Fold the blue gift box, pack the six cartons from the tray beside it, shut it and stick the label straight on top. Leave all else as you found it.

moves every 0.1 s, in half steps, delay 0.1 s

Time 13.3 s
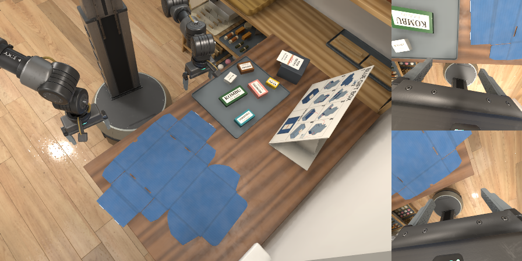C562 R424723357500600500414500448110e371627372 L517742431500600500414500448110e490702502

hold
B500500497
B500500490
B500500480
R496500499 B500500470
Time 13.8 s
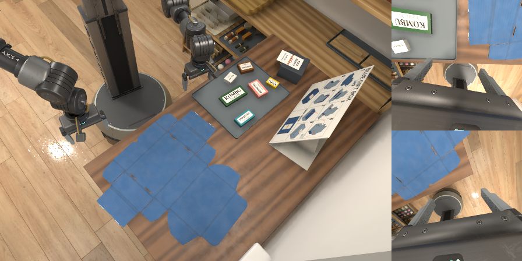C562 R421723357500600500413500450110e370627372 L516742429500600500413500450110e490702501

B500500460
L496500497 B500500450
B500500441
R498500502 B500500434
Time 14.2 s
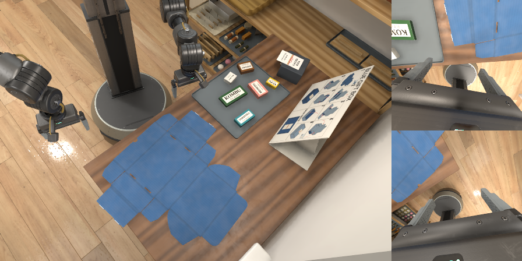C562 R402723358500600500408500461110e355627378 L505742418500600500408500461110e488702493

B500500429
R498500502 B500500423
L498498502 B500500419
B500500415
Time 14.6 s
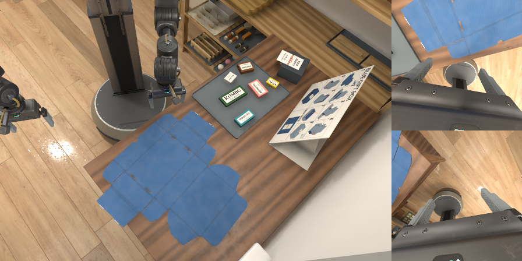C562 R370723364500600500402500480110e329627393 L483742401500600500402500480110e482702479

B500500413
R498498502 B500500415
L500500500 B500500415
B500500417
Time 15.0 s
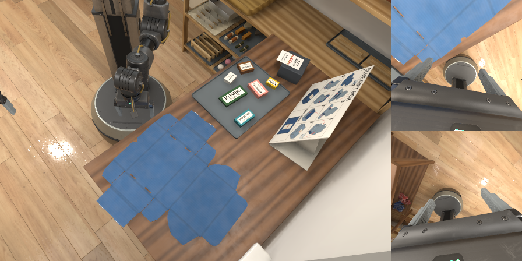C562 R335723379500600500400500505110e302627417 L453742388500600500400500505110e472702464

B500500421
R502500500 B500500425
B500500432
L502500500 B500500439
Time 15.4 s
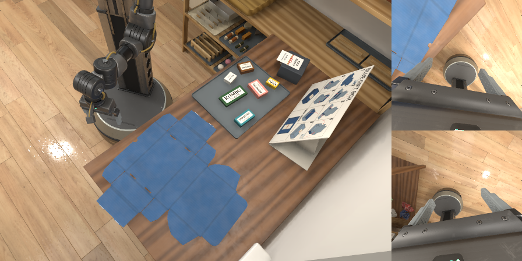C562 R307723401500600500404500527110e283627446 L424742383500600500404500527110e459702453

B500500446
R502498498 L504500501 B500500454
B500500464
R503500496 B500500473
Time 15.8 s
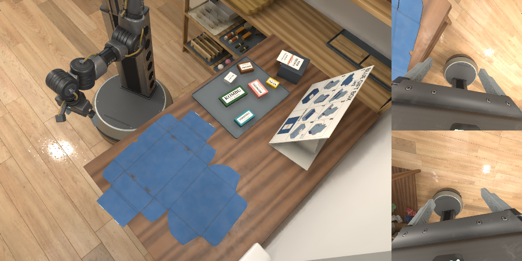C562 R291723418500600500409500541110e274627467 L405742383500600500409500541110e449702447

L502500498 B500500484
R505500497 L504500499 B501500494
B508500500
B520500501
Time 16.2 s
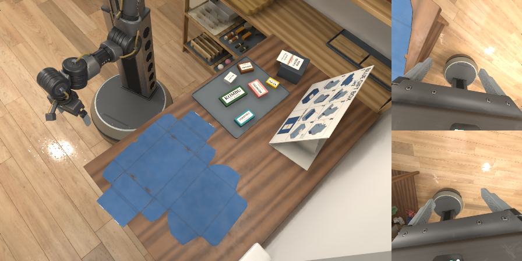C562 R288723422500600500410500544110e272627475 L400741384500600500410500544110e445702445

B534500500
B546500500
B555500500
B562500500
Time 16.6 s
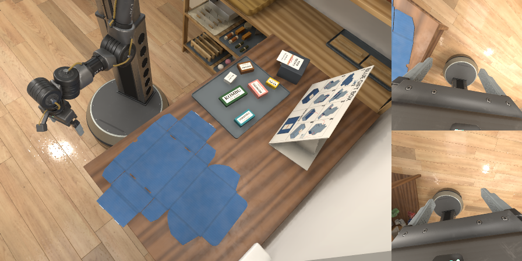C562 R281722409500600500410500544110e267627464 L394741371500600500410500544110e440702434

B566500500
B568500500
B565500499
B561500499
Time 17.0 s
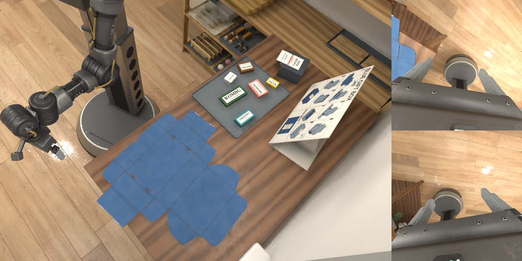C562 R269723385500600500410500544110e255627440 L382742346500600500410500544110e428702410

B553500499
B542500500
B532500500
B518500500
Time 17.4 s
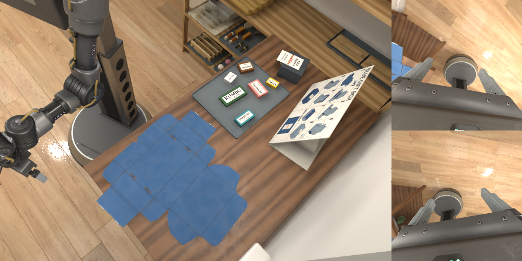C562 R260723366500600500410500544110e245627420 L372742327500600501410500544110e418702390

B506500501
B500500507
B500500515
B500500525
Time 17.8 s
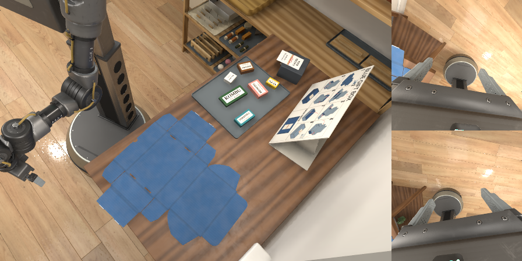C562 R260723363500600500410500543110e243627415 L372741325500600500410500543110e417702386

R501502494 B500500534
L503502494 B500500542
L504500499 B500500549
R504498501 B499500556
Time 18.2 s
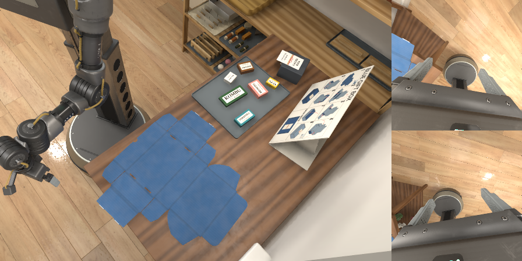C562 R270723350500600500406500534110e247627403 L385742324500600500406500534110e423702389

B499500564
B500500569
B500500575
L502502498 B500500580
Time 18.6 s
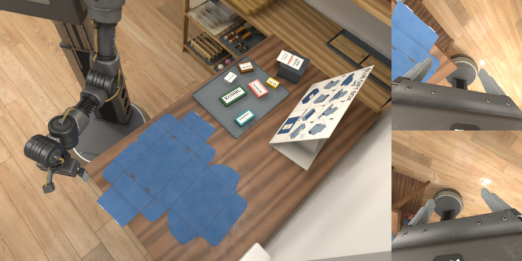C562 R291723331500600500401500516110e259628379 L410741327500600500401500516110e434702397

B500500582
R502498502 B500500586
B500500587
R502498500 B500500587
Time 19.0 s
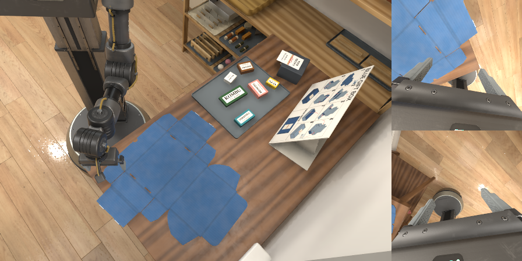C562 R324723312500600500400500493110e280628352 L440742336500600500400500493110e446702410

B500500588
B500500587
B500500585
B500500582
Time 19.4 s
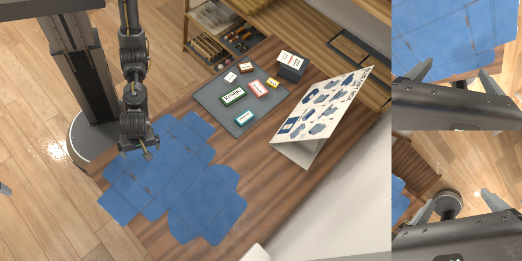C562 R361723300500600500405500468110e310628329 L468742353500600500405500468110e456702426

B500500579
B500500574
B500500568
R498500500 B500500561
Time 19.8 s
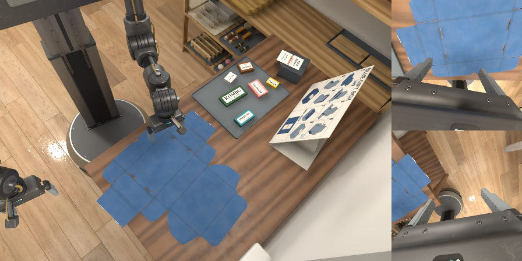C562 R396723299500600500414500448110e340627315 L489742373500600500414500448110e461702442

L498498500 B500500556
R496500501 B500500548
B500500540
L498500498 B500500532
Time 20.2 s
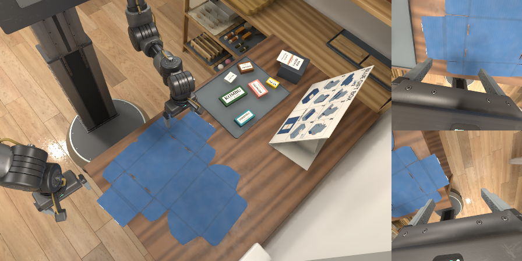C562 R420723302500600500423500436110e363627309 L500742390500600500423500436110e462702454

B500500524
R498500498 B500500514
R496500497 L498498498
hold
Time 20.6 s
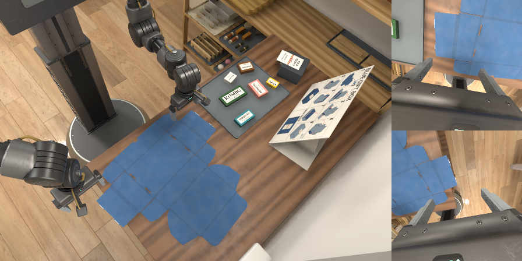C562 R429723304500600500427500431110e374628308 L504742396500600500427500431110e462702460

hold
hold
hold
hold
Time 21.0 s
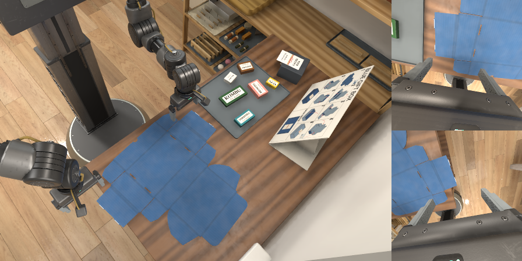C562 R428723304500600500427500431110e374628307 L503741396500600500427500431110e462702460

R504500501
R516504504499494496500
R541508512498486490500e511516506
R571512523494478483500e521528511
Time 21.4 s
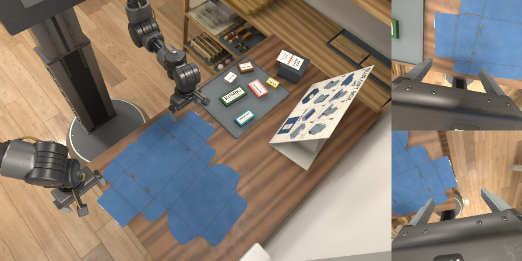C562 R430723304501600500429501430110e374628308 L503741396500600500427500431110e462702460

R602514534494470475500e530542517
R627516545491464468500e533556523
R646514554485460463500e536570532
R662508565482458459500e540580540
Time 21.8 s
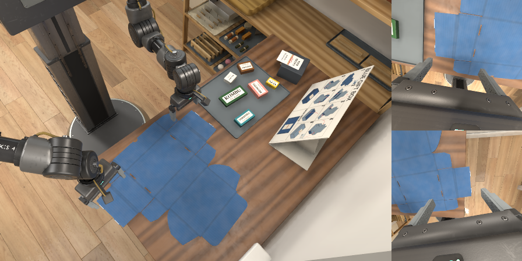C562 R449726311518598497445508417110e379635310 L504741396500600500427500431110e462702459

R666502567478462456500e541590551
R662496567476468456500e539600561
R650494563474478460500e534606572
R630494552473488466500e530610581
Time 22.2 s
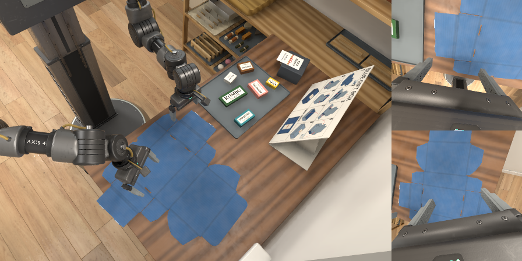C562 R479726323544589492468507406110e387650319 L504741396500600500427500431110e462701460

R600498533473498476500e521608588
R564508508478510487500e512604593
R528522488484518498500e504598596
R490542472493526507500e494590594
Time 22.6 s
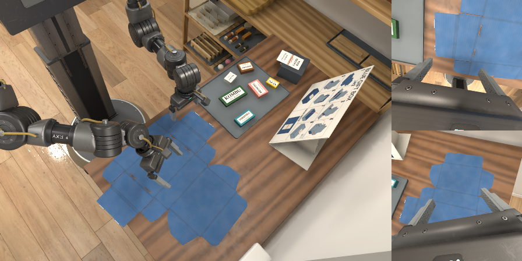C562 R497727328555581479469497405110e393669335 L504741396500600500427500431110e462702460

R456562467502530516500e488580591
R428578467509530524500e483568584
R409588470514530526500e482558576
R399592475518528527500e480550568
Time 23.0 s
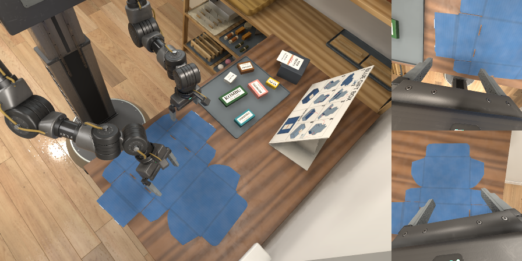C562 R489738322542587472453494412110e392684352 L504741396500600500427500431110e462702460

R393590484520526525500e479542558
R396584494522524526500e480534550
R402576506521520523500e483526544
R417564512519516519500e486520536
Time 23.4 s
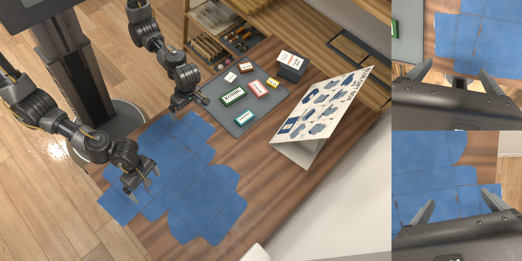C562 R470754320523595480441497420110e388692363 L503741396500600500427500431110e462702460

R435548515516510515500e488514527
R456532510511508510500e492510515
R475518506
R491506503502502502500
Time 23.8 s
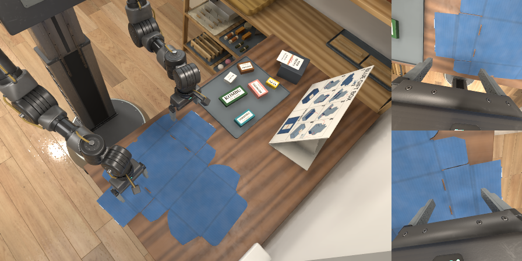C562 R458763322514598488436500424110e386696369 L503741396500600500427500431110e462702460

R498502500
R500500500
hold
L501504496500500500470
L504532472495496495500
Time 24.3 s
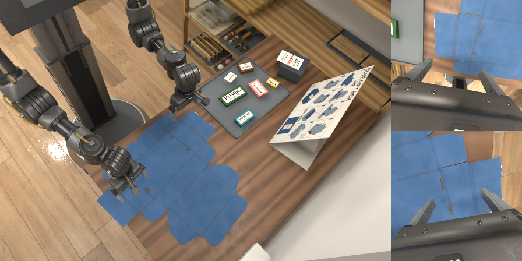C562 R458763323513598489435500424110e386696369 L504741396500600500427500431110e462702460

L508564447491492491460
L511590437488488488460
L513598441488488486460
L510604449486488486460
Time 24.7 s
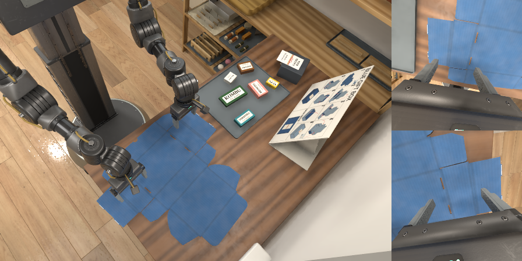C562 R458763323513598488435500424110e386696369 L505751388504600496430500428078e464701458

L509600457486490486460
L506568473489492490471
L504530488
hold
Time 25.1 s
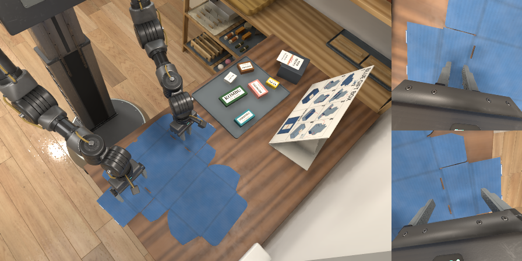C562 R458763323513598488435500424110e386696369 L506769380513599490435501424020e467699455

hold
R500508500500500500470
R500516500500500500460
R500524500500500500460
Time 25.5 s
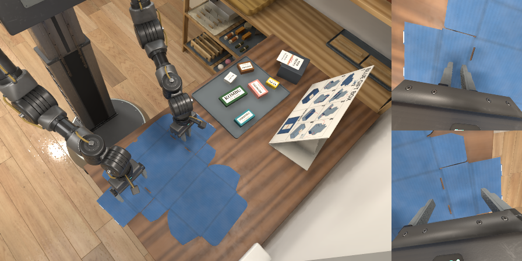C562 R458764323513598488435500424110e386696369 L507769380513598489436500423020e467699455

R500524500500500500460
R500524500500500500460
R500524500500500500460 L500504500
R502528500500500500460 L500518500
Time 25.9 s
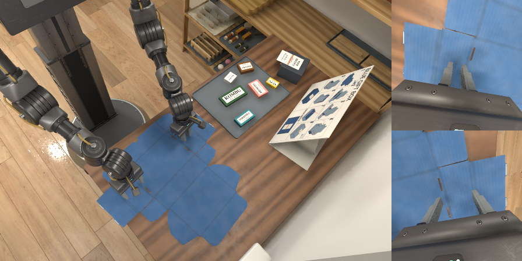C562 R458768323513599489435500424063e387695368 L507770380513598489436500423020e467699455

R500532500500500500471 L500530498
R500526500 L500526498
R498512502 L500514500500502500500
R490510511500502500500 L493510507
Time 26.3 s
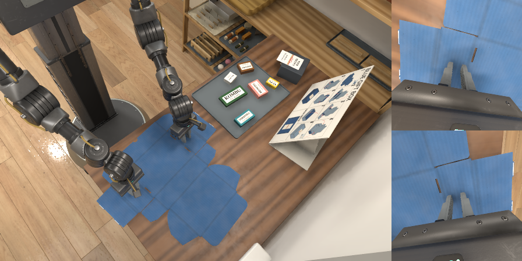C562 R458773323513598489435500424019e388694367 L507773380513598489436500423020e468698454

R478510523502504500500 L486510514500506500500
R457510544502508500500 L473510530500508500500
R433510567502512502500 L459510544502512502500
R417510585502514502500 L449510557502514502500
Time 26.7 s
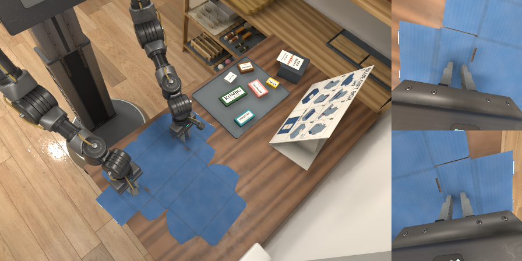C562 R456773325514598488433500425020e384697370 L505773381514598487433500425020e466700457

R409510592502516502500 L442510562502516502500
R414510588502516500500 L445510558502518500500
R425510580502516502500 L452510553502516502500
R440510562502512502500 L462510541502512502500
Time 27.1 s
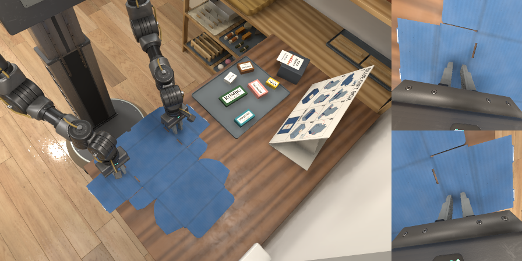C562 R441773340513598487427500432020e366705383 L496773391513598486427500432020e461704469

R457508546502508502500 L473508530502508502500
R474496524 L483494518
R487482508504502503514 L494482511502502502514
R498472475506500503500 L523472506503498505500
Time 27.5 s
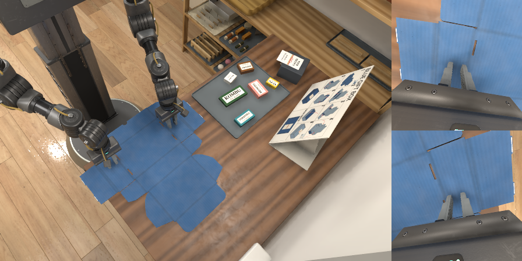C562 R433773349512598486423500437019e356707388 L491773397511598486422500437020e457706476

R504472446510496503528 L550472505505496509528
R501480427514494504500 L565478510506496511500
R495486422514494504517 L568486516506496513515
R481492426513496506500 L567492526506496513500
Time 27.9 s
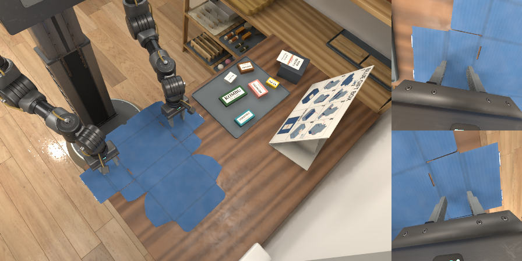C562 R433768342510599491424502435048e362706388 L498768398507599489423498436048e457705472

R468496430511496506515 L563498538506494513515
R455500437512496504500 L556502545504494511500
R449504446512494504500 L552506546504496511500
R463504464 L536504532
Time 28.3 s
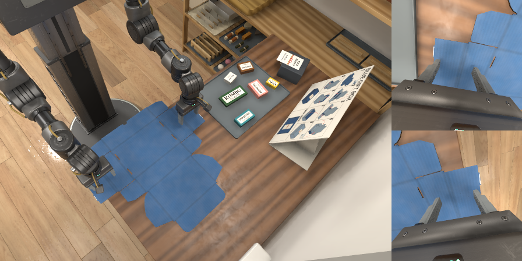C562 R428767328507600500426505433076e370704384 L510767404499600492426494433076e460704467

R482502483 L516502515
hold
hold
hold
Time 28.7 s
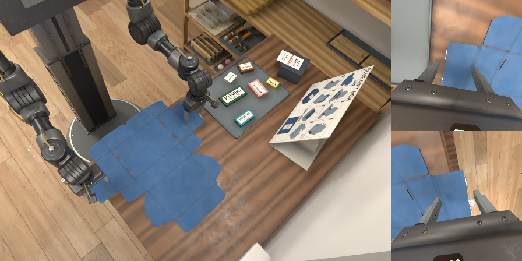C562 R423768324506600503427507432076e371704381 L514768408496600493426492433076e462703466

R493500507 L488500510502498500500
R486504512500498500500 L479504519
R490516515 L478516515500498500500
R500528512 L483528504
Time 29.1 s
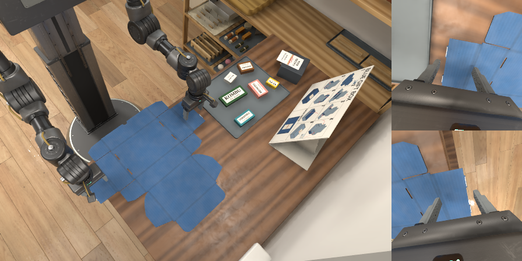C562 R422768325506600503427507432076e369704383 L512768409496600494427493432076e460704467

R505534509 L491534495
R505530505 L495530495
R504516501 L499518496
R502506500
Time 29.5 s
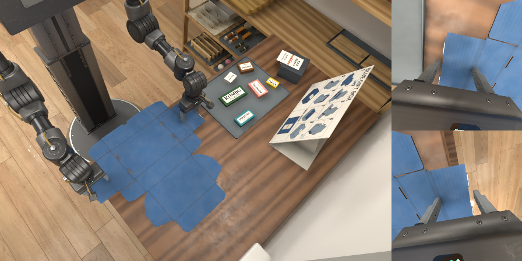C562 R422773327506600503427507431076e369704382 L510773410496600494427493432076e460704468

hold
hold
hold
R505504505 L495504495
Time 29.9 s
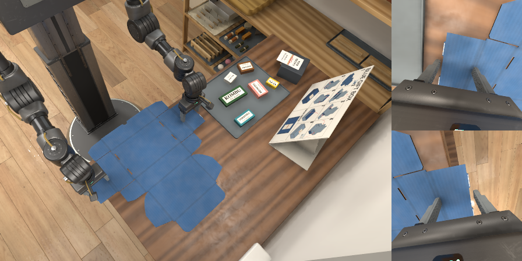C562 R422774327507600503427507432076e369704382 L510773410497600494427494431076e460704469

R509508507 L491502491
R514508512 L486504486
R514508514 L484504483
R512506512 L486500486
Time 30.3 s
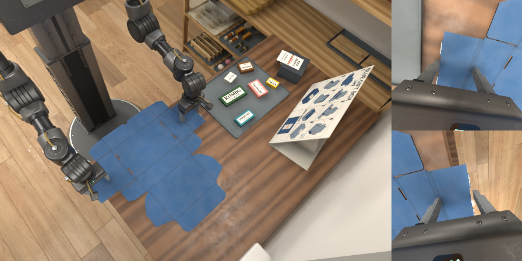C562 R423774327507600503427507432075e369704382 L509773409497600495427494431079e460704468

R507502505 L490496488
R510498501 L494492485
R512494498 L501488480497502504507
R517492496500502498500 L508490477
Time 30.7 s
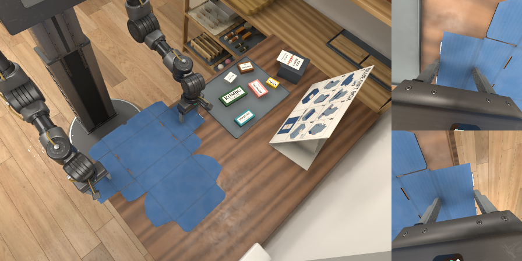C562 R424774328506600503427506432079e369704382 L509773408497600495427494431079e460704468

R517494496 L509494479
R509498493 L512498490
R499502492 L510500500
R495508493 L508506503
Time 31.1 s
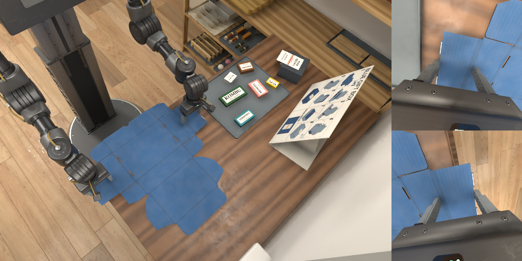C562 R425773326506600503426506433078e370704381 L511772406496600495427494432078e462703466

R496514497 L502514502
R505512505 L495512495
R512506512 L488504488
R512500512 L488496488
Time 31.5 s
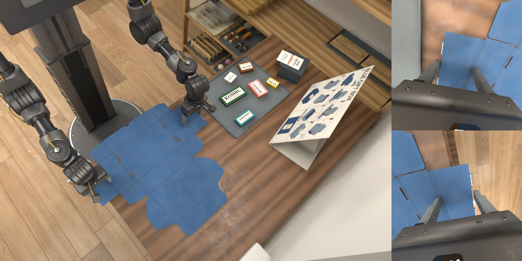C562 R425774326507600503427507432075e371703380 L512773406496600494427493432077e463703465

R509494507500500502500 L491488491
R509480507 L491474491
R510464512 L488462488498502502500
R516454517500500498500 L482456485496502499500
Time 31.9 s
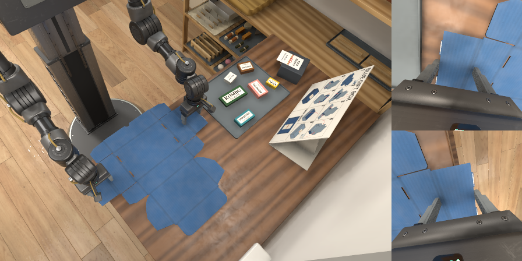C562 R426773326506600503426506433079e371704381 L512771406497600495427494432079e462703466

R521452521499500494493 L477454480494502499493
R526452526498500490500 L473454476490500499500
R530454529496500485487 L470458473486500498487
R532458531496500483500 L468464471480498497500
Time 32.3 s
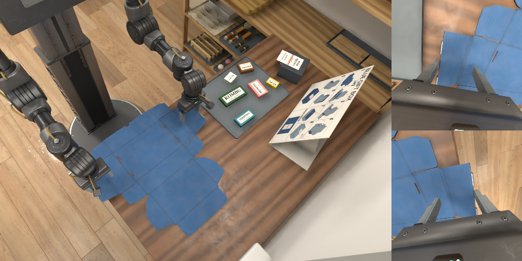C562 R428764328508600501426506433078e371704384 L509762404499600493427494432076e459704466

R530466527497500481492 L472472473480498497493
R527490524494500483500 L475496478482498497500
R525520524494502487496 L477520478489500494496
R521546521491502493500 L479546481493498491500
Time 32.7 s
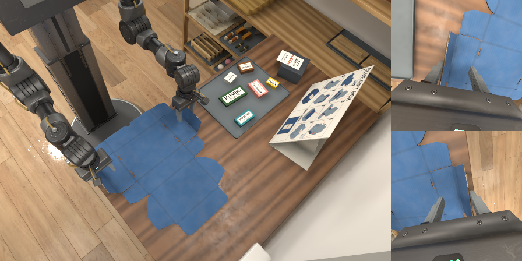C562 R433757333518598497427511433060e371705392 L504757399501598482427488433061e452705466

R520554517488500498500 L481552481496498487497
R520544517488500500497 L479544481498500490500
R520524517490500500500 L479528481499500492500
R518508517 L480512483499500496500
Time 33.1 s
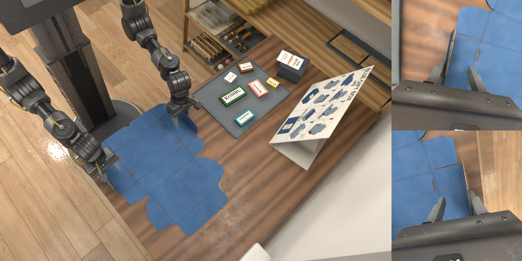C562 R436766336519598490427508432055e365706390 L501765396508598479427492432055e454706472

R512502512498500498497 L487502490
R495484495 L507484507496500499497
R477464480499500496497 L523464522496500499495
R463450466 L537450536
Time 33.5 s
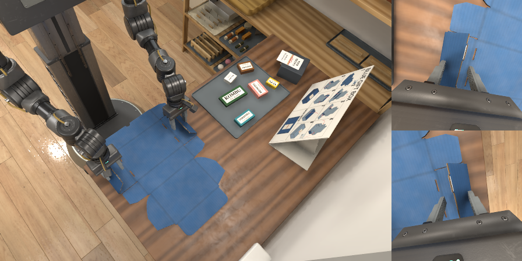C562 R438766338520597487427506432052e364706389 L499766394511597479427494432052e455706473

R459446464 L539444536
R468444469 L532444531
R479450479 L521450519
R490466488 L512468512
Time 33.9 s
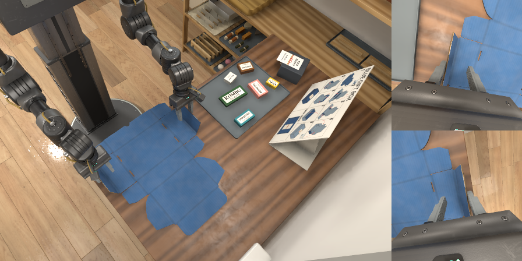C562 R431756332522597487427507432050e363706392 L505756400511597477427493432050e452706474

L505486505
hold
hold
hold
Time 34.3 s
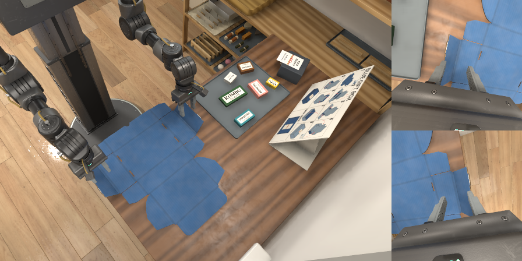C562 R430752330521597487427507432050e364706393 L507752402511597478427493432050e451706473

R485498534494500501494 L483498475501500496510
R470494568488500502488 L467496451503500494520
R459494597484500502500 L453496434503502492500
R461496601484500500490 L451498434505502493521
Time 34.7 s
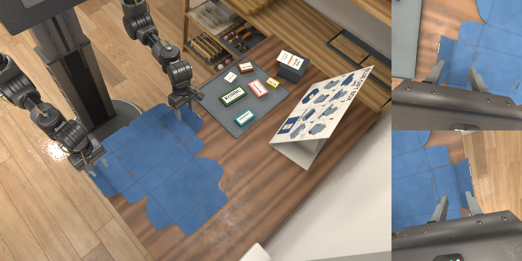C562 R427751338520596482427503432038e357707394 L503752396513597479427495432065e454706474

R466506602486500500500 L451508436505500493500
R475518601488500500494 L455518435503500494510
R484528593492500499500 L460528441
R491536590494500497494 L463532448500502500509
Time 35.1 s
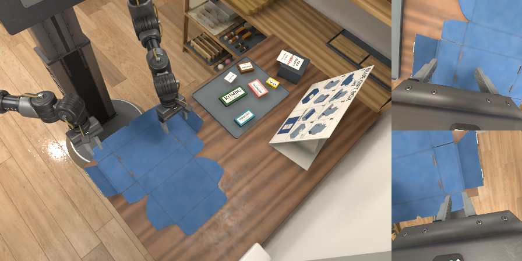C562 R421753357520594473426496433026e334703377 L495754384518597481426501432089e463704470

R497544589495500495500e549456376 L465538452500500500500
R499550585495500493500e583458391 L464542454
R502556581495500493494e602470426 L464546454500500500510
R507562586497500493500e612486468 L463550450
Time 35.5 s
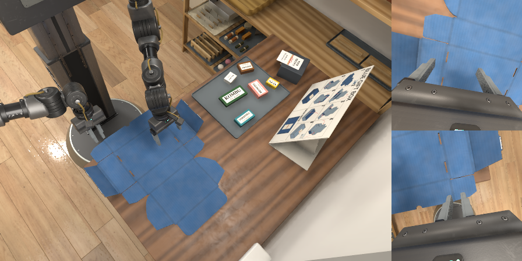C562 R420761372523592468426495433014e341694351 L488761375518597482426501432105e464702462

R507552574497500493500e596496496 L470542459
R504530543e552500506 L479524477
hold
hold
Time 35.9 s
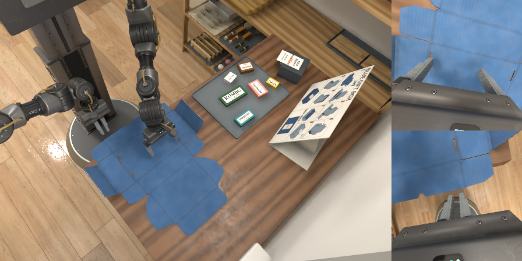C562 R422769383526590466426497433014e359692347 L483768369518597482426501433108e462700454

hold
R500528498 L500516500
R503552496 L500534500
R508562489 L500542500
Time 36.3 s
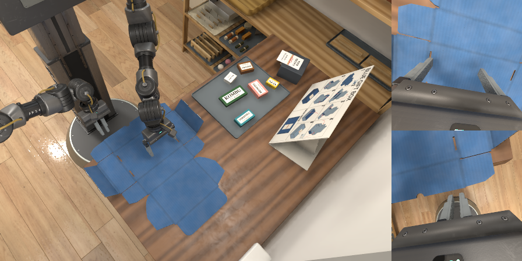C562 R421772383526591467426497433014e359692348 L483769369518597482426501433108e462700454

R515546484500498500500 L500538500
R517520480 L500524500
R517496482
R515472484
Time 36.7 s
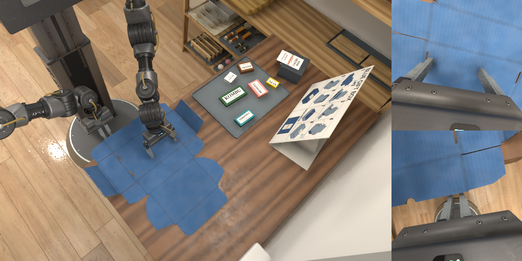C562 R423779381526590466426496433014e359695352 L483773368518596480426500433107e462699452

R510456487
R512444486
R519440481
R531440468
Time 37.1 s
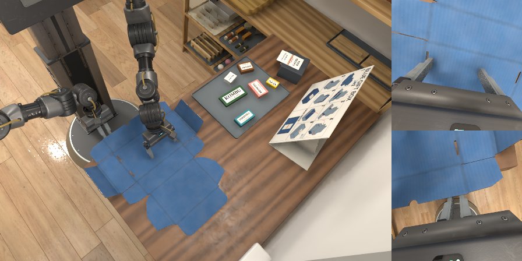C562 R425771379526591467426496433014e357694350 L483773368518596481426500433107e461699452

R540444460
R550456449
R555470442
R558490438
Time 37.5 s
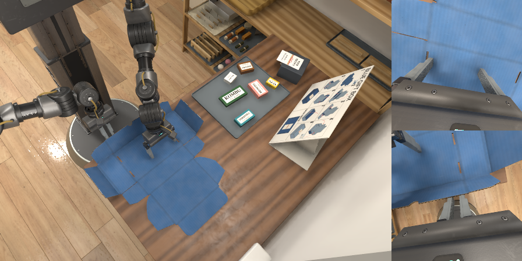C562 R431762373526591467426496433014e352695351 L483773368518596480426500432107e462699452

R556506440
R548520447
R541526456e529498498
R529526468
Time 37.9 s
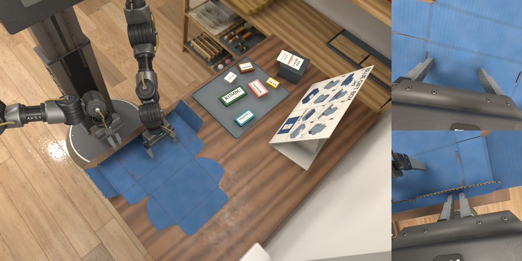C562 R440763363526591467426497433014e353697356 L483773368518596481426500432108e461699452

R520524477
hold
R505506493
R490486511
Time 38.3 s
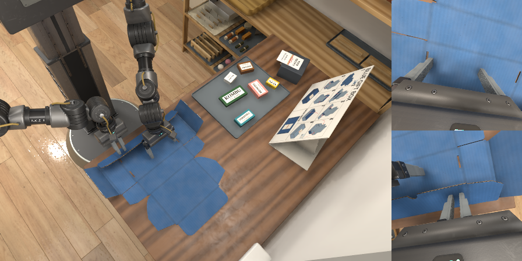C562 R442766360526591467426497432014e357697355 L483773368518596480426500432108e461699452

R471464530
R449460555
R436468565 L499516504
R437462545505502505500 L499486504
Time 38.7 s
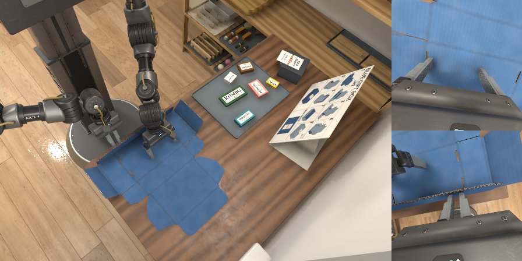C562 R436760367526591467426497432014e353696354 L483773368518596481426500432108e461699452

R450450511509502507500 L499454504
R467458491 L502448502
L499466504
R494494499
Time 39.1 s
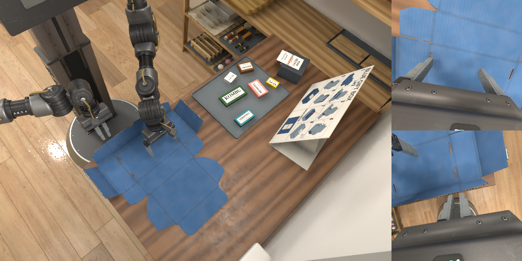C562 R427753370523593470426497433014e342698359 L483766369518597482426501433108e462700455

L502500498500500500500
R502500498500500502500
hold
L498500502
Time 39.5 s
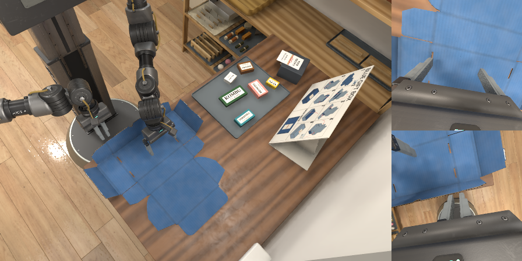C562 R427753370523593470426497433014e342698359 L483766369518597482426501433108e462700455

hold
hold
R494502489504512499504 L501476522500488502488
R487502478509528495508 L501450547497472506477
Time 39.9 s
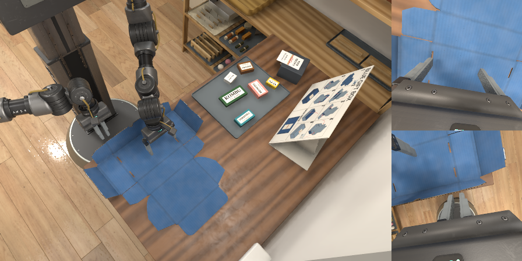C562 R427752370523593470426496433014e342699359 L483766369518597481426501433108e462700455

R480500475513552492500 L502432567494446511500
R477498476518570491512 L501434575492426513472
R477498476522584489500 L500444581491412517500
R478502472524588487516 L499458585491410517488
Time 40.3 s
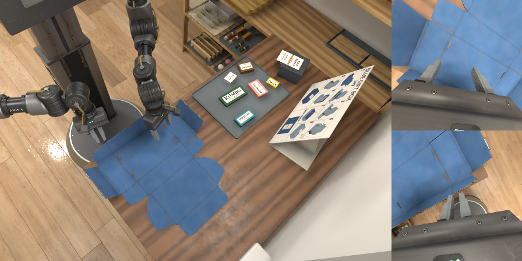C562 R424752365517595472408506462020e338701366 L483754381518597484454494411073e461703464

R480502473524588487500 L499476591493408519500
R480500475524588489504 L496490596493410517488
R479498477522586489500 L493502600493410517500
R481498477522588489504 L493512600491410517488e496506582
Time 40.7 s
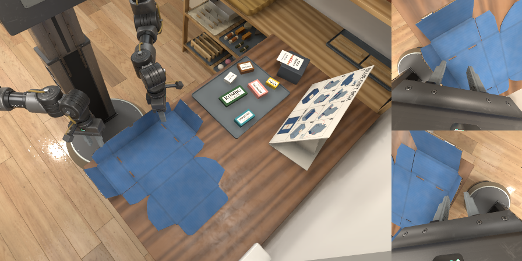C562 R420753361511597480403514519034e337704379 L482749397514598488511486402050e464705476

R482500475522586489500 L494516596491410517500e484504580
R483500475522582489500 L493516590493414517500
R488502484515556492500 L497510562496442512500
L498506528
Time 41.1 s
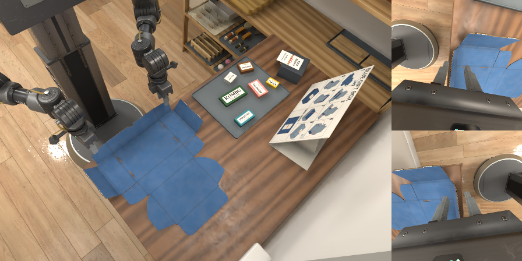C562 R416752356510599489428514568038e340706389 L481752415510599490563486424038e462706491

L501502504500494500500
hold
R498500498 L500500498
hold
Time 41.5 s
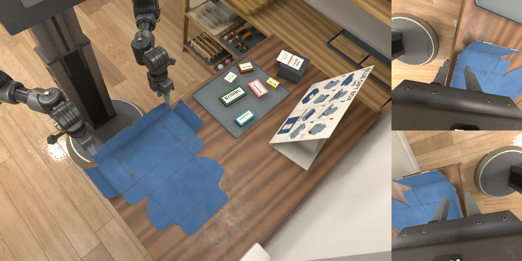C562 R416753356510599490432514572038e341706391 L481752416510599490568486428038e461706494

R502514500 L502514500
R511540496 L509540497
R515556492500500500484 L511556492500500500485
R516552490 L514552490
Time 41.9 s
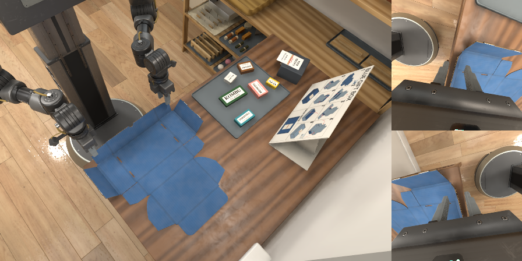C562 R417757355510599490432514572038e342707393 L482757416509599490568486428038e458706493

R514532486500500500474 L514534488500500500471
R515514484 L516516486
R514500486498500500492 L512502486500500500479
R507500491
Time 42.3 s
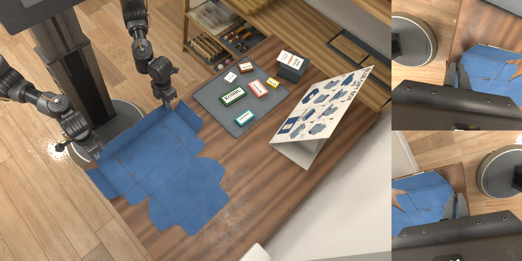C562 R420762353510599490432514572004e348707397 L485762414509599490568487428005e450707488

hold
hold
R507504493499480504500 L506500489503522496500
R523500481495444507500 L516498474505558493500
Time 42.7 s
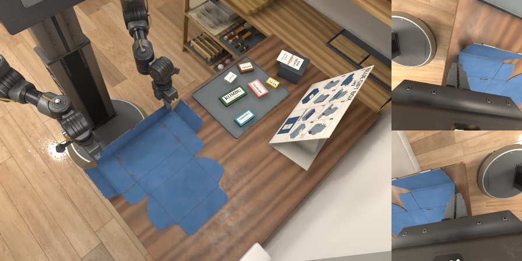C562 R420762352510599490432514572002e349707396 L485762413509599490568486428002e450707486

R540498474492408511500 L523496455510594489500
R554498478488386512500 L521494442512614488500
R561498487488376512500 L509494437512622488500
R563498499488376512500 L497496437512624488500
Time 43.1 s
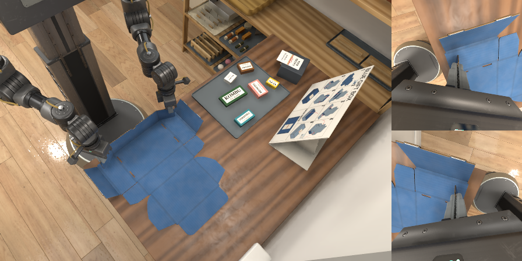C562 R428761348509599490403511522002e354707392 L489761406509599490515489402002e452707482

R561500511488374512500 L485496437510624487500
R557500523488376512500 L474498442510624487500
R552502534488376510500 L463500450510622487500
R544504545488374512500 L454502457512624488500
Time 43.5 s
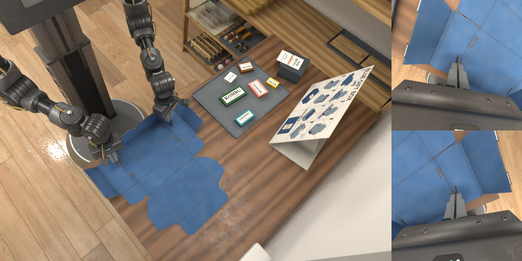C562 R439760350509599489416502446002e362706387 L487760395509599490440498420002e456706474

R534506554490374513500 L446504468512624488500
R524508558490376513500 L441504477512624488500
R512508554490388513500 L441506491510620487500
R503508545493410509500 L441508501510618487500
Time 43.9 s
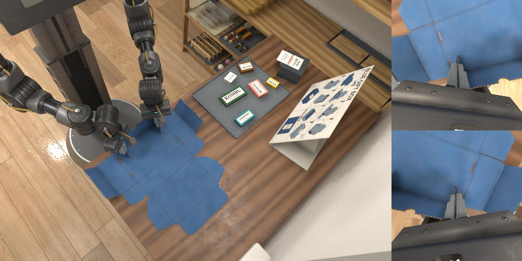C562 R445760359510599490480492402002e366705385 L477760389510599490401508487002e457705470

R498508530495440507500 L450508509510604489500
R498506514497470506500 L462506512509586493500
L476506511507556495500
R498504500500498502500 L489504506
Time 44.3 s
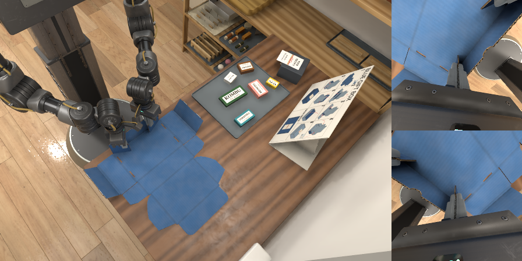C562 R446761364510599490515488402002e367705385 L468761390509599490414513549002e458705471

R495506509497478504500 L506500499498488502500
R488508528495440507500e499500492 L528498490495442505500
R485508534493428509500 L545496486491408509500
R489508523495450507500 L552496490490396511500
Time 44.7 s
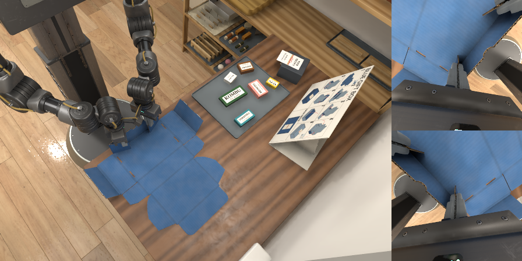C562 R445761368510599490536487408002e366705384 L470761390509599490407512536002e457705471

R499504496500502502500 L551496498491402509500
R508500471507556497500 L548498505491408509500
R509498453509594491500 L541498508493420507500
R505498442510614489500 L533500511493434505500
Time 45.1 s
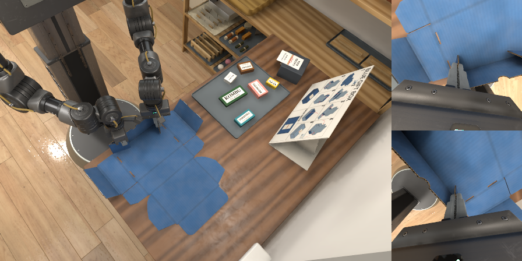C562 R445761366510599491529488405002e367705384 L478760389509599490403506475002e457705470

R493498438510620489515 L523500509495452503514
R481500438510624487508 L515500508496466501508
R473500447510614489526 L515500508496466501526
R474500458508594489500 L520500513495456503500
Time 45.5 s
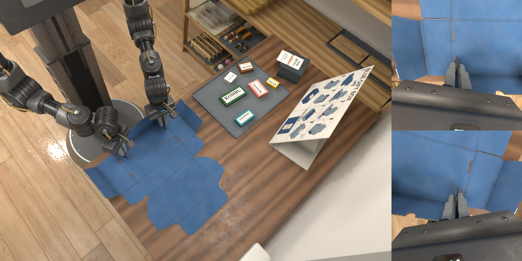C562 R444760356509599490454496411010e367705385 L482760391509599490415502447014e457705471

R477476476505564493500 L516478517495456503500
R483440493501532496500 L506440517497472504500
R491426505 L496426512
R495452507 L497450506500498500500
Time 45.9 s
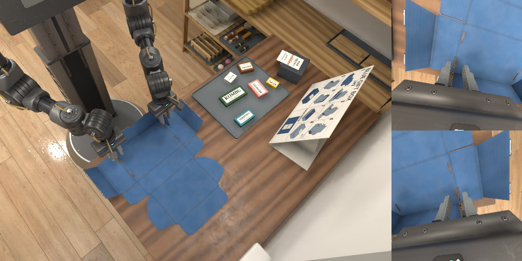C562 R440754351510599490425501434028e364706388 L485754393509599489429499429028e456706473

R497484504 L498484502
hold
hold
hold
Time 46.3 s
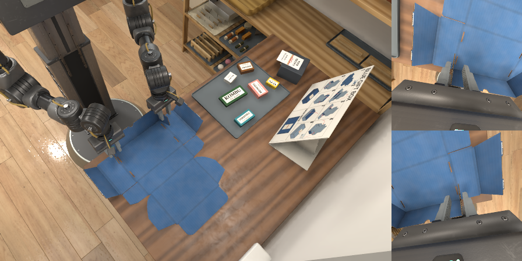C562 R439750352510599490425501434028e364706390 L484750394509599490430499429028e456706473

hold
hold
R502500500
R502500500
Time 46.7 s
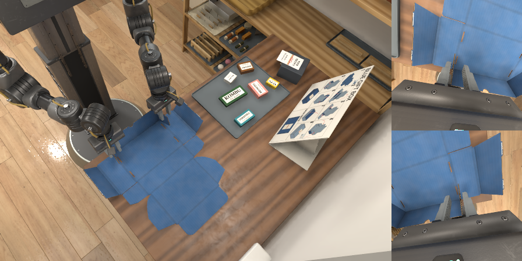C562 R439750352510599489425500434028e364706389 L484750394510599490429499429028e456706473

hold
hold
R518500458498500502509 L541502480501500496510
R537504415493498503519 L583504460501502492519
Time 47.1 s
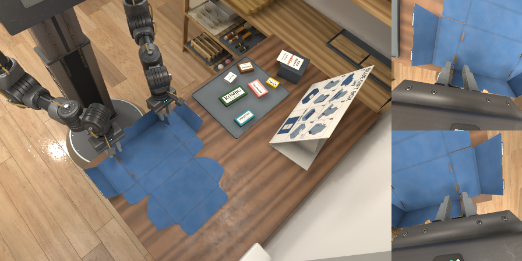C562 R440750352510599489425500434028e364706389 L484750394510599490429499429028e456706473

R552506380492498501500 L616506443501502492500
R555514379494498499513 L616514439499504496526
R553528389499498494500 L608528441494502499500
R547546404502496488510 L595548449490502502510
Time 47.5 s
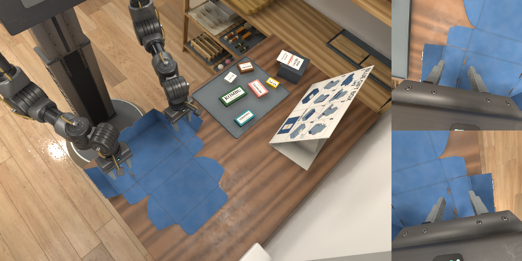C562 R449752331509599486426497433056e374702377 L505752383513599490428502430056e465702462

R535576428506496485500 L572576462485502506500
R526594449507496483500 L551594471483502508500
R514574474506498487500 L524574485487502506500
R505534491 L507534493
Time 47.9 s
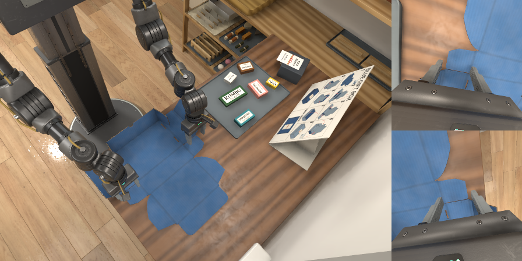C562 R455766318518598490427506432066e383696367 L517766376509598481428493431066e470696451

L500506500
R499498504
hold
L500500500
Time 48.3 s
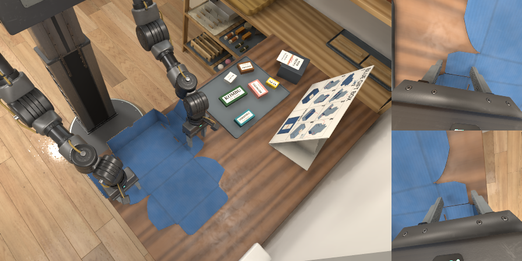C562 R455768318520597490428508432066e383696366 L518768376508597479427492432066e471696450

R502510500 L500508498
R504524501 L496522497
R505530505 L492528497
R507526507 L491524495
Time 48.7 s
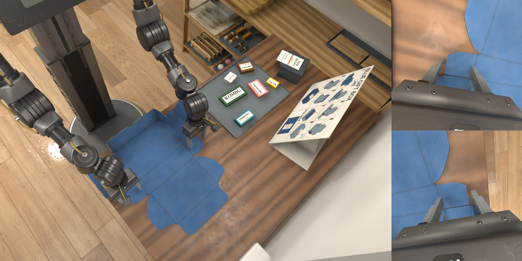C562 R456771318520598490428508432066e384695366 L517770376508598479428492432066e471695450

R509516509 L491514491
R511508510 L490508488
R512502512500500500500 L492498489
R511492510 L493488493
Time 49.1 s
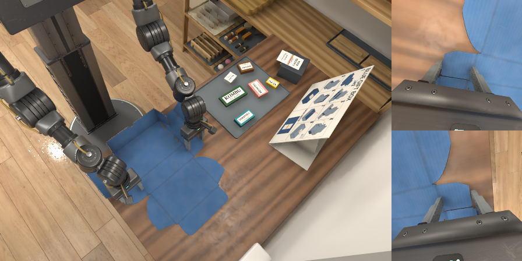C562 R457773319519598489427507432068e386694365 L516773374509598480428492431068e472694448

R505488505 L498484498
R496492497 L505492505
R491504495 L507506507
R491516495 L505516507
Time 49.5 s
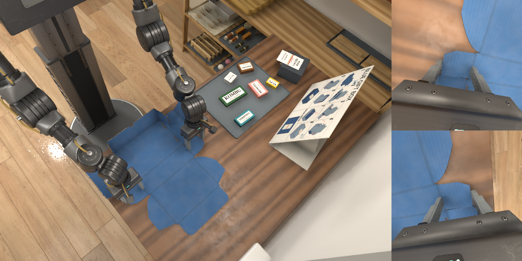C562 R457771319519598490427507432066e386695366 L516771375509598480427492432066e471695448

R500518500 L498516500
R511510510 L491508491
R514504512 L490500486500500500500
R512496512 L490494488
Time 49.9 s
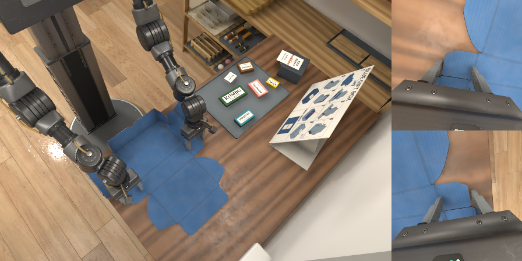C562 R457773319519598489427506432068e386694365 L516773375509597480428493431067e472694448

R509484509501500496500 L495482493498500500500
R511468510 L491468493496500499500
R512456514499500494500 L485456490
R517450519 L480450485494500499500
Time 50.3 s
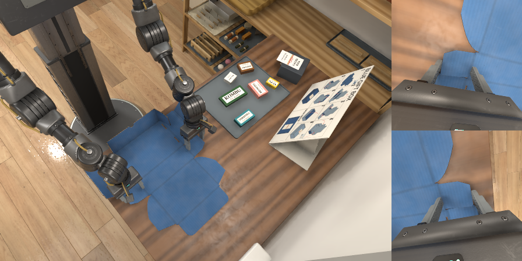C562 R458770319519597488427506432068e385695366 L516769374510597480428493431068e471695449

R526452526499500494500 L473450476494500499500
R534454531499500494500 L466452469494500497500
R541460538497498493500 L459460462494502499500
R542470541 L457472461494500499500
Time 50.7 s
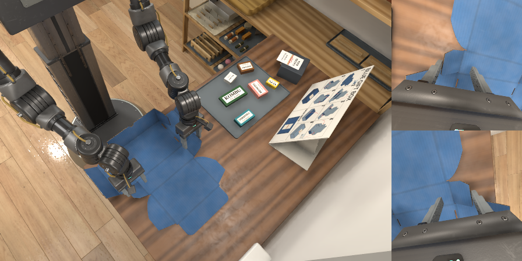C562 R462760323522597486427507432067e384697370 L511760370512597477428493431067e468697450

R539484534493500495469e503500505 L464486460493500495469
R530504519487502492500e491502493 L473504466492500487500
R516514504485502492500 L477518466491498480460
R506512501 L471524465491498478500
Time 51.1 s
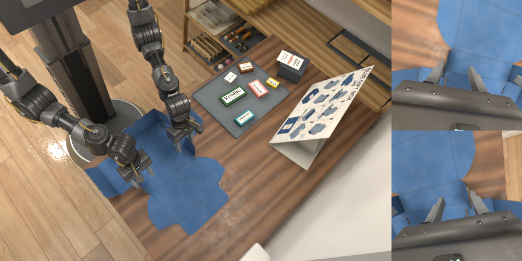C562 R469758329525595480427505432051e385697371 L505758363517595473427494432048e465697449

L463528462492500483479e499496492
L463538464493500493500e493490479
L468548471
L475554478495500503500
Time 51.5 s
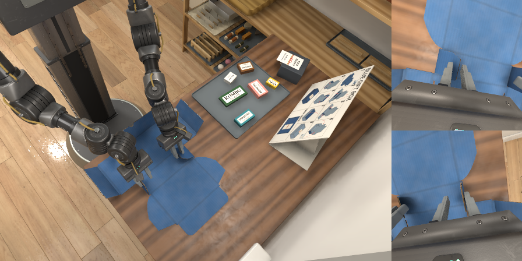C562 R469759329527594478427505432036e383697370 L499764357526591469427497431020e465696448

R497500493504500501500 L486544488
R488500484508498503503 L493526495
R478506472511498506506 L504494503500500500500
R467516463511498508500 L512466512504500499500
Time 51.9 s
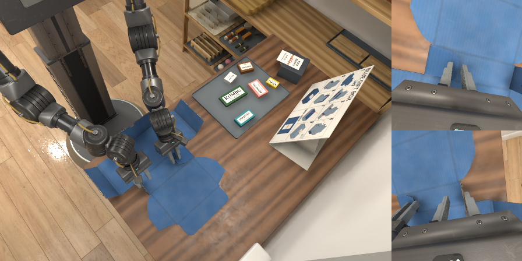C562 R467759327526595481427506431036e384697370 L496770355526591467428496431021e463694443

R456530455509500507506 L529444525512500504504
R450540454507500505500 L541440538524502514500
R459536464 L554462546535500525500
R477522478502500502500 L564492546543500535500
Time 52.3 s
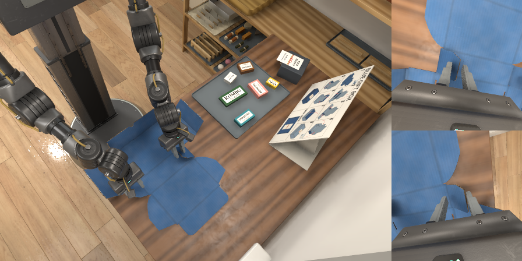C562 R460765319522597487427507432044e384696367 L502762359521595476427499431024e466695446

L559510537541500536476
R500502498 L533510521526500526500
L511502510510500512500
hold
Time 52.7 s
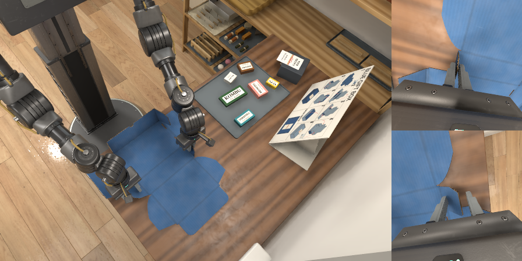C562 R458767317521597487427507432044e383695365 L511763365502600497427500431003e475684433

hold
hold
hold
hold
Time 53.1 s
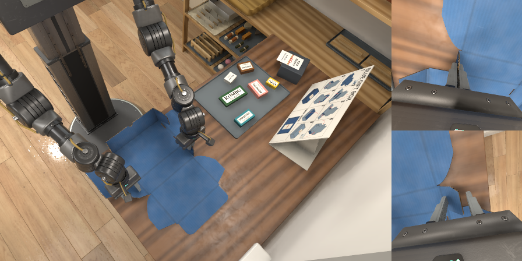C562 R458767318521597487427507432044e383695365 L510762366502600498427500431003e475684433

hold
hold
hold
hold
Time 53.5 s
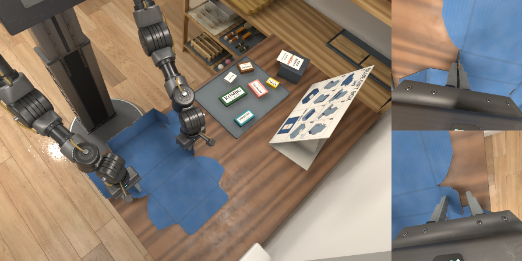C562 R458767318521597487427507432044e383695365 L510762365502600498427500431003e475684433

hold
R516484515498500498497
R532468529496500497500
R544458541495500495500
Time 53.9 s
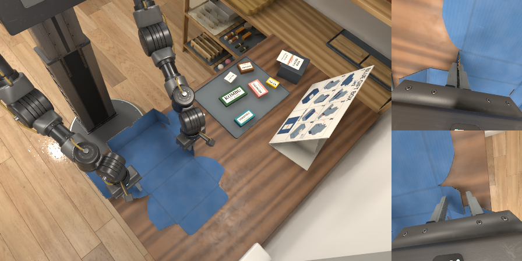C562 R459765319522597486427507432044e383696366 L510762365502600498427500431003e475684433

R544464543493500495493
R544478547491500493500 L500500500
R545492547487502492489
R544506547483502491500
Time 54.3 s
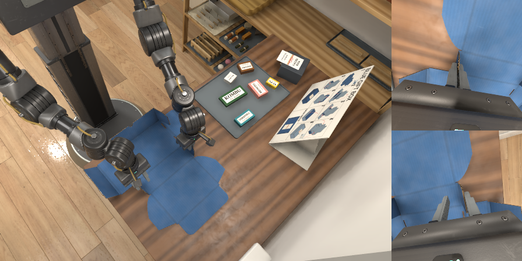C562 R468759327526595481428506431030e384696369 L511762366502600498427500431003e475684433

R542518543481500493494
R537532538487500494500
R535544534495500495500
R526552526501500496500
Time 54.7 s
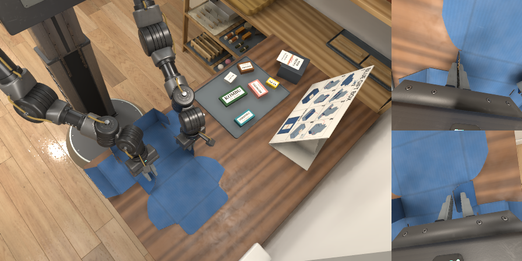C562 R475763334529591472427502431020e386696371 L510762366502600498427500431003e476684433

R519552519503500496500
R509534509
R501510504
R489484494500498502500
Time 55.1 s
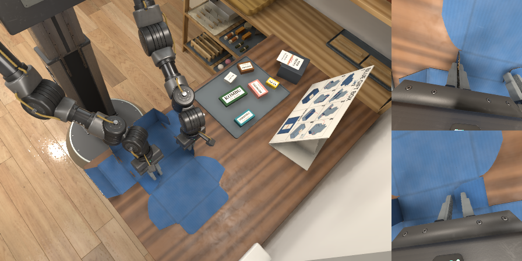C562 R479770337531591472427504432020e391694373 L511763366503600498428500431003e476684433

R478458483501498506504
R467442467509500518500
R456448455520500527508
R450476440529500535500
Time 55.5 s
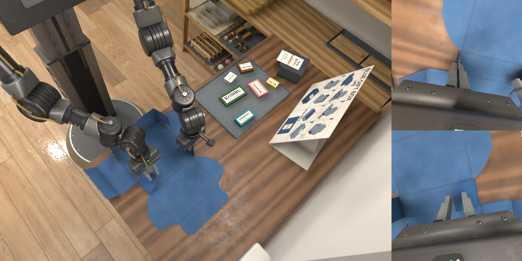C562 R475763334525594475427501431027e388696371 L510762365502600498427500431003e475684433

R451504436533500535500
R468512455525500524500
hold
hold
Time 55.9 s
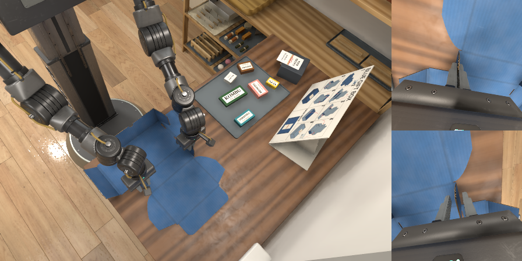C562 R467763324508599492427500431027e397688364 L511763365502600497427500431003e475684433

hold
R498498500
hold
hold
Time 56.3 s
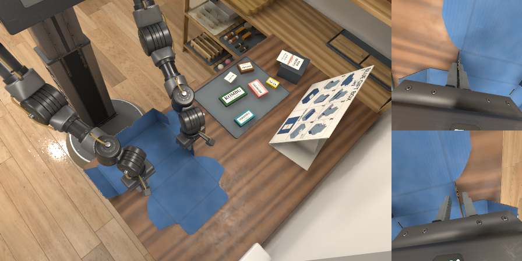C562 R467763324507599492427500431027e397688364 L510762366502600498428500431003e475684433

R495496505503500505497 L497494506488500488500
R488488512507500507495 L492488513474498474500
R483484520511500510500 L483484522461498462500
R478484525514500512500 L478482523456500457500
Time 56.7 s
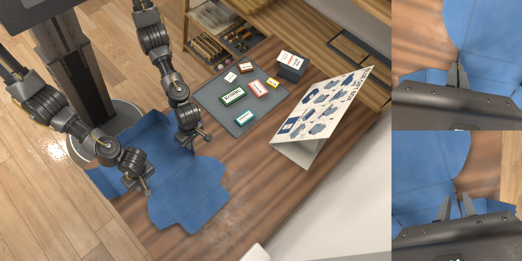C562 R466762325504600495427500431023e398688364 L510761366512599488428500431003e472690440

R478490527514500514496 L476486525452502454500
R478494525514500514493 L474490524452502454500
R478498523514500514500 L472496524452502456500
R481500521514500512484 L474496522456502459500
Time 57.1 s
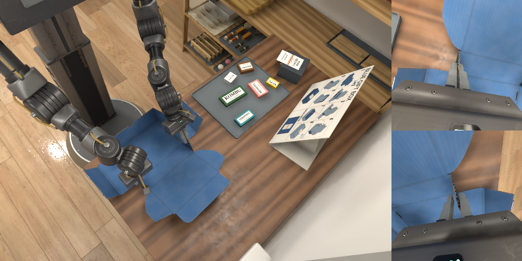C562 R462760330496600504427500431015e399688365 L506758371537584461428500431003e469701464

R486500514 L481498517470500471500
hold
hold
R502500500502500500500 L500502498498502498515
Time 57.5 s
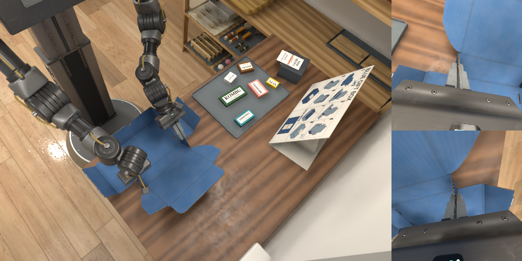C562 R459760332492599508428500431002e399687366 L503758374549571449428500430003e468704475

R502500500 L500502500498502498513
hold
L502500502498500498500
R500502500496502497500 L497500504498500500510
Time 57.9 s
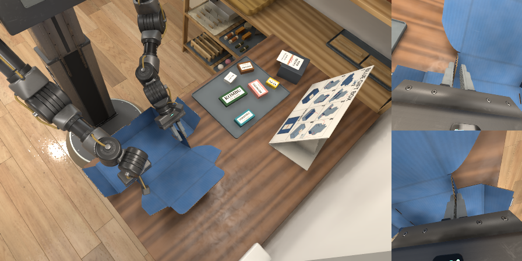C562 R460760332491599510428500431002e400687366 L503758373549570448428500431016e468704476

R493504503484502485500 L486506514504500503500
R486506510470502471500 L473514528507500507517
R479508519458500459500 L464518537511500510500
R474510522450500454500 L460518540512500512500
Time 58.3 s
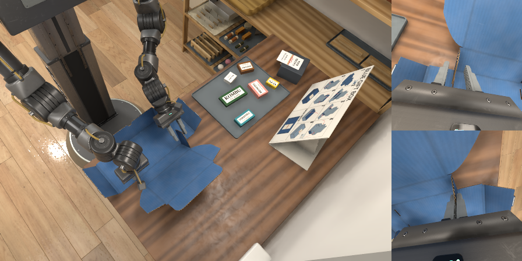C562 R459760333501600498427499432002e393692370 L500760377547573450428500431036e468704477

R476516525449498452500 L460518538512500512500
R478520525451498450500 L462522539512500512500
R480526525456496455500 L462522539512500512500
R483528522461496462500e427490451 L464520537511500510500
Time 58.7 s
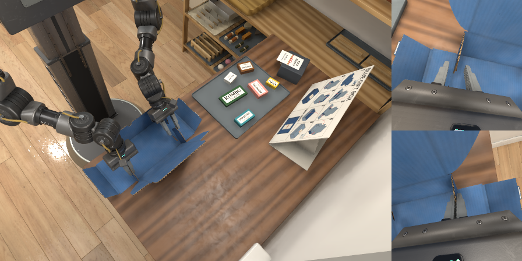C562 R455761337531589466427500432002e365702370 L493763384542579456428500431036e465705482

R487526516472498473500e465494475 L476514525507500507500
R490524511482498483500e485498494
R495518507493498493500e493502503
hold
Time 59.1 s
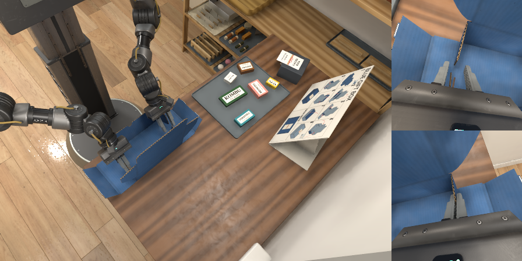C562 R452763339547573450427500432002e355701364 L488765389539583459428500431036e462706485

R500512502502498502500
hold
hold
hold
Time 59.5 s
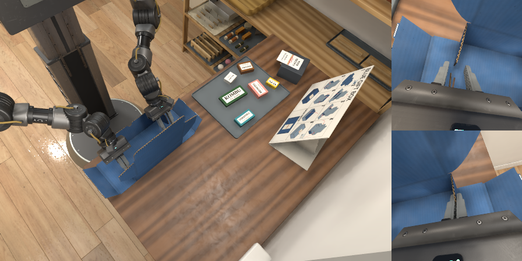C562 R452764340547572450427500432002e355701364 L488765388539583459428500431036e462706485

hold
L504502499
hold
hold
hold
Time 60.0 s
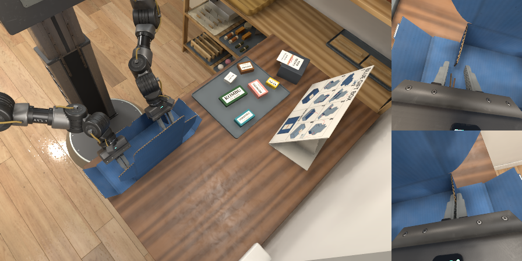C562 R452764340547572450427500432002e355701364 L489765388539583459428500431036e463706485

L498502502
L493504505502498500500
L493514505
L500522500
L512524490
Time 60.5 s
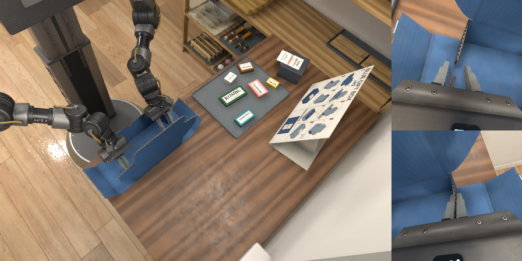C562 R452764340547572450427500432002e355701364 L488767389539583460428500430036e462706485

L521518479500500500494e509498479
L527516472
L527518472
L519514481
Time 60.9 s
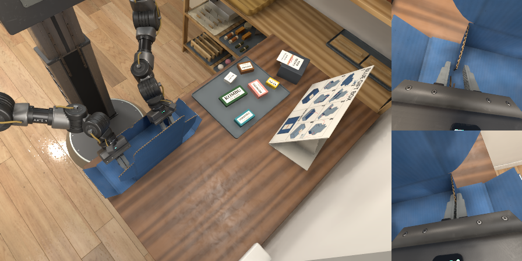C562 R452764340547572450427500432002e355701364 L491770385539583460428500430030e463706481

hold
L502504498
L500502500498500500490
hold
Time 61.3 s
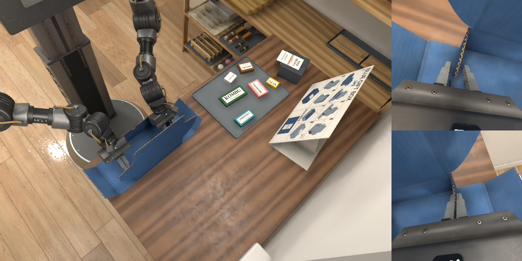C562 R452764340547572450427500432002e355701364 L493771384539583460428500430030e463705479

hold
L502504500
L502504500500500500480
hold
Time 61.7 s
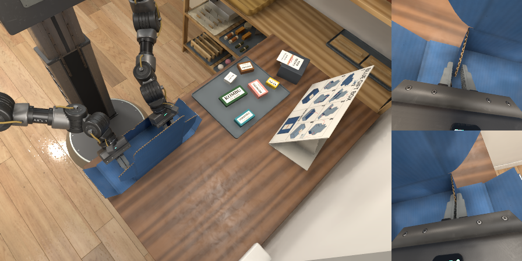C562 R452764340547572450427500432002e355701364 L493771384539583460428500430014e463705479

hold
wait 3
R500510500502498502515
R500510500502498502514
hold
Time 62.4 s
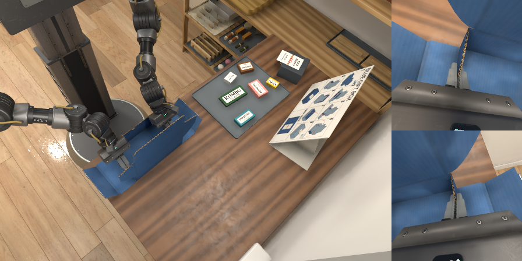C562 R452764340547572450427500432002e355701364 L493771384539583460428500430003e463705479

hold
R500482500
R500452500
R494430497506500503500
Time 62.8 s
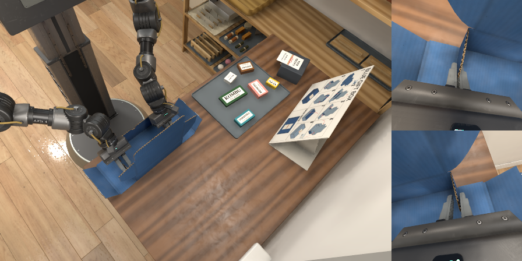C562 R452764340547573450428500431016e354701364 L493771384539583460428500430003e463705479

R483426489513500508500
R465444477518500515497
R447468464522498515497
R434490454524498518500
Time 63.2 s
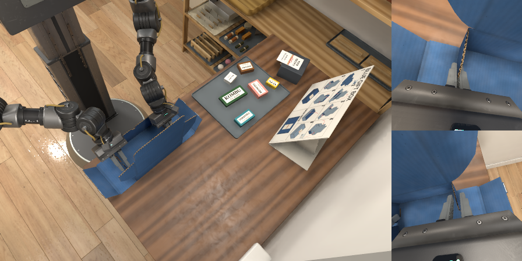C562 R449752338544578455428501431016e349699360 L493771384539583460428500430003e463705479

R427502451524498516500
R427504451524498518500
R425506450522498517500
R425508448522500517500
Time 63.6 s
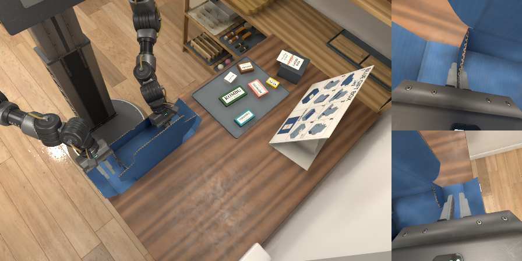C562 R436751330536588468428504430013e344704373 L493771384539583460428500430003e463705479

R425514450524500518500
R430524453524500518500
R440538457524498518500e572490480
R457538465520498515500e538488461
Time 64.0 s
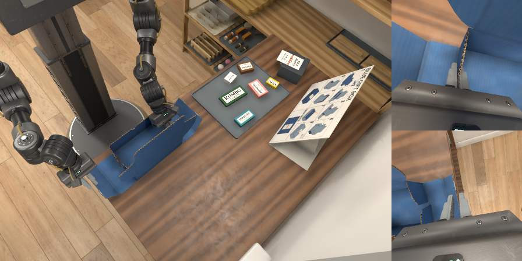C562 R422753321527595482428507431013e359706384 L493771384539583460428500430003e463705479

R477522478
hold
L500504500
hold
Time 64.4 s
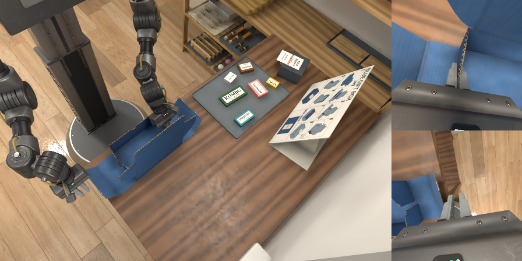C562 R416758316521597491428509431013e364704379 L493771384539583460428500430003e463705479

hold
hold
hold
R503502496
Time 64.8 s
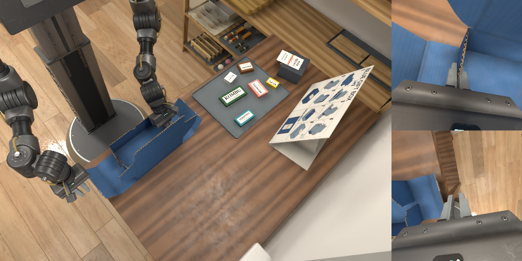C562 R416758316520597491428508431013e364704379 L493771384539583460428500430003e463705479

hold
hold
R500500500
hold
R502506502
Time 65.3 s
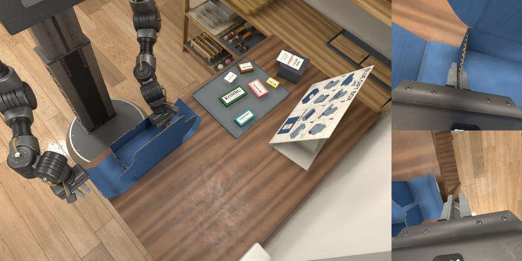C562 R417758316520597491428508431013e364704378 L493771384539583460428500430003e463705479

R507538505
R514572514498500502500
R526580530
R540560546
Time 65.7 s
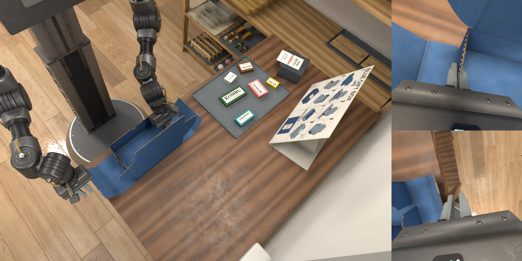C562 R418764317520598490428508431013e359704375 L493771384539583460428500430003e463705479

R551534552
R547518548
R537508536500498500500
R525500524
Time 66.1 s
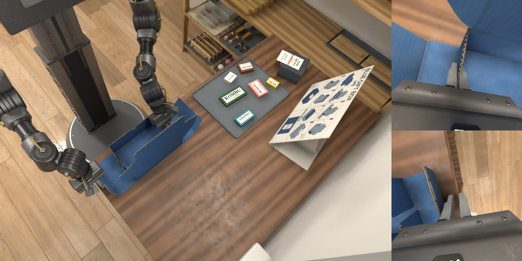C562 R426772325520598490428507431013e356704375 L493771384539583460428500430003e463705479

R514486514
R513472510
R515456510496500497500
R522448515495502493500
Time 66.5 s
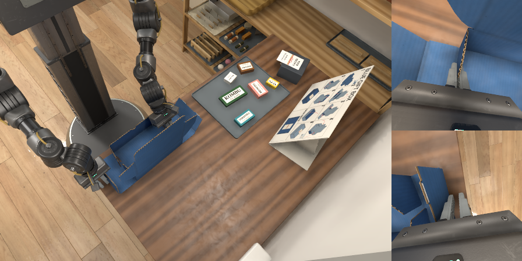C562 R429770328519598490429507430012e358704377 L493771384539583460428500430003e463705479

R529444521493502491500
R537446526493500491510 L498504500
R541450526491500491500
R540458528490500488520
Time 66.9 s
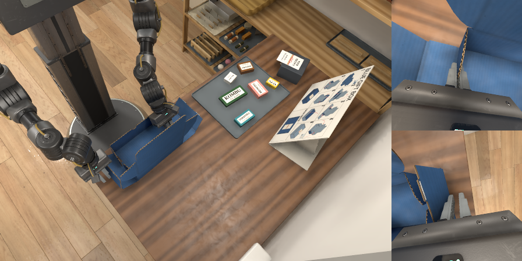C562 R433760331523596486428507431012e358705381 L493771384539583461429500430003e463705479

R539466526490502486500
R535472523492500485513
R530474515494502485500
R525478512496500485506
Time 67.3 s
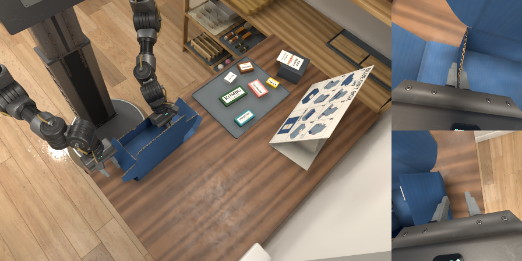C562 R440753336530593479428508431041e355706381 L494771384539583461429500430003e463705479

R530488517496502485500
R535500523496502483503
R542510529494502483500
R542520531494502485505e484492459
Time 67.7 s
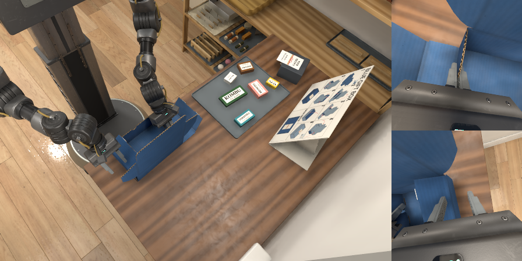C562 R445751339538589476429512431050e352705379 L493771384539583461429500430003e463705479

R539526524489502490500e495490455
R528532512486502496487e506490458
R518536505485500504500e515490466
R506538499486500510477
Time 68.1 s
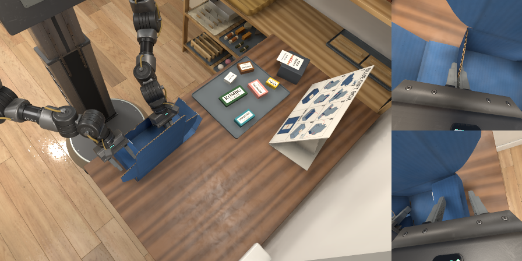C562 R452755344544585470429513431055e351704372 L493771384539583461429500430003e463705479

R497538495486500512500
R493538493488500512492
R491540491493500509500
R495540493497500506494
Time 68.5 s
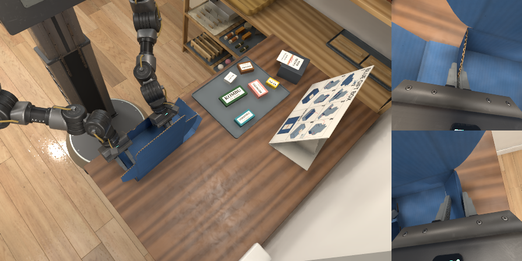C562 R452761343539584463428502431026e355702366 L493771384539583460429500430003e463705479

R493536493500500502496
R493536493502500502494
R493528493502500502495
R493516491
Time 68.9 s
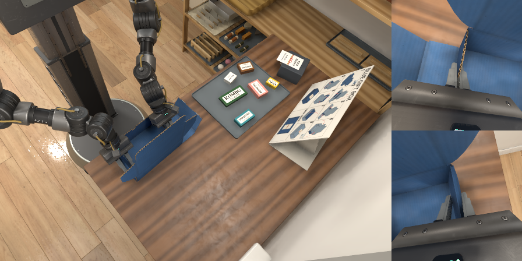C562 R452767343538584462428500430023e356702367 L493771384539583460428500430003e463705479

hold
hold
hold
R497504495500500502481
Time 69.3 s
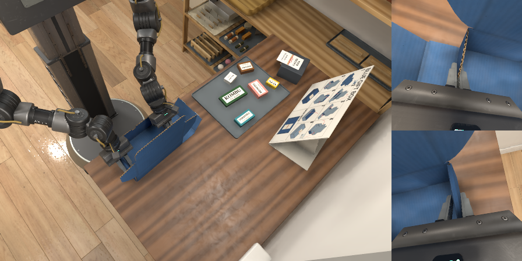C562 R451768342538585462428501430019e356702367 L493771384539583460428500430003e463705479

hold
hold
hold
R500502500
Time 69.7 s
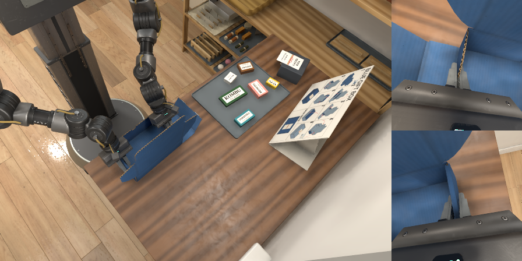C562 R451769342537585462429500430011e356702367 L493771384539583460428500430003e463705479

hold
hold
R502502502
hold
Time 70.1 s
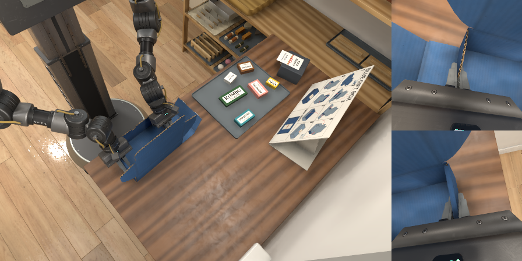C562 R450769341537585462429500430009e355702367 L493771384539583460428500430003e463705479

hold
R502508500500502500505
R502514500
R502522500
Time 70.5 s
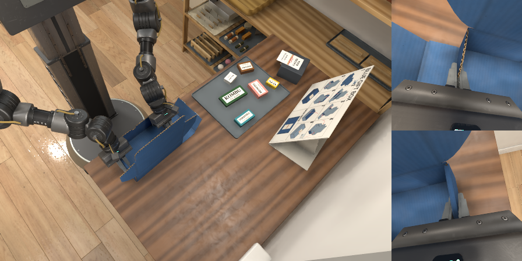C562 R450769341537585462429500430009e356702367 L493771384539583460428500430003e463705479

R502528500500500500500
R502530500500500500505
R502532500
R502534500500500500500
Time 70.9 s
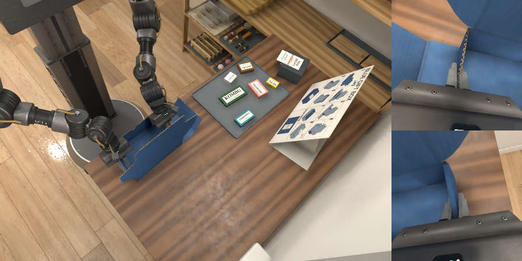C562 R450770341537585462428500430009e356702368 L493771384539583460428500430003e463705479

hold
hold
R502528498498500498505
hold
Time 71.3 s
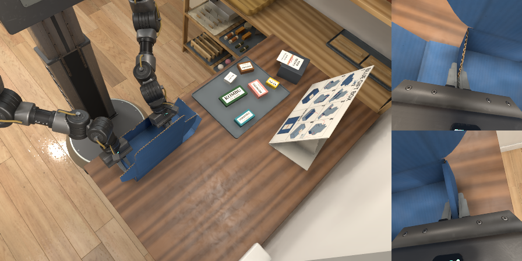C562 R450771342536586463428500430009e357702368 L493771384539583460429500430003e463705479

hold
hold
R498526498491500505514 L500504498500502500514
R497526495484500510511 L500498498500502500513
R497526495485500508500 L500470498
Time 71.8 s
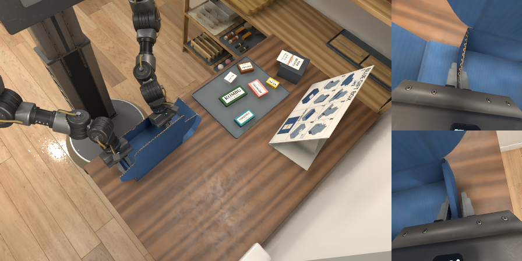C562 R450771342534586462429497430023e357702368 L493771384539583460428500430005e463705479

R500528498 L502434498500500500503
L504410501503500507500
R504524501 L507410505506500511500
R506512503499502492500 L523428522510500516500
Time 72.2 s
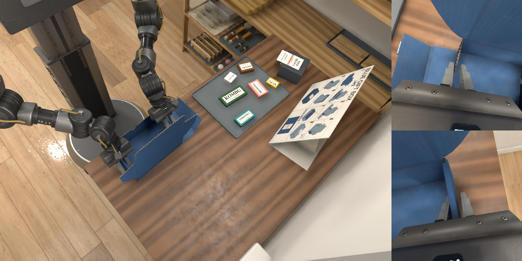C562 R450771341531586460429493430020e359702367 L493758385537584461428499431015e465705481

R508498503504502484487 L542452543511502518500
R508494501504502484500 L558478561511500518500
L562492572511500518497
L561502576512500516500
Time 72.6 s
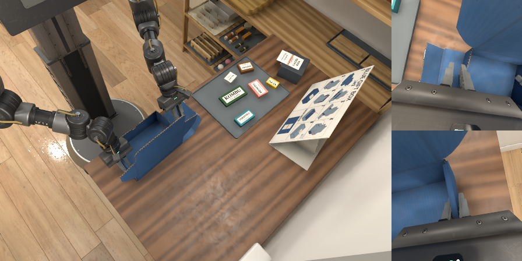C562 R451770342536586463429500430009e356703368 L500750393527590467428496431015e461706484

R500500498 L563508576512500516500
R500500498498500498497 L563512576512500516500
L564516574512500516500
L558530569512500516500
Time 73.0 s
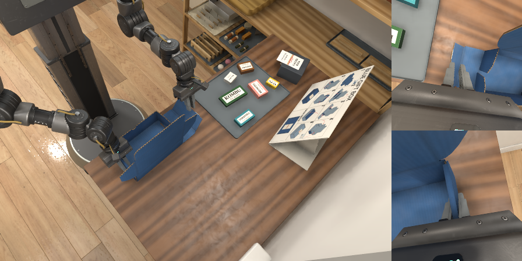C562 R450770342537585463429500430009e356702368 L512751407517595473428493431012e449707478

L552542560512500516500
L533536539508500511500
L518516517
hold
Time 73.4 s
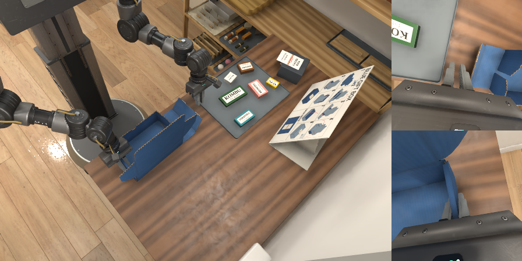C562 R450770342537585463429500430009e356702368 L520758416508597479428491431012e450706470

hold
L500500500
hold
hold
L498500502
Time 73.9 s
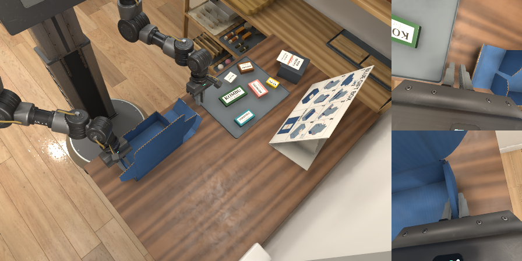C562 R450770341537585463428500430009e356702368 L520758416508597479428491431012e451706471

L498500502
hold
hold
L497542493502500498500
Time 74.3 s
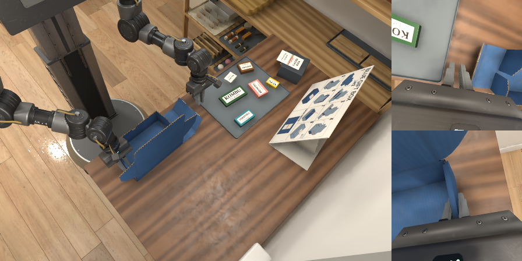C562 R450770341537585463428500430009e356702368 L520758417508597479428491431012e450706471

L490578486
L470586473502498498500
L456560457
L447534450
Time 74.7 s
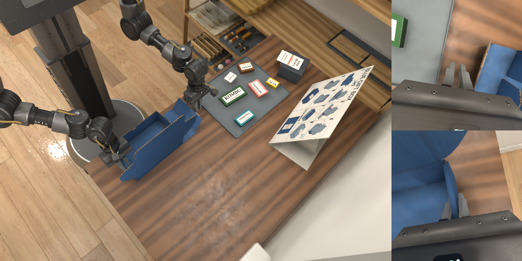C562 R451770342537585463428500430009e356702368 L517769413509598480429493430012e453706473

L452518454
L463508464
L475500476
L486486486
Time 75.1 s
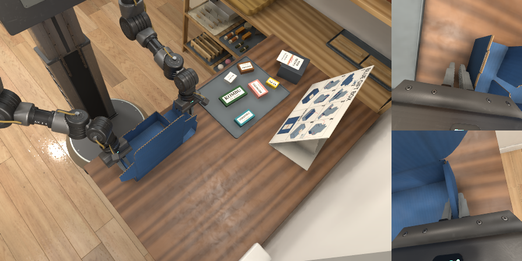C562 R450770341537585463428500430009e356702368 L509773406510598480429493430012e452706473

L489470490
L488456488498500498500
L487448482495500495503
L480446473493500493500
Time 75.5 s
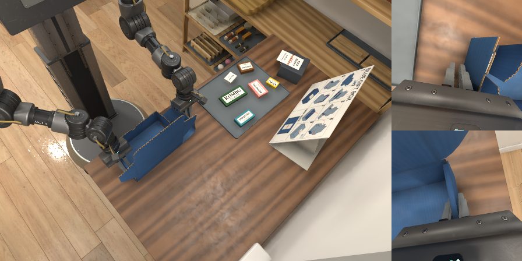C562 R450770341537585463428500430009e356702368 L507767404511597480429493430011e451706474

L477446466491500493511
R504502503 L473450462489500490500
L472460459487500490512
R505500505498498498500 L475466462487498492500
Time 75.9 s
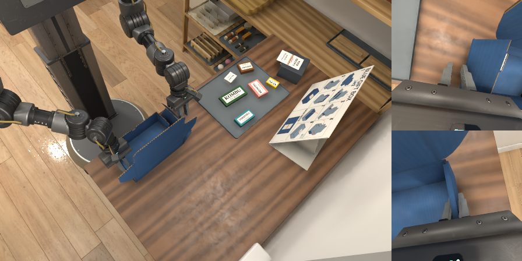C562 R450770341536586462428500431009e356702368 L503757398516595475429494430027e451707476

L477472464485498494511
L484474471485498494500
L485478478487500494506
L482486473484500496500
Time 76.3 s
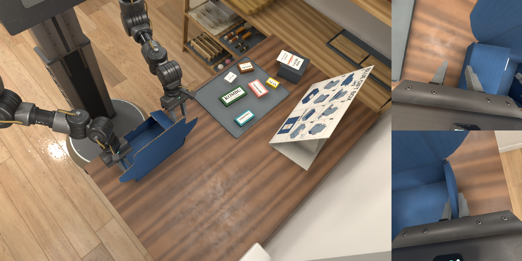C562 R450770341536585462428500431009e356702368 L499752392521592466429491430048e451707478

L475500466482498495500
L470512459482498495500
L468520457485498494507
L477526462489498490500
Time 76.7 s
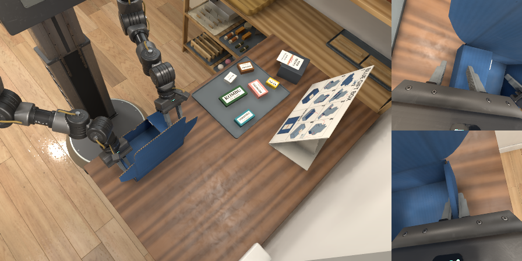C562 R450770341536585462428500431009e356702368 L494752386524587458429486431054e448707479

L486530470496498487488
L496534483504500484500
R502500500 L501536494510500485477
L504536503512500486500
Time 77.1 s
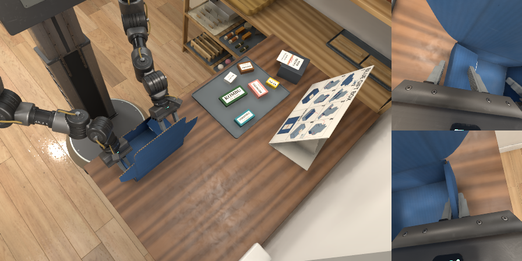C562 R450770341536585462428500431009e356702368 L492757381531584456429490431047e450707478

L507538507512500488486
L507538509
L505540507505500497495
L507534507
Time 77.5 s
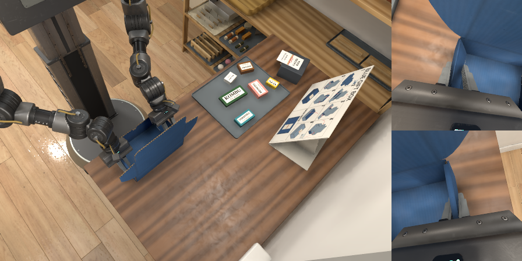C562 R450770342536585463428500430009e356702368 L493764382537584461428499430024e454706476

L507536507502500500495
L507528507
L507518507502500502480
hold
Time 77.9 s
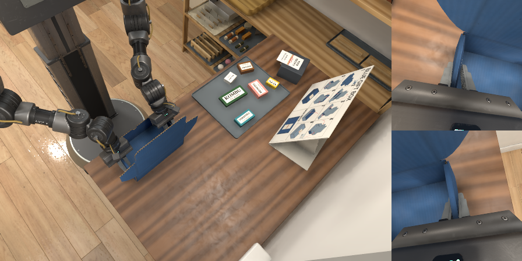C562 R451770342536585463428500430009e356702368 L494768383537584462428500430017e453706475

hold
hold
hold
hold
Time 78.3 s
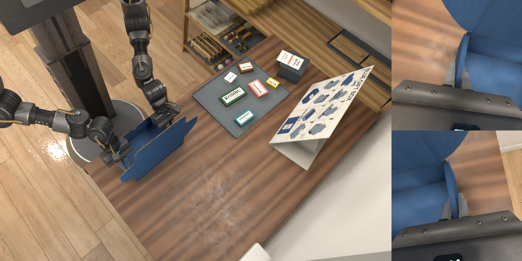C562 R451770342536585463428500430009e356702368 L494769383537585462428500430009e453706476

hold
L500502500500498500500
L500506500500498500505
L500512500
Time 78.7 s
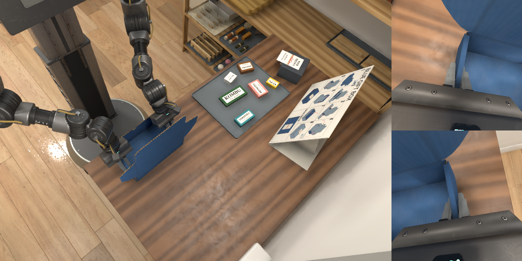C562 R451770342536585463428500430009e356702368 L494769383537585462428500430009e453706476

L502518502
L502526502
L502530502502498500505
L502532502
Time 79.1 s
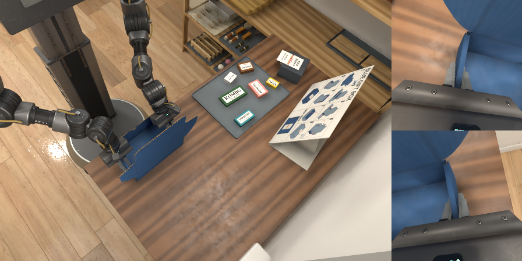C562 R450770342536585462428500430009e356702368 L494769383537584461428500430010e453706476

L502534502
L502534502500500500500
L502532500498500498505
hold
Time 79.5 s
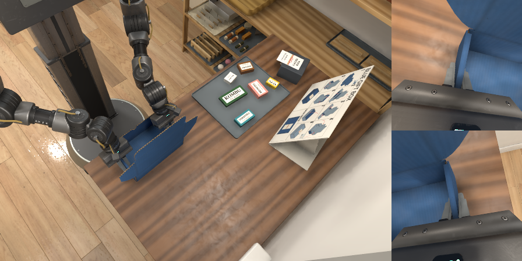C562 R450770342536585462428500431009e356702368 L494771383536586463429500430010e453706474

L504528501
hold
hold
hold
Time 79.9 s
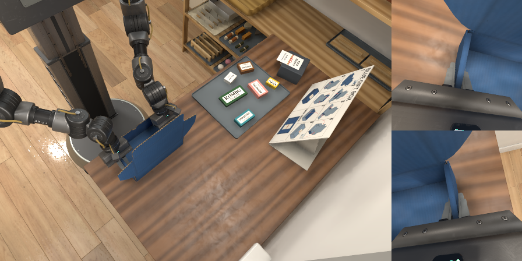C562 R450770342536585462428500431009e356702368 L494771383536586463428500430010e453706474

L506526503503500490514
L505526505509500483510
L505528505509498483500
hold
L502528500
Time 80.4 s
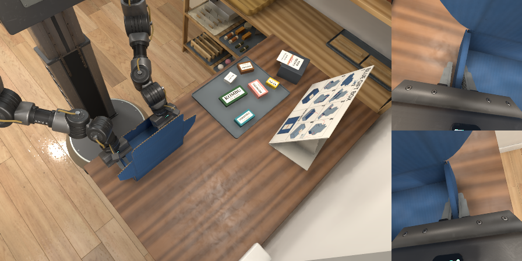C562 R450770342536585462428500431009e356702368 L494771384539586467428507431020e455706473

L500526500497498495500
L501512496490498500500
L499498494485498506488
L501494494485498504500
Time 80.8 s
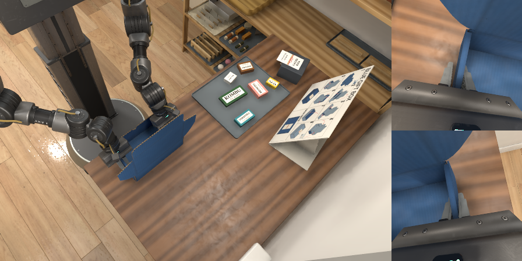C562 R450770342536585462428500431009e356702368 L494771384538587468428506431020e454706473

hold
hold
R502502500 L504496501495498495497
R512502500500498500500 L512498502
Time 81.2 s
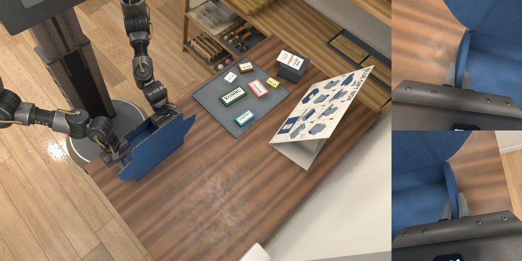C562 R451770341537585462428500430009e356702368 L494770383535586463428500430010e453706475

R527504496502496500500 L522498501496496497500
R545504495502494502500 L538500502498494498500
R564504491502492502500 L554500502498492498500
R582504490500490502500 L570500502496490497500
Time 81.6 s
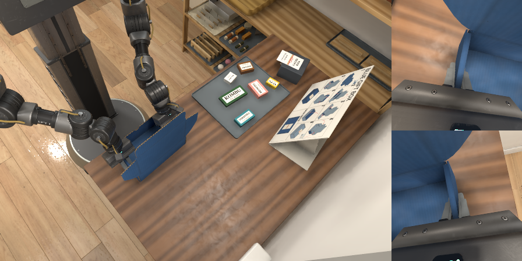C562 R455770341538584463430500429009e360702368 L497770384537586464430500429010e454706475

R595504490500490500500e594478496 L578500504496490497500
R600504491500488500500 L584500505498490498500
R600504491502488500500 L584500505498490498500
R592504492502490502500 L576500505498490498500
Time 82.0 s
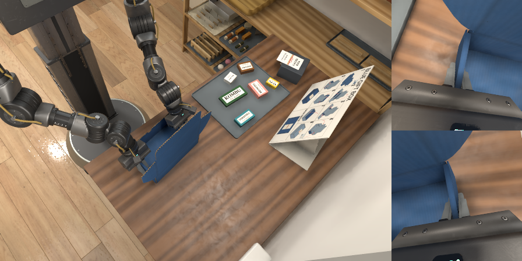C562 R471770339541584465434500425009e376699368 L511770385539586466434500425010e459705472

R578502493500490502500 L566500504497490495500
R559502495 L548498501497492495500
R539502498500496500500 L534498501
R518502499502498500500 L518498501497498495500
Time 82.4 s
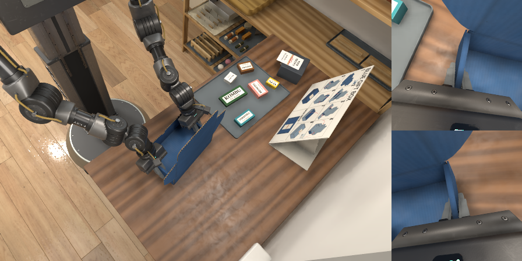C562 R487770338542584467439500421009e393692368 L523770385541585468439500421010e464703468

hold
L502500498497498495500
L500500498
hold
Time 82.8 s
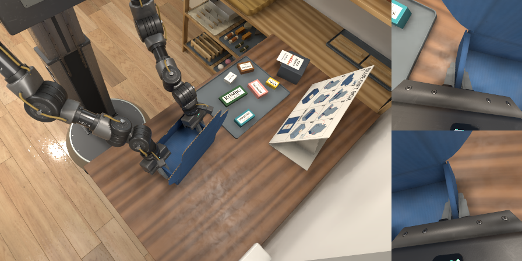C562 R489770338543584468440500420009e396690369 L525770386542585468440500420010e465703468

hold
R500502500500500500517 L500500498500500498517
hold
hold
R500502500500500500500
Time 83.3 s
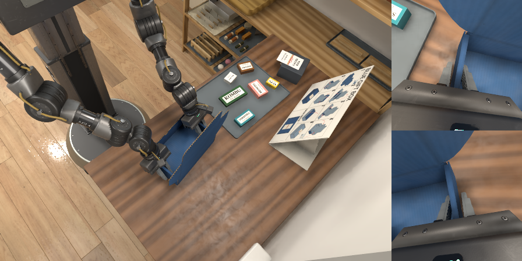C562 R489770338543585468440500420026e396690369 L525770385542585468439500420027e466703468

R500478498 L500478502
R500434498 L500434502
R500392498 L500394500
R498374500500500500500 L500374500
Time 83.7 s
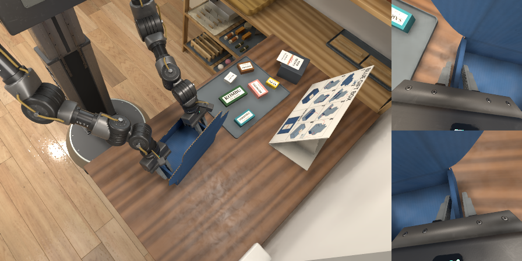C562 R489763338542585468440500420026e394691368 L526763385542585468440500420027e465703469

R476388500500502500500 L500398528496492501510
R437416499500508500500 L501442575491482505500e492512570
R399450499500512500500 L509486619487472508520e462518591
R376470502500512500500 L518502636486468510500e441516584
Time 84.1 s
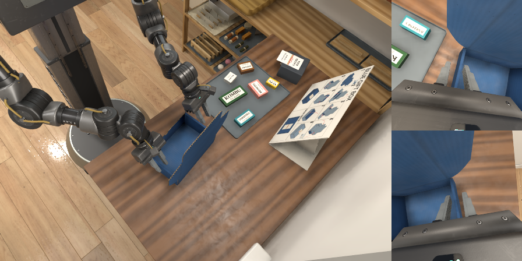C562 R482744337542585467438500422026e384695365 L526747393543584468445496416038e467704476

R368484502500510500500 L530508638488466510512e430512560
R365492500500508500500 L540512635492464511500e430508534
R367496498500508500500 L551516635494464511509e438506511
R368498500500508500500 L553516631494464513500e451502491
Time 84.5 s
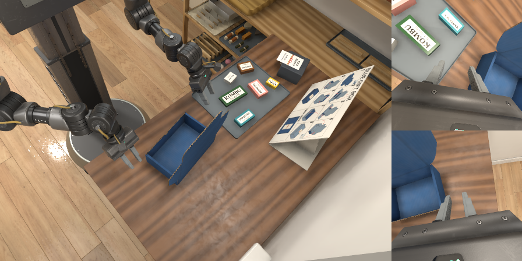C562 R458740338540585465433501426026e362700365 L531748419544585471465487407063e454707489

R366498500500508502500 L555518634496460516510e467502479
R368498502500508502500e374490503 L553516633498458516500e488500472
R368496500500508500500e376482506 L553516633500456516504e508500473
R368496500500508500500e373474509 L553514635499454518500e525498482
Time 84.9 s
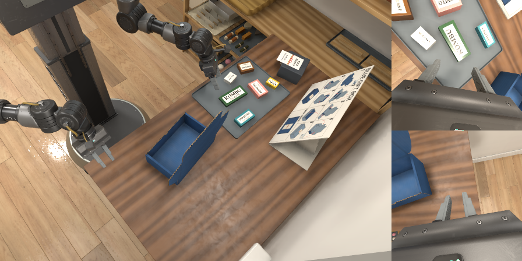C562 R434740339538585463430500429026e339701366 L541751443541589479491482402080e447707485

R393496500500508500500e397476513 L548512637501448520500
R439496501e442484508 L540510637503444523500
Re482494499 L527506642504436525500
L513502642506428527500
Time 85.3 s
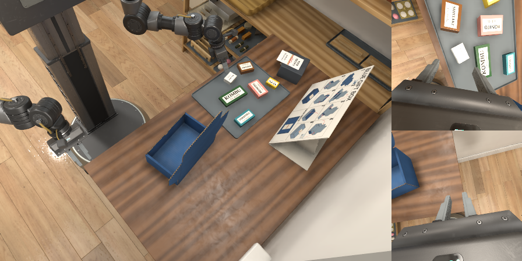C562 R417739339537585461427501432026e320697368 L549753469534594493526483405080e453707483

L487492629508420527500
L458482615512416528500
L449478581511432522500
L465486543506460513500
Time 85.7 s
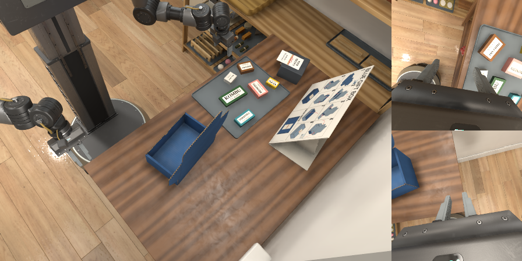C562 R417739339536585461427500432026e320697368 L546752492516598510571496430080e461706496

hold
hold
hold
hold
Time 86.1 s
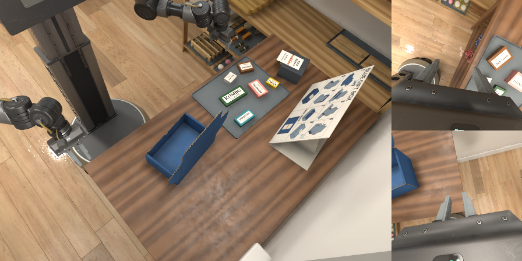C562 R417739339536585461427500432026e320697368 L543751495511599513579500438080e462705503

hold
R498500502 L498498502
R498500502 L498498502
R498500502
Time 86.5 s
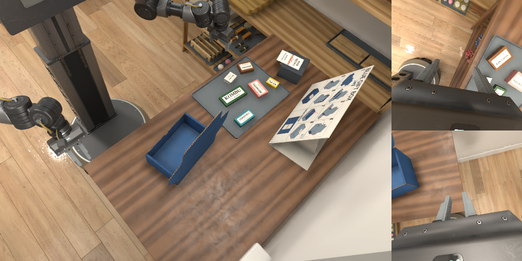C562 R417739339536585461427500432026e320697368 L543751495511598513579500438080e462705503

hold
hold
hold
B502500496
B510500482
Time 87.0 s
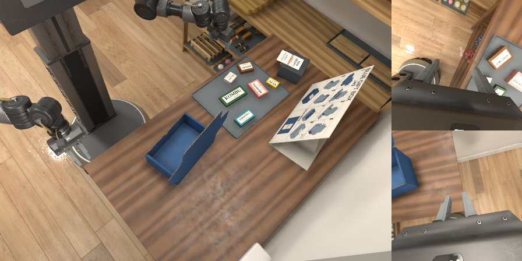C562 R417739339536585461427500432026e319696367 L543750495511598513579500438080e462705503

B519499463
R501504494 L503500492 B528499447
L504502488 B532498440
B533498439
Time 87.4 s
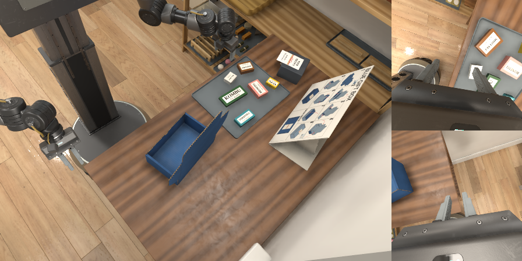C562 R410739332533585458421500439026e316696369 L550750476512599512573499431080e470705491

R498500502 B529499445
B522499459
B512500477
R499498504 L499498506
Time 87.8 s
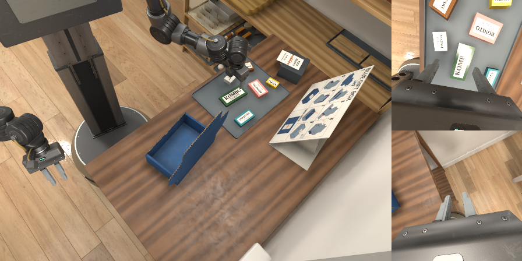C562 R399739320526585454412500452026e311696372 L559751440514598511561500421080e482705468

R502496502 L499498508
hold
L500500502
R500502498
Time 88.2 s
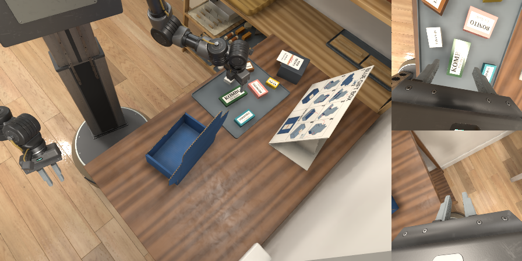C562 R397739320525585453412500453026e311697372 L559750439514599510560500420080e483705466

hold
hold
hold
L502528498
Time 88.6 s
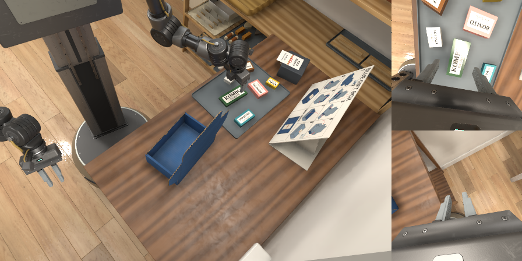C562 R398739319525585453412500453026e311696372 L559751438514598510560500420080e483705466

L505556495
L507576491
R500500498 L507574491
L505568495
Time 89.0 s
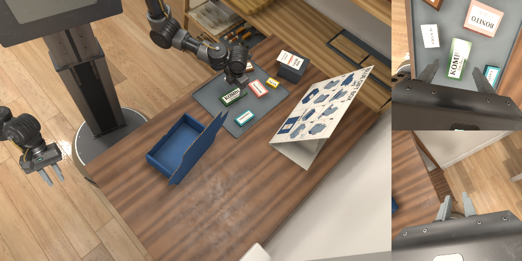C562 R397739319525585453412500453026e311696372 L560759437514599510560500420080e482705463

L500560498
L500544500
L500530500
hold
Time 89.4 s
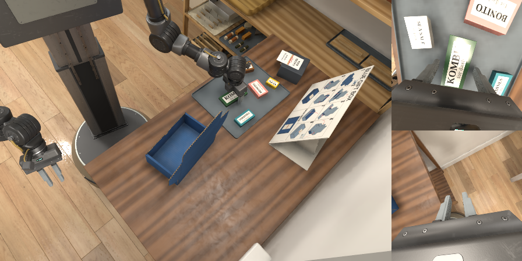C562 R398739319525585453412500453026e311697372 L561770437513599510560500420080e482706459

L500506500
hold
L500500500500500500473
hold
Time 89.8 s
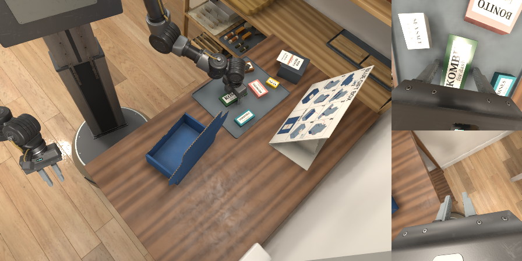C562 R398739319525585453412500453026e311697372 L561772437514599510560500420080e482706458

hold
hold
hold
hold
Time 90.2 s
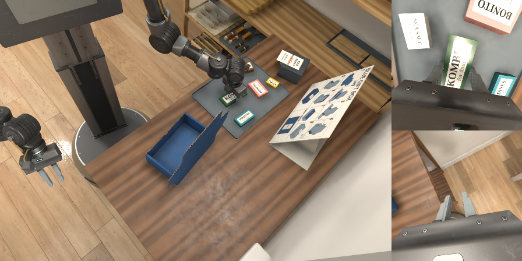C562 R398739319525585453412500453026e311696372 L561772437514599510560500420057e482706458

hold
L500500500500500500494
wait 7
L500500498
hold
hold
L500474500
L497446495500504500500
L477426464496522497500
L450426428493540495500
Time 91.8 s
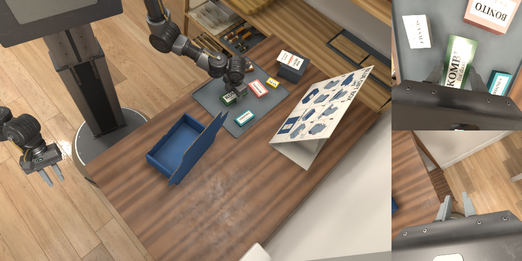C562 R398739319525585453412500453026e311697372 L561768436514598510560500420057e482706459

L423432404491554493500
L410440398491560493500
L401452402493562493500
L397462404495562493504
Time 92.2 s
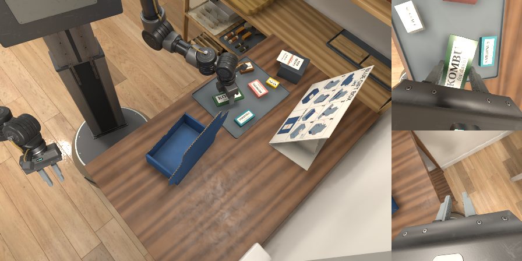C562 R397739319525585453412500453026e311696372 L549755422520598501534494406058e473707463

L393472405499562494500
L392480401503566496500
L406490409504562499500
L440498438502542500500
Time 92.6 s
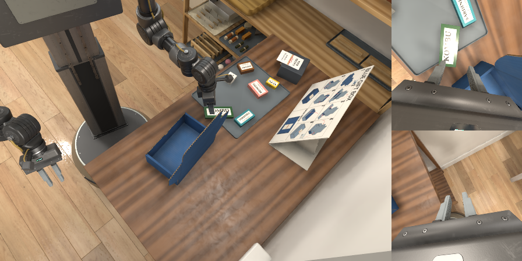C562 R397739319525585453412500453026e311696372 L530749404523597492494493400052e469706469

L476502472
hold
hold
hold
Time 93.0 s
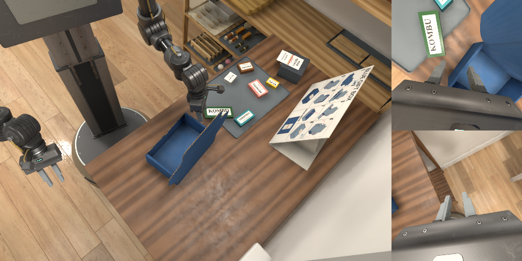C562 R397739319525585453412500453026e311696372 L522749397521597489476494403052e470706468

L529508521501488504510
L557518541503476509519
L577526556502468512500
L578528558502466514528
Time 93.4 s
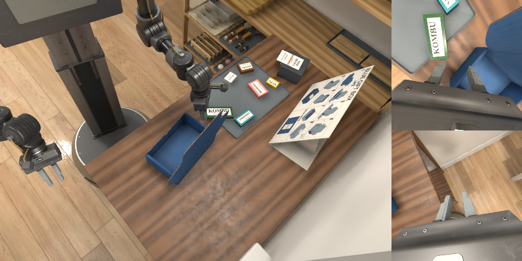C562 R397739319525585453412500453026e311696372 L527750400519598490483494402052e468707465

L580526559502464514500
L575524554502468512500
L551516538501478508500
hold
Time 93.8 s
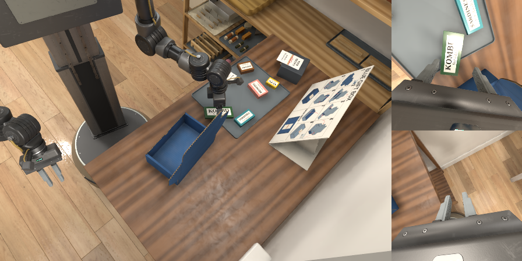C562 R398739319525585453412500453026e311696372 L541755410511599494505494400080e470707455

hold
hold
hold
L502500500
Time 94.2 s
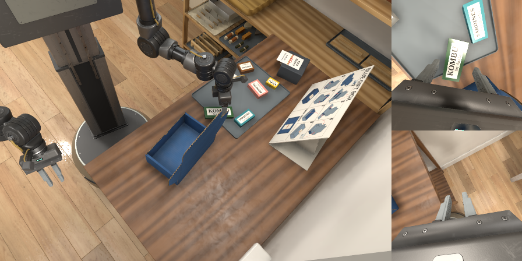C562 R397739319525585453412500453026e311696372 L544756412510599495509494401080e471707453

L504500501
L504500501
hold
hold
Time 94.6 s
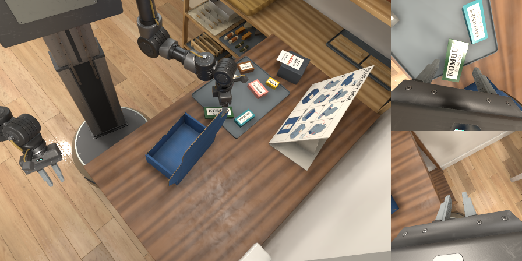C562 R398739319525585453412500453026e311696372 L545756412510599495509494401080e471707453

L500528500
L500556500
L498572500
L500564500
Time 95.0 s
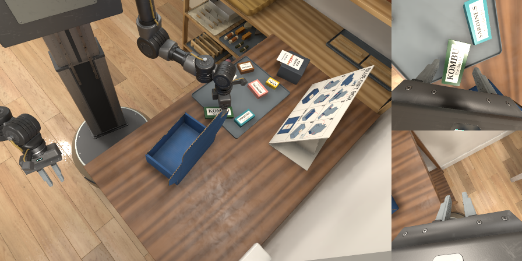C562 R397739319525585453412500453026e311697372 L545762412510599495509494401080e471707452

L500546500
L498530500
L498514500
hold
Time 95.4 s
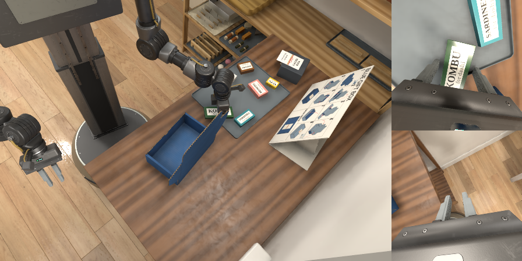C562 R398739319525585453412500453026e311696372 L545771412510599495509494401080e470707450

hold
L500500500500500500471
hold
hold
hold
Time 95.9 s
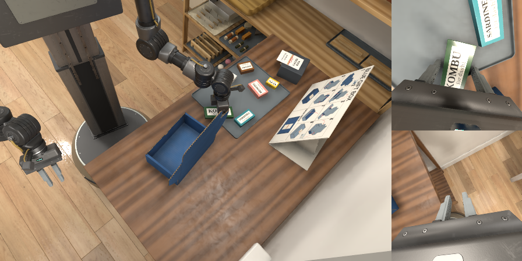C562 R398739319525585453412500453026e311697372 L545771412510599495509494401066e470707450

hold
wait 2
L500500500502500500492
hold
hold
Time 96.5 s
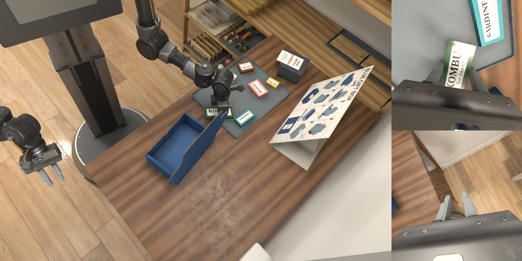C562 R398739319525585453412500453026e311696372 L545771412510599495509494401057e470707450

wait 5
L498500500
hold
hold
hold
L500474502
L494444499498504498500
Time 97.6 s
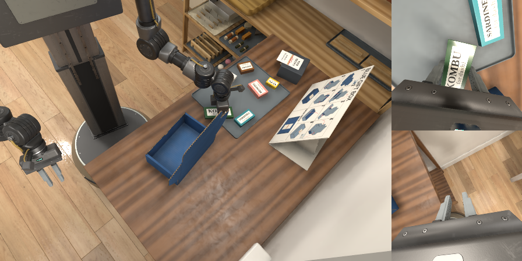C562 R398739319525585453412500453026e311696372 L544771412510599496509495401057e471707451

L472412484497522493500
L441402465497544491500
L412412440498558490500
L399436420500558490500
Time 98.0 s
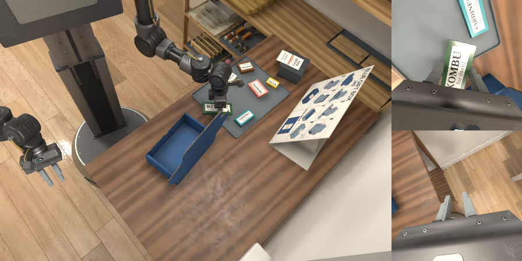C562 R398739319525585453412500453026e311696372 L540758410513599493497493400057e467707455

L393464401501556490500
L401482390503554492500
L427502380507556497500
L454512376508556499500
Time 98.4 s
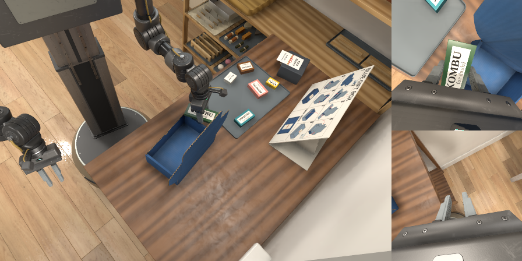C562 R397739319525585453412500453026e311696372 L521749394516598489462496408057e468707462

L479512410506540501500
hold
L497500491
L500498502500500500500
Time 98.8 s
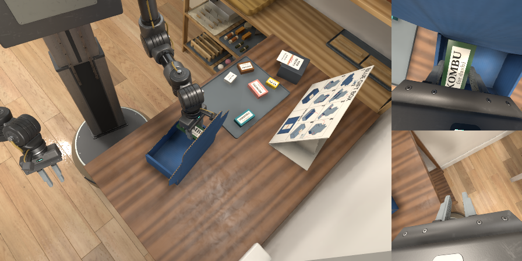C562 R398739319525585453412500453026e311696372 L515751377514598489439500421057e473707452

hold
hold
L500538498
L498574498
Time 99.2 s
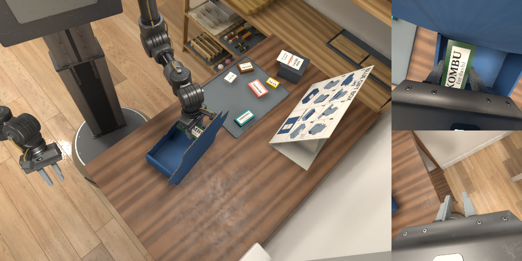C562 R398739320525585453412500453026e311696372 L515751377514598489439500421057e473707452

L498602502
L500600502
L500576502
L500548500500502498515
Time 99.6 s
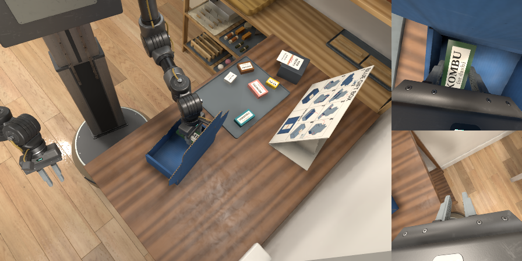C562 R397739319525585453412500453026e311697372 L515766377513599490439500421057e473707452

L500520500500502498506
hold
hold
hold
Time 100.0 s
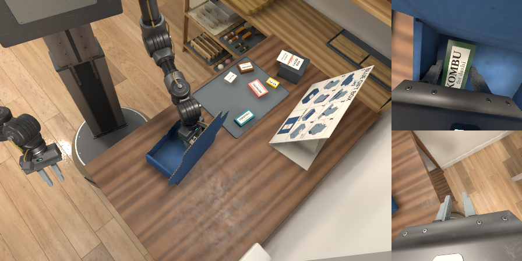C562 R398739319525585453412500453026e311696372 L515772377514598490438501421063e474707452

hold
L500464498
L500426498
L500398498
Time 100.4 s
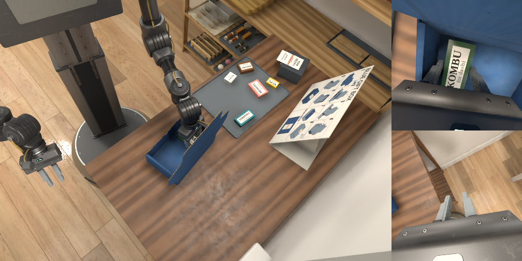C562 R398739319525585453412500453026e311697372 L515769377514598490438501421063e474707452

L503398507
L532410529500506500500
L564426558500514500500
L591450582502516500500
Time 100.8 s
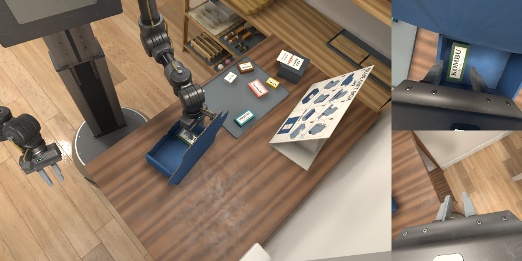C562 R397739319525585453412500453026e311696372 L518751380514598489437500423063e473707453

L599468594502516500503
L605484599502512500500
L607492599500512500507
L607498599502510500500
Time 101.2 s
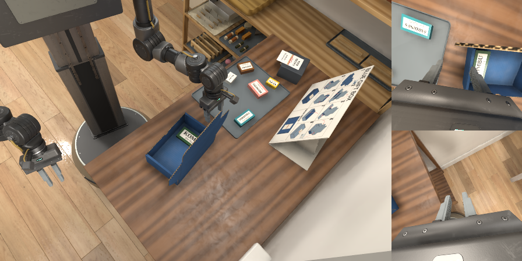C562 R397739319525585453412500453026e311696372 L536745396512598488430500429070e468707448

L607502599502510498504
L607506599502510498500
L606508601500510498505
L607510599500510500500
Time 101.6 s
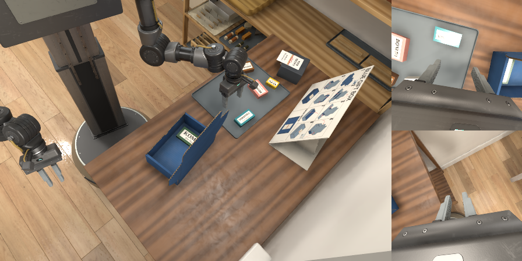C562 R398739319525585453412500453026e311697372 L555746414511599487425500434079e474706442

L605512599500510500500
L607518599502510498500
L605522597502512498500
L603532596502514498500
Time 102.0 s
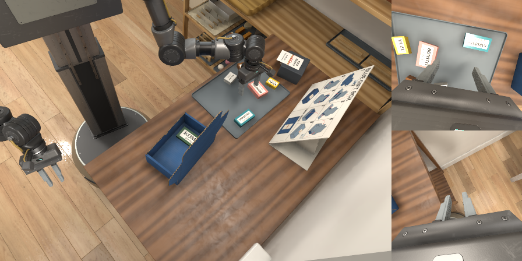C562 R398739319525585453412500453026e311697372 L575748432510599486421500439079e490703441

L594536587500518500500
L562528560
L528512527
L503500505500502498500
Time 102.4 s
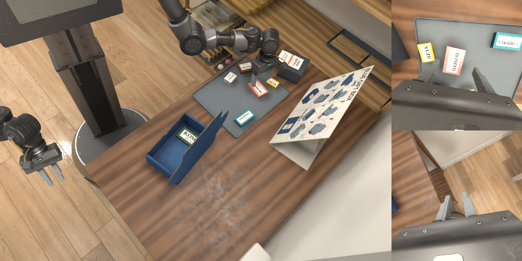C562 R398739320525585453412500453026e311697372 L590754446508599485415499447079e507696449

hold
hold
L501542504500498500495
L503582507
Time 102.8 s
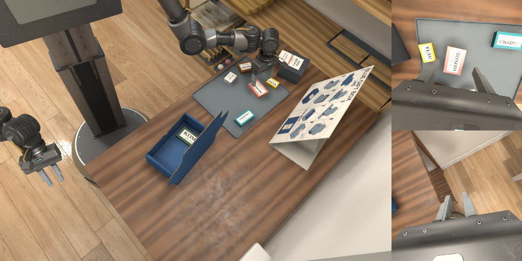C562 R397739319525585453412500453026e311696372 L590754446509598486415500447079e508696449

L501596506500498500500
L501574504
L500548502
L498530500
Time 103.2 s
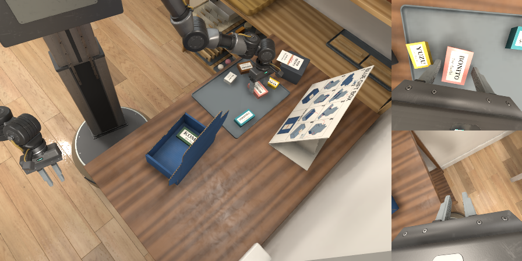C562 R398739319525585453412500453026e311697372 L590770447509598485416500446074e510695453

L498514500
hold
hold
L500500500500500500477
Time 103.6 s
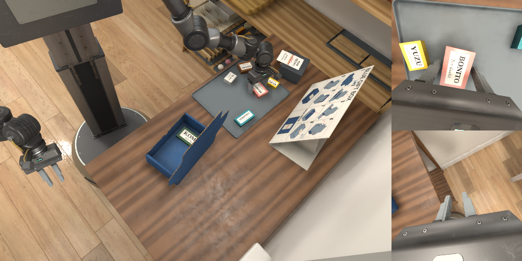C562 R398739319525585453412500453026e311697372 L590772447510598486416500446074e511695454

L500498500
hold
hold
hold
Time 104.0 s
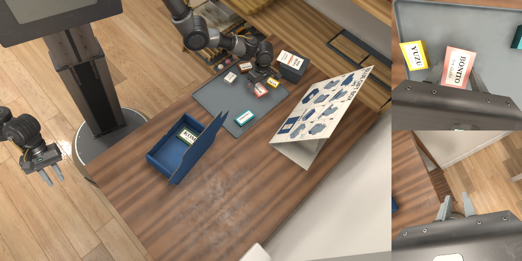C562 R398739319525585453412500453026e311696372 L590772447510598486416500446057e511695454

hold
L500500500500500500492
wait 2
L500472500500500500504
L493448495500498500500
L460438468502494500500
L418448437502492502500
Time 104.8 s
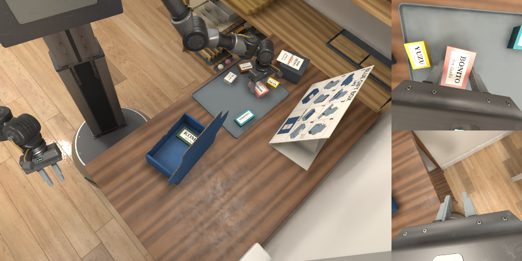C562 R398739319525585453412500453026e311696372 L590768447510598486416501446056e509696453

L392458413504490503500
L385462406504490503500
L385466402503490505500
L389470402501490504500
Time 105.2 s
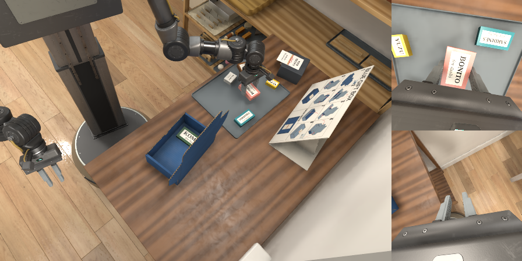C562 R397739319525585453412500453026e311696372 L573759434510599489419502441057e491703445

L389472402500490502500
L388474400500490502500
L388476398500492502500
L390478395500492502500
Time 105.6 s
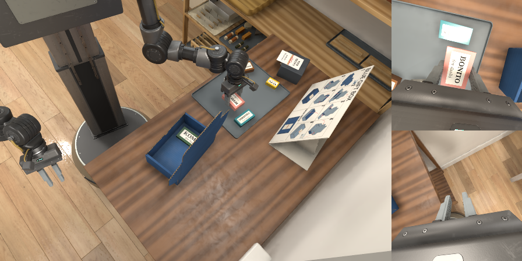C562 R398739319525585453412500453026e311696372 L553753416510599490423501436057e474706445

L392480395500492502500
L393482393498492502500
L395484393498492502500
L393486391498490500500
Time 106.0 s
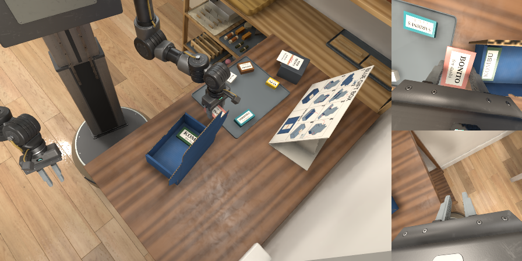C562 R397739319525585453412500453026e311696372 L533749397510599491427502432057e468707451

L395490389498490500500
L396494387498490500500
L398500384496490499500
L400508382496488499500
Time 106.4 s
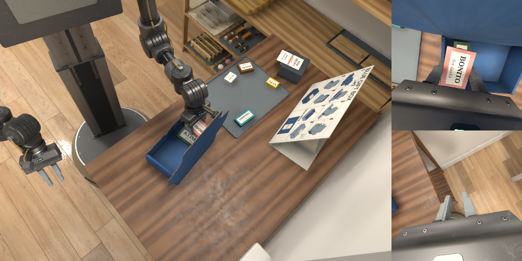C562 R397739319525585453412500453026e311696372 L514747377512599491431502427057e473707450

L408520383496488499500
L418528387496488499500
L447522423496492499500
L475510464
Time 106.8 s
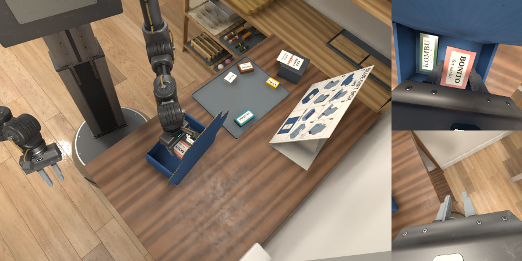C562 R398739319525585453412500453026e311696372 L497750356514599491437501422057e478704438

hold
hold
hold
L500538500500498500500
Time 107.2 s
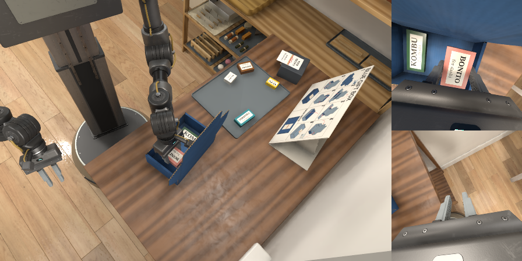C562 R398739319525585453412500453026e311696372 L494751352514598489438500421057e478704434

L500574500
L497600504
L499596504
L499574504
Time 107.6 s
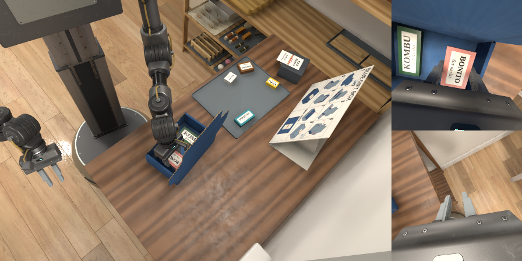C562 R397739319525585453412500453026e311696372 L494762351514599490439500421057e477704434

L500546502498500500514
L500520500498500500507
hold
hold
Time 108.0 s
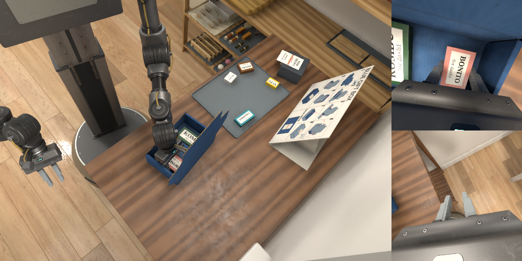C562 R398739319525585453412500453026e311696372 L494773352514598489439500421060e476704433

hold
L500500500
hold
hold
L500462500
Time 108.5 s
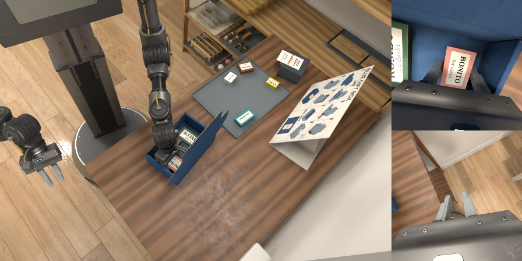C562 R398739319525585453412500453026e311696372 L494773352514598489439500421064e476704434

L500424500
L500398500
L503398507
L518406539502498500500
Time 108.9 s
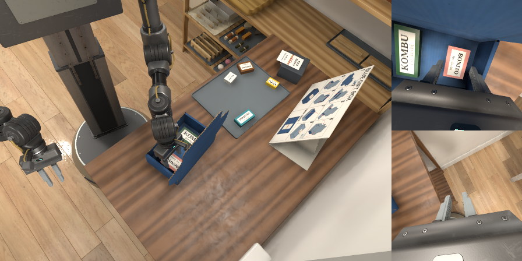C562 R398739319525585453412500453026e311696372 L494759352514598489439500421064e477704435

L539420577
L561440604500496500500
L580456613e488510581
L593472611e478508567
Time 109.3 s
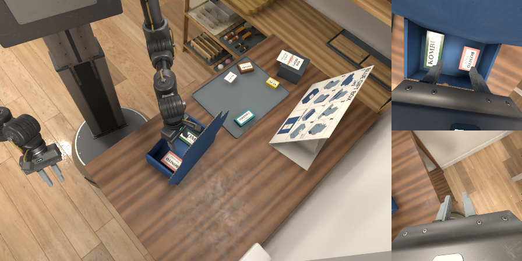C562 R398739319525585453412500453026e311697372 L501745365514598489440499420064e478706444

L597482606502498498500e472506552
L602490602e472504536
L604494601e473504520
L610500603e479502505
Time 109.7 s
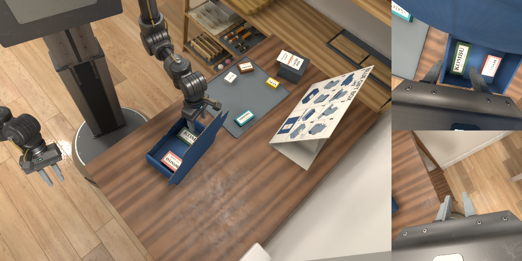C562 R397739319525585453412500453026e311696372 L519742384514598489441499419064e473707455

L610502601500498498500
L610504599
L609506595
L611510596
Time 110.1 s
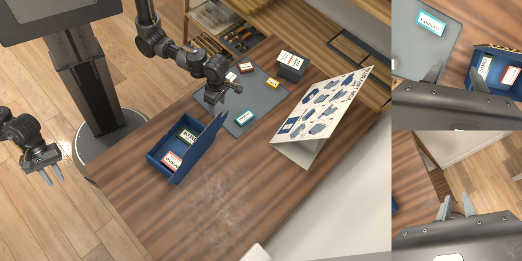C562 R398739319525585453412500453026e311696372 L539742403514598488441499419064e469707453

L613512594
L613514594
L613514594
L613514594
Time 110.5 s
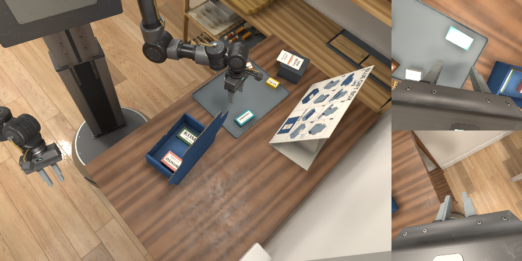C562 R398739319525585453412500453026e311696372 L560744419515598488441499419064e476706446

L614514592
L614516590502500500500
L614518590
L614520590
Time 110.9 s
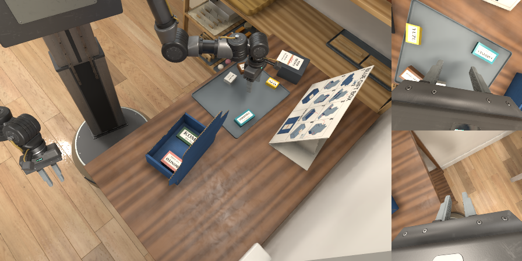C562 R397739319525585453412500453026e311696372 L580747436514598489441499419064e493702444

L614520590
L614518588502502498500
L605516581
L571510555
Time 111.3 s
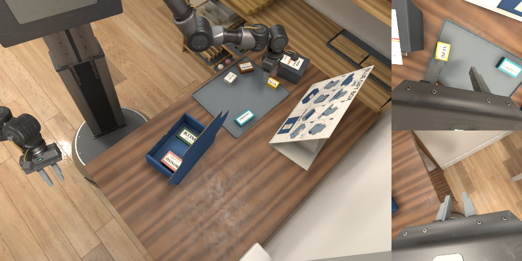C562 R398739319525585453412500453026e311696372 L602751452514598490441500419064e514693450

hold
hold
hold
L500500500500500500500
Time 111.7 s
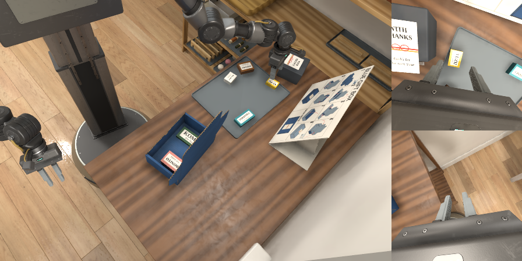C562 R398739319525585453412500453026e311696372 L608752457514598490441500420064e523686455

hold
hold
L500500500
L502520498
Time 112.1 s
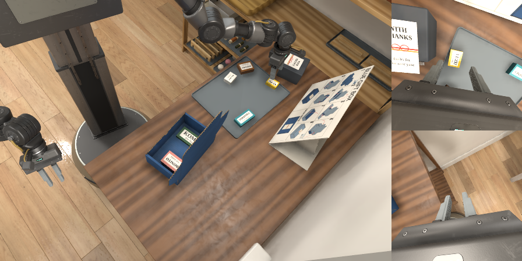C562 R398739319525585453412500453026e311696372 L608753457514598490440500420064e524686455

L508560499
L512588500500498500500
L510584501
L504560501
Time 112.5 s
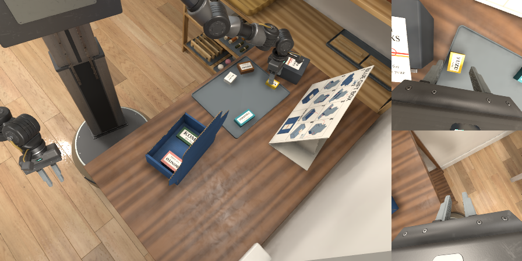C562 R397739319525585453412500453026e311696372 L609763457514598490441500419064e529682457

L498536502
L494518501
hold
L498502500
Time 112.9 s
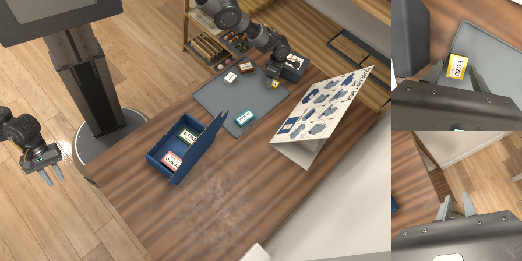C562 R398739319525585453412500453026e311696372 L609770457514598490441500419064e537673459

hold
L502502500500500500470
hold
hold
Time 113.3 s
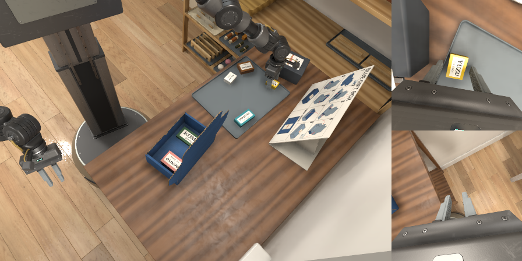C562 R398739319525585453412500453026e311696372 L609770457514598490441500419064e537672459

hold
hold
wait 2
L500500500500500500492
hold
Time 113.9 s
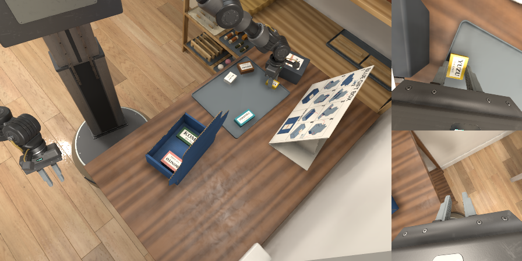C562 R398739319525585453412500453026e311696372 L609770457514598490441500419039e538671460

hold
hold
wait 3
L504482499
L502462498
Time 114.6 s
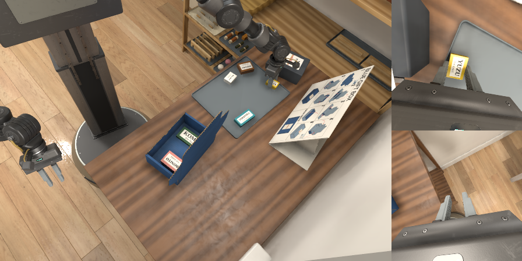C562 R398739319525585453412500453026e311696372 L609770457514598490441500419039e538671460

L495446495e434574492
L478436485e429570487
L458434469e421570476
L431434449500502502500e403576457
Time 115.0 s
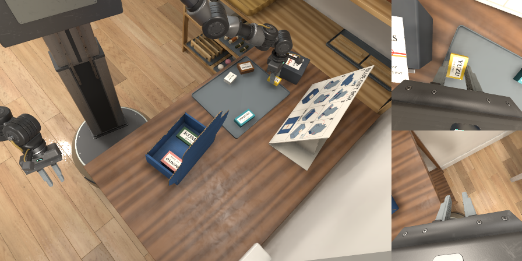C562 R398739319525585453412500453026e311696372 L608760456515598490441501419039e527682458

L407440431
L391450417
L384460410
L382468408
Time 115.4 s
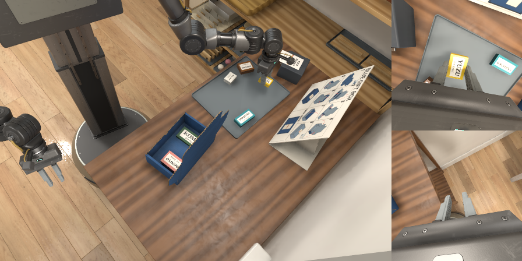C562 R398739319525585453412500453026e311697372 L591750443514598490441501420039e508696449

L380474407
L380482407
L377486405
L379488405
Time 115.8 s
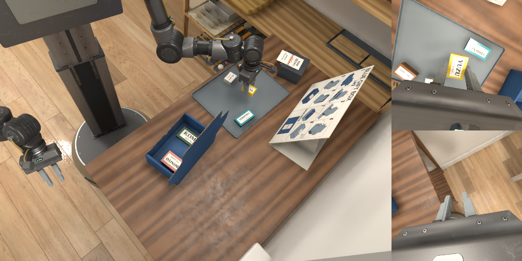C562 R398739319525585453412500453026e311697372 L569745426514598490441501419039e488704444

L377490405498502500500
L378494407
L379498405
L379500405
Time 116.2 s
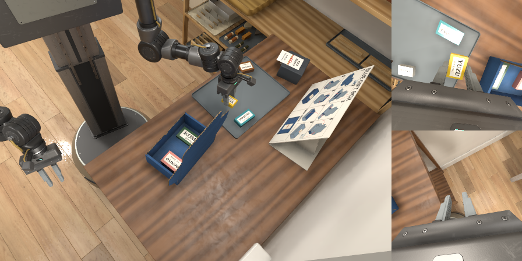C562 R397739319525585453412500453026e311697372 L547743409515598490440501420039e472707447

L381502405
L377504405
L377506405
L379510405
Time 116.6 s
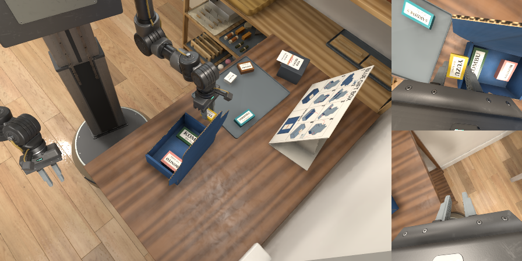C562 R398739319525585453412500453026e311697372 L525744392515598490440501420039e468707455

L379516405497502504500
L382524408
L389530417500502502500
L429522447
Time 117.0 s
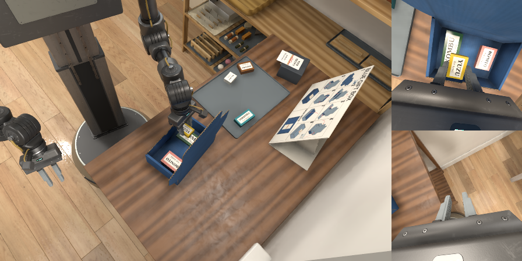C562 R398739319525585453412500453026e311697372 L503747375514598489440500420039e472707455

L467512477
hold
hold
L500506500
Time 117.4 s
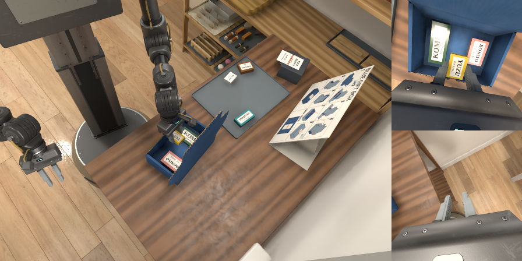C562 R398739319525585453412500453026e311697372 L496749370514598490439500420039e475707452

L500536498
L500572498
L502598500
L502598500
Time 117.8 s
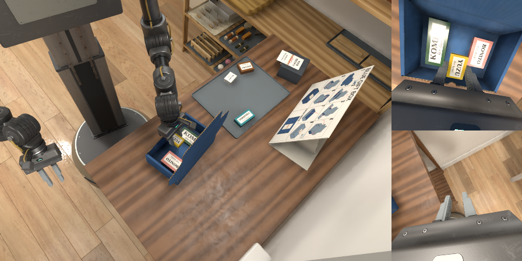C562 R397739319525585453412500453026e311697372 L496757370514599490439501420039e475707452

L500576500
L500546500498500500514
L500520500498500500506
hold
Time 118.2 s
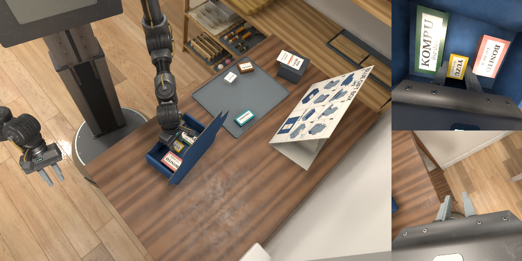C562 R398739319525585453412500453026e311697372 L496770370514598490440500420039e477707452

hold
hold
hold
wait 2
L498462500
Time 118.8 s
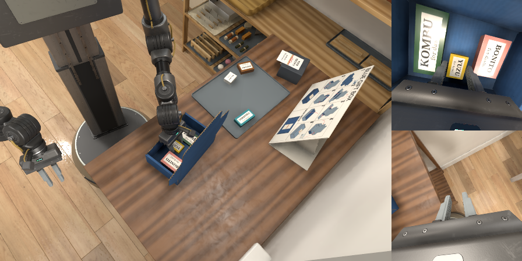C562 R398739319525585453412500453026e311697372 L496771370514598489440500420045e476707452

L500426500
L500398500
L503400507502496500500
L522412532502472500500
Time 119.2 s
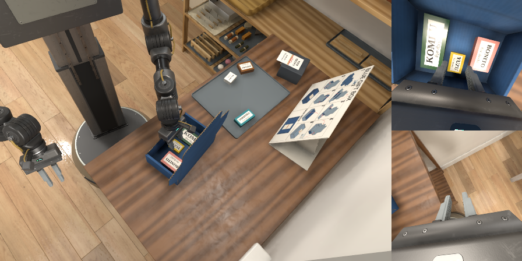C562 R398739319525585453412500453026e311697372 L496760370514598489440500420045e476707453

L545430565502444500500
L564454597500432500500e512496556
L572472610500436500500e502496567
L578486617500446500500e494496570
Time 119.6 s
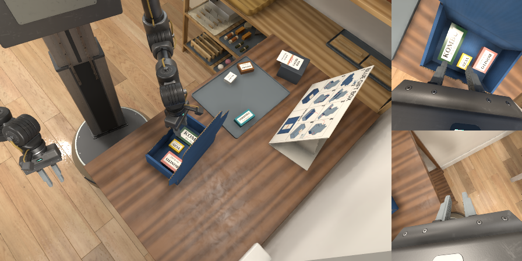C562 R397739319525585453412500453026e311697372 L503746380516598493463500407045e477706458

L580492617502452500505
L578498617502456500500
L580502617502456500507
L579506619500458498500
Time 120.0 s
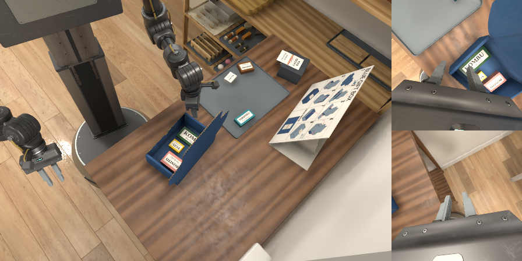C562 R397739319525585453412500453026e311697372 L517744401517599498494499400050e475706470

L579508619500458498504
L579510619502458498500
L578514617502458500504
L580516617502456500500
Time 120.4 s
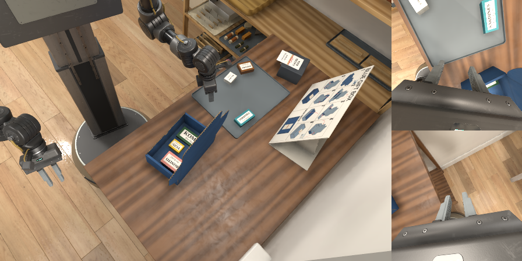C562 R398739319525585453412500453026e311697372 L531745422517599503521499402058e470705476

L577520619502454500500
L578522617502450498500
L576526616502446498500
L569532607502436498500
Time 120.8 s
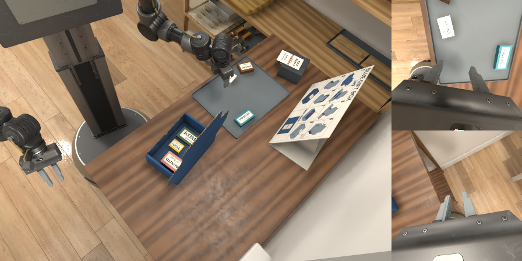C562 R397739319525585453412500453026e311697372 L546748443514599508548500412062e470706473

L559534594502430498500
L539526561502448498500
L520512529
L503502507500494500500
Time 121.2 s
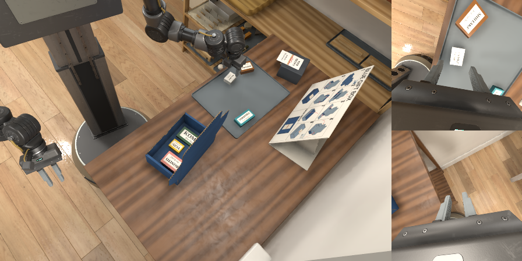C562 R398739319525585453412500453026e311697372 L557754460511599513578500437062e477705472

hold
hold
hold
L508542501
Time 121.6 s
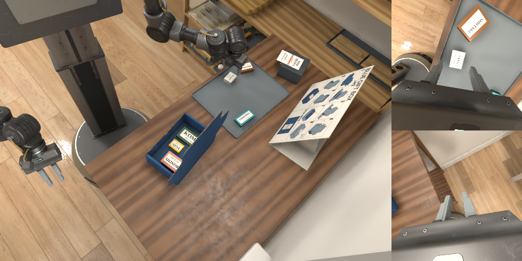C562 R397739319525585453412500453026e311697372 L557754461510599513580500439062e478705472

L512578504
L508592501
L502572498
L500548498
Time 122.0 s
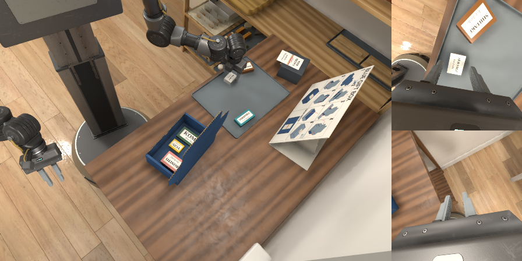C562 R398739319525585453412500453026e311697372 L559765462510599513580500440062e478706465

L500530500
L500514502
hold
hold
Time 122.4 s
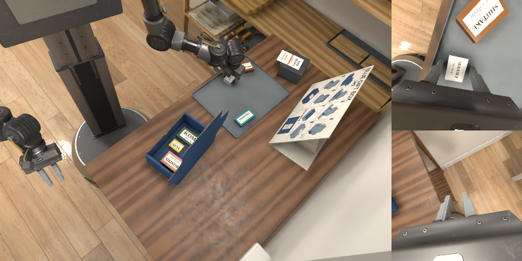C562 R397739319525585453412500453026e311697372 L559772462510599514580500439062e478706461

L500500500500500500471
hold
L500500500
hold
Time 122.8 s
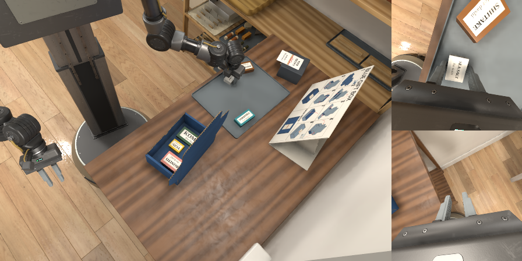C562 R398739319525585453412500453026e311697372 L558772462510599514580500439041e478706461

hold
hold
L500500500500500500491
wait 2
L500472500
L499444496500504500500
L488414470500526498500
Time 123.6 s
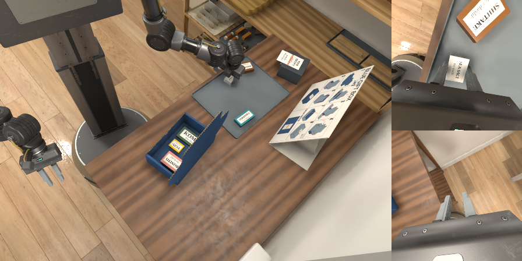C562 R398739319525585453412500453026e311697372 L558772462510599514580500439039e478706462

L470406441500550500500
L455414408500562500500
L446432389500560502500
L442452376500554502500
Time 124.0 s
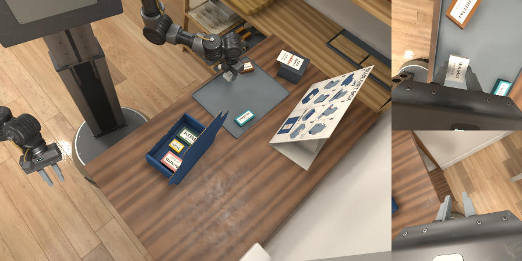C562 R398739319525585453412500453026e311697372 L554755453514598511562500422039e474706470

L440464374500550502500
L438474371500546500500
L437478369498544500500
L435484369498544502500
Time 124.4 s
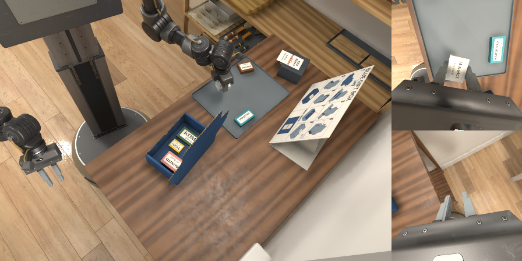C562 R398739319525585453412500453026e311697372 L543748430517598507534501406039e474705473

L435488367498542502500
L435494367500542502500
L435498367500542500500
L435500367498546500500
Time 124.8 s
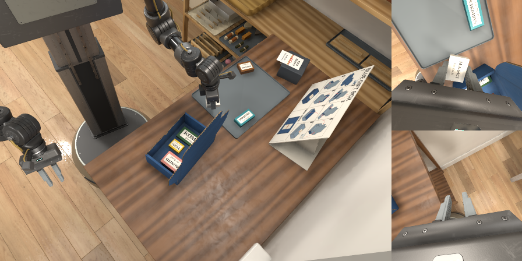C562 R397739319525585453412500453026e311697372 L531745406518598502508500400039e479705468

L437504367498546500500
L435508365498550502500
L435514369500554502500
L438522375500566502500
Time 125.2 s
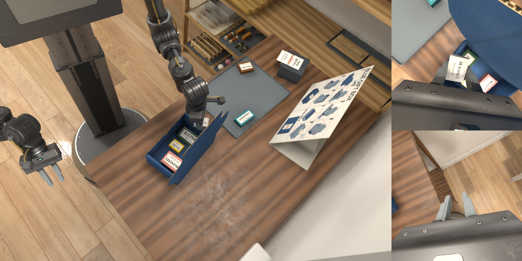C562 R398739319525585453412500453026e311697372 L519746382518598497479500402039e482706455

L445528393500572500500
L466522430498554500500
L484510469
hold
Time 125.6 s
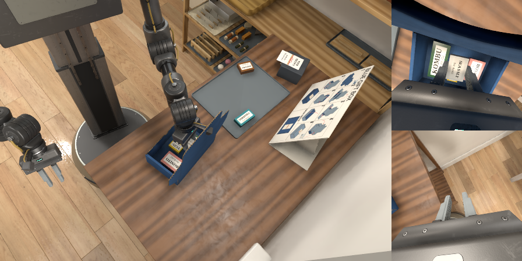C562 R397739319525585453412500453026e311697372 L509751362514599491442501419039e479705441

L500500502
hold
L500520500
L502556498
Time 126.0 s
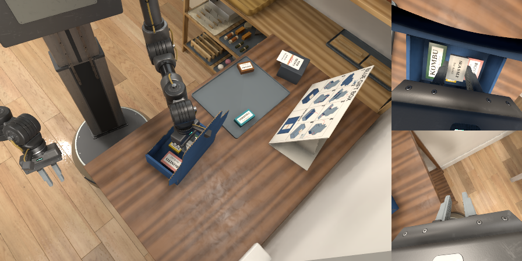C562 R398739319525585453412500453026e311697372 L508751361514598489439500420039e478705441

L502588500
L502602500
L500588502
L500562502
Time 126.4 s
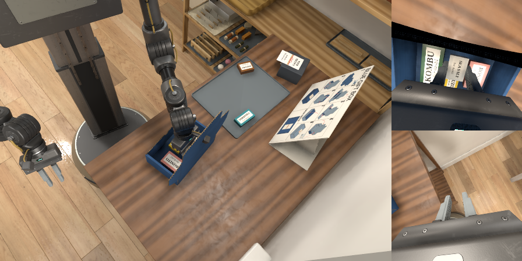C562 R397739319525585453412500453026e311697372 L509764361514598490440500420039e478705441

L498532500500500500515
L500512500500500500506
hold
hold
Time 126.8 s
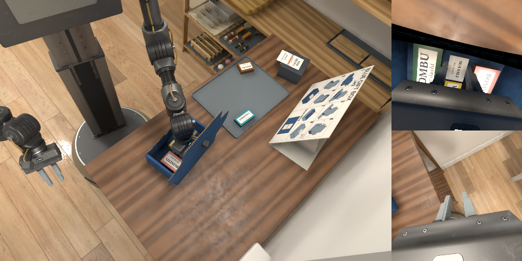C562 R397739319525585453412500453026e311697372 L509772361514598490440500420041e478705440

hold
hold
hold
hold
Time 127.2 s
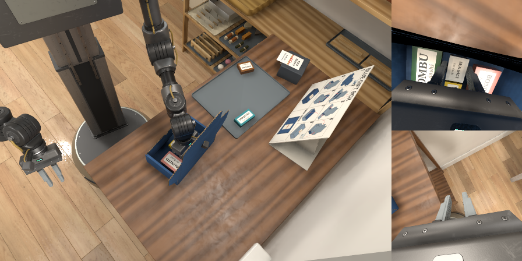C562 R398739319525585453412500453026e311697372 L509773361514598490440500420045e478705440

hold
L500460500
L500420500
L500390500
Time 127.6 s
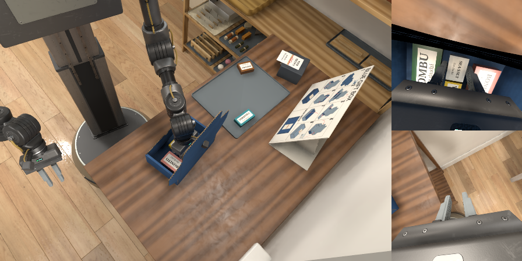C562 R398739319525585453412500453026e311697372 L509771361514599490440500420045e478705440

L501392508500506498500
L511412548503528492500
L525436591506554485500
L544462622509572481500
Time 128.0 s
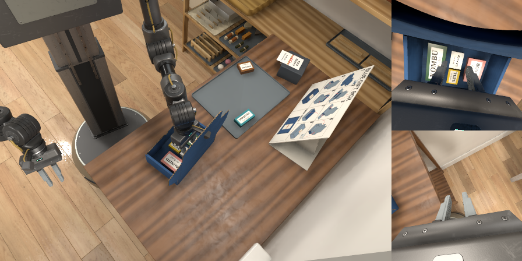C562 R397739319525585453412500453026e311697372 L509752363515598488435501424045e478706443

L560478624511578481506
L579494619512580486500
L591506605514578490511
L601516594515576494500
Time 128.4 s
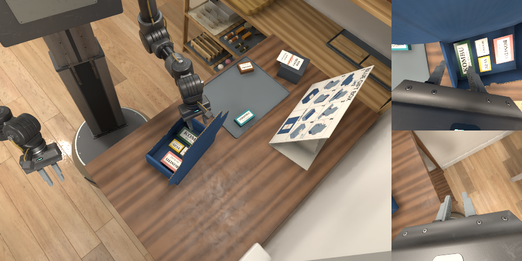C562 R398739320525585453412500453026e311697372 L519746385520597486408513463051e470707458

L609522585515576496506
L614528574514576500500
L622530565511578506504
L626526549510580512500
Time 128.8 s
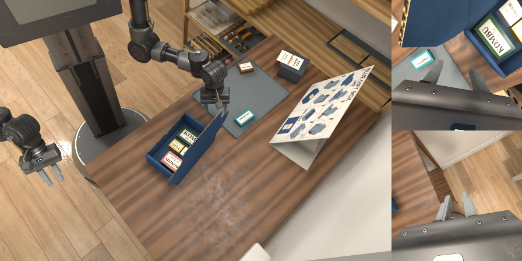C562 R397739319525585453412500453026e311697372 L539750401514598485402516512063e464707444

L628518533508584515500
L620504512505584521500
L606492498503580523500
L568486492500554516500
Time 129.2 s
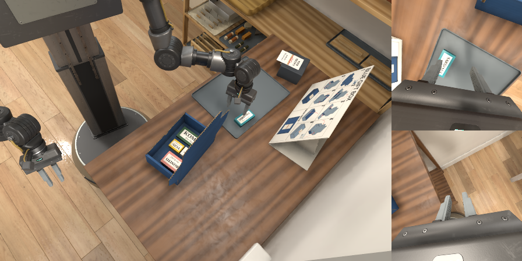C562 R398739319525585453412500453026e311697372 L562754407497599487420506560067e491701434

hold
L502496498500504502500
hold
hold
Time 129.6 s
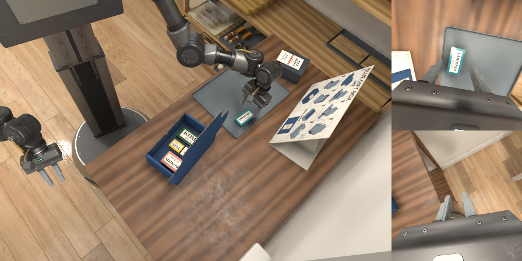C562 R398739319525585453412500453026e311697372 L570753406486598489437500578067e507694432

hold
hold
L506542503
L507578505500498500500e533492549
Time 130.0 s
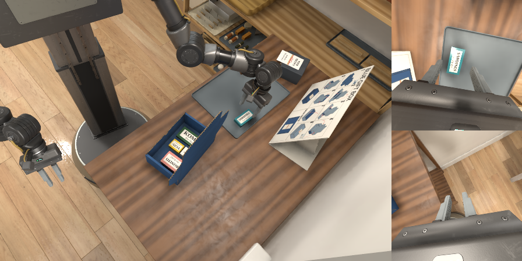C562 R398739319525585453412500453026e311697372 L570753406486598489437500577067e507694432

L507592509
L505574507
L502550502
L500532500
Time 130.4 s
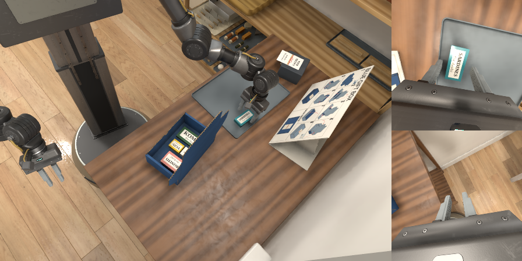C562 R398739319525585453412500453026e311696372 L572766407486598489436499577067e513692440

hold
L500504500
hold
L500502500500500500471
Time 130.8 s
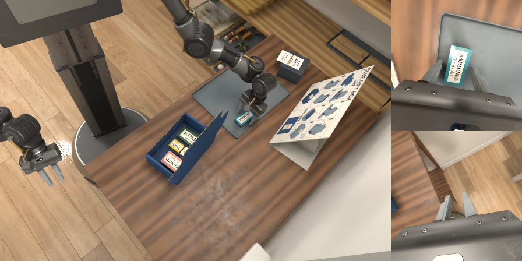C562 R397739319525585453412500453026e311696372 L572770407486598489436500577067e514691441

L500500500
hold
hold
hold
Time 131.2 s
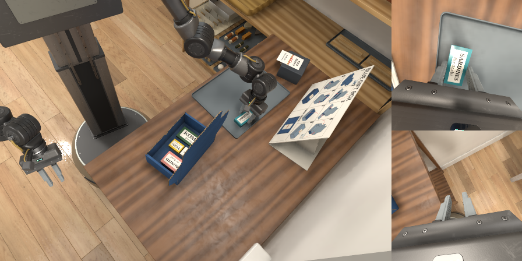C562 R398739319525585453412500453026e311696372 L572771407486598489436500577045e514691441

hold
L500500500500500500492
hold
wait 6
L500472500
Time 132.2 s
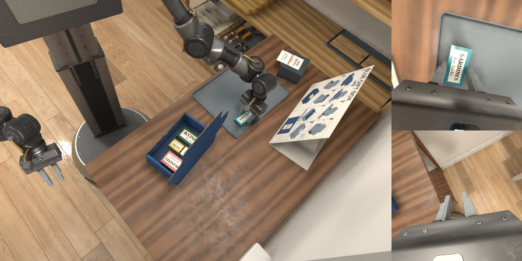C562 R398739319525585453412500453026e311696372 L572771407486598489436500577044e514691441

L500444502502496498500
L506418513512474488500
L506410527524448475500
L477416529523426471500
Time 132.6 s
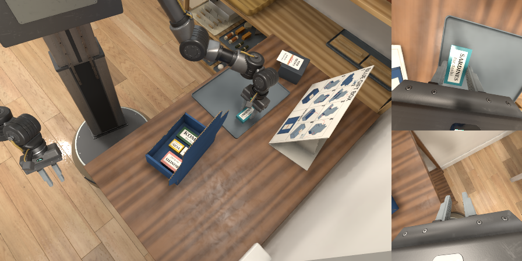C562 R398739319525585453412500453026e311696372 L572760409492599492429500571044e510694440

L440430521515418470500
L402452506504414474500
L382468488497414479500
L369482470488414486500
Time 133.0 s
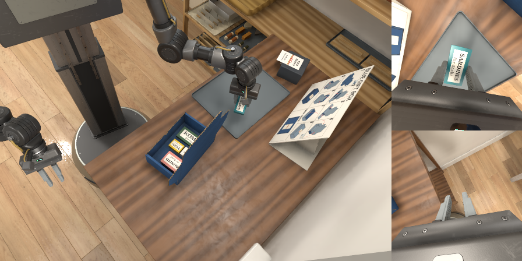C562 R398739319525585453412500453026e311696372 L561748412512599502404511527044e491703444

L367492456483418489500
L371500440479420495500
L377506427478422501500
L386508412475424504500
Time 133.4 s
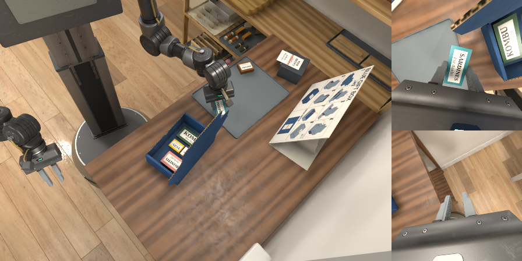C562 R397739319525585453412500453026e311696372 L537746403518598499405518473044e474707455

L392510401474424508500
L401512392474426510500
L413512392476432513500
L445508423484454510500
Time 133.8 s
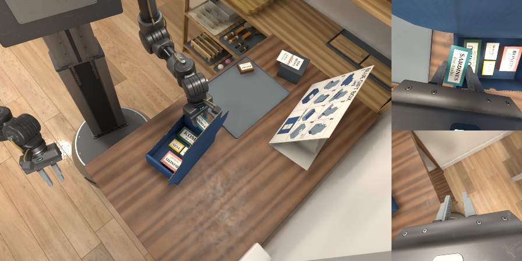C562 R398739319525585453412500453026e311696372 L518748385516598492428506431044e472707457

L473504462
hold
hold
hold
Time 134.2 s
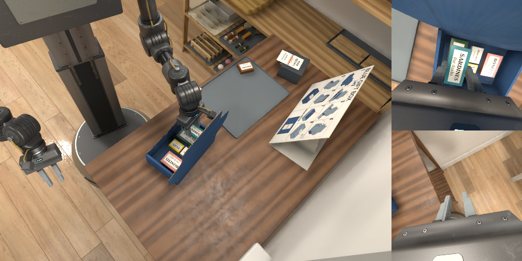C562 R398739319525585453412500453026e311696372 L513749378514599490439500421044e472707453

L500530500
L500562498
L500586500
L500582500498500500500
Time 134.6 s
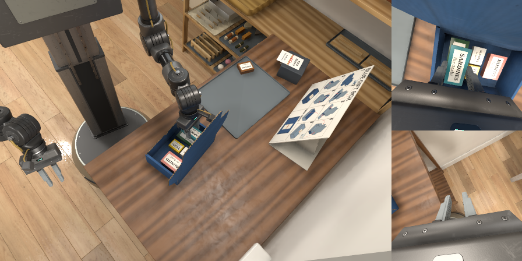C562 R397739319525585453412500453026e311696372 L513756378514599490439500421044e472707454

L500564502
L500540500498500500514
L500518500500500500506
hold
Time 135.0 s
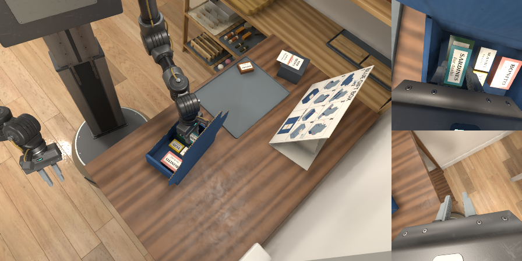C562 R398739319525585453412500453026e311696372 L513767378514598489439500421044e473707455

hold
hold
hold
L500470500
L500438500
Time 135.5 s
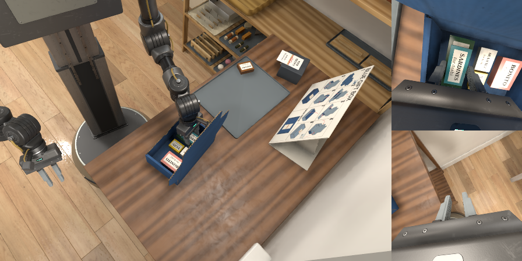C562 R398739319525585453412500453026e311696372 L513767378513599490439500421050e473707454

L500416500
L503418507500496500500
L525424538500480500500
L549436576500462500500
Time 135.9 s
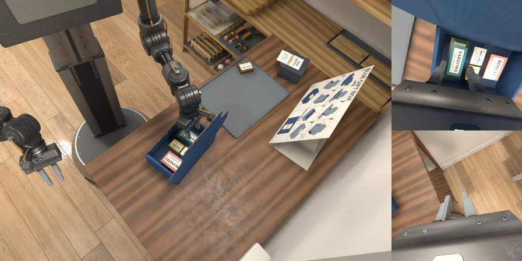C562 R397739319525585453412500453026e311696372 L513753379514598489440500420050e472707454

L569454609500456500500
L577472623500460500500
L580486627502466500500
L580494625502470500507
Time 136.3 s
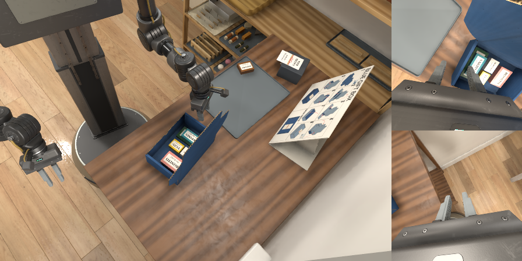C562 R398739319525585453412500453026e311696372 L525744398516598493463499407050e470707461

L579498623502472498500
L580502625502474498511
L580506627502474498500
L580508627500474500505
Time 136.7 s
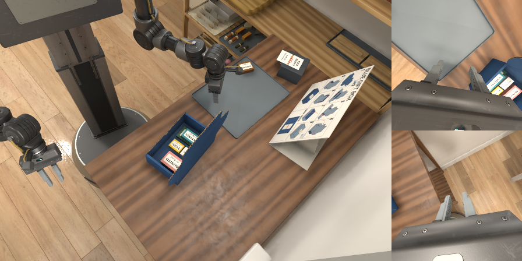C562 R397739319525585453412500453026e311696372 L540744421517599496479499402061e466707463

L580510627500474498500
L578512625502474498504
L578516625502474498500
L580518625502474500500
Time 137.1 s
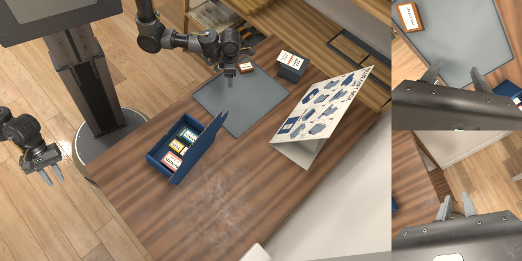C562 R397739319525585453412500453026e311696372 L554746444517598499495499400070e469707459

L582522628502470500500
L580524627502468500500
L577532623502458498500
L568536611500454498500
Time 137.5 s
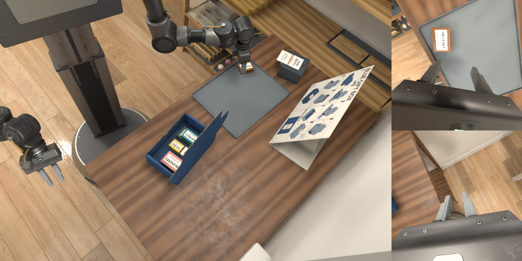C562 R398739319525585453412500453026e311696372 L569750467517599502514499401070e482706458

L545528576502464500500
L521514536
hold
L500500502500500498500
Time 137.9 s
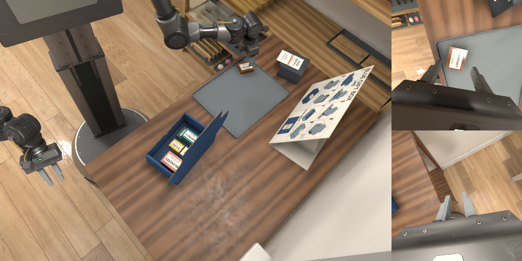C562 R398739319525585453412500453026e311696372 L577755479516599505533500406070e492703462

hold
L500500500
hold
L504524499500500500507
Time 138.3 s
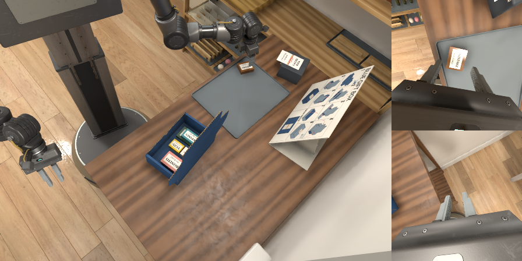C562 R397739319525585453412500453026e311696372 L577754479517598505533500406070e492703461

L510560500
L512584500
L508580501
L504560501
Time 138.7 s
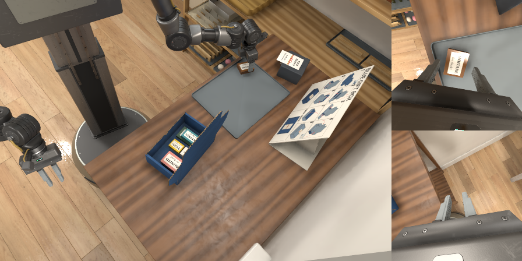C562 R397739319525585453412500453026e311696372 L578765479516599505533500406077e494702459

L500540500
L500520500
L498508500
L500502500
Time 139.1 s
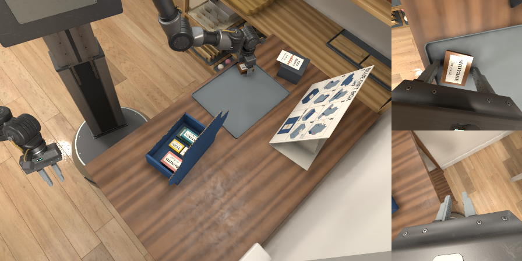C562 R398739319525585453412500453026e311696372 L579772479516598505533500406077e496702458

hold
L500500500500498500471
hold
hold
hold
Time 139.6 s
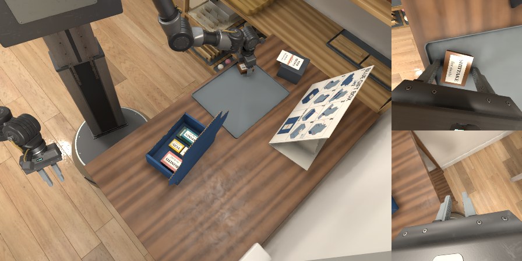C562 R398739319525585453412500453026e311696372 L579772479517598506534500406070e496702458

hold
hold
hold
L500500500500500500492
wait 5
L500474500
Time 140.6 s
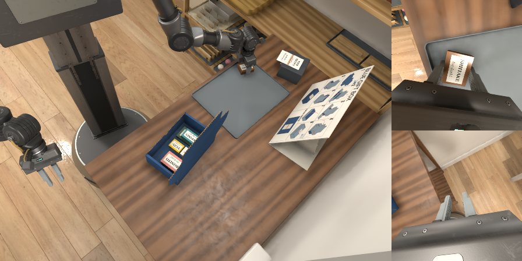C562 R398739319525585453412500453026e311696372 L579772479517598506534500406054e496702458

L497444495500504500500
L482418471500516500500
L461414439500528500500
L439424410500534500500
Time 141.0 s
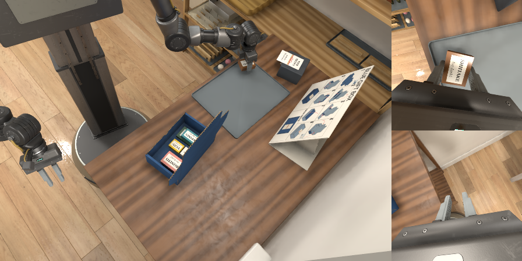C562 R398739319525585453412500453026e311696372 L577762476517598505528500404054e493703459

L429440394500532500500
L424458385500528502500
L423468381500524502500
L423474381500522502500
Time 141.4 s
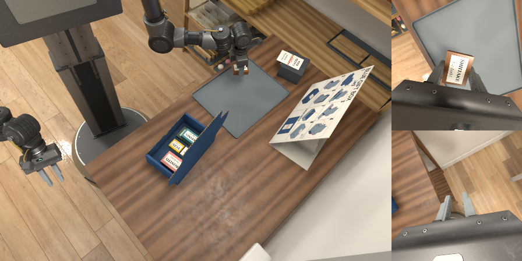C562 R397739319525585453412500453026e311696372 L564751457518598502509500400054e479706459

L423478381498522502500
L421482381498522502500
L421486379498520502500
L421490379500520500500
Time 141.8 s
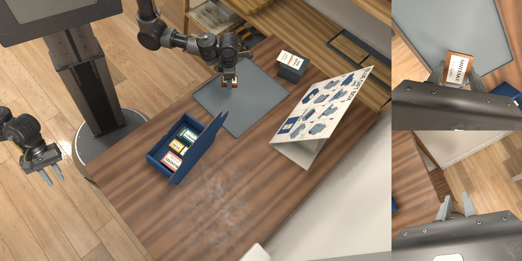C562 R398739319525585453412500453026e311696372 L550747435518598500496500400054e470707463

L423492381498520500500
L421494379498520502500
L419494379498520502500
L419496377500520502500
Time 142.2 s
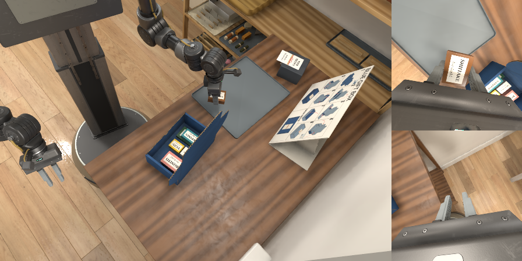C562 R398739319525585453412500453026e311696372 L535745413518598497484500401054e470706467

L421498379500520500500
L421502379498520502500
L421504379498520502500
L421504379498522502500
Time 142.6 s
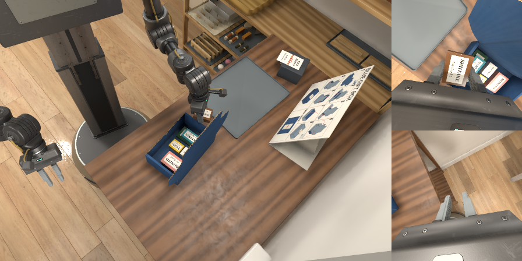C562 R398739319525585453412500453026e311696372 L521745391517598495471500404054e477706463

L419506379500522500500
L419510381500524500500
L421514381500528502500
L421522379498536502500
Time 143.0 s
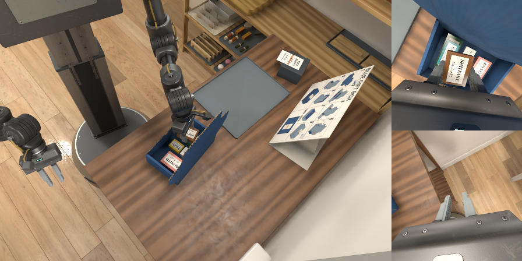C562 R398739319525585453412500453026e311696372 L506747369517598493458501409054e481706450

L428526388498540502500
L449520424498530500500
L475510464500516500500
hold
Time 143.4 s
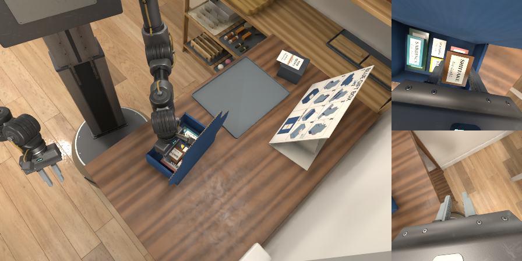C562 R397739319525585453412500453026e311696372 L494751352514598490441500420054e478704435

hold
hold
hold
L500526500
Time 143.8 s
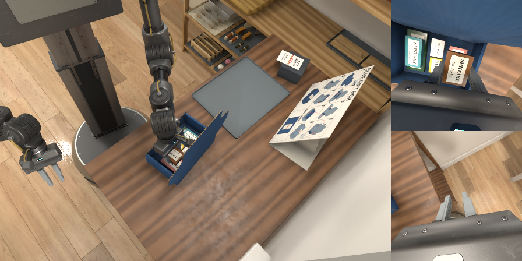C562 R398739319525585453412500453026e311696372 L494751352514598490439500420054e478704434

L500552500
L500572502
L500570500
L500556502
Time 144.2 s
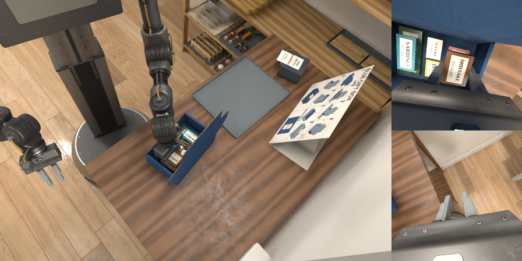C562 R398739319525585453412500453026e311696372 L494760352514599490440501420054e478704434

L500540500498500500514
L500520500498500500507
hold
hold
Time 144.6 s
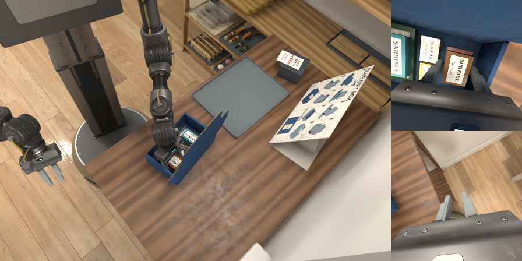C562 R397739319525585453412500453026e311696372 L494767351514598489440500420067e477704434

hold
hold
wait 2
L500472500
L500446500
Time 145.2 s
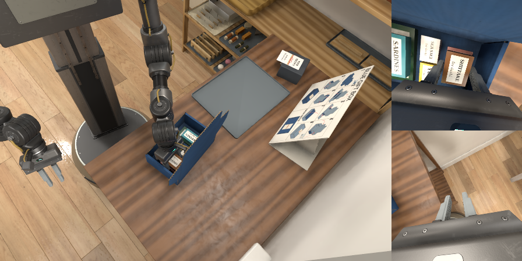C562 R397739319525585453412500453026e311696372 L494767352514598489440500420061e477704434

L500426500
L501426504498504500500
L507426521489518490500
L514432543479534481500
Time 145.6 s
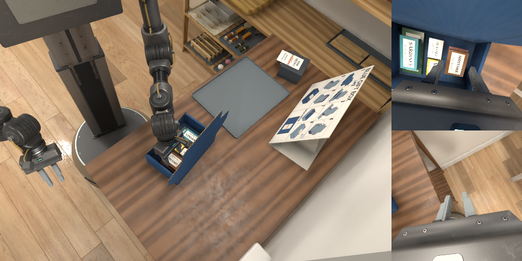C562 R397739319525585453412500453026e311696372 L494754352514598488438499421061e478704435

L518442567472542473500
L520452584470542473500
L519460590470542473500
L516464581473538476500e610450642
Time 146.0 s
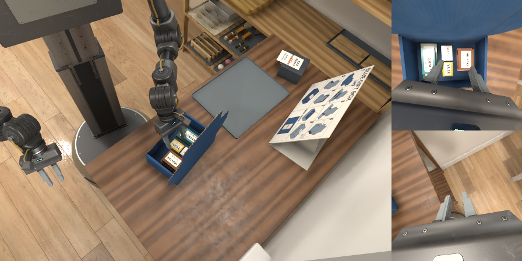C562 R398739319525585453412500453026e311696372 L498743364524591466421498439061e486705456

L510476554482526485500e591454593
L502490525
L499500504498504500500
hold
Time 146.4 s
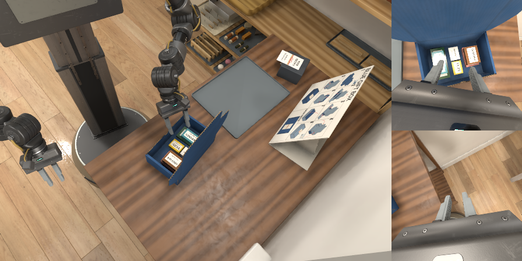C562 R398739319525585453412500453026e311697372 L499739373526585453412500452061e502697474

hold
hold
B499500504
B496500515
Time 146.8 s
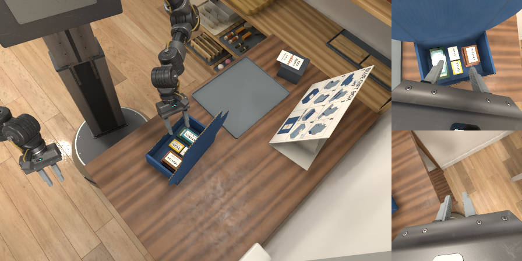C562 R397739319525585453412500453026e311697372 L499739373525585453412500452061e501698475

B493500532
B489500549
R502498502 L499498506 B486499563
B483499571
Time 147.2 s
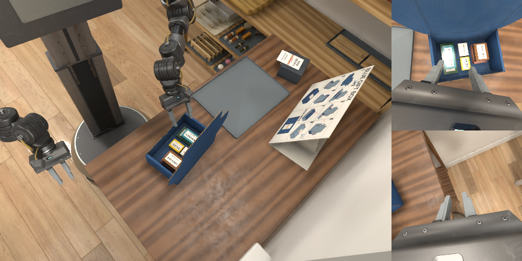C562 R407739322530585456417500445026e315697368 L503740385530585456417500444061e497698484

R504498503 L501500504 B482499577
B482499575
B483499572
B485499563
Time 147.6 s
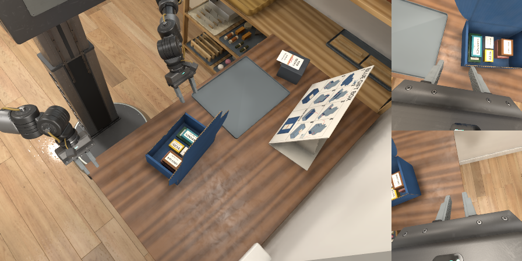C562 R427739333538585463429500429026e327697358 L508740414538585463430500429061e482698509

B489499550
B493499533
R498502498 L501500496 B496500514
R497502495
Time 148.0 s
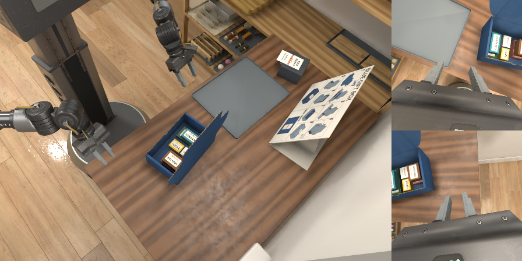C562 R438739341542585468439500421026e337696352 L508739432542585468440500420061e469698525

hold
hold
hold
hold
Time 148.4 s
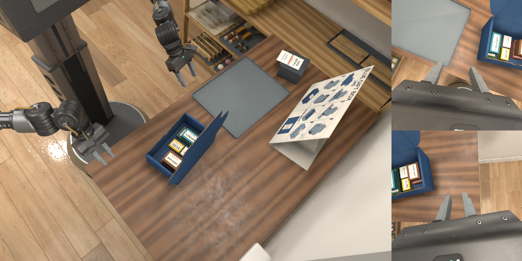C562 R437739341542585468439500421026e337696353 L508739432542585468440500420061e469697525

L500500500
hold
hold
R517460480481480517500 L514460476514520488493
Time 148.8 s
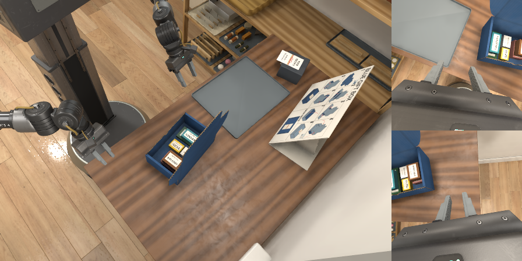C562 R437739341542585468439500421026e337696353 L508739431542585468440500420061e469697525

R538422461467458533503 L531424452528540476485
R560414440464446541500 L550410439536552475500
R564446437477448543500 L555432446537550483500
R571462430486446542500 L555448454538550491493
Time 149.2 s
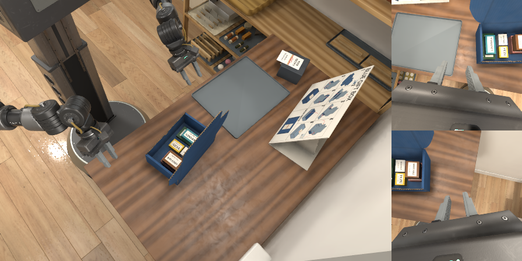C562 R445728333535586462462476411029e348701359 L514727423545584471424520438046e472699515

R582476425493438547500 L566454451541556494500
R599492422500428551500 L581468445546564503493
R615508424508420552500 L590486439547570511500
R616518439517416549500 L590504437546572519500
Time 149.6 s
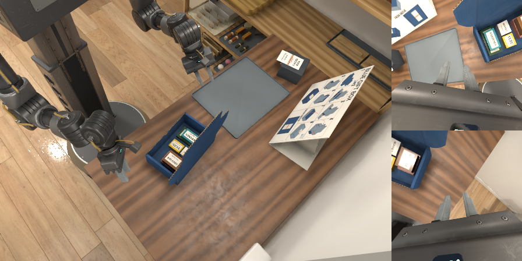C562 R460724320521593471509469405029e380703367 L527720414537590479408533478032e463705485

R608524456522416542500 L582520438541572522500
R597526474525418536500 L573528442537572526500
R582528490524424528500 L558534448528564527500
R571524500523432522500 L550536451524558526500
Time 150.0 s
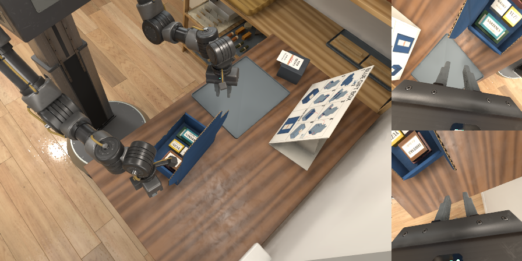C562 R480729312505600493562491422029e410689357 L542724403515598491406517529032e476695459

R544516503514456512500 L541538456519552523500
L534536461515546520500
L520524475508528513500
hold
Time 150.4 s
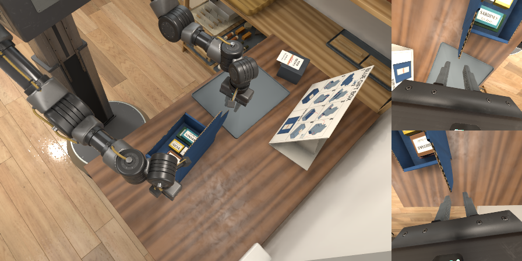C562 R487732312498600502580503440029e422675348 L549731394499600501419498559032e493679448

hold
hold
L502500502500500500500
hold
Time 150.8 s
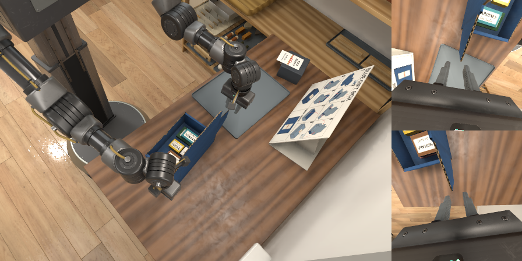C562 R487732312498600501580502440029e422675348 L549732394498600502420497560032e496676446

R500500500
R506502513 L490502488
R521504536 L472504470
R531506549500500500489 L462506458498500498487
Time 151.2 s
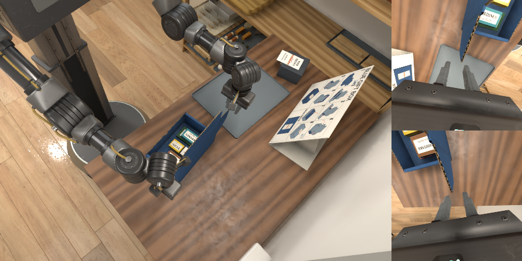C562 R488732313498600501580502440029e422675349 L549732393498600502420497560032e496675446

R532504545 L465504460
R522502532500500500474 L476504472500500500469
hold
R503500505
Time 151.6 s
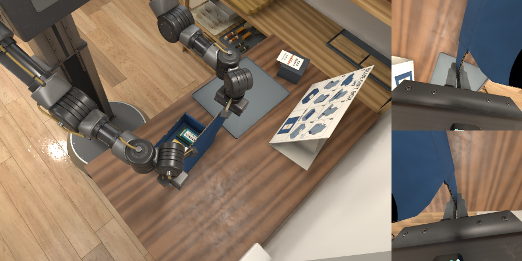C562 R493733320498600501580502439003e425674352 L543733387498600502420498560003e493676443

hold
R497500510499510496500 L490500500496490497500
R485500518494528489500 L478500509491472491500
R473502532491554482500 L461502516486448486500
R465506543491576478500 L448504521482424485500
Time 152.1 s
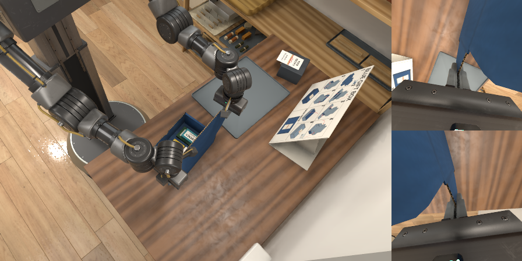C562 R492733321500600500575500434002e423678354 L542733387500600500416500554003e490679444

R464508553495594477500 L438508519479406489500
R471512560500606476500 L433512512475392492500
R480514564504614474500 L433514500474386496500
R492514566508620475500 L437514489471382502500
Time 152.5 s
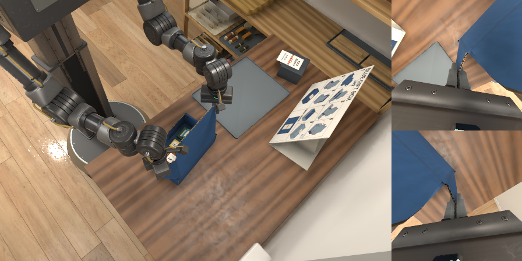C562 R485734329512599491528488405002e409692365 L532734391512599491401512501003e477692455

R503512563514620476500 L443512477473382506500
R516510557517618478500 L450508470474382510500
R513512546512592473500 L459512474471406504500
R499522532497552467500 L469520491470446487500
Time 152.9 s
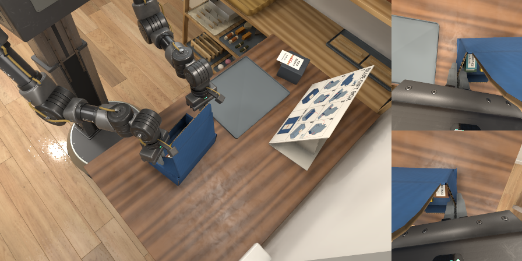C562 R485736340518597486452496412002e402697369 L522736388519597486428504431003e471697460

R485530522481518463500 L474530508470482471500
R477532519473500464500 L475532518473500464500
R478530515473496468500 L479530517477504466500
R482530509474492472500 L486530514480508469500
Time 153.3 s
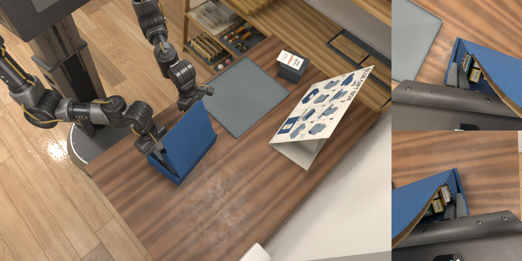C562 R484741345535590473434503425002e389701368 L517741388535590474446497416003e469702473

R489524504481494481500 L493524509487506476514
R494514501489496490500 L497514506494504487500
hold
hold
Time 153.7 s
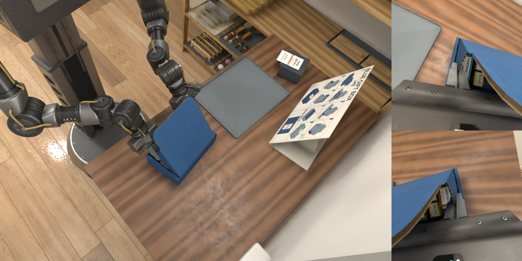C562 R482745346548580464437502422002e379702361 L515745390548580464442498418008e471703484

hold
L500500500
L505502497488502484500
L509506495470504455500e503500531
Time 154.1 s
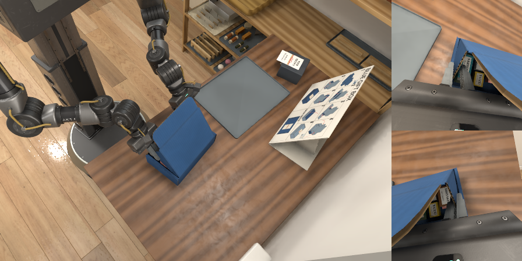C562 R481745346547580464437502422002e379702361 L515745390548580464442498419017e471703484

L510508498452504428500e487506532
L510504501444504415500
L506498503452504428484
R500500500 L498496502472504457500
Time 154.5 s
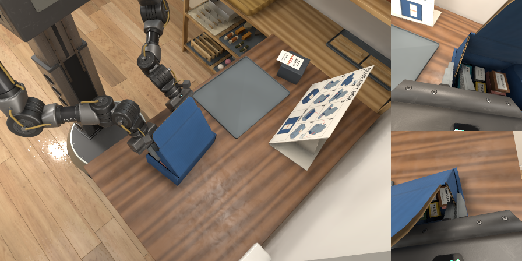C562 R481745346547580464437502422002e379702361 L517746390570547446440499420017e469703489

hold
hold
hold
hold
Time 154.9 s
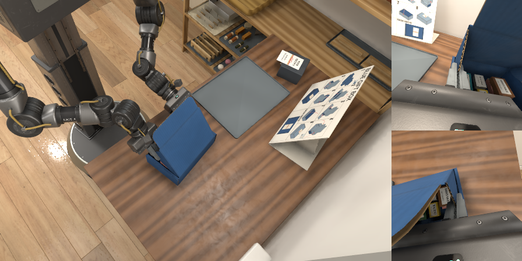C562 R481745346547580464437502422002e379702361 L517746390576526441438501421003e466704488

hold
hold
R500500500500500498515
R500500500500500498514
hold
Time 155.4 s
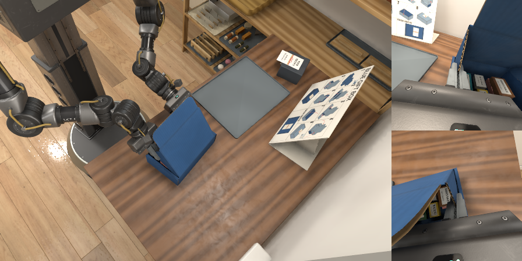C562 R481745346548580464437502422006e379702361 L517746390576526441438501421002e465704488

hold
R493490503
R482472511498498502500
R473456518498496502500
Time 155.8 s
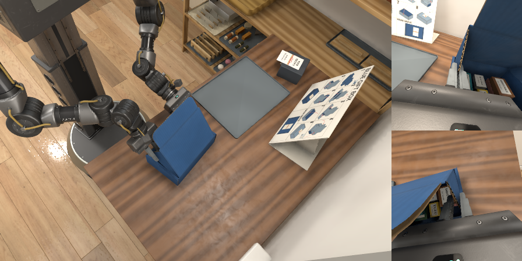C562 R481744347548580464437502422016e379702361 L517746390576526441438501421002e466704488

R468448522498494502500
R461444531492480497500
R448438549486454486500
R443426556477430478503e386480440
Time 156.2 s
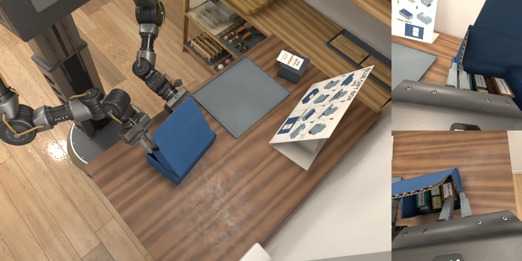C562 R475734352552578465444500417016e376699352 L517746390576526441438501421002e466704488

R454414550471422475500e386470436
R481402532465420477510
R506402517461422480500
R529404506456424485508
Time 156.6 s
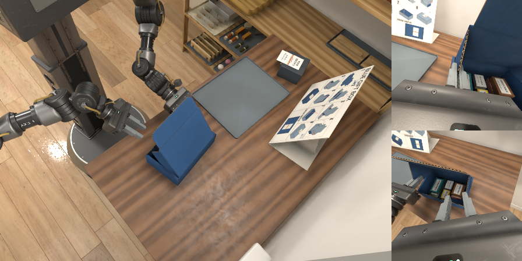C562 R468718360575564482488487402027e358694340 L516746390576526441438501421003e466704488

R549408497451428491500
R565422496448430498507 L502500500
R580440496445434506500
R590466509443436518508e660402443
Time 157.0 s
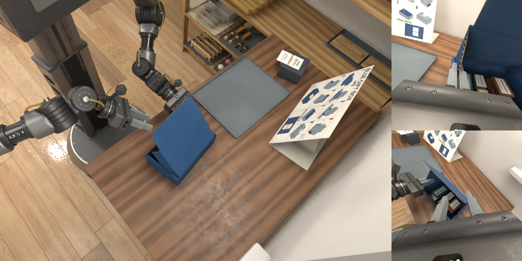C562 R477702360582557499530456415042e364679321 L517746390576526441438501421003e466704488

R597494529441440528500
R580508532451452527500
R547510523471472518500
hold
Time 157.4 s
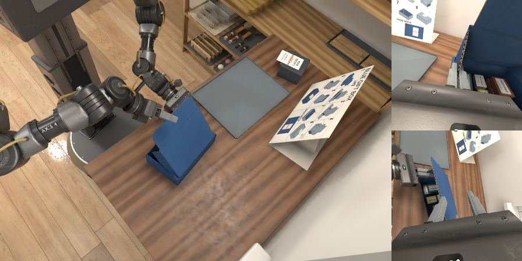C562 R493701364572569505562440450050e394664315 L517746390576526441438501421003e466704488

hold
hold
hold
R520532489498500500500
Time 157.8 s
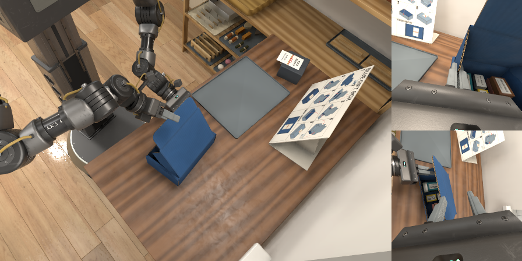C562 R493701364571570505564440452050e398662316 L517746389576526441438501421003e466704488

R531560480498498498496
R516566488498498498500
R490546502
R476536515
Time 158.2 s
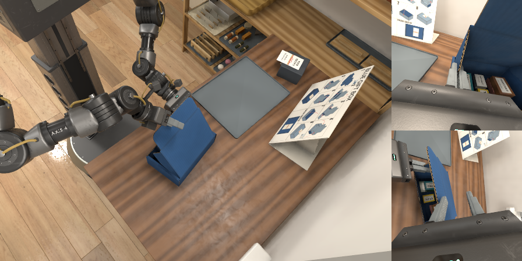C562 R497710362571570506564439453046e396666318 L517746390576526441439502421003e466704488

R476542515
R482552513
R487560508
R496566501
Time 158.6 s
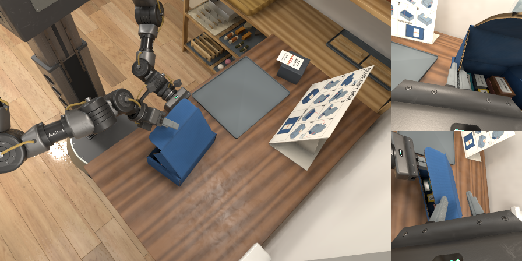C562 R493716365572569506563438453045e392671319 L517746390577525441439502421003e465704487

R505566497500500500496e490522515
R512564490
R516558488500500500483
R523548481
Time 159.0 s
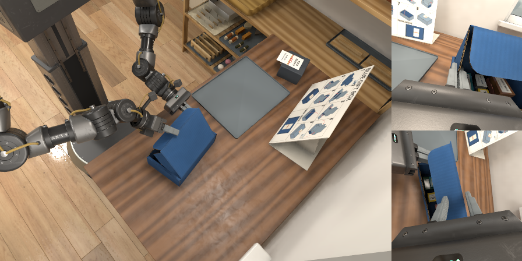C562 R494727364572569506563438453035e389675322 L517746390577526441439502421003e465705487

R528542476499500504477
R530536474503500509500
R525526480506500513500
R514522486
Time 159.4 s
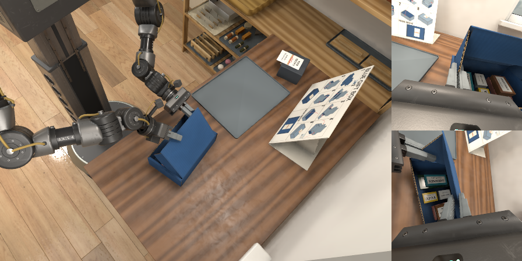C562 R499731360571570507564439453012e393675324 L517746390577526442439502421003e465705487

hold
R499510496501502504497
hold
R496508499
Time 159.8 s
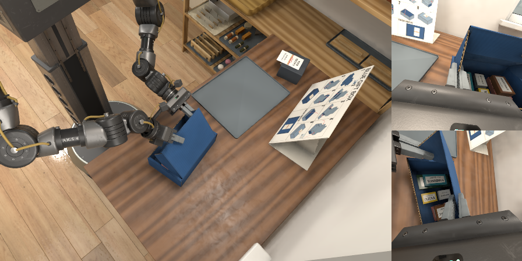C562 R501732359569572508566442451009e395674324 L517746390577527442439502421003e465705487

R496508499500500502500
hold
L498498500498502500515
L498498500498502500514
hold
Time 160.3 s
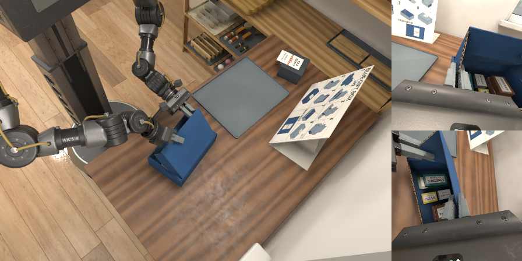C562 R501732359569572508566443451009e395674324 L517746390577526442439502421015e465705487

R498506498
L482496511498498498503
L451486533496494497500
R494512501495498493503 L437480555496492497514
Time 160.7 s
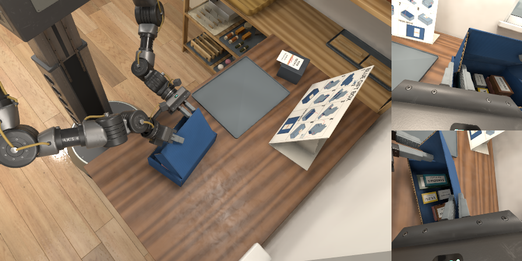C562 R501733359569572508566443451009e396674324 L515746391577525441439501421017e465705488

R485526508485496478500 L457480570498494498500e479504560
R473542516476494468508 L485486575500498498510e502496567
R469554520476498468500 L499490577e514492571
R469558520483500477510 L501492561
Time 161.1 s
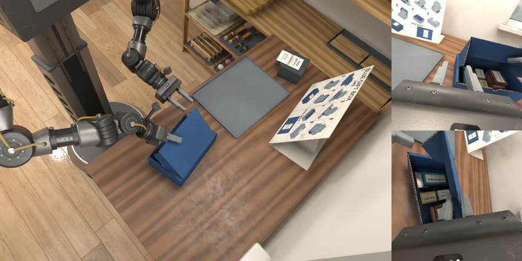C562 R498737361578562504558430459019e390679326 L508742404579524443441501419041e460706498

R469560518 L501496535
R473548516501500504514 L500498510
R476540515513500520500
R480524511523500534513
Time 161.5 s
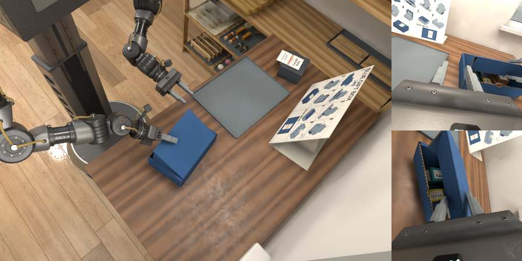C562 R493746365581559501555425462045e384685331 L508741410579524443441501419041e462704506

R482514511530500543500
R484504510530500545510e548464479
R484504512526500542500
R487500508518500531500
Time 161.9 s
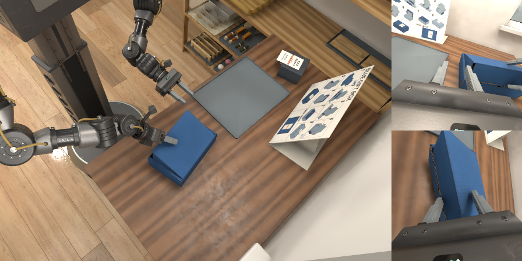C562 R490748367564575513570448451068e388682328 L508741410579524443441501419041e462704506

hold
R496502501505500507500
hold
hold
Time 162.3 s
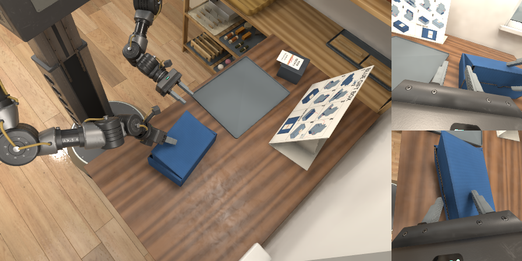C562 R488748367557580518575459448068e393679327 L508741410579524443441501419041e462704506

R491518505498500498504
R485534508495500493506
R482546509493500493500
R487542506493500493500
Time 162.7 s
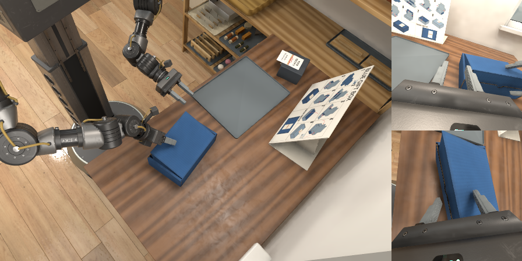C562 R487752368559579517574456449075e391680328 L508741410579524443441501419041e462704506

R493540503497500495500
R495538503
R498524502
R498506502500500500500
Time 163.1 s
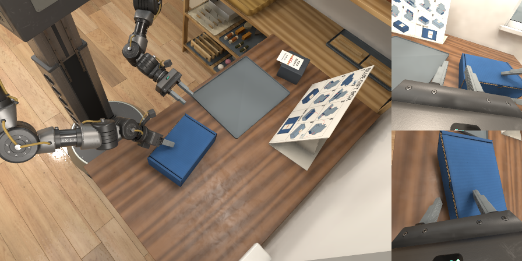C562 R486759369561578515573453450075e389684331 L508741410579524443441501419041e462704506

R489470506
R482442511
R486444510
R493472505
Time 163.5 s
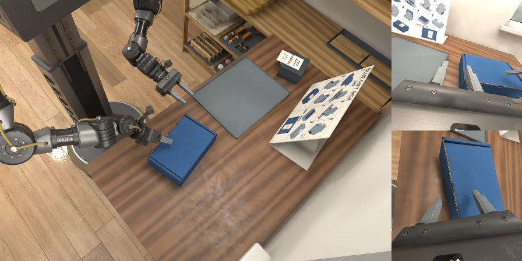C562 R483753370561578515573453450074e387683330 L508741410579524443441501419041e462704506

hold
hold
hold
hold
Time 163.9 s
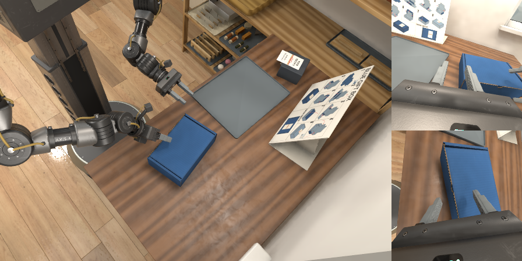C562 R483751371561578515573453450074e386682329 L508741410579524443441501419041e462704506

R491478480510528500500 L522526542530500504497
R482456461520558501500 L546550584561502509496
R462446444526578500500e433510490 L567558617579504512500e568468571
R448452442528582500500 L571548620577506514500e575460568
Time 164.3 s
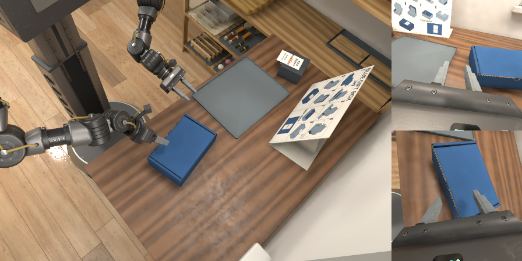C562 R481746366563577507560458431074e382683328 L513747419578539450441518422037e465703510

R425462434528582500500 L577538621569506514500e581452569
R411470430528582500500 L579528619563508513496
R398480426528582500500 L579518619557510513500
R392486423528582500500 L581510619553512512500
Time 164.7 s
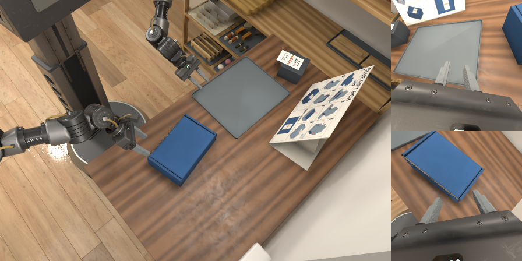C562 R467739354562578489516473405074e367685327 L527754441572563469435544438033e479695523

R387494418528582500500e403490502 L580506617547512511500
R389500417528580502500e411486501 L578502611541512510496
R392508409528582502500e420490506 L577496609537512510500
R400512410526578502500e436494511 L579494609535514509500
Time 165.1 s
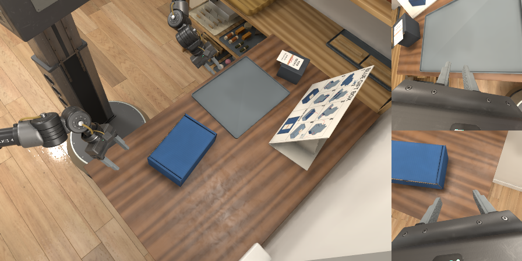C562 R447738340551582474466491407074e349683327 L542755462566574484428555459029e490681536

R433510437516552500500e460498510 L578492611533516509500
R470504473508524501500e485500506 L580492611531518509500
R495502495e500502502 L582490615527518508500
L584490616525520506497
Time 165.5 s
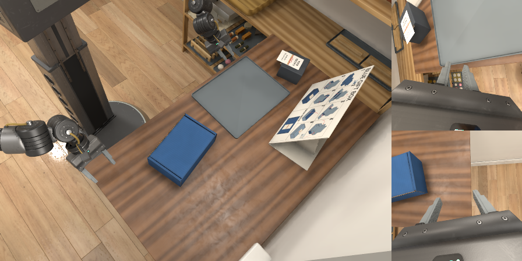C562 R436739329542585468439500420074e340683329 L557753483561579494422559478029e497669545

L582488615522520503497
L578488613520522501500
L576488615514524498500
L574492614513528496500
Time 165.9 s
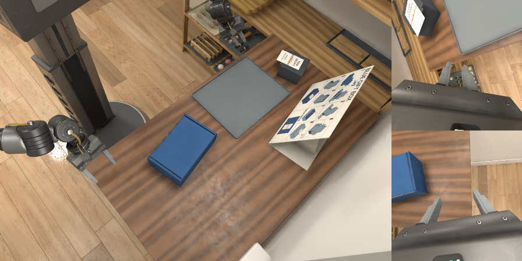C562 R436739329542585468439500421074e341683329 L573751504559581497419559497026e501658550

R500500502 L571496618507530491500
L566504615504532486500
L552514611497534481500
L538520597493534477500
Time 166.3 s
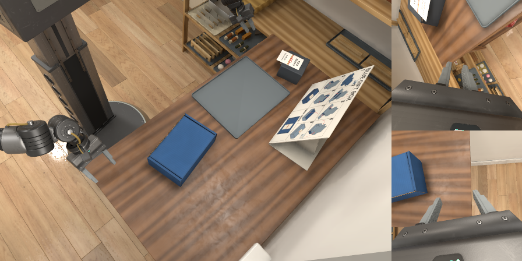C562 R436739330542585468439500420074e341683329 L586751525562577489424563515026e502653554

L519516563492524483500
hold
hold
hold
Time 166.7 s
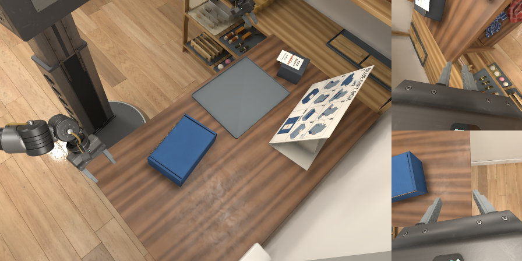C562 R436739330542585468439500420074e341683329 L590753536567571477433571522026e500657552

hold
hold
hold
R502500500
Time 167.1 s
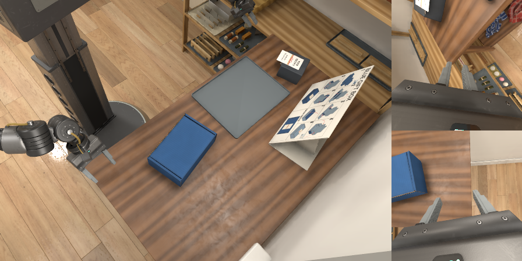C562 R436739330542585468439500420074e341683329 L589753536567571477433571522026e500658552

hold
hold
hold
B501500499
B505500489
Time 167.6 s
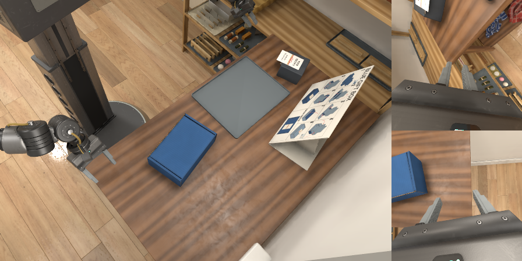C562 R436739329542585468439500420074e341683329 L589753536567571477433571522026e500658552

B513500471
L503500494 B520499453
R501504494 L505500491 B524499445
B523499448
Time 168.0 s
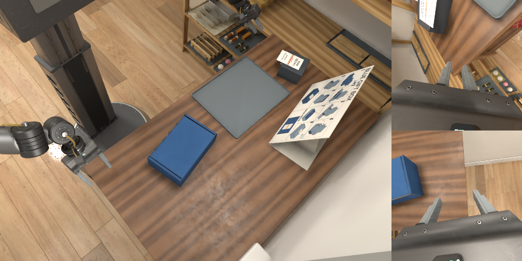C562 R431739325540585465434500425074e336683330 L598753520565571472435571527026e510658542

B517499463
hold
R497494508 L494498511
R499494508
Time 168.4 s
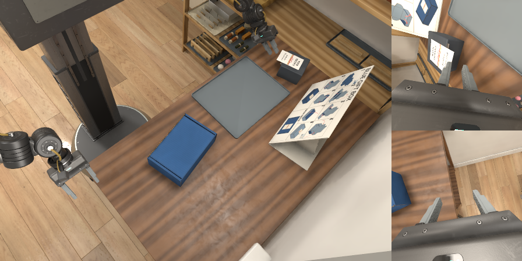C562 R422740314535585461426500433074e328683332 L611753489562571466438570534026e525658523

L499500506
hold
hold
hold
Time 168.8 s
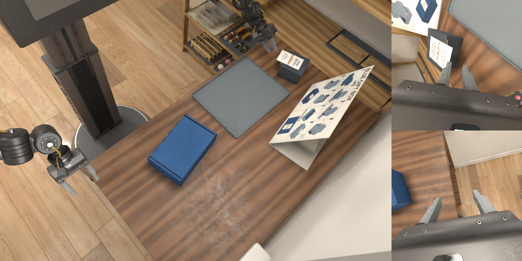C562 R422739316536585461426500432074e329683332 L610753492562571466438571534026e524658524

L498498502
hold
hold
hold
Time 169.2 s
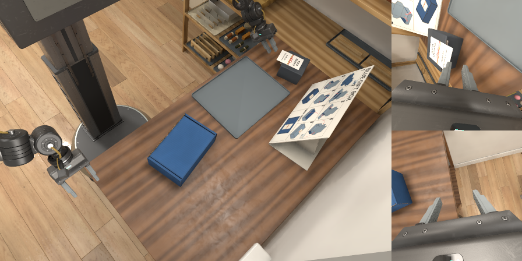C562 R422739316536585461427500432074e329683332 L609753492562571466438571534026e524658524

L502500498
L513502496
L527506492
L545510482500502500500
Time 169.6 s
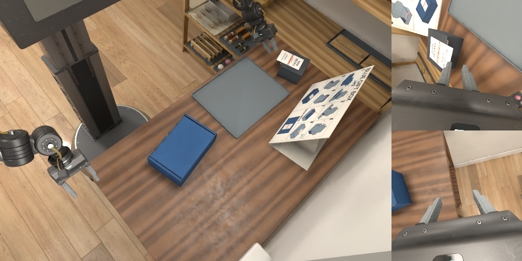C562 R423739316536585461427500432074e329683332 L610753492562571466438571534026e524658523

L552512475
L546508475
L534502479
L518498489
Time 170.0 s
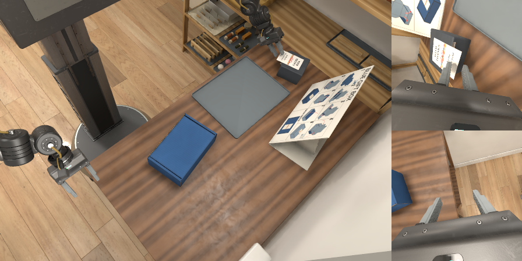C562 R423739316536585461426500432074e329683332 L619755488561571465438571534026e528664511

hold
hold
L500500500500500498475
hold
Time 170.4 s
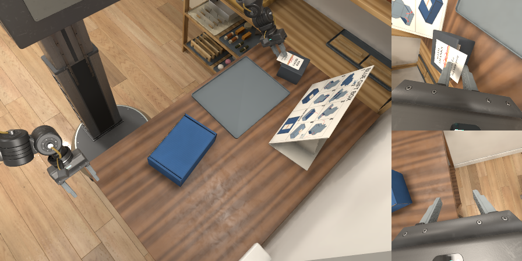C562 R422739316536585461427500432074e329683332 L621755487561571465438571534026e529665507

hold
hold
L504510499
hold
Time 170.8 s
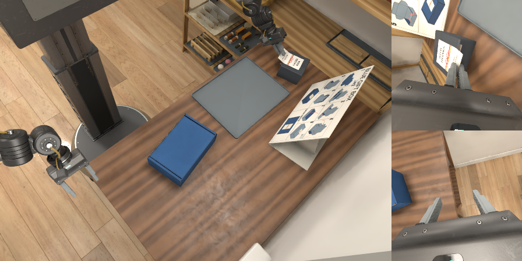C562 R422739316536585461427500432074e329683332 L621753487563569465440572534005e528664508

hold
hold
L502508500
L500500500
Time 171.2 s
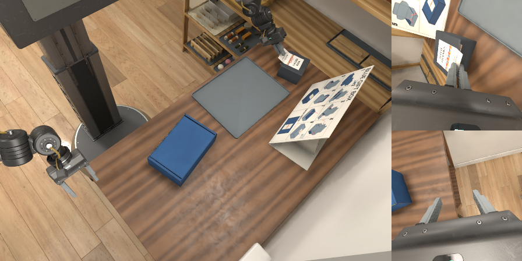C562 R422739316536585461427500432074e329683332 L621753487563569465440572534005e528665509

L498484502
L491470505
L483448508
R498498502 L480420511
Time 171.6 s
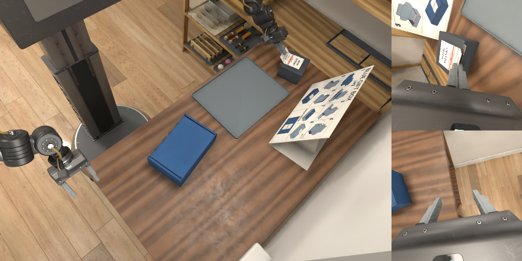C562 R423739315535585461426500432074e329683332 L621751487563570465439572534000e528661514

L475406517
L469404505502500502500
L448432470
L421464432503500505500
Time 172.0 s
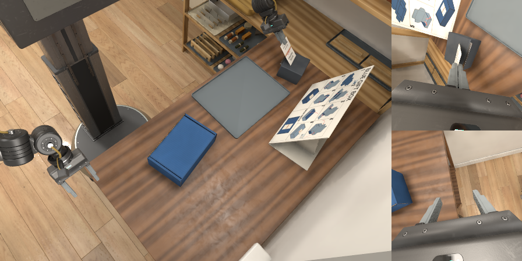C562 R422739316536585461427500432074e329683332 L617735489562570466439571534000e528644528

L401488404503500505500
L398488398505500505500
L396490397503500505500
R498500500 L398490398503500505500
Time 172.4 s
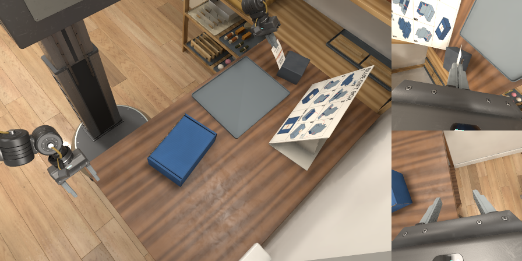C562 R423739316536585461426500432074e329683332 L601730475561573468437569536000e529636532

L400494398
L402492396504502503500
L401494394e502550472
L403492394502502502500
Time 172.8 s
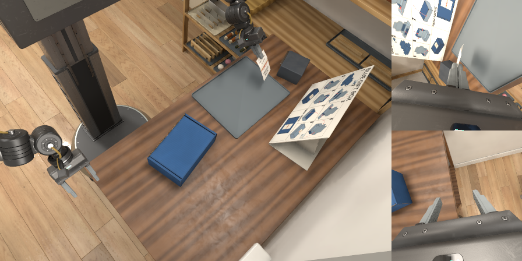C562 R423739316536585461427500432074e329683332 L582728456559575470435566537000e528640530

L403494394
L403494394502502502500
L403496392
L405494391
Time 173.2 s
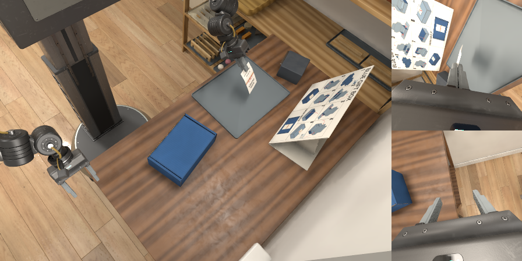C562 R423739316536585461426500432074e329683332 L563727437558576470435565539000e528652523

L407496391500502500500
L405496391498504500500
L405498391
L407500391498504500500
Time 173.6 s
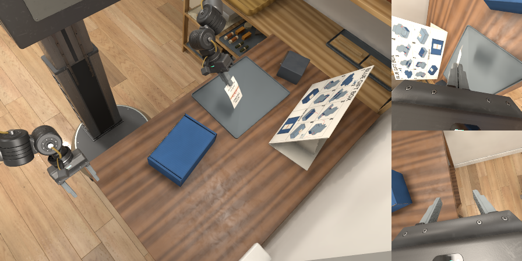C562 R423739316536585461426500432074e329683332 L546726416558576469435565540000e525670507

L407502389498504500500
L411502390498504498500
L412504388496504497500
L410506387496506497500
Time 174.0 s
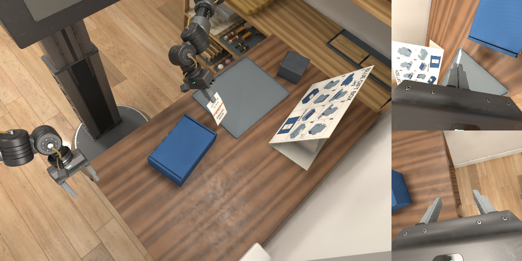C562 R422739316536585461426500432074e329683332 L529726396557575467437566540000e523680486

L412508388496506497500
L410512387496506497500
L412512388494506497500
L417514393494506497500
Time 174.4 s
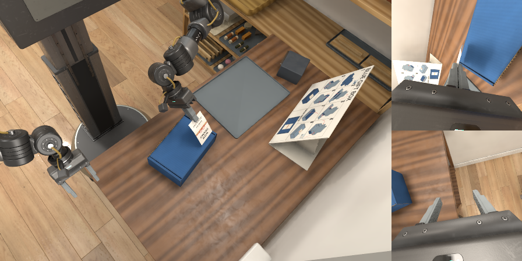C562 R423739316536585461426500432074e329683332 L512728375558573463440568541000e520682460

L444508427496504497500
L474504468
hold
hold
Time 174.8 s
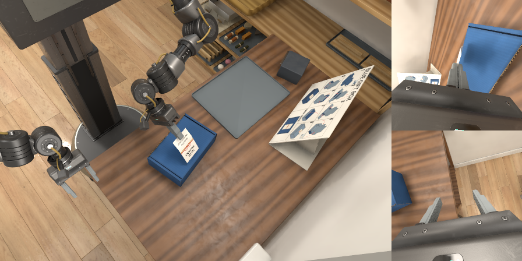C562 R422740315536585461426500432074e329683332 L500730360558571460442571541000e514681442

hold
hold
L496516497
L494530497500498500500
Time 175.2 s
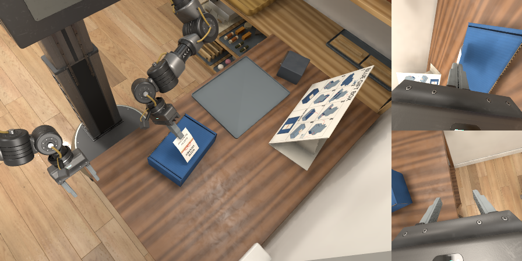C562 R423739316536585461427500432074e329683332 L501730361558571460442571541000e514681443

L494532501
L493524503
L486524510
L478528515
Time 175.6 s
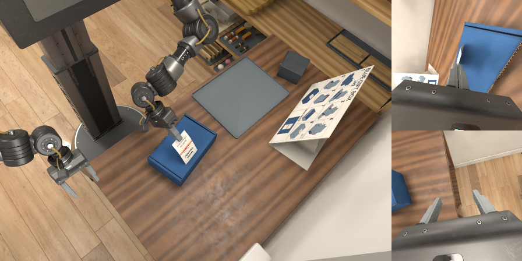C562 R422739316536585461426500432074e329683332 L500735360559571460442571540000e515679440

L475534518
L475536517
L480540515
L484544512
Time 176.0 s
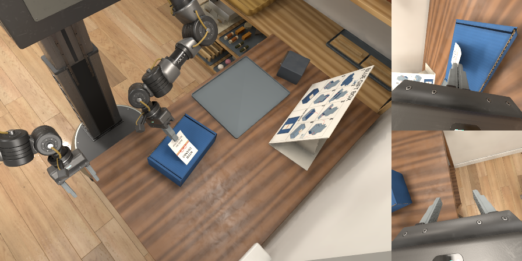C562 R422739316536585461426500432074e329683332 L496741363559571460442571540000e514679439

L489544508
L493540505502500500526
L495526503
L500512502
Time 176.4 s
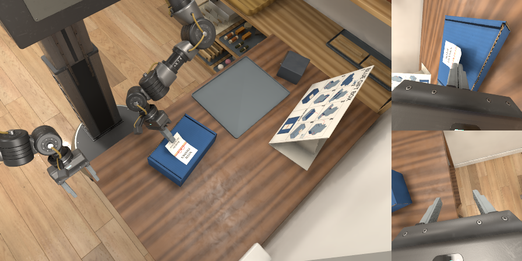C562 R423739316536585461426500432074e329683332 L493749365559571460442571540000e512679435

hold
hold
hold
hold
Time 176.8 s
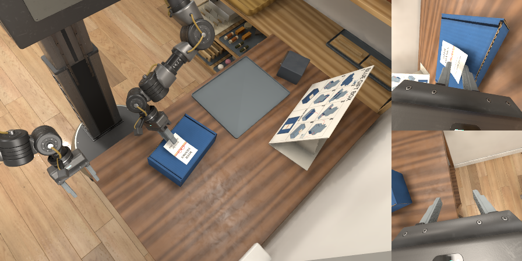C562 R423739316536585461427500432074e329683332 L493750365559571461442570540026e511679435

hold
L480486511
L469474520500500500487
L486476510501500504500
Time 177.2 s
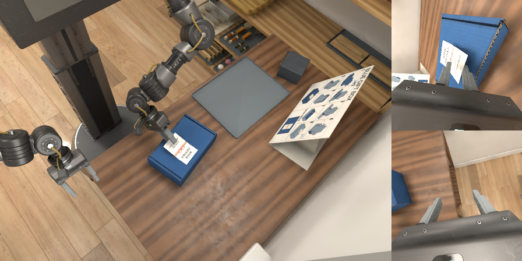C562 R423739316536585461427500432074e329683332 L493750366559571461442570541026e511679436

L524488487503502507474
L551498471506502511500
L560504466506502511500
L562510463
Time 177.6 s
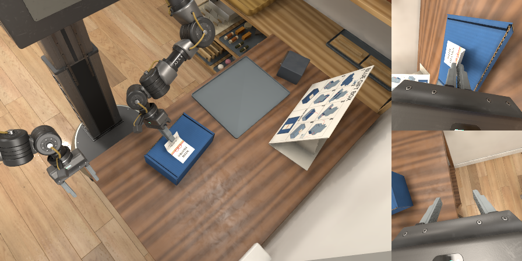C562 R422739316536585461426500432074e329683332 L494746365555574462439567543000e512681439

L563516459502500502500
L561520457
L557522460
L538528473
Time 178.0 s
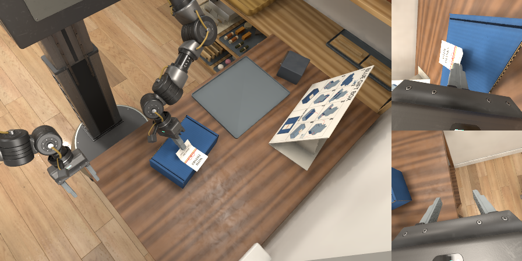C562 R423739316536585461426500432074e329683332 L505749357553577464437564544000e513679438

L520536489
L506536499
L501530504
L481512519
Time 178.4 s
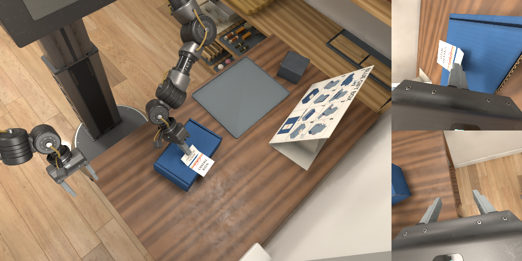C562 R422739316536585461427500432074e329683332 L509751354554575462438566543000e513677435

L458500534
L456508536
L472520522
L486522510
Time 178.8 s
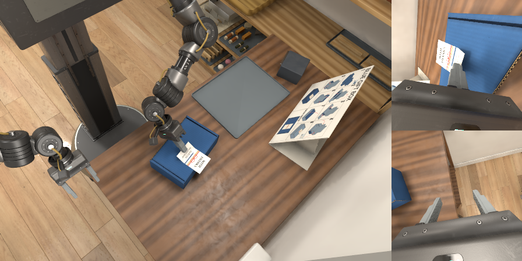C562 R423740315536585461426500432074e329683332 L504752358554576463438565543000e513679437

L488518510
L464502525
L441492542
L446502538
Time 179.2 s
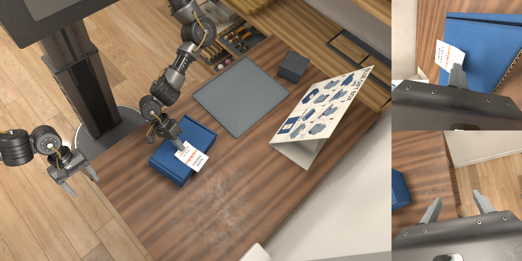C562 R422739316536585461427500432074e329683332 L502753359554575462439566543000e513679437

L470516522
L489522508
hold
hold
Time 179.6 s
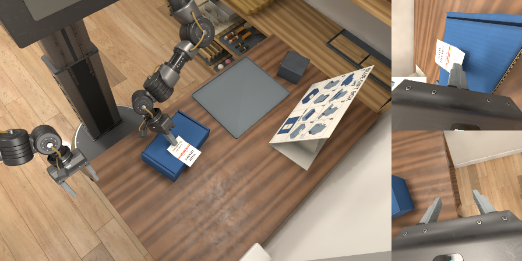C562 R422739316536585461427500432074e329683332 L496753364554575462439566543000e512681438

hold
hold
hold
hold
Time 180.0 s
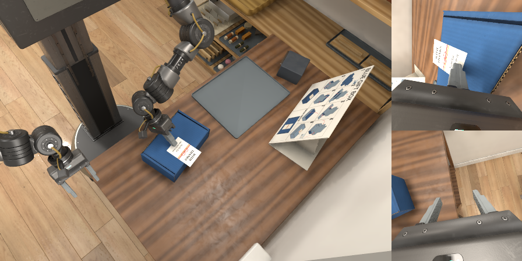C562 R422739316536585461426500432074e329683332 L495754364554576463438565544000e511681439

L487460508500500502530
L483422516497496504500
L508424526487476516500
L542460541475454531500
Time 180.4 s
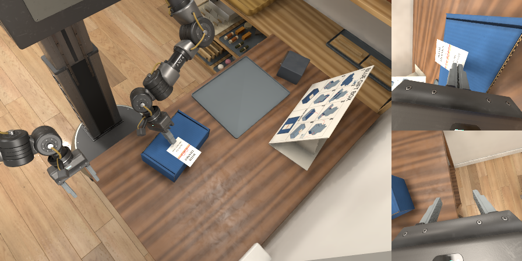C562 R423739315536585461427500432074e329683332 L493748365553577463437564543009e512683442

L564484558465438541500
L566484573463434543500
L561480590463432543500
L552476601464432541500
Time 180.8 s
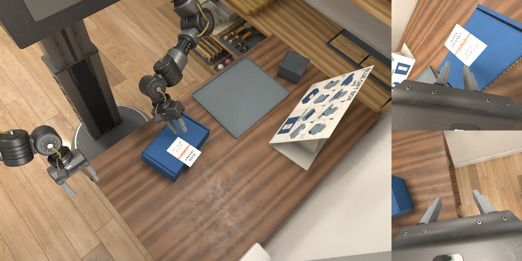C562 R423739316536585461427500432074e329683332 L502742375546582466414551507030e512688462

L538474609462432539500
L526472613462432539500
L509474613462434539500
L498476607462436537500e362524623
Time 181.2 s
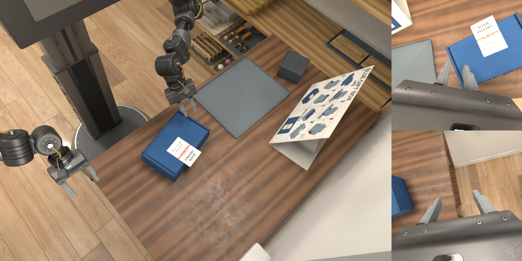C562 R422739316536585461427500432074e329683332 L510737394539585464411524460030e501695490

L495484576474454522500e409508579
L501488536486476510500e472496538
hold
hold
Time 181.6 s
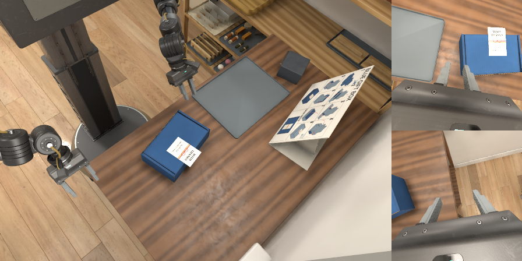C562 R422739316536585461426500432074e329683332 L509734409536585461426500433030e480699506

hold
R529508535501496504479 L488524484486504502496e540480518
R558514569500490510460 L476546472471506502493e534476529
R584520598502486514460 L481562467459506504500e519480535
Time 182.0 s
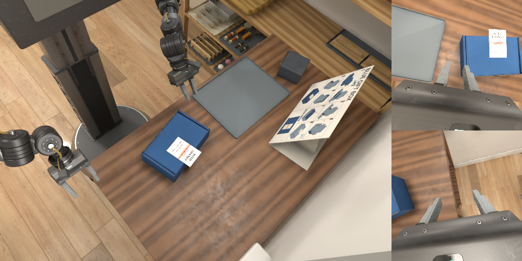C562 R423740317535585462427500432074e330684332 L510735408535584459426498433030e483698507

R590522600502486516460 L493560467454506507491
R588524600502488516460 L516548464455510514500
R584524600502488516469 L536534465459514518496
R582524597502488516500 L564514465472514526500
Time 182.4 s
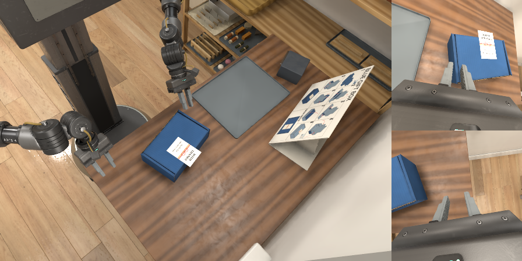C562 R439744335530589466433494426029e351698345 L508746401530572437424478439019e486695512

R586524598502486514500 L584500466489512535497
R586522600502486516500 L592488465507508537500
R583520593502486514500 L582488466521506536500
R557514567502492510500 L563490461531502535500
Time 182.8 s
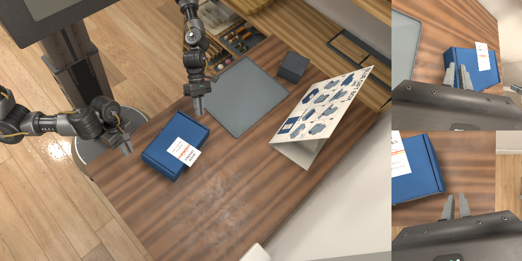C562 R455748353524592468441488420012e372702355 L522747395512568428426458448012e503689507

R526506532 L549494457537498534500
L530502448544496533500
L517508440548494533500
L506514434552492532500
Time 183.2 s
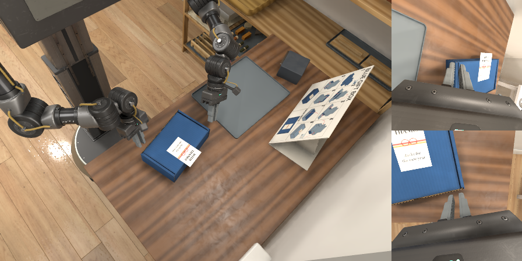C562 R463750362521593470444486418012e381701360 L532747387496583444436455438012e518684486

L496520435550492530500
L491514454535494521500
L491504478519498511500
L496500497
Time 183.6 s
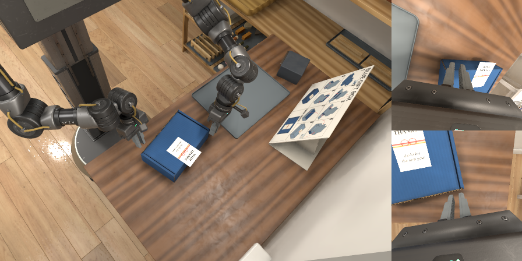C562 R463750361521593470444486418012e381701360 L532750375482593469447464423012e523677453

hold
hold
hold
hold
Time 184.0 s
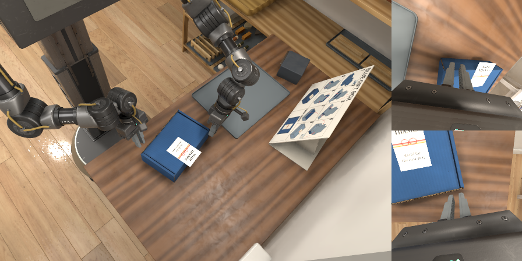C562 R463750362521593470444486418012e381701360 L532750375480594472448466422012e523675450

hold
R498500498 L498498500
hold
hold
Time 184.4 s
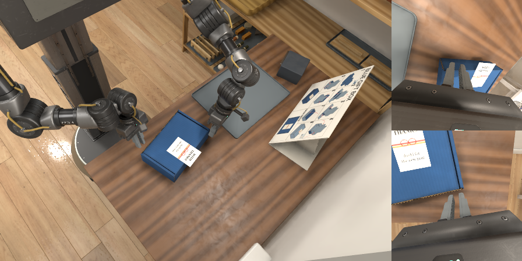C562 R463750361521593470444486418012e381701360 L532750375481594472447466422012e523675450

L500500498
hold
hold
R500532502500498500500 L500530502
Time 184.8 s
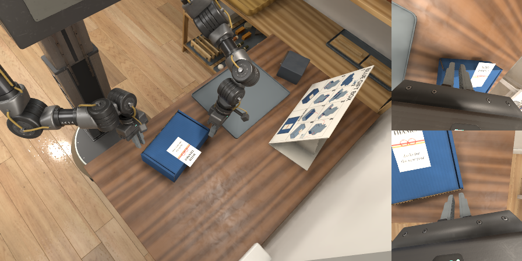C562 R463750361521593470444486418012e381701359 L532750375481594472448466422012e523675450

R500560502e522470433 L500560502
R503576496e530462424 L495576505
R507564491 L493564503
R508544489502498500500 L488542510
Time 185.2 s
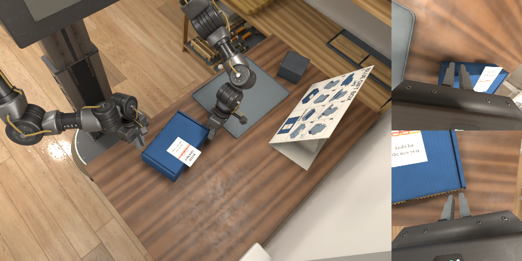C562 R463758361521593470445486418012e384697350 L531758375480594472448466422012e521677448

R508520487500492500500 L485520518
R505504481500482500500 L484504528498502498500
R504500472500472500500 L482500536498506500500
R506502460502458500500 L473502548500508500500
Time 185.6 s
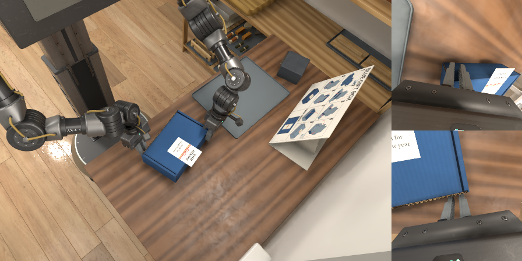C562 R464764359522593471449486415012e387694345 L529763378481594472447466422012e519680451

R513500451502448500500 L461500557500510502500
R519500442500438500500e506444420 L445500569500512502500
R525498441500432498500 L433500571498514502500
R533498442500428498500 L419502567498514502500
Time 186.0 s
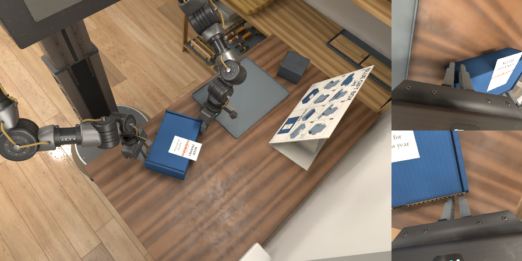C562 R466764350530593479477486404012e387687333 L523764388479594473443465426012e518683463

R541498445502426500500 L408502559498514502500
R548498451500426500500 L400500546500514502500e475520557
R553500455500428500500 L398500535500514502500
R552500465500432500500 L400502519499512504500
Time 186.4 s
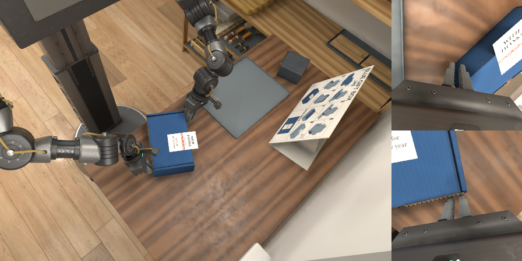C562 R473764340536593495524486404012e392676323 L507764400476593473436464431012e514688477

R551498473502438500500 L407502510497512504500
R543498482502450500500 L421500498498510502500
R534498489500460498500 L438500495500508500500
R521500495500474500500 L460500494500504500500
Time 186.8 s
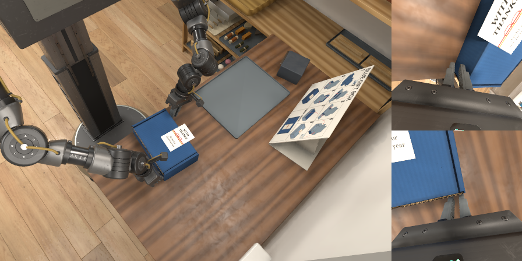C562 R483764334535593510559487421012e404669323 L490764402473593474432463437012e509692481

R511496496500486500500 L478500497500502502500
R498480490500494500500 L500494510
R488458488 L519484523500500502503
R484430502504500499500e465466448 L535470536495500505500
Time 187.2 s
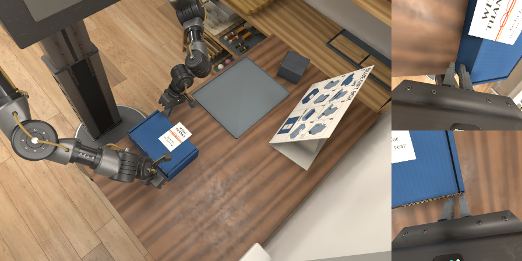C562 R485763333534593515569487429012e409666325 L485763402472593475431462438012e507693480

R481416532510500500500 L545458535488498512506
R475432569514500500500 L556458520483498518500
R464464604514498500500 L563464497481496519500
R458492621514498498500 L560476464483498520500
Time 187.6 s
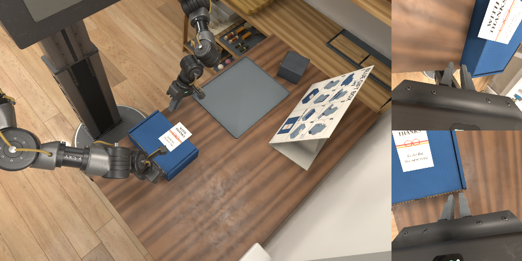C562 R482750337534592519569489428012e402661316 L492757408467589470434455440018e512688489

R455502625514498498500 L555486442483496518505
R455504623514500498500 L549492427483498518500
R455504623514500498500e475538518 L547496426483496518503
R455502625514500498500 L547496426483496518500
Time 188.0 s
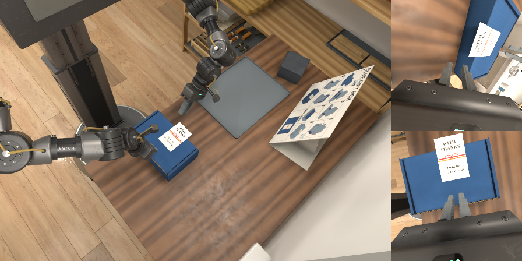C562 R474749360535590527569495428012e395668318 L503754399457581459441441445023e516686484

R458500619514498498500 L545496432483496516500
R469500582 L531496452488498510500
hold
R497500506502500500500
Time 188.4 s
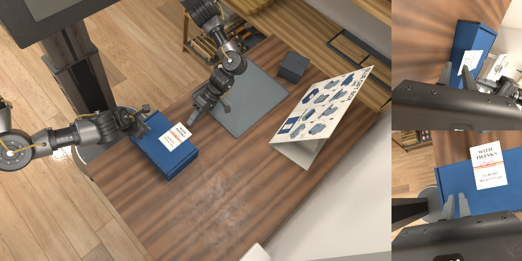C562 R466749381536587534570500428012e391675322 L511753387450571451449430450026e519684471

hold
hold
hold
hold
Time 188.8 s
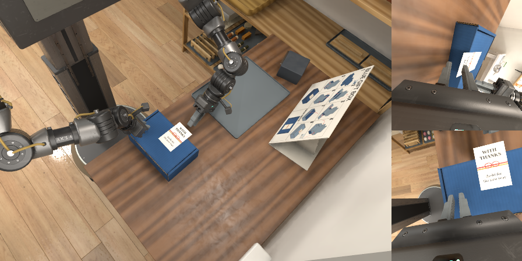C562 R466749382536587535570500428012e391675322 L511753386449571451449429450026e519684470

L502502502
hold
hold
hold
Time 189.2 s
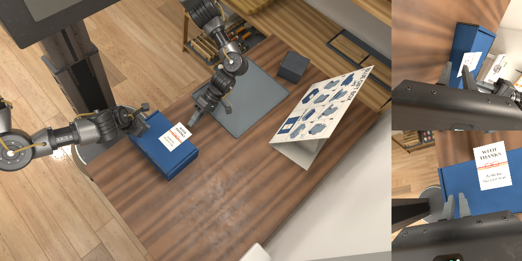C562 R466749381536587535570500428012e391675322 L511753386450571451449429450026e519684471

R493500509502500502528 L478508487500502500500
R486502514505502505500 L457514473500506500500
R488514514 L450512466
R493526505 L466504473500502500474
R498532502 L482500485
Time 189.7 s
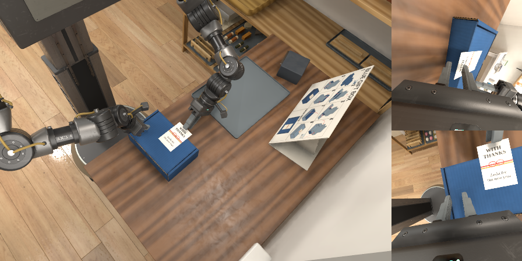C562 R465750383534587537569503428033e391676323 L505755383448571452448429452026e517686467

R500526500 L493498495
R500516500 L496494497
R500510500 L493492495
L487486490
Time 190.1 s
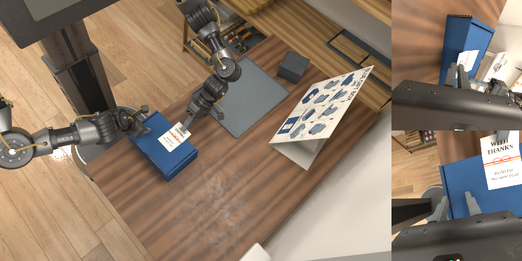C562 R464754384534586537569504428040e390678324 L503754380448570451449429452006e516686466

L484484487
L487492490
hold
hold
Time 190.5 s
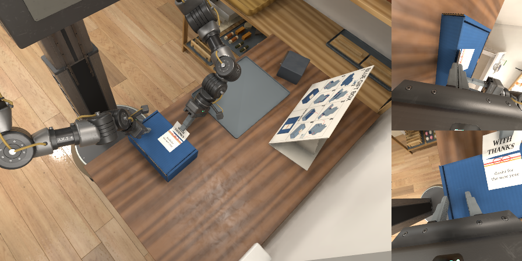C562 R464754384534586538569504428040e390678324 L502750379449571451448429452000e516686467

L494500497
hold
L494498499
L496494499
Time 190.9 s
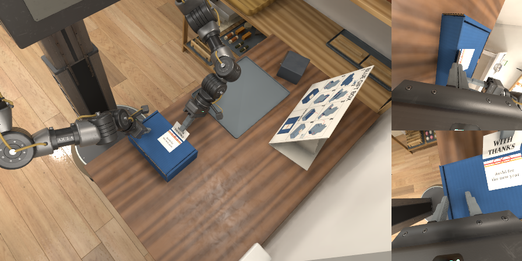C562 R464754383534586538569504428040e390678324 L502750379449571452448430451000e516686467

L496488499
L496482499
L496484499
hold
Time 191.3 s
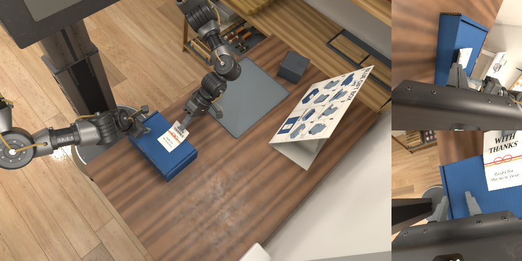C562 R464754384534586538569504428040e390678324 L501748379449571452448430452000e516686467

hold
hold
hold
hold
L497492495
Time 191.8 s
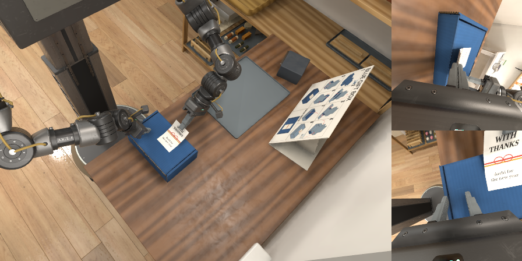C562 R464754383534586538569504428040e390678324 L501747379448571452448429452000e516686467

L491482491
L486474486
L484474483
L486472484e509490495
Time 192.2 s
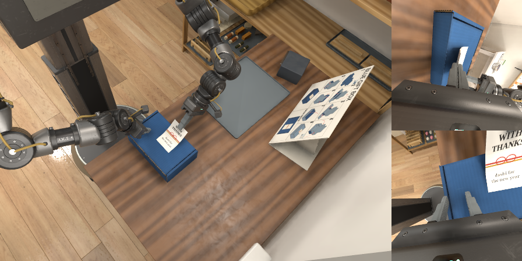C562 R464754384534586538569504428040e390678324 L499744377448571452448429452000e516686467

L488468486e518484499
L488466488
L486466488
L486470488
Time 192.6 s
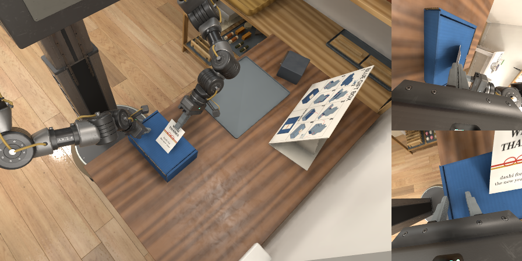C562 R464754384534586538569504428040e390678324 L496738375449571452448429452000e518684466

L486470486e511488492
L486466484e520482491
L485458482e518482489
L479470479
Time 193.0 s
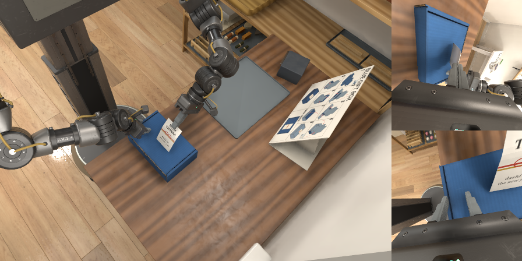C562 R464754384534586538569504428040e390678324 L493732372449571452448429451000e520682465

L472486472
L465500466
L467502467
L479500477
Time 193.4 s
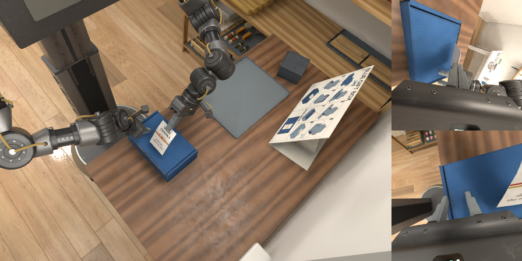C562 R464754383534586538569504428040e390678324 L488729367448571452448429452000e520682461

L492500489
L500500498500498500500
hold
hold
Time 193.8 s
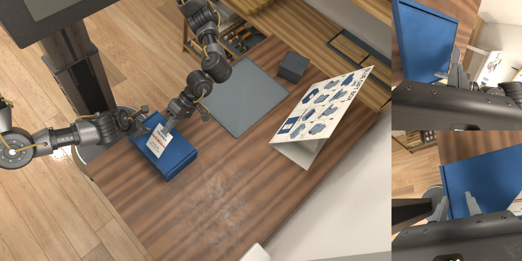C562 R464754383534586538569504428040e390678324 L486729365449571452449429451000e518683458

hold
hold
hold
L502500498
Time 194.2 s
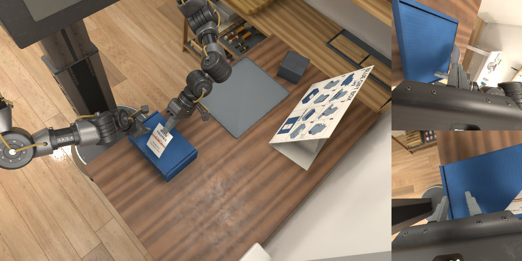C562 R464754383534586538569504428040e390678324 L486729365449571451449429451000e518683458

hold
hold
hold
L504522501
L504540501
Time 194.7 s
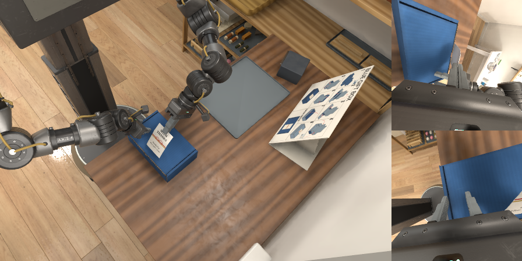C562 R464754383534586538569504428040e390678324 L486729364449571451449429451000e518683458

L504544503
L504530503
L511524508
L518526515
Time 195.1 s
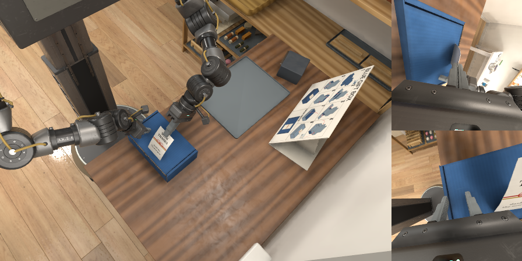C562 R464754383534586538569504428040e390678324 L487736365449571451449429451000e517684459

L523532522
L523536522
L521542519
L516544515
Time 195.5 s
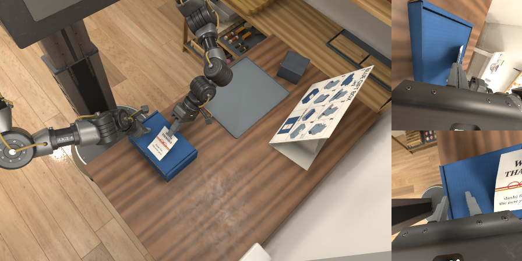C562 R464754384534586538569504428040e390678324 L491742368449571451449429451000e517685461

L511546510
L507542505
L506528503
hold
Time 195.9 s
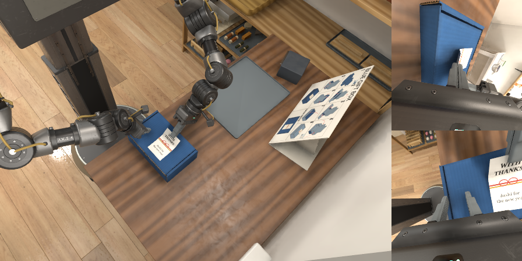C562 R464754384534586538569504428040e390678324 L493750370448571451449429451000e516686462

hold
hold
L502500500500498500526
hold
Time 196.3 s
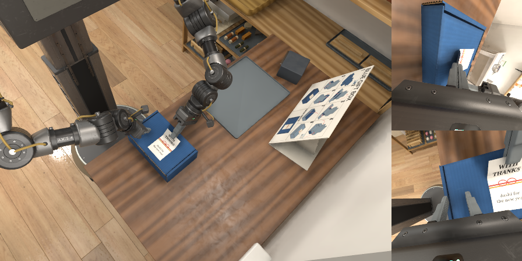C562 R464754384534586538569504428040e390678324 L493750370449571451449429451000e515686461

hold
hold
hold
hold
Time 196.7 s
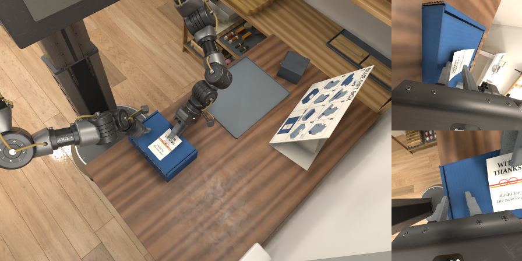C562 R464754384534586538569504428040e390678324 L493750370449571451449429451026e515686462

hold
L516486515
L527474524500500498487
L513476510503500496500
L478488483507502493474
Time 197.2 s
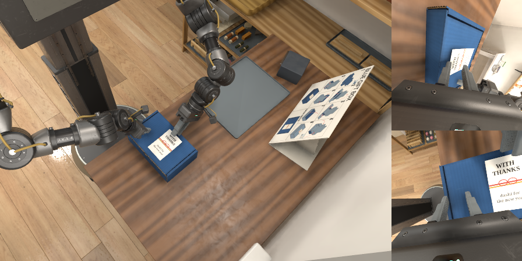C562 R464754384534586538569504428040e390678324 L496747373450571451449430451026e517685464

L455496461509502491500
L452500454509502491500
L449508452
L447516450
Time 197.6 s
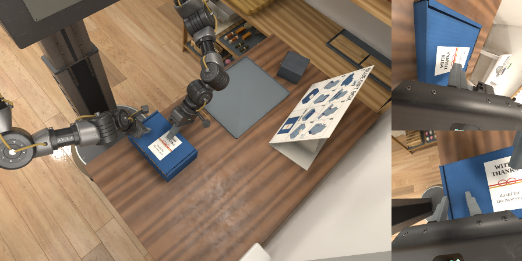C562 R464754383534586538569504428040e390678324 L488747367453576455445435448000e515685459

L445522449500500498500
L449526452
L467530467
L486534484
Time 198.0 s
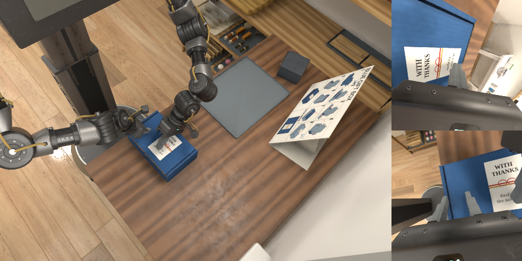C562 R464754384534586538569504428040e390678324 L478751358453577456444436448000e509688449

L500526498
hold
L502494502
L505484505
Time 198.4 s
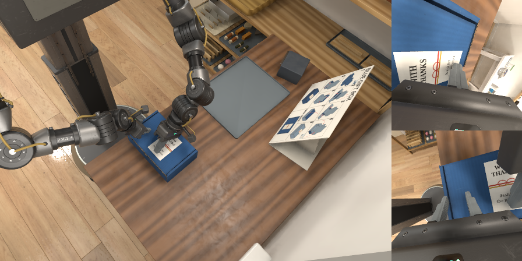C562 R464754384534586538569504428040e390678324 L477754357453577456444436448000e506688447

L527480524
L548486544
L544506541
L523522522
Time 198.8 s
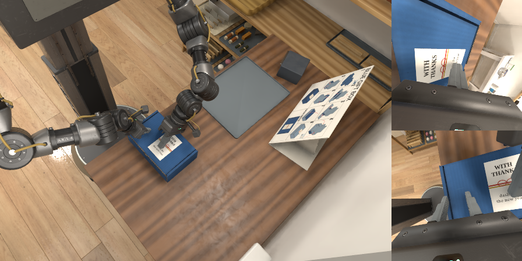C562 R464754384534586538569504428040e390678324 L483752362454577456444436447000e509688451

L504522503
L500510498
L500494498
L504486503
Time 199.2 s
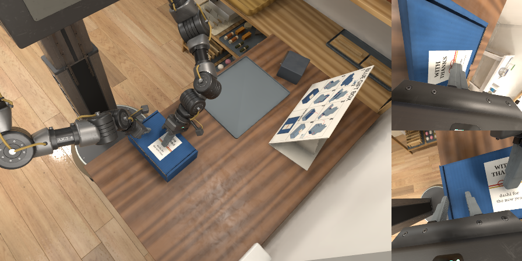C562 R464754384534586538569504428040e390678324 L484754363454577456444436448000e510688453

L527482522
L550488546
L546506543
L521522521
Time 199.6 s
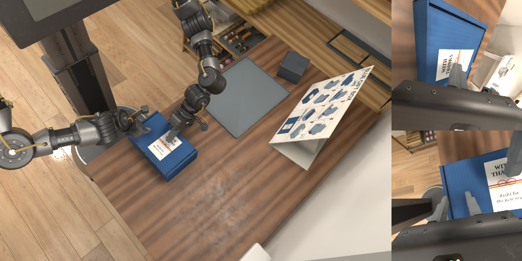C562 R464754384534586538569504428040e390678324 L490752368454577456444436447000e513687457

L504522503
L500510498
L500496498
L500488498e510494501
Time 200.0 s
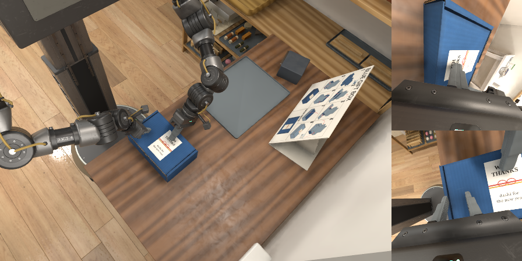C562 R464754384534586538569504428040e390678324 L491754370453577456444436448000e514687459

L500488498
hold
L500498500
hold
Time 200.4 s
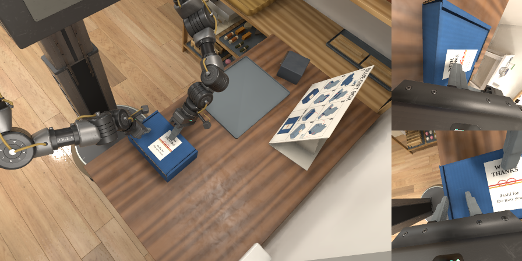C562 R464754384534586538569504428040e390678324 L491752370454577456444436448000e515686459

hold
R500488500 L513474510500500500515
R496466497 L523450520500500500530
R478448483 L532430529
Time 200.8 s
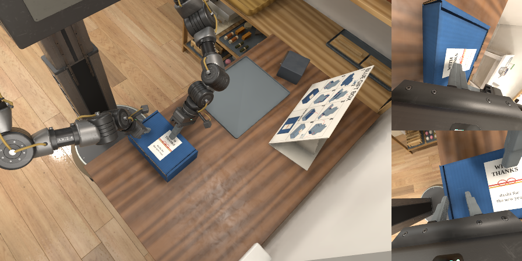C562 R464753383534586537569504428040e390678324 L492750370454577456444436448002e515686460

R454444467 L531428533
R438446452e446460445 L540428540
R433446449 L550426546e554450546
R435448450 L557428553e559440551
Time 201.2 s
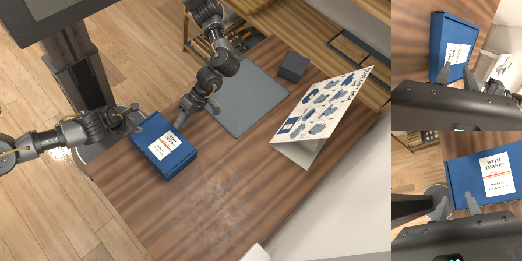C562 R456743377534587537569503428040e384673317 L499736377454577456444436447030e522681466

R440450455 L555432553e561432552
R460466470 L537454538e541450536
R482484487 L516478517
hold
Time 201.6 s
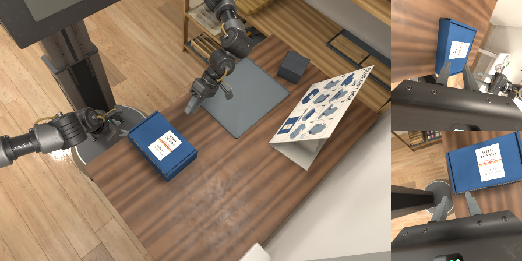C562 R446735370534587537569503428040e373665309 L508725385454577456444436447030e532670475

L500500498
hold
hold
hold
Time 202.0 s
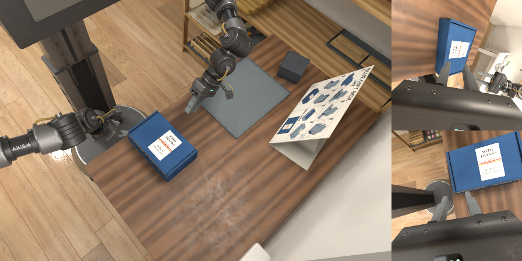C562 R446735370534586537569504428040e373665308 L508725385454577456444436448030e533669476

L498500502
hold
hold
hold
R486486486500500500517 L505496505500500500520
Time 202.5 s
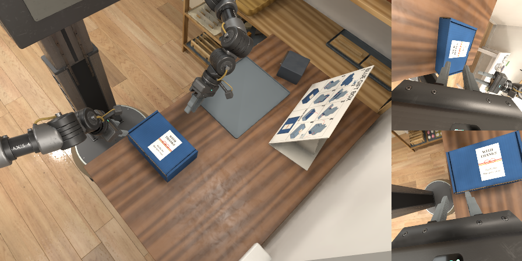C562 R446735370534587537569504428040e373665308 L508725385454577456444436448030e533669476

R472472473500500500533 L509490509500500500540
R461460462 L512486514
R459460464500498500538 L512486514500500500540
R459460462 L512486514500500500537
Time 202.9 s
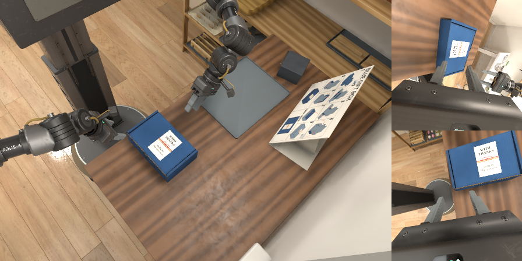C562 R442730366534587537569503428067e368662306 L509724387454577456444436448053e533668477

R463462466 L512486512
R477474476
hold
hold
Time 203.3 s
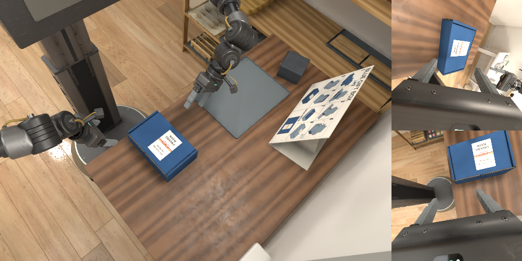C562 R436723360534587537570503428090e360655302 L511721389454577456444436448090e535666479

hold
hold
hold
hold
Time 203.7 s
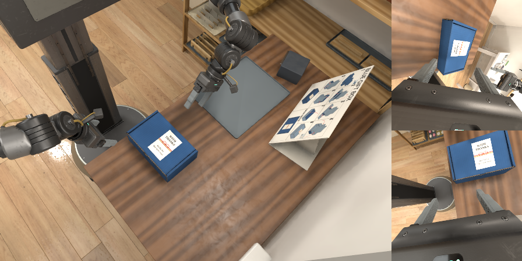C562 R436723360534587537570504428090e360655302 L511721389454577456444436448090e535666479

hold
hold
hold
hold
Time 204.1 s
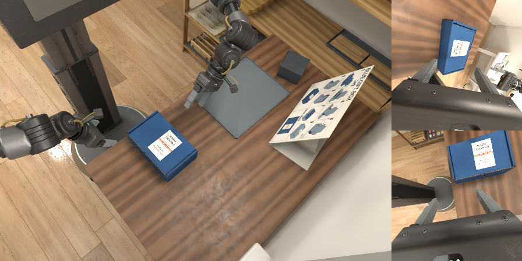C562 R435723360534587537570503428090e360655302 L511721389454577456444436448090e535666479

hold
hold
hold
hold
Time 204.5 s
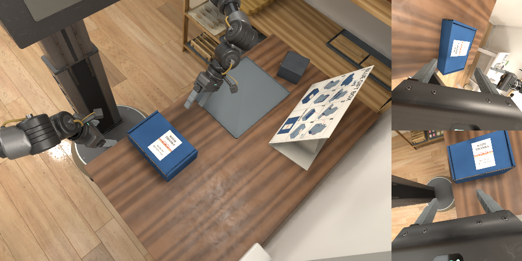C562 R435723360534587537570504428090e360655302 L511721389454577456444436448090e535666479

done
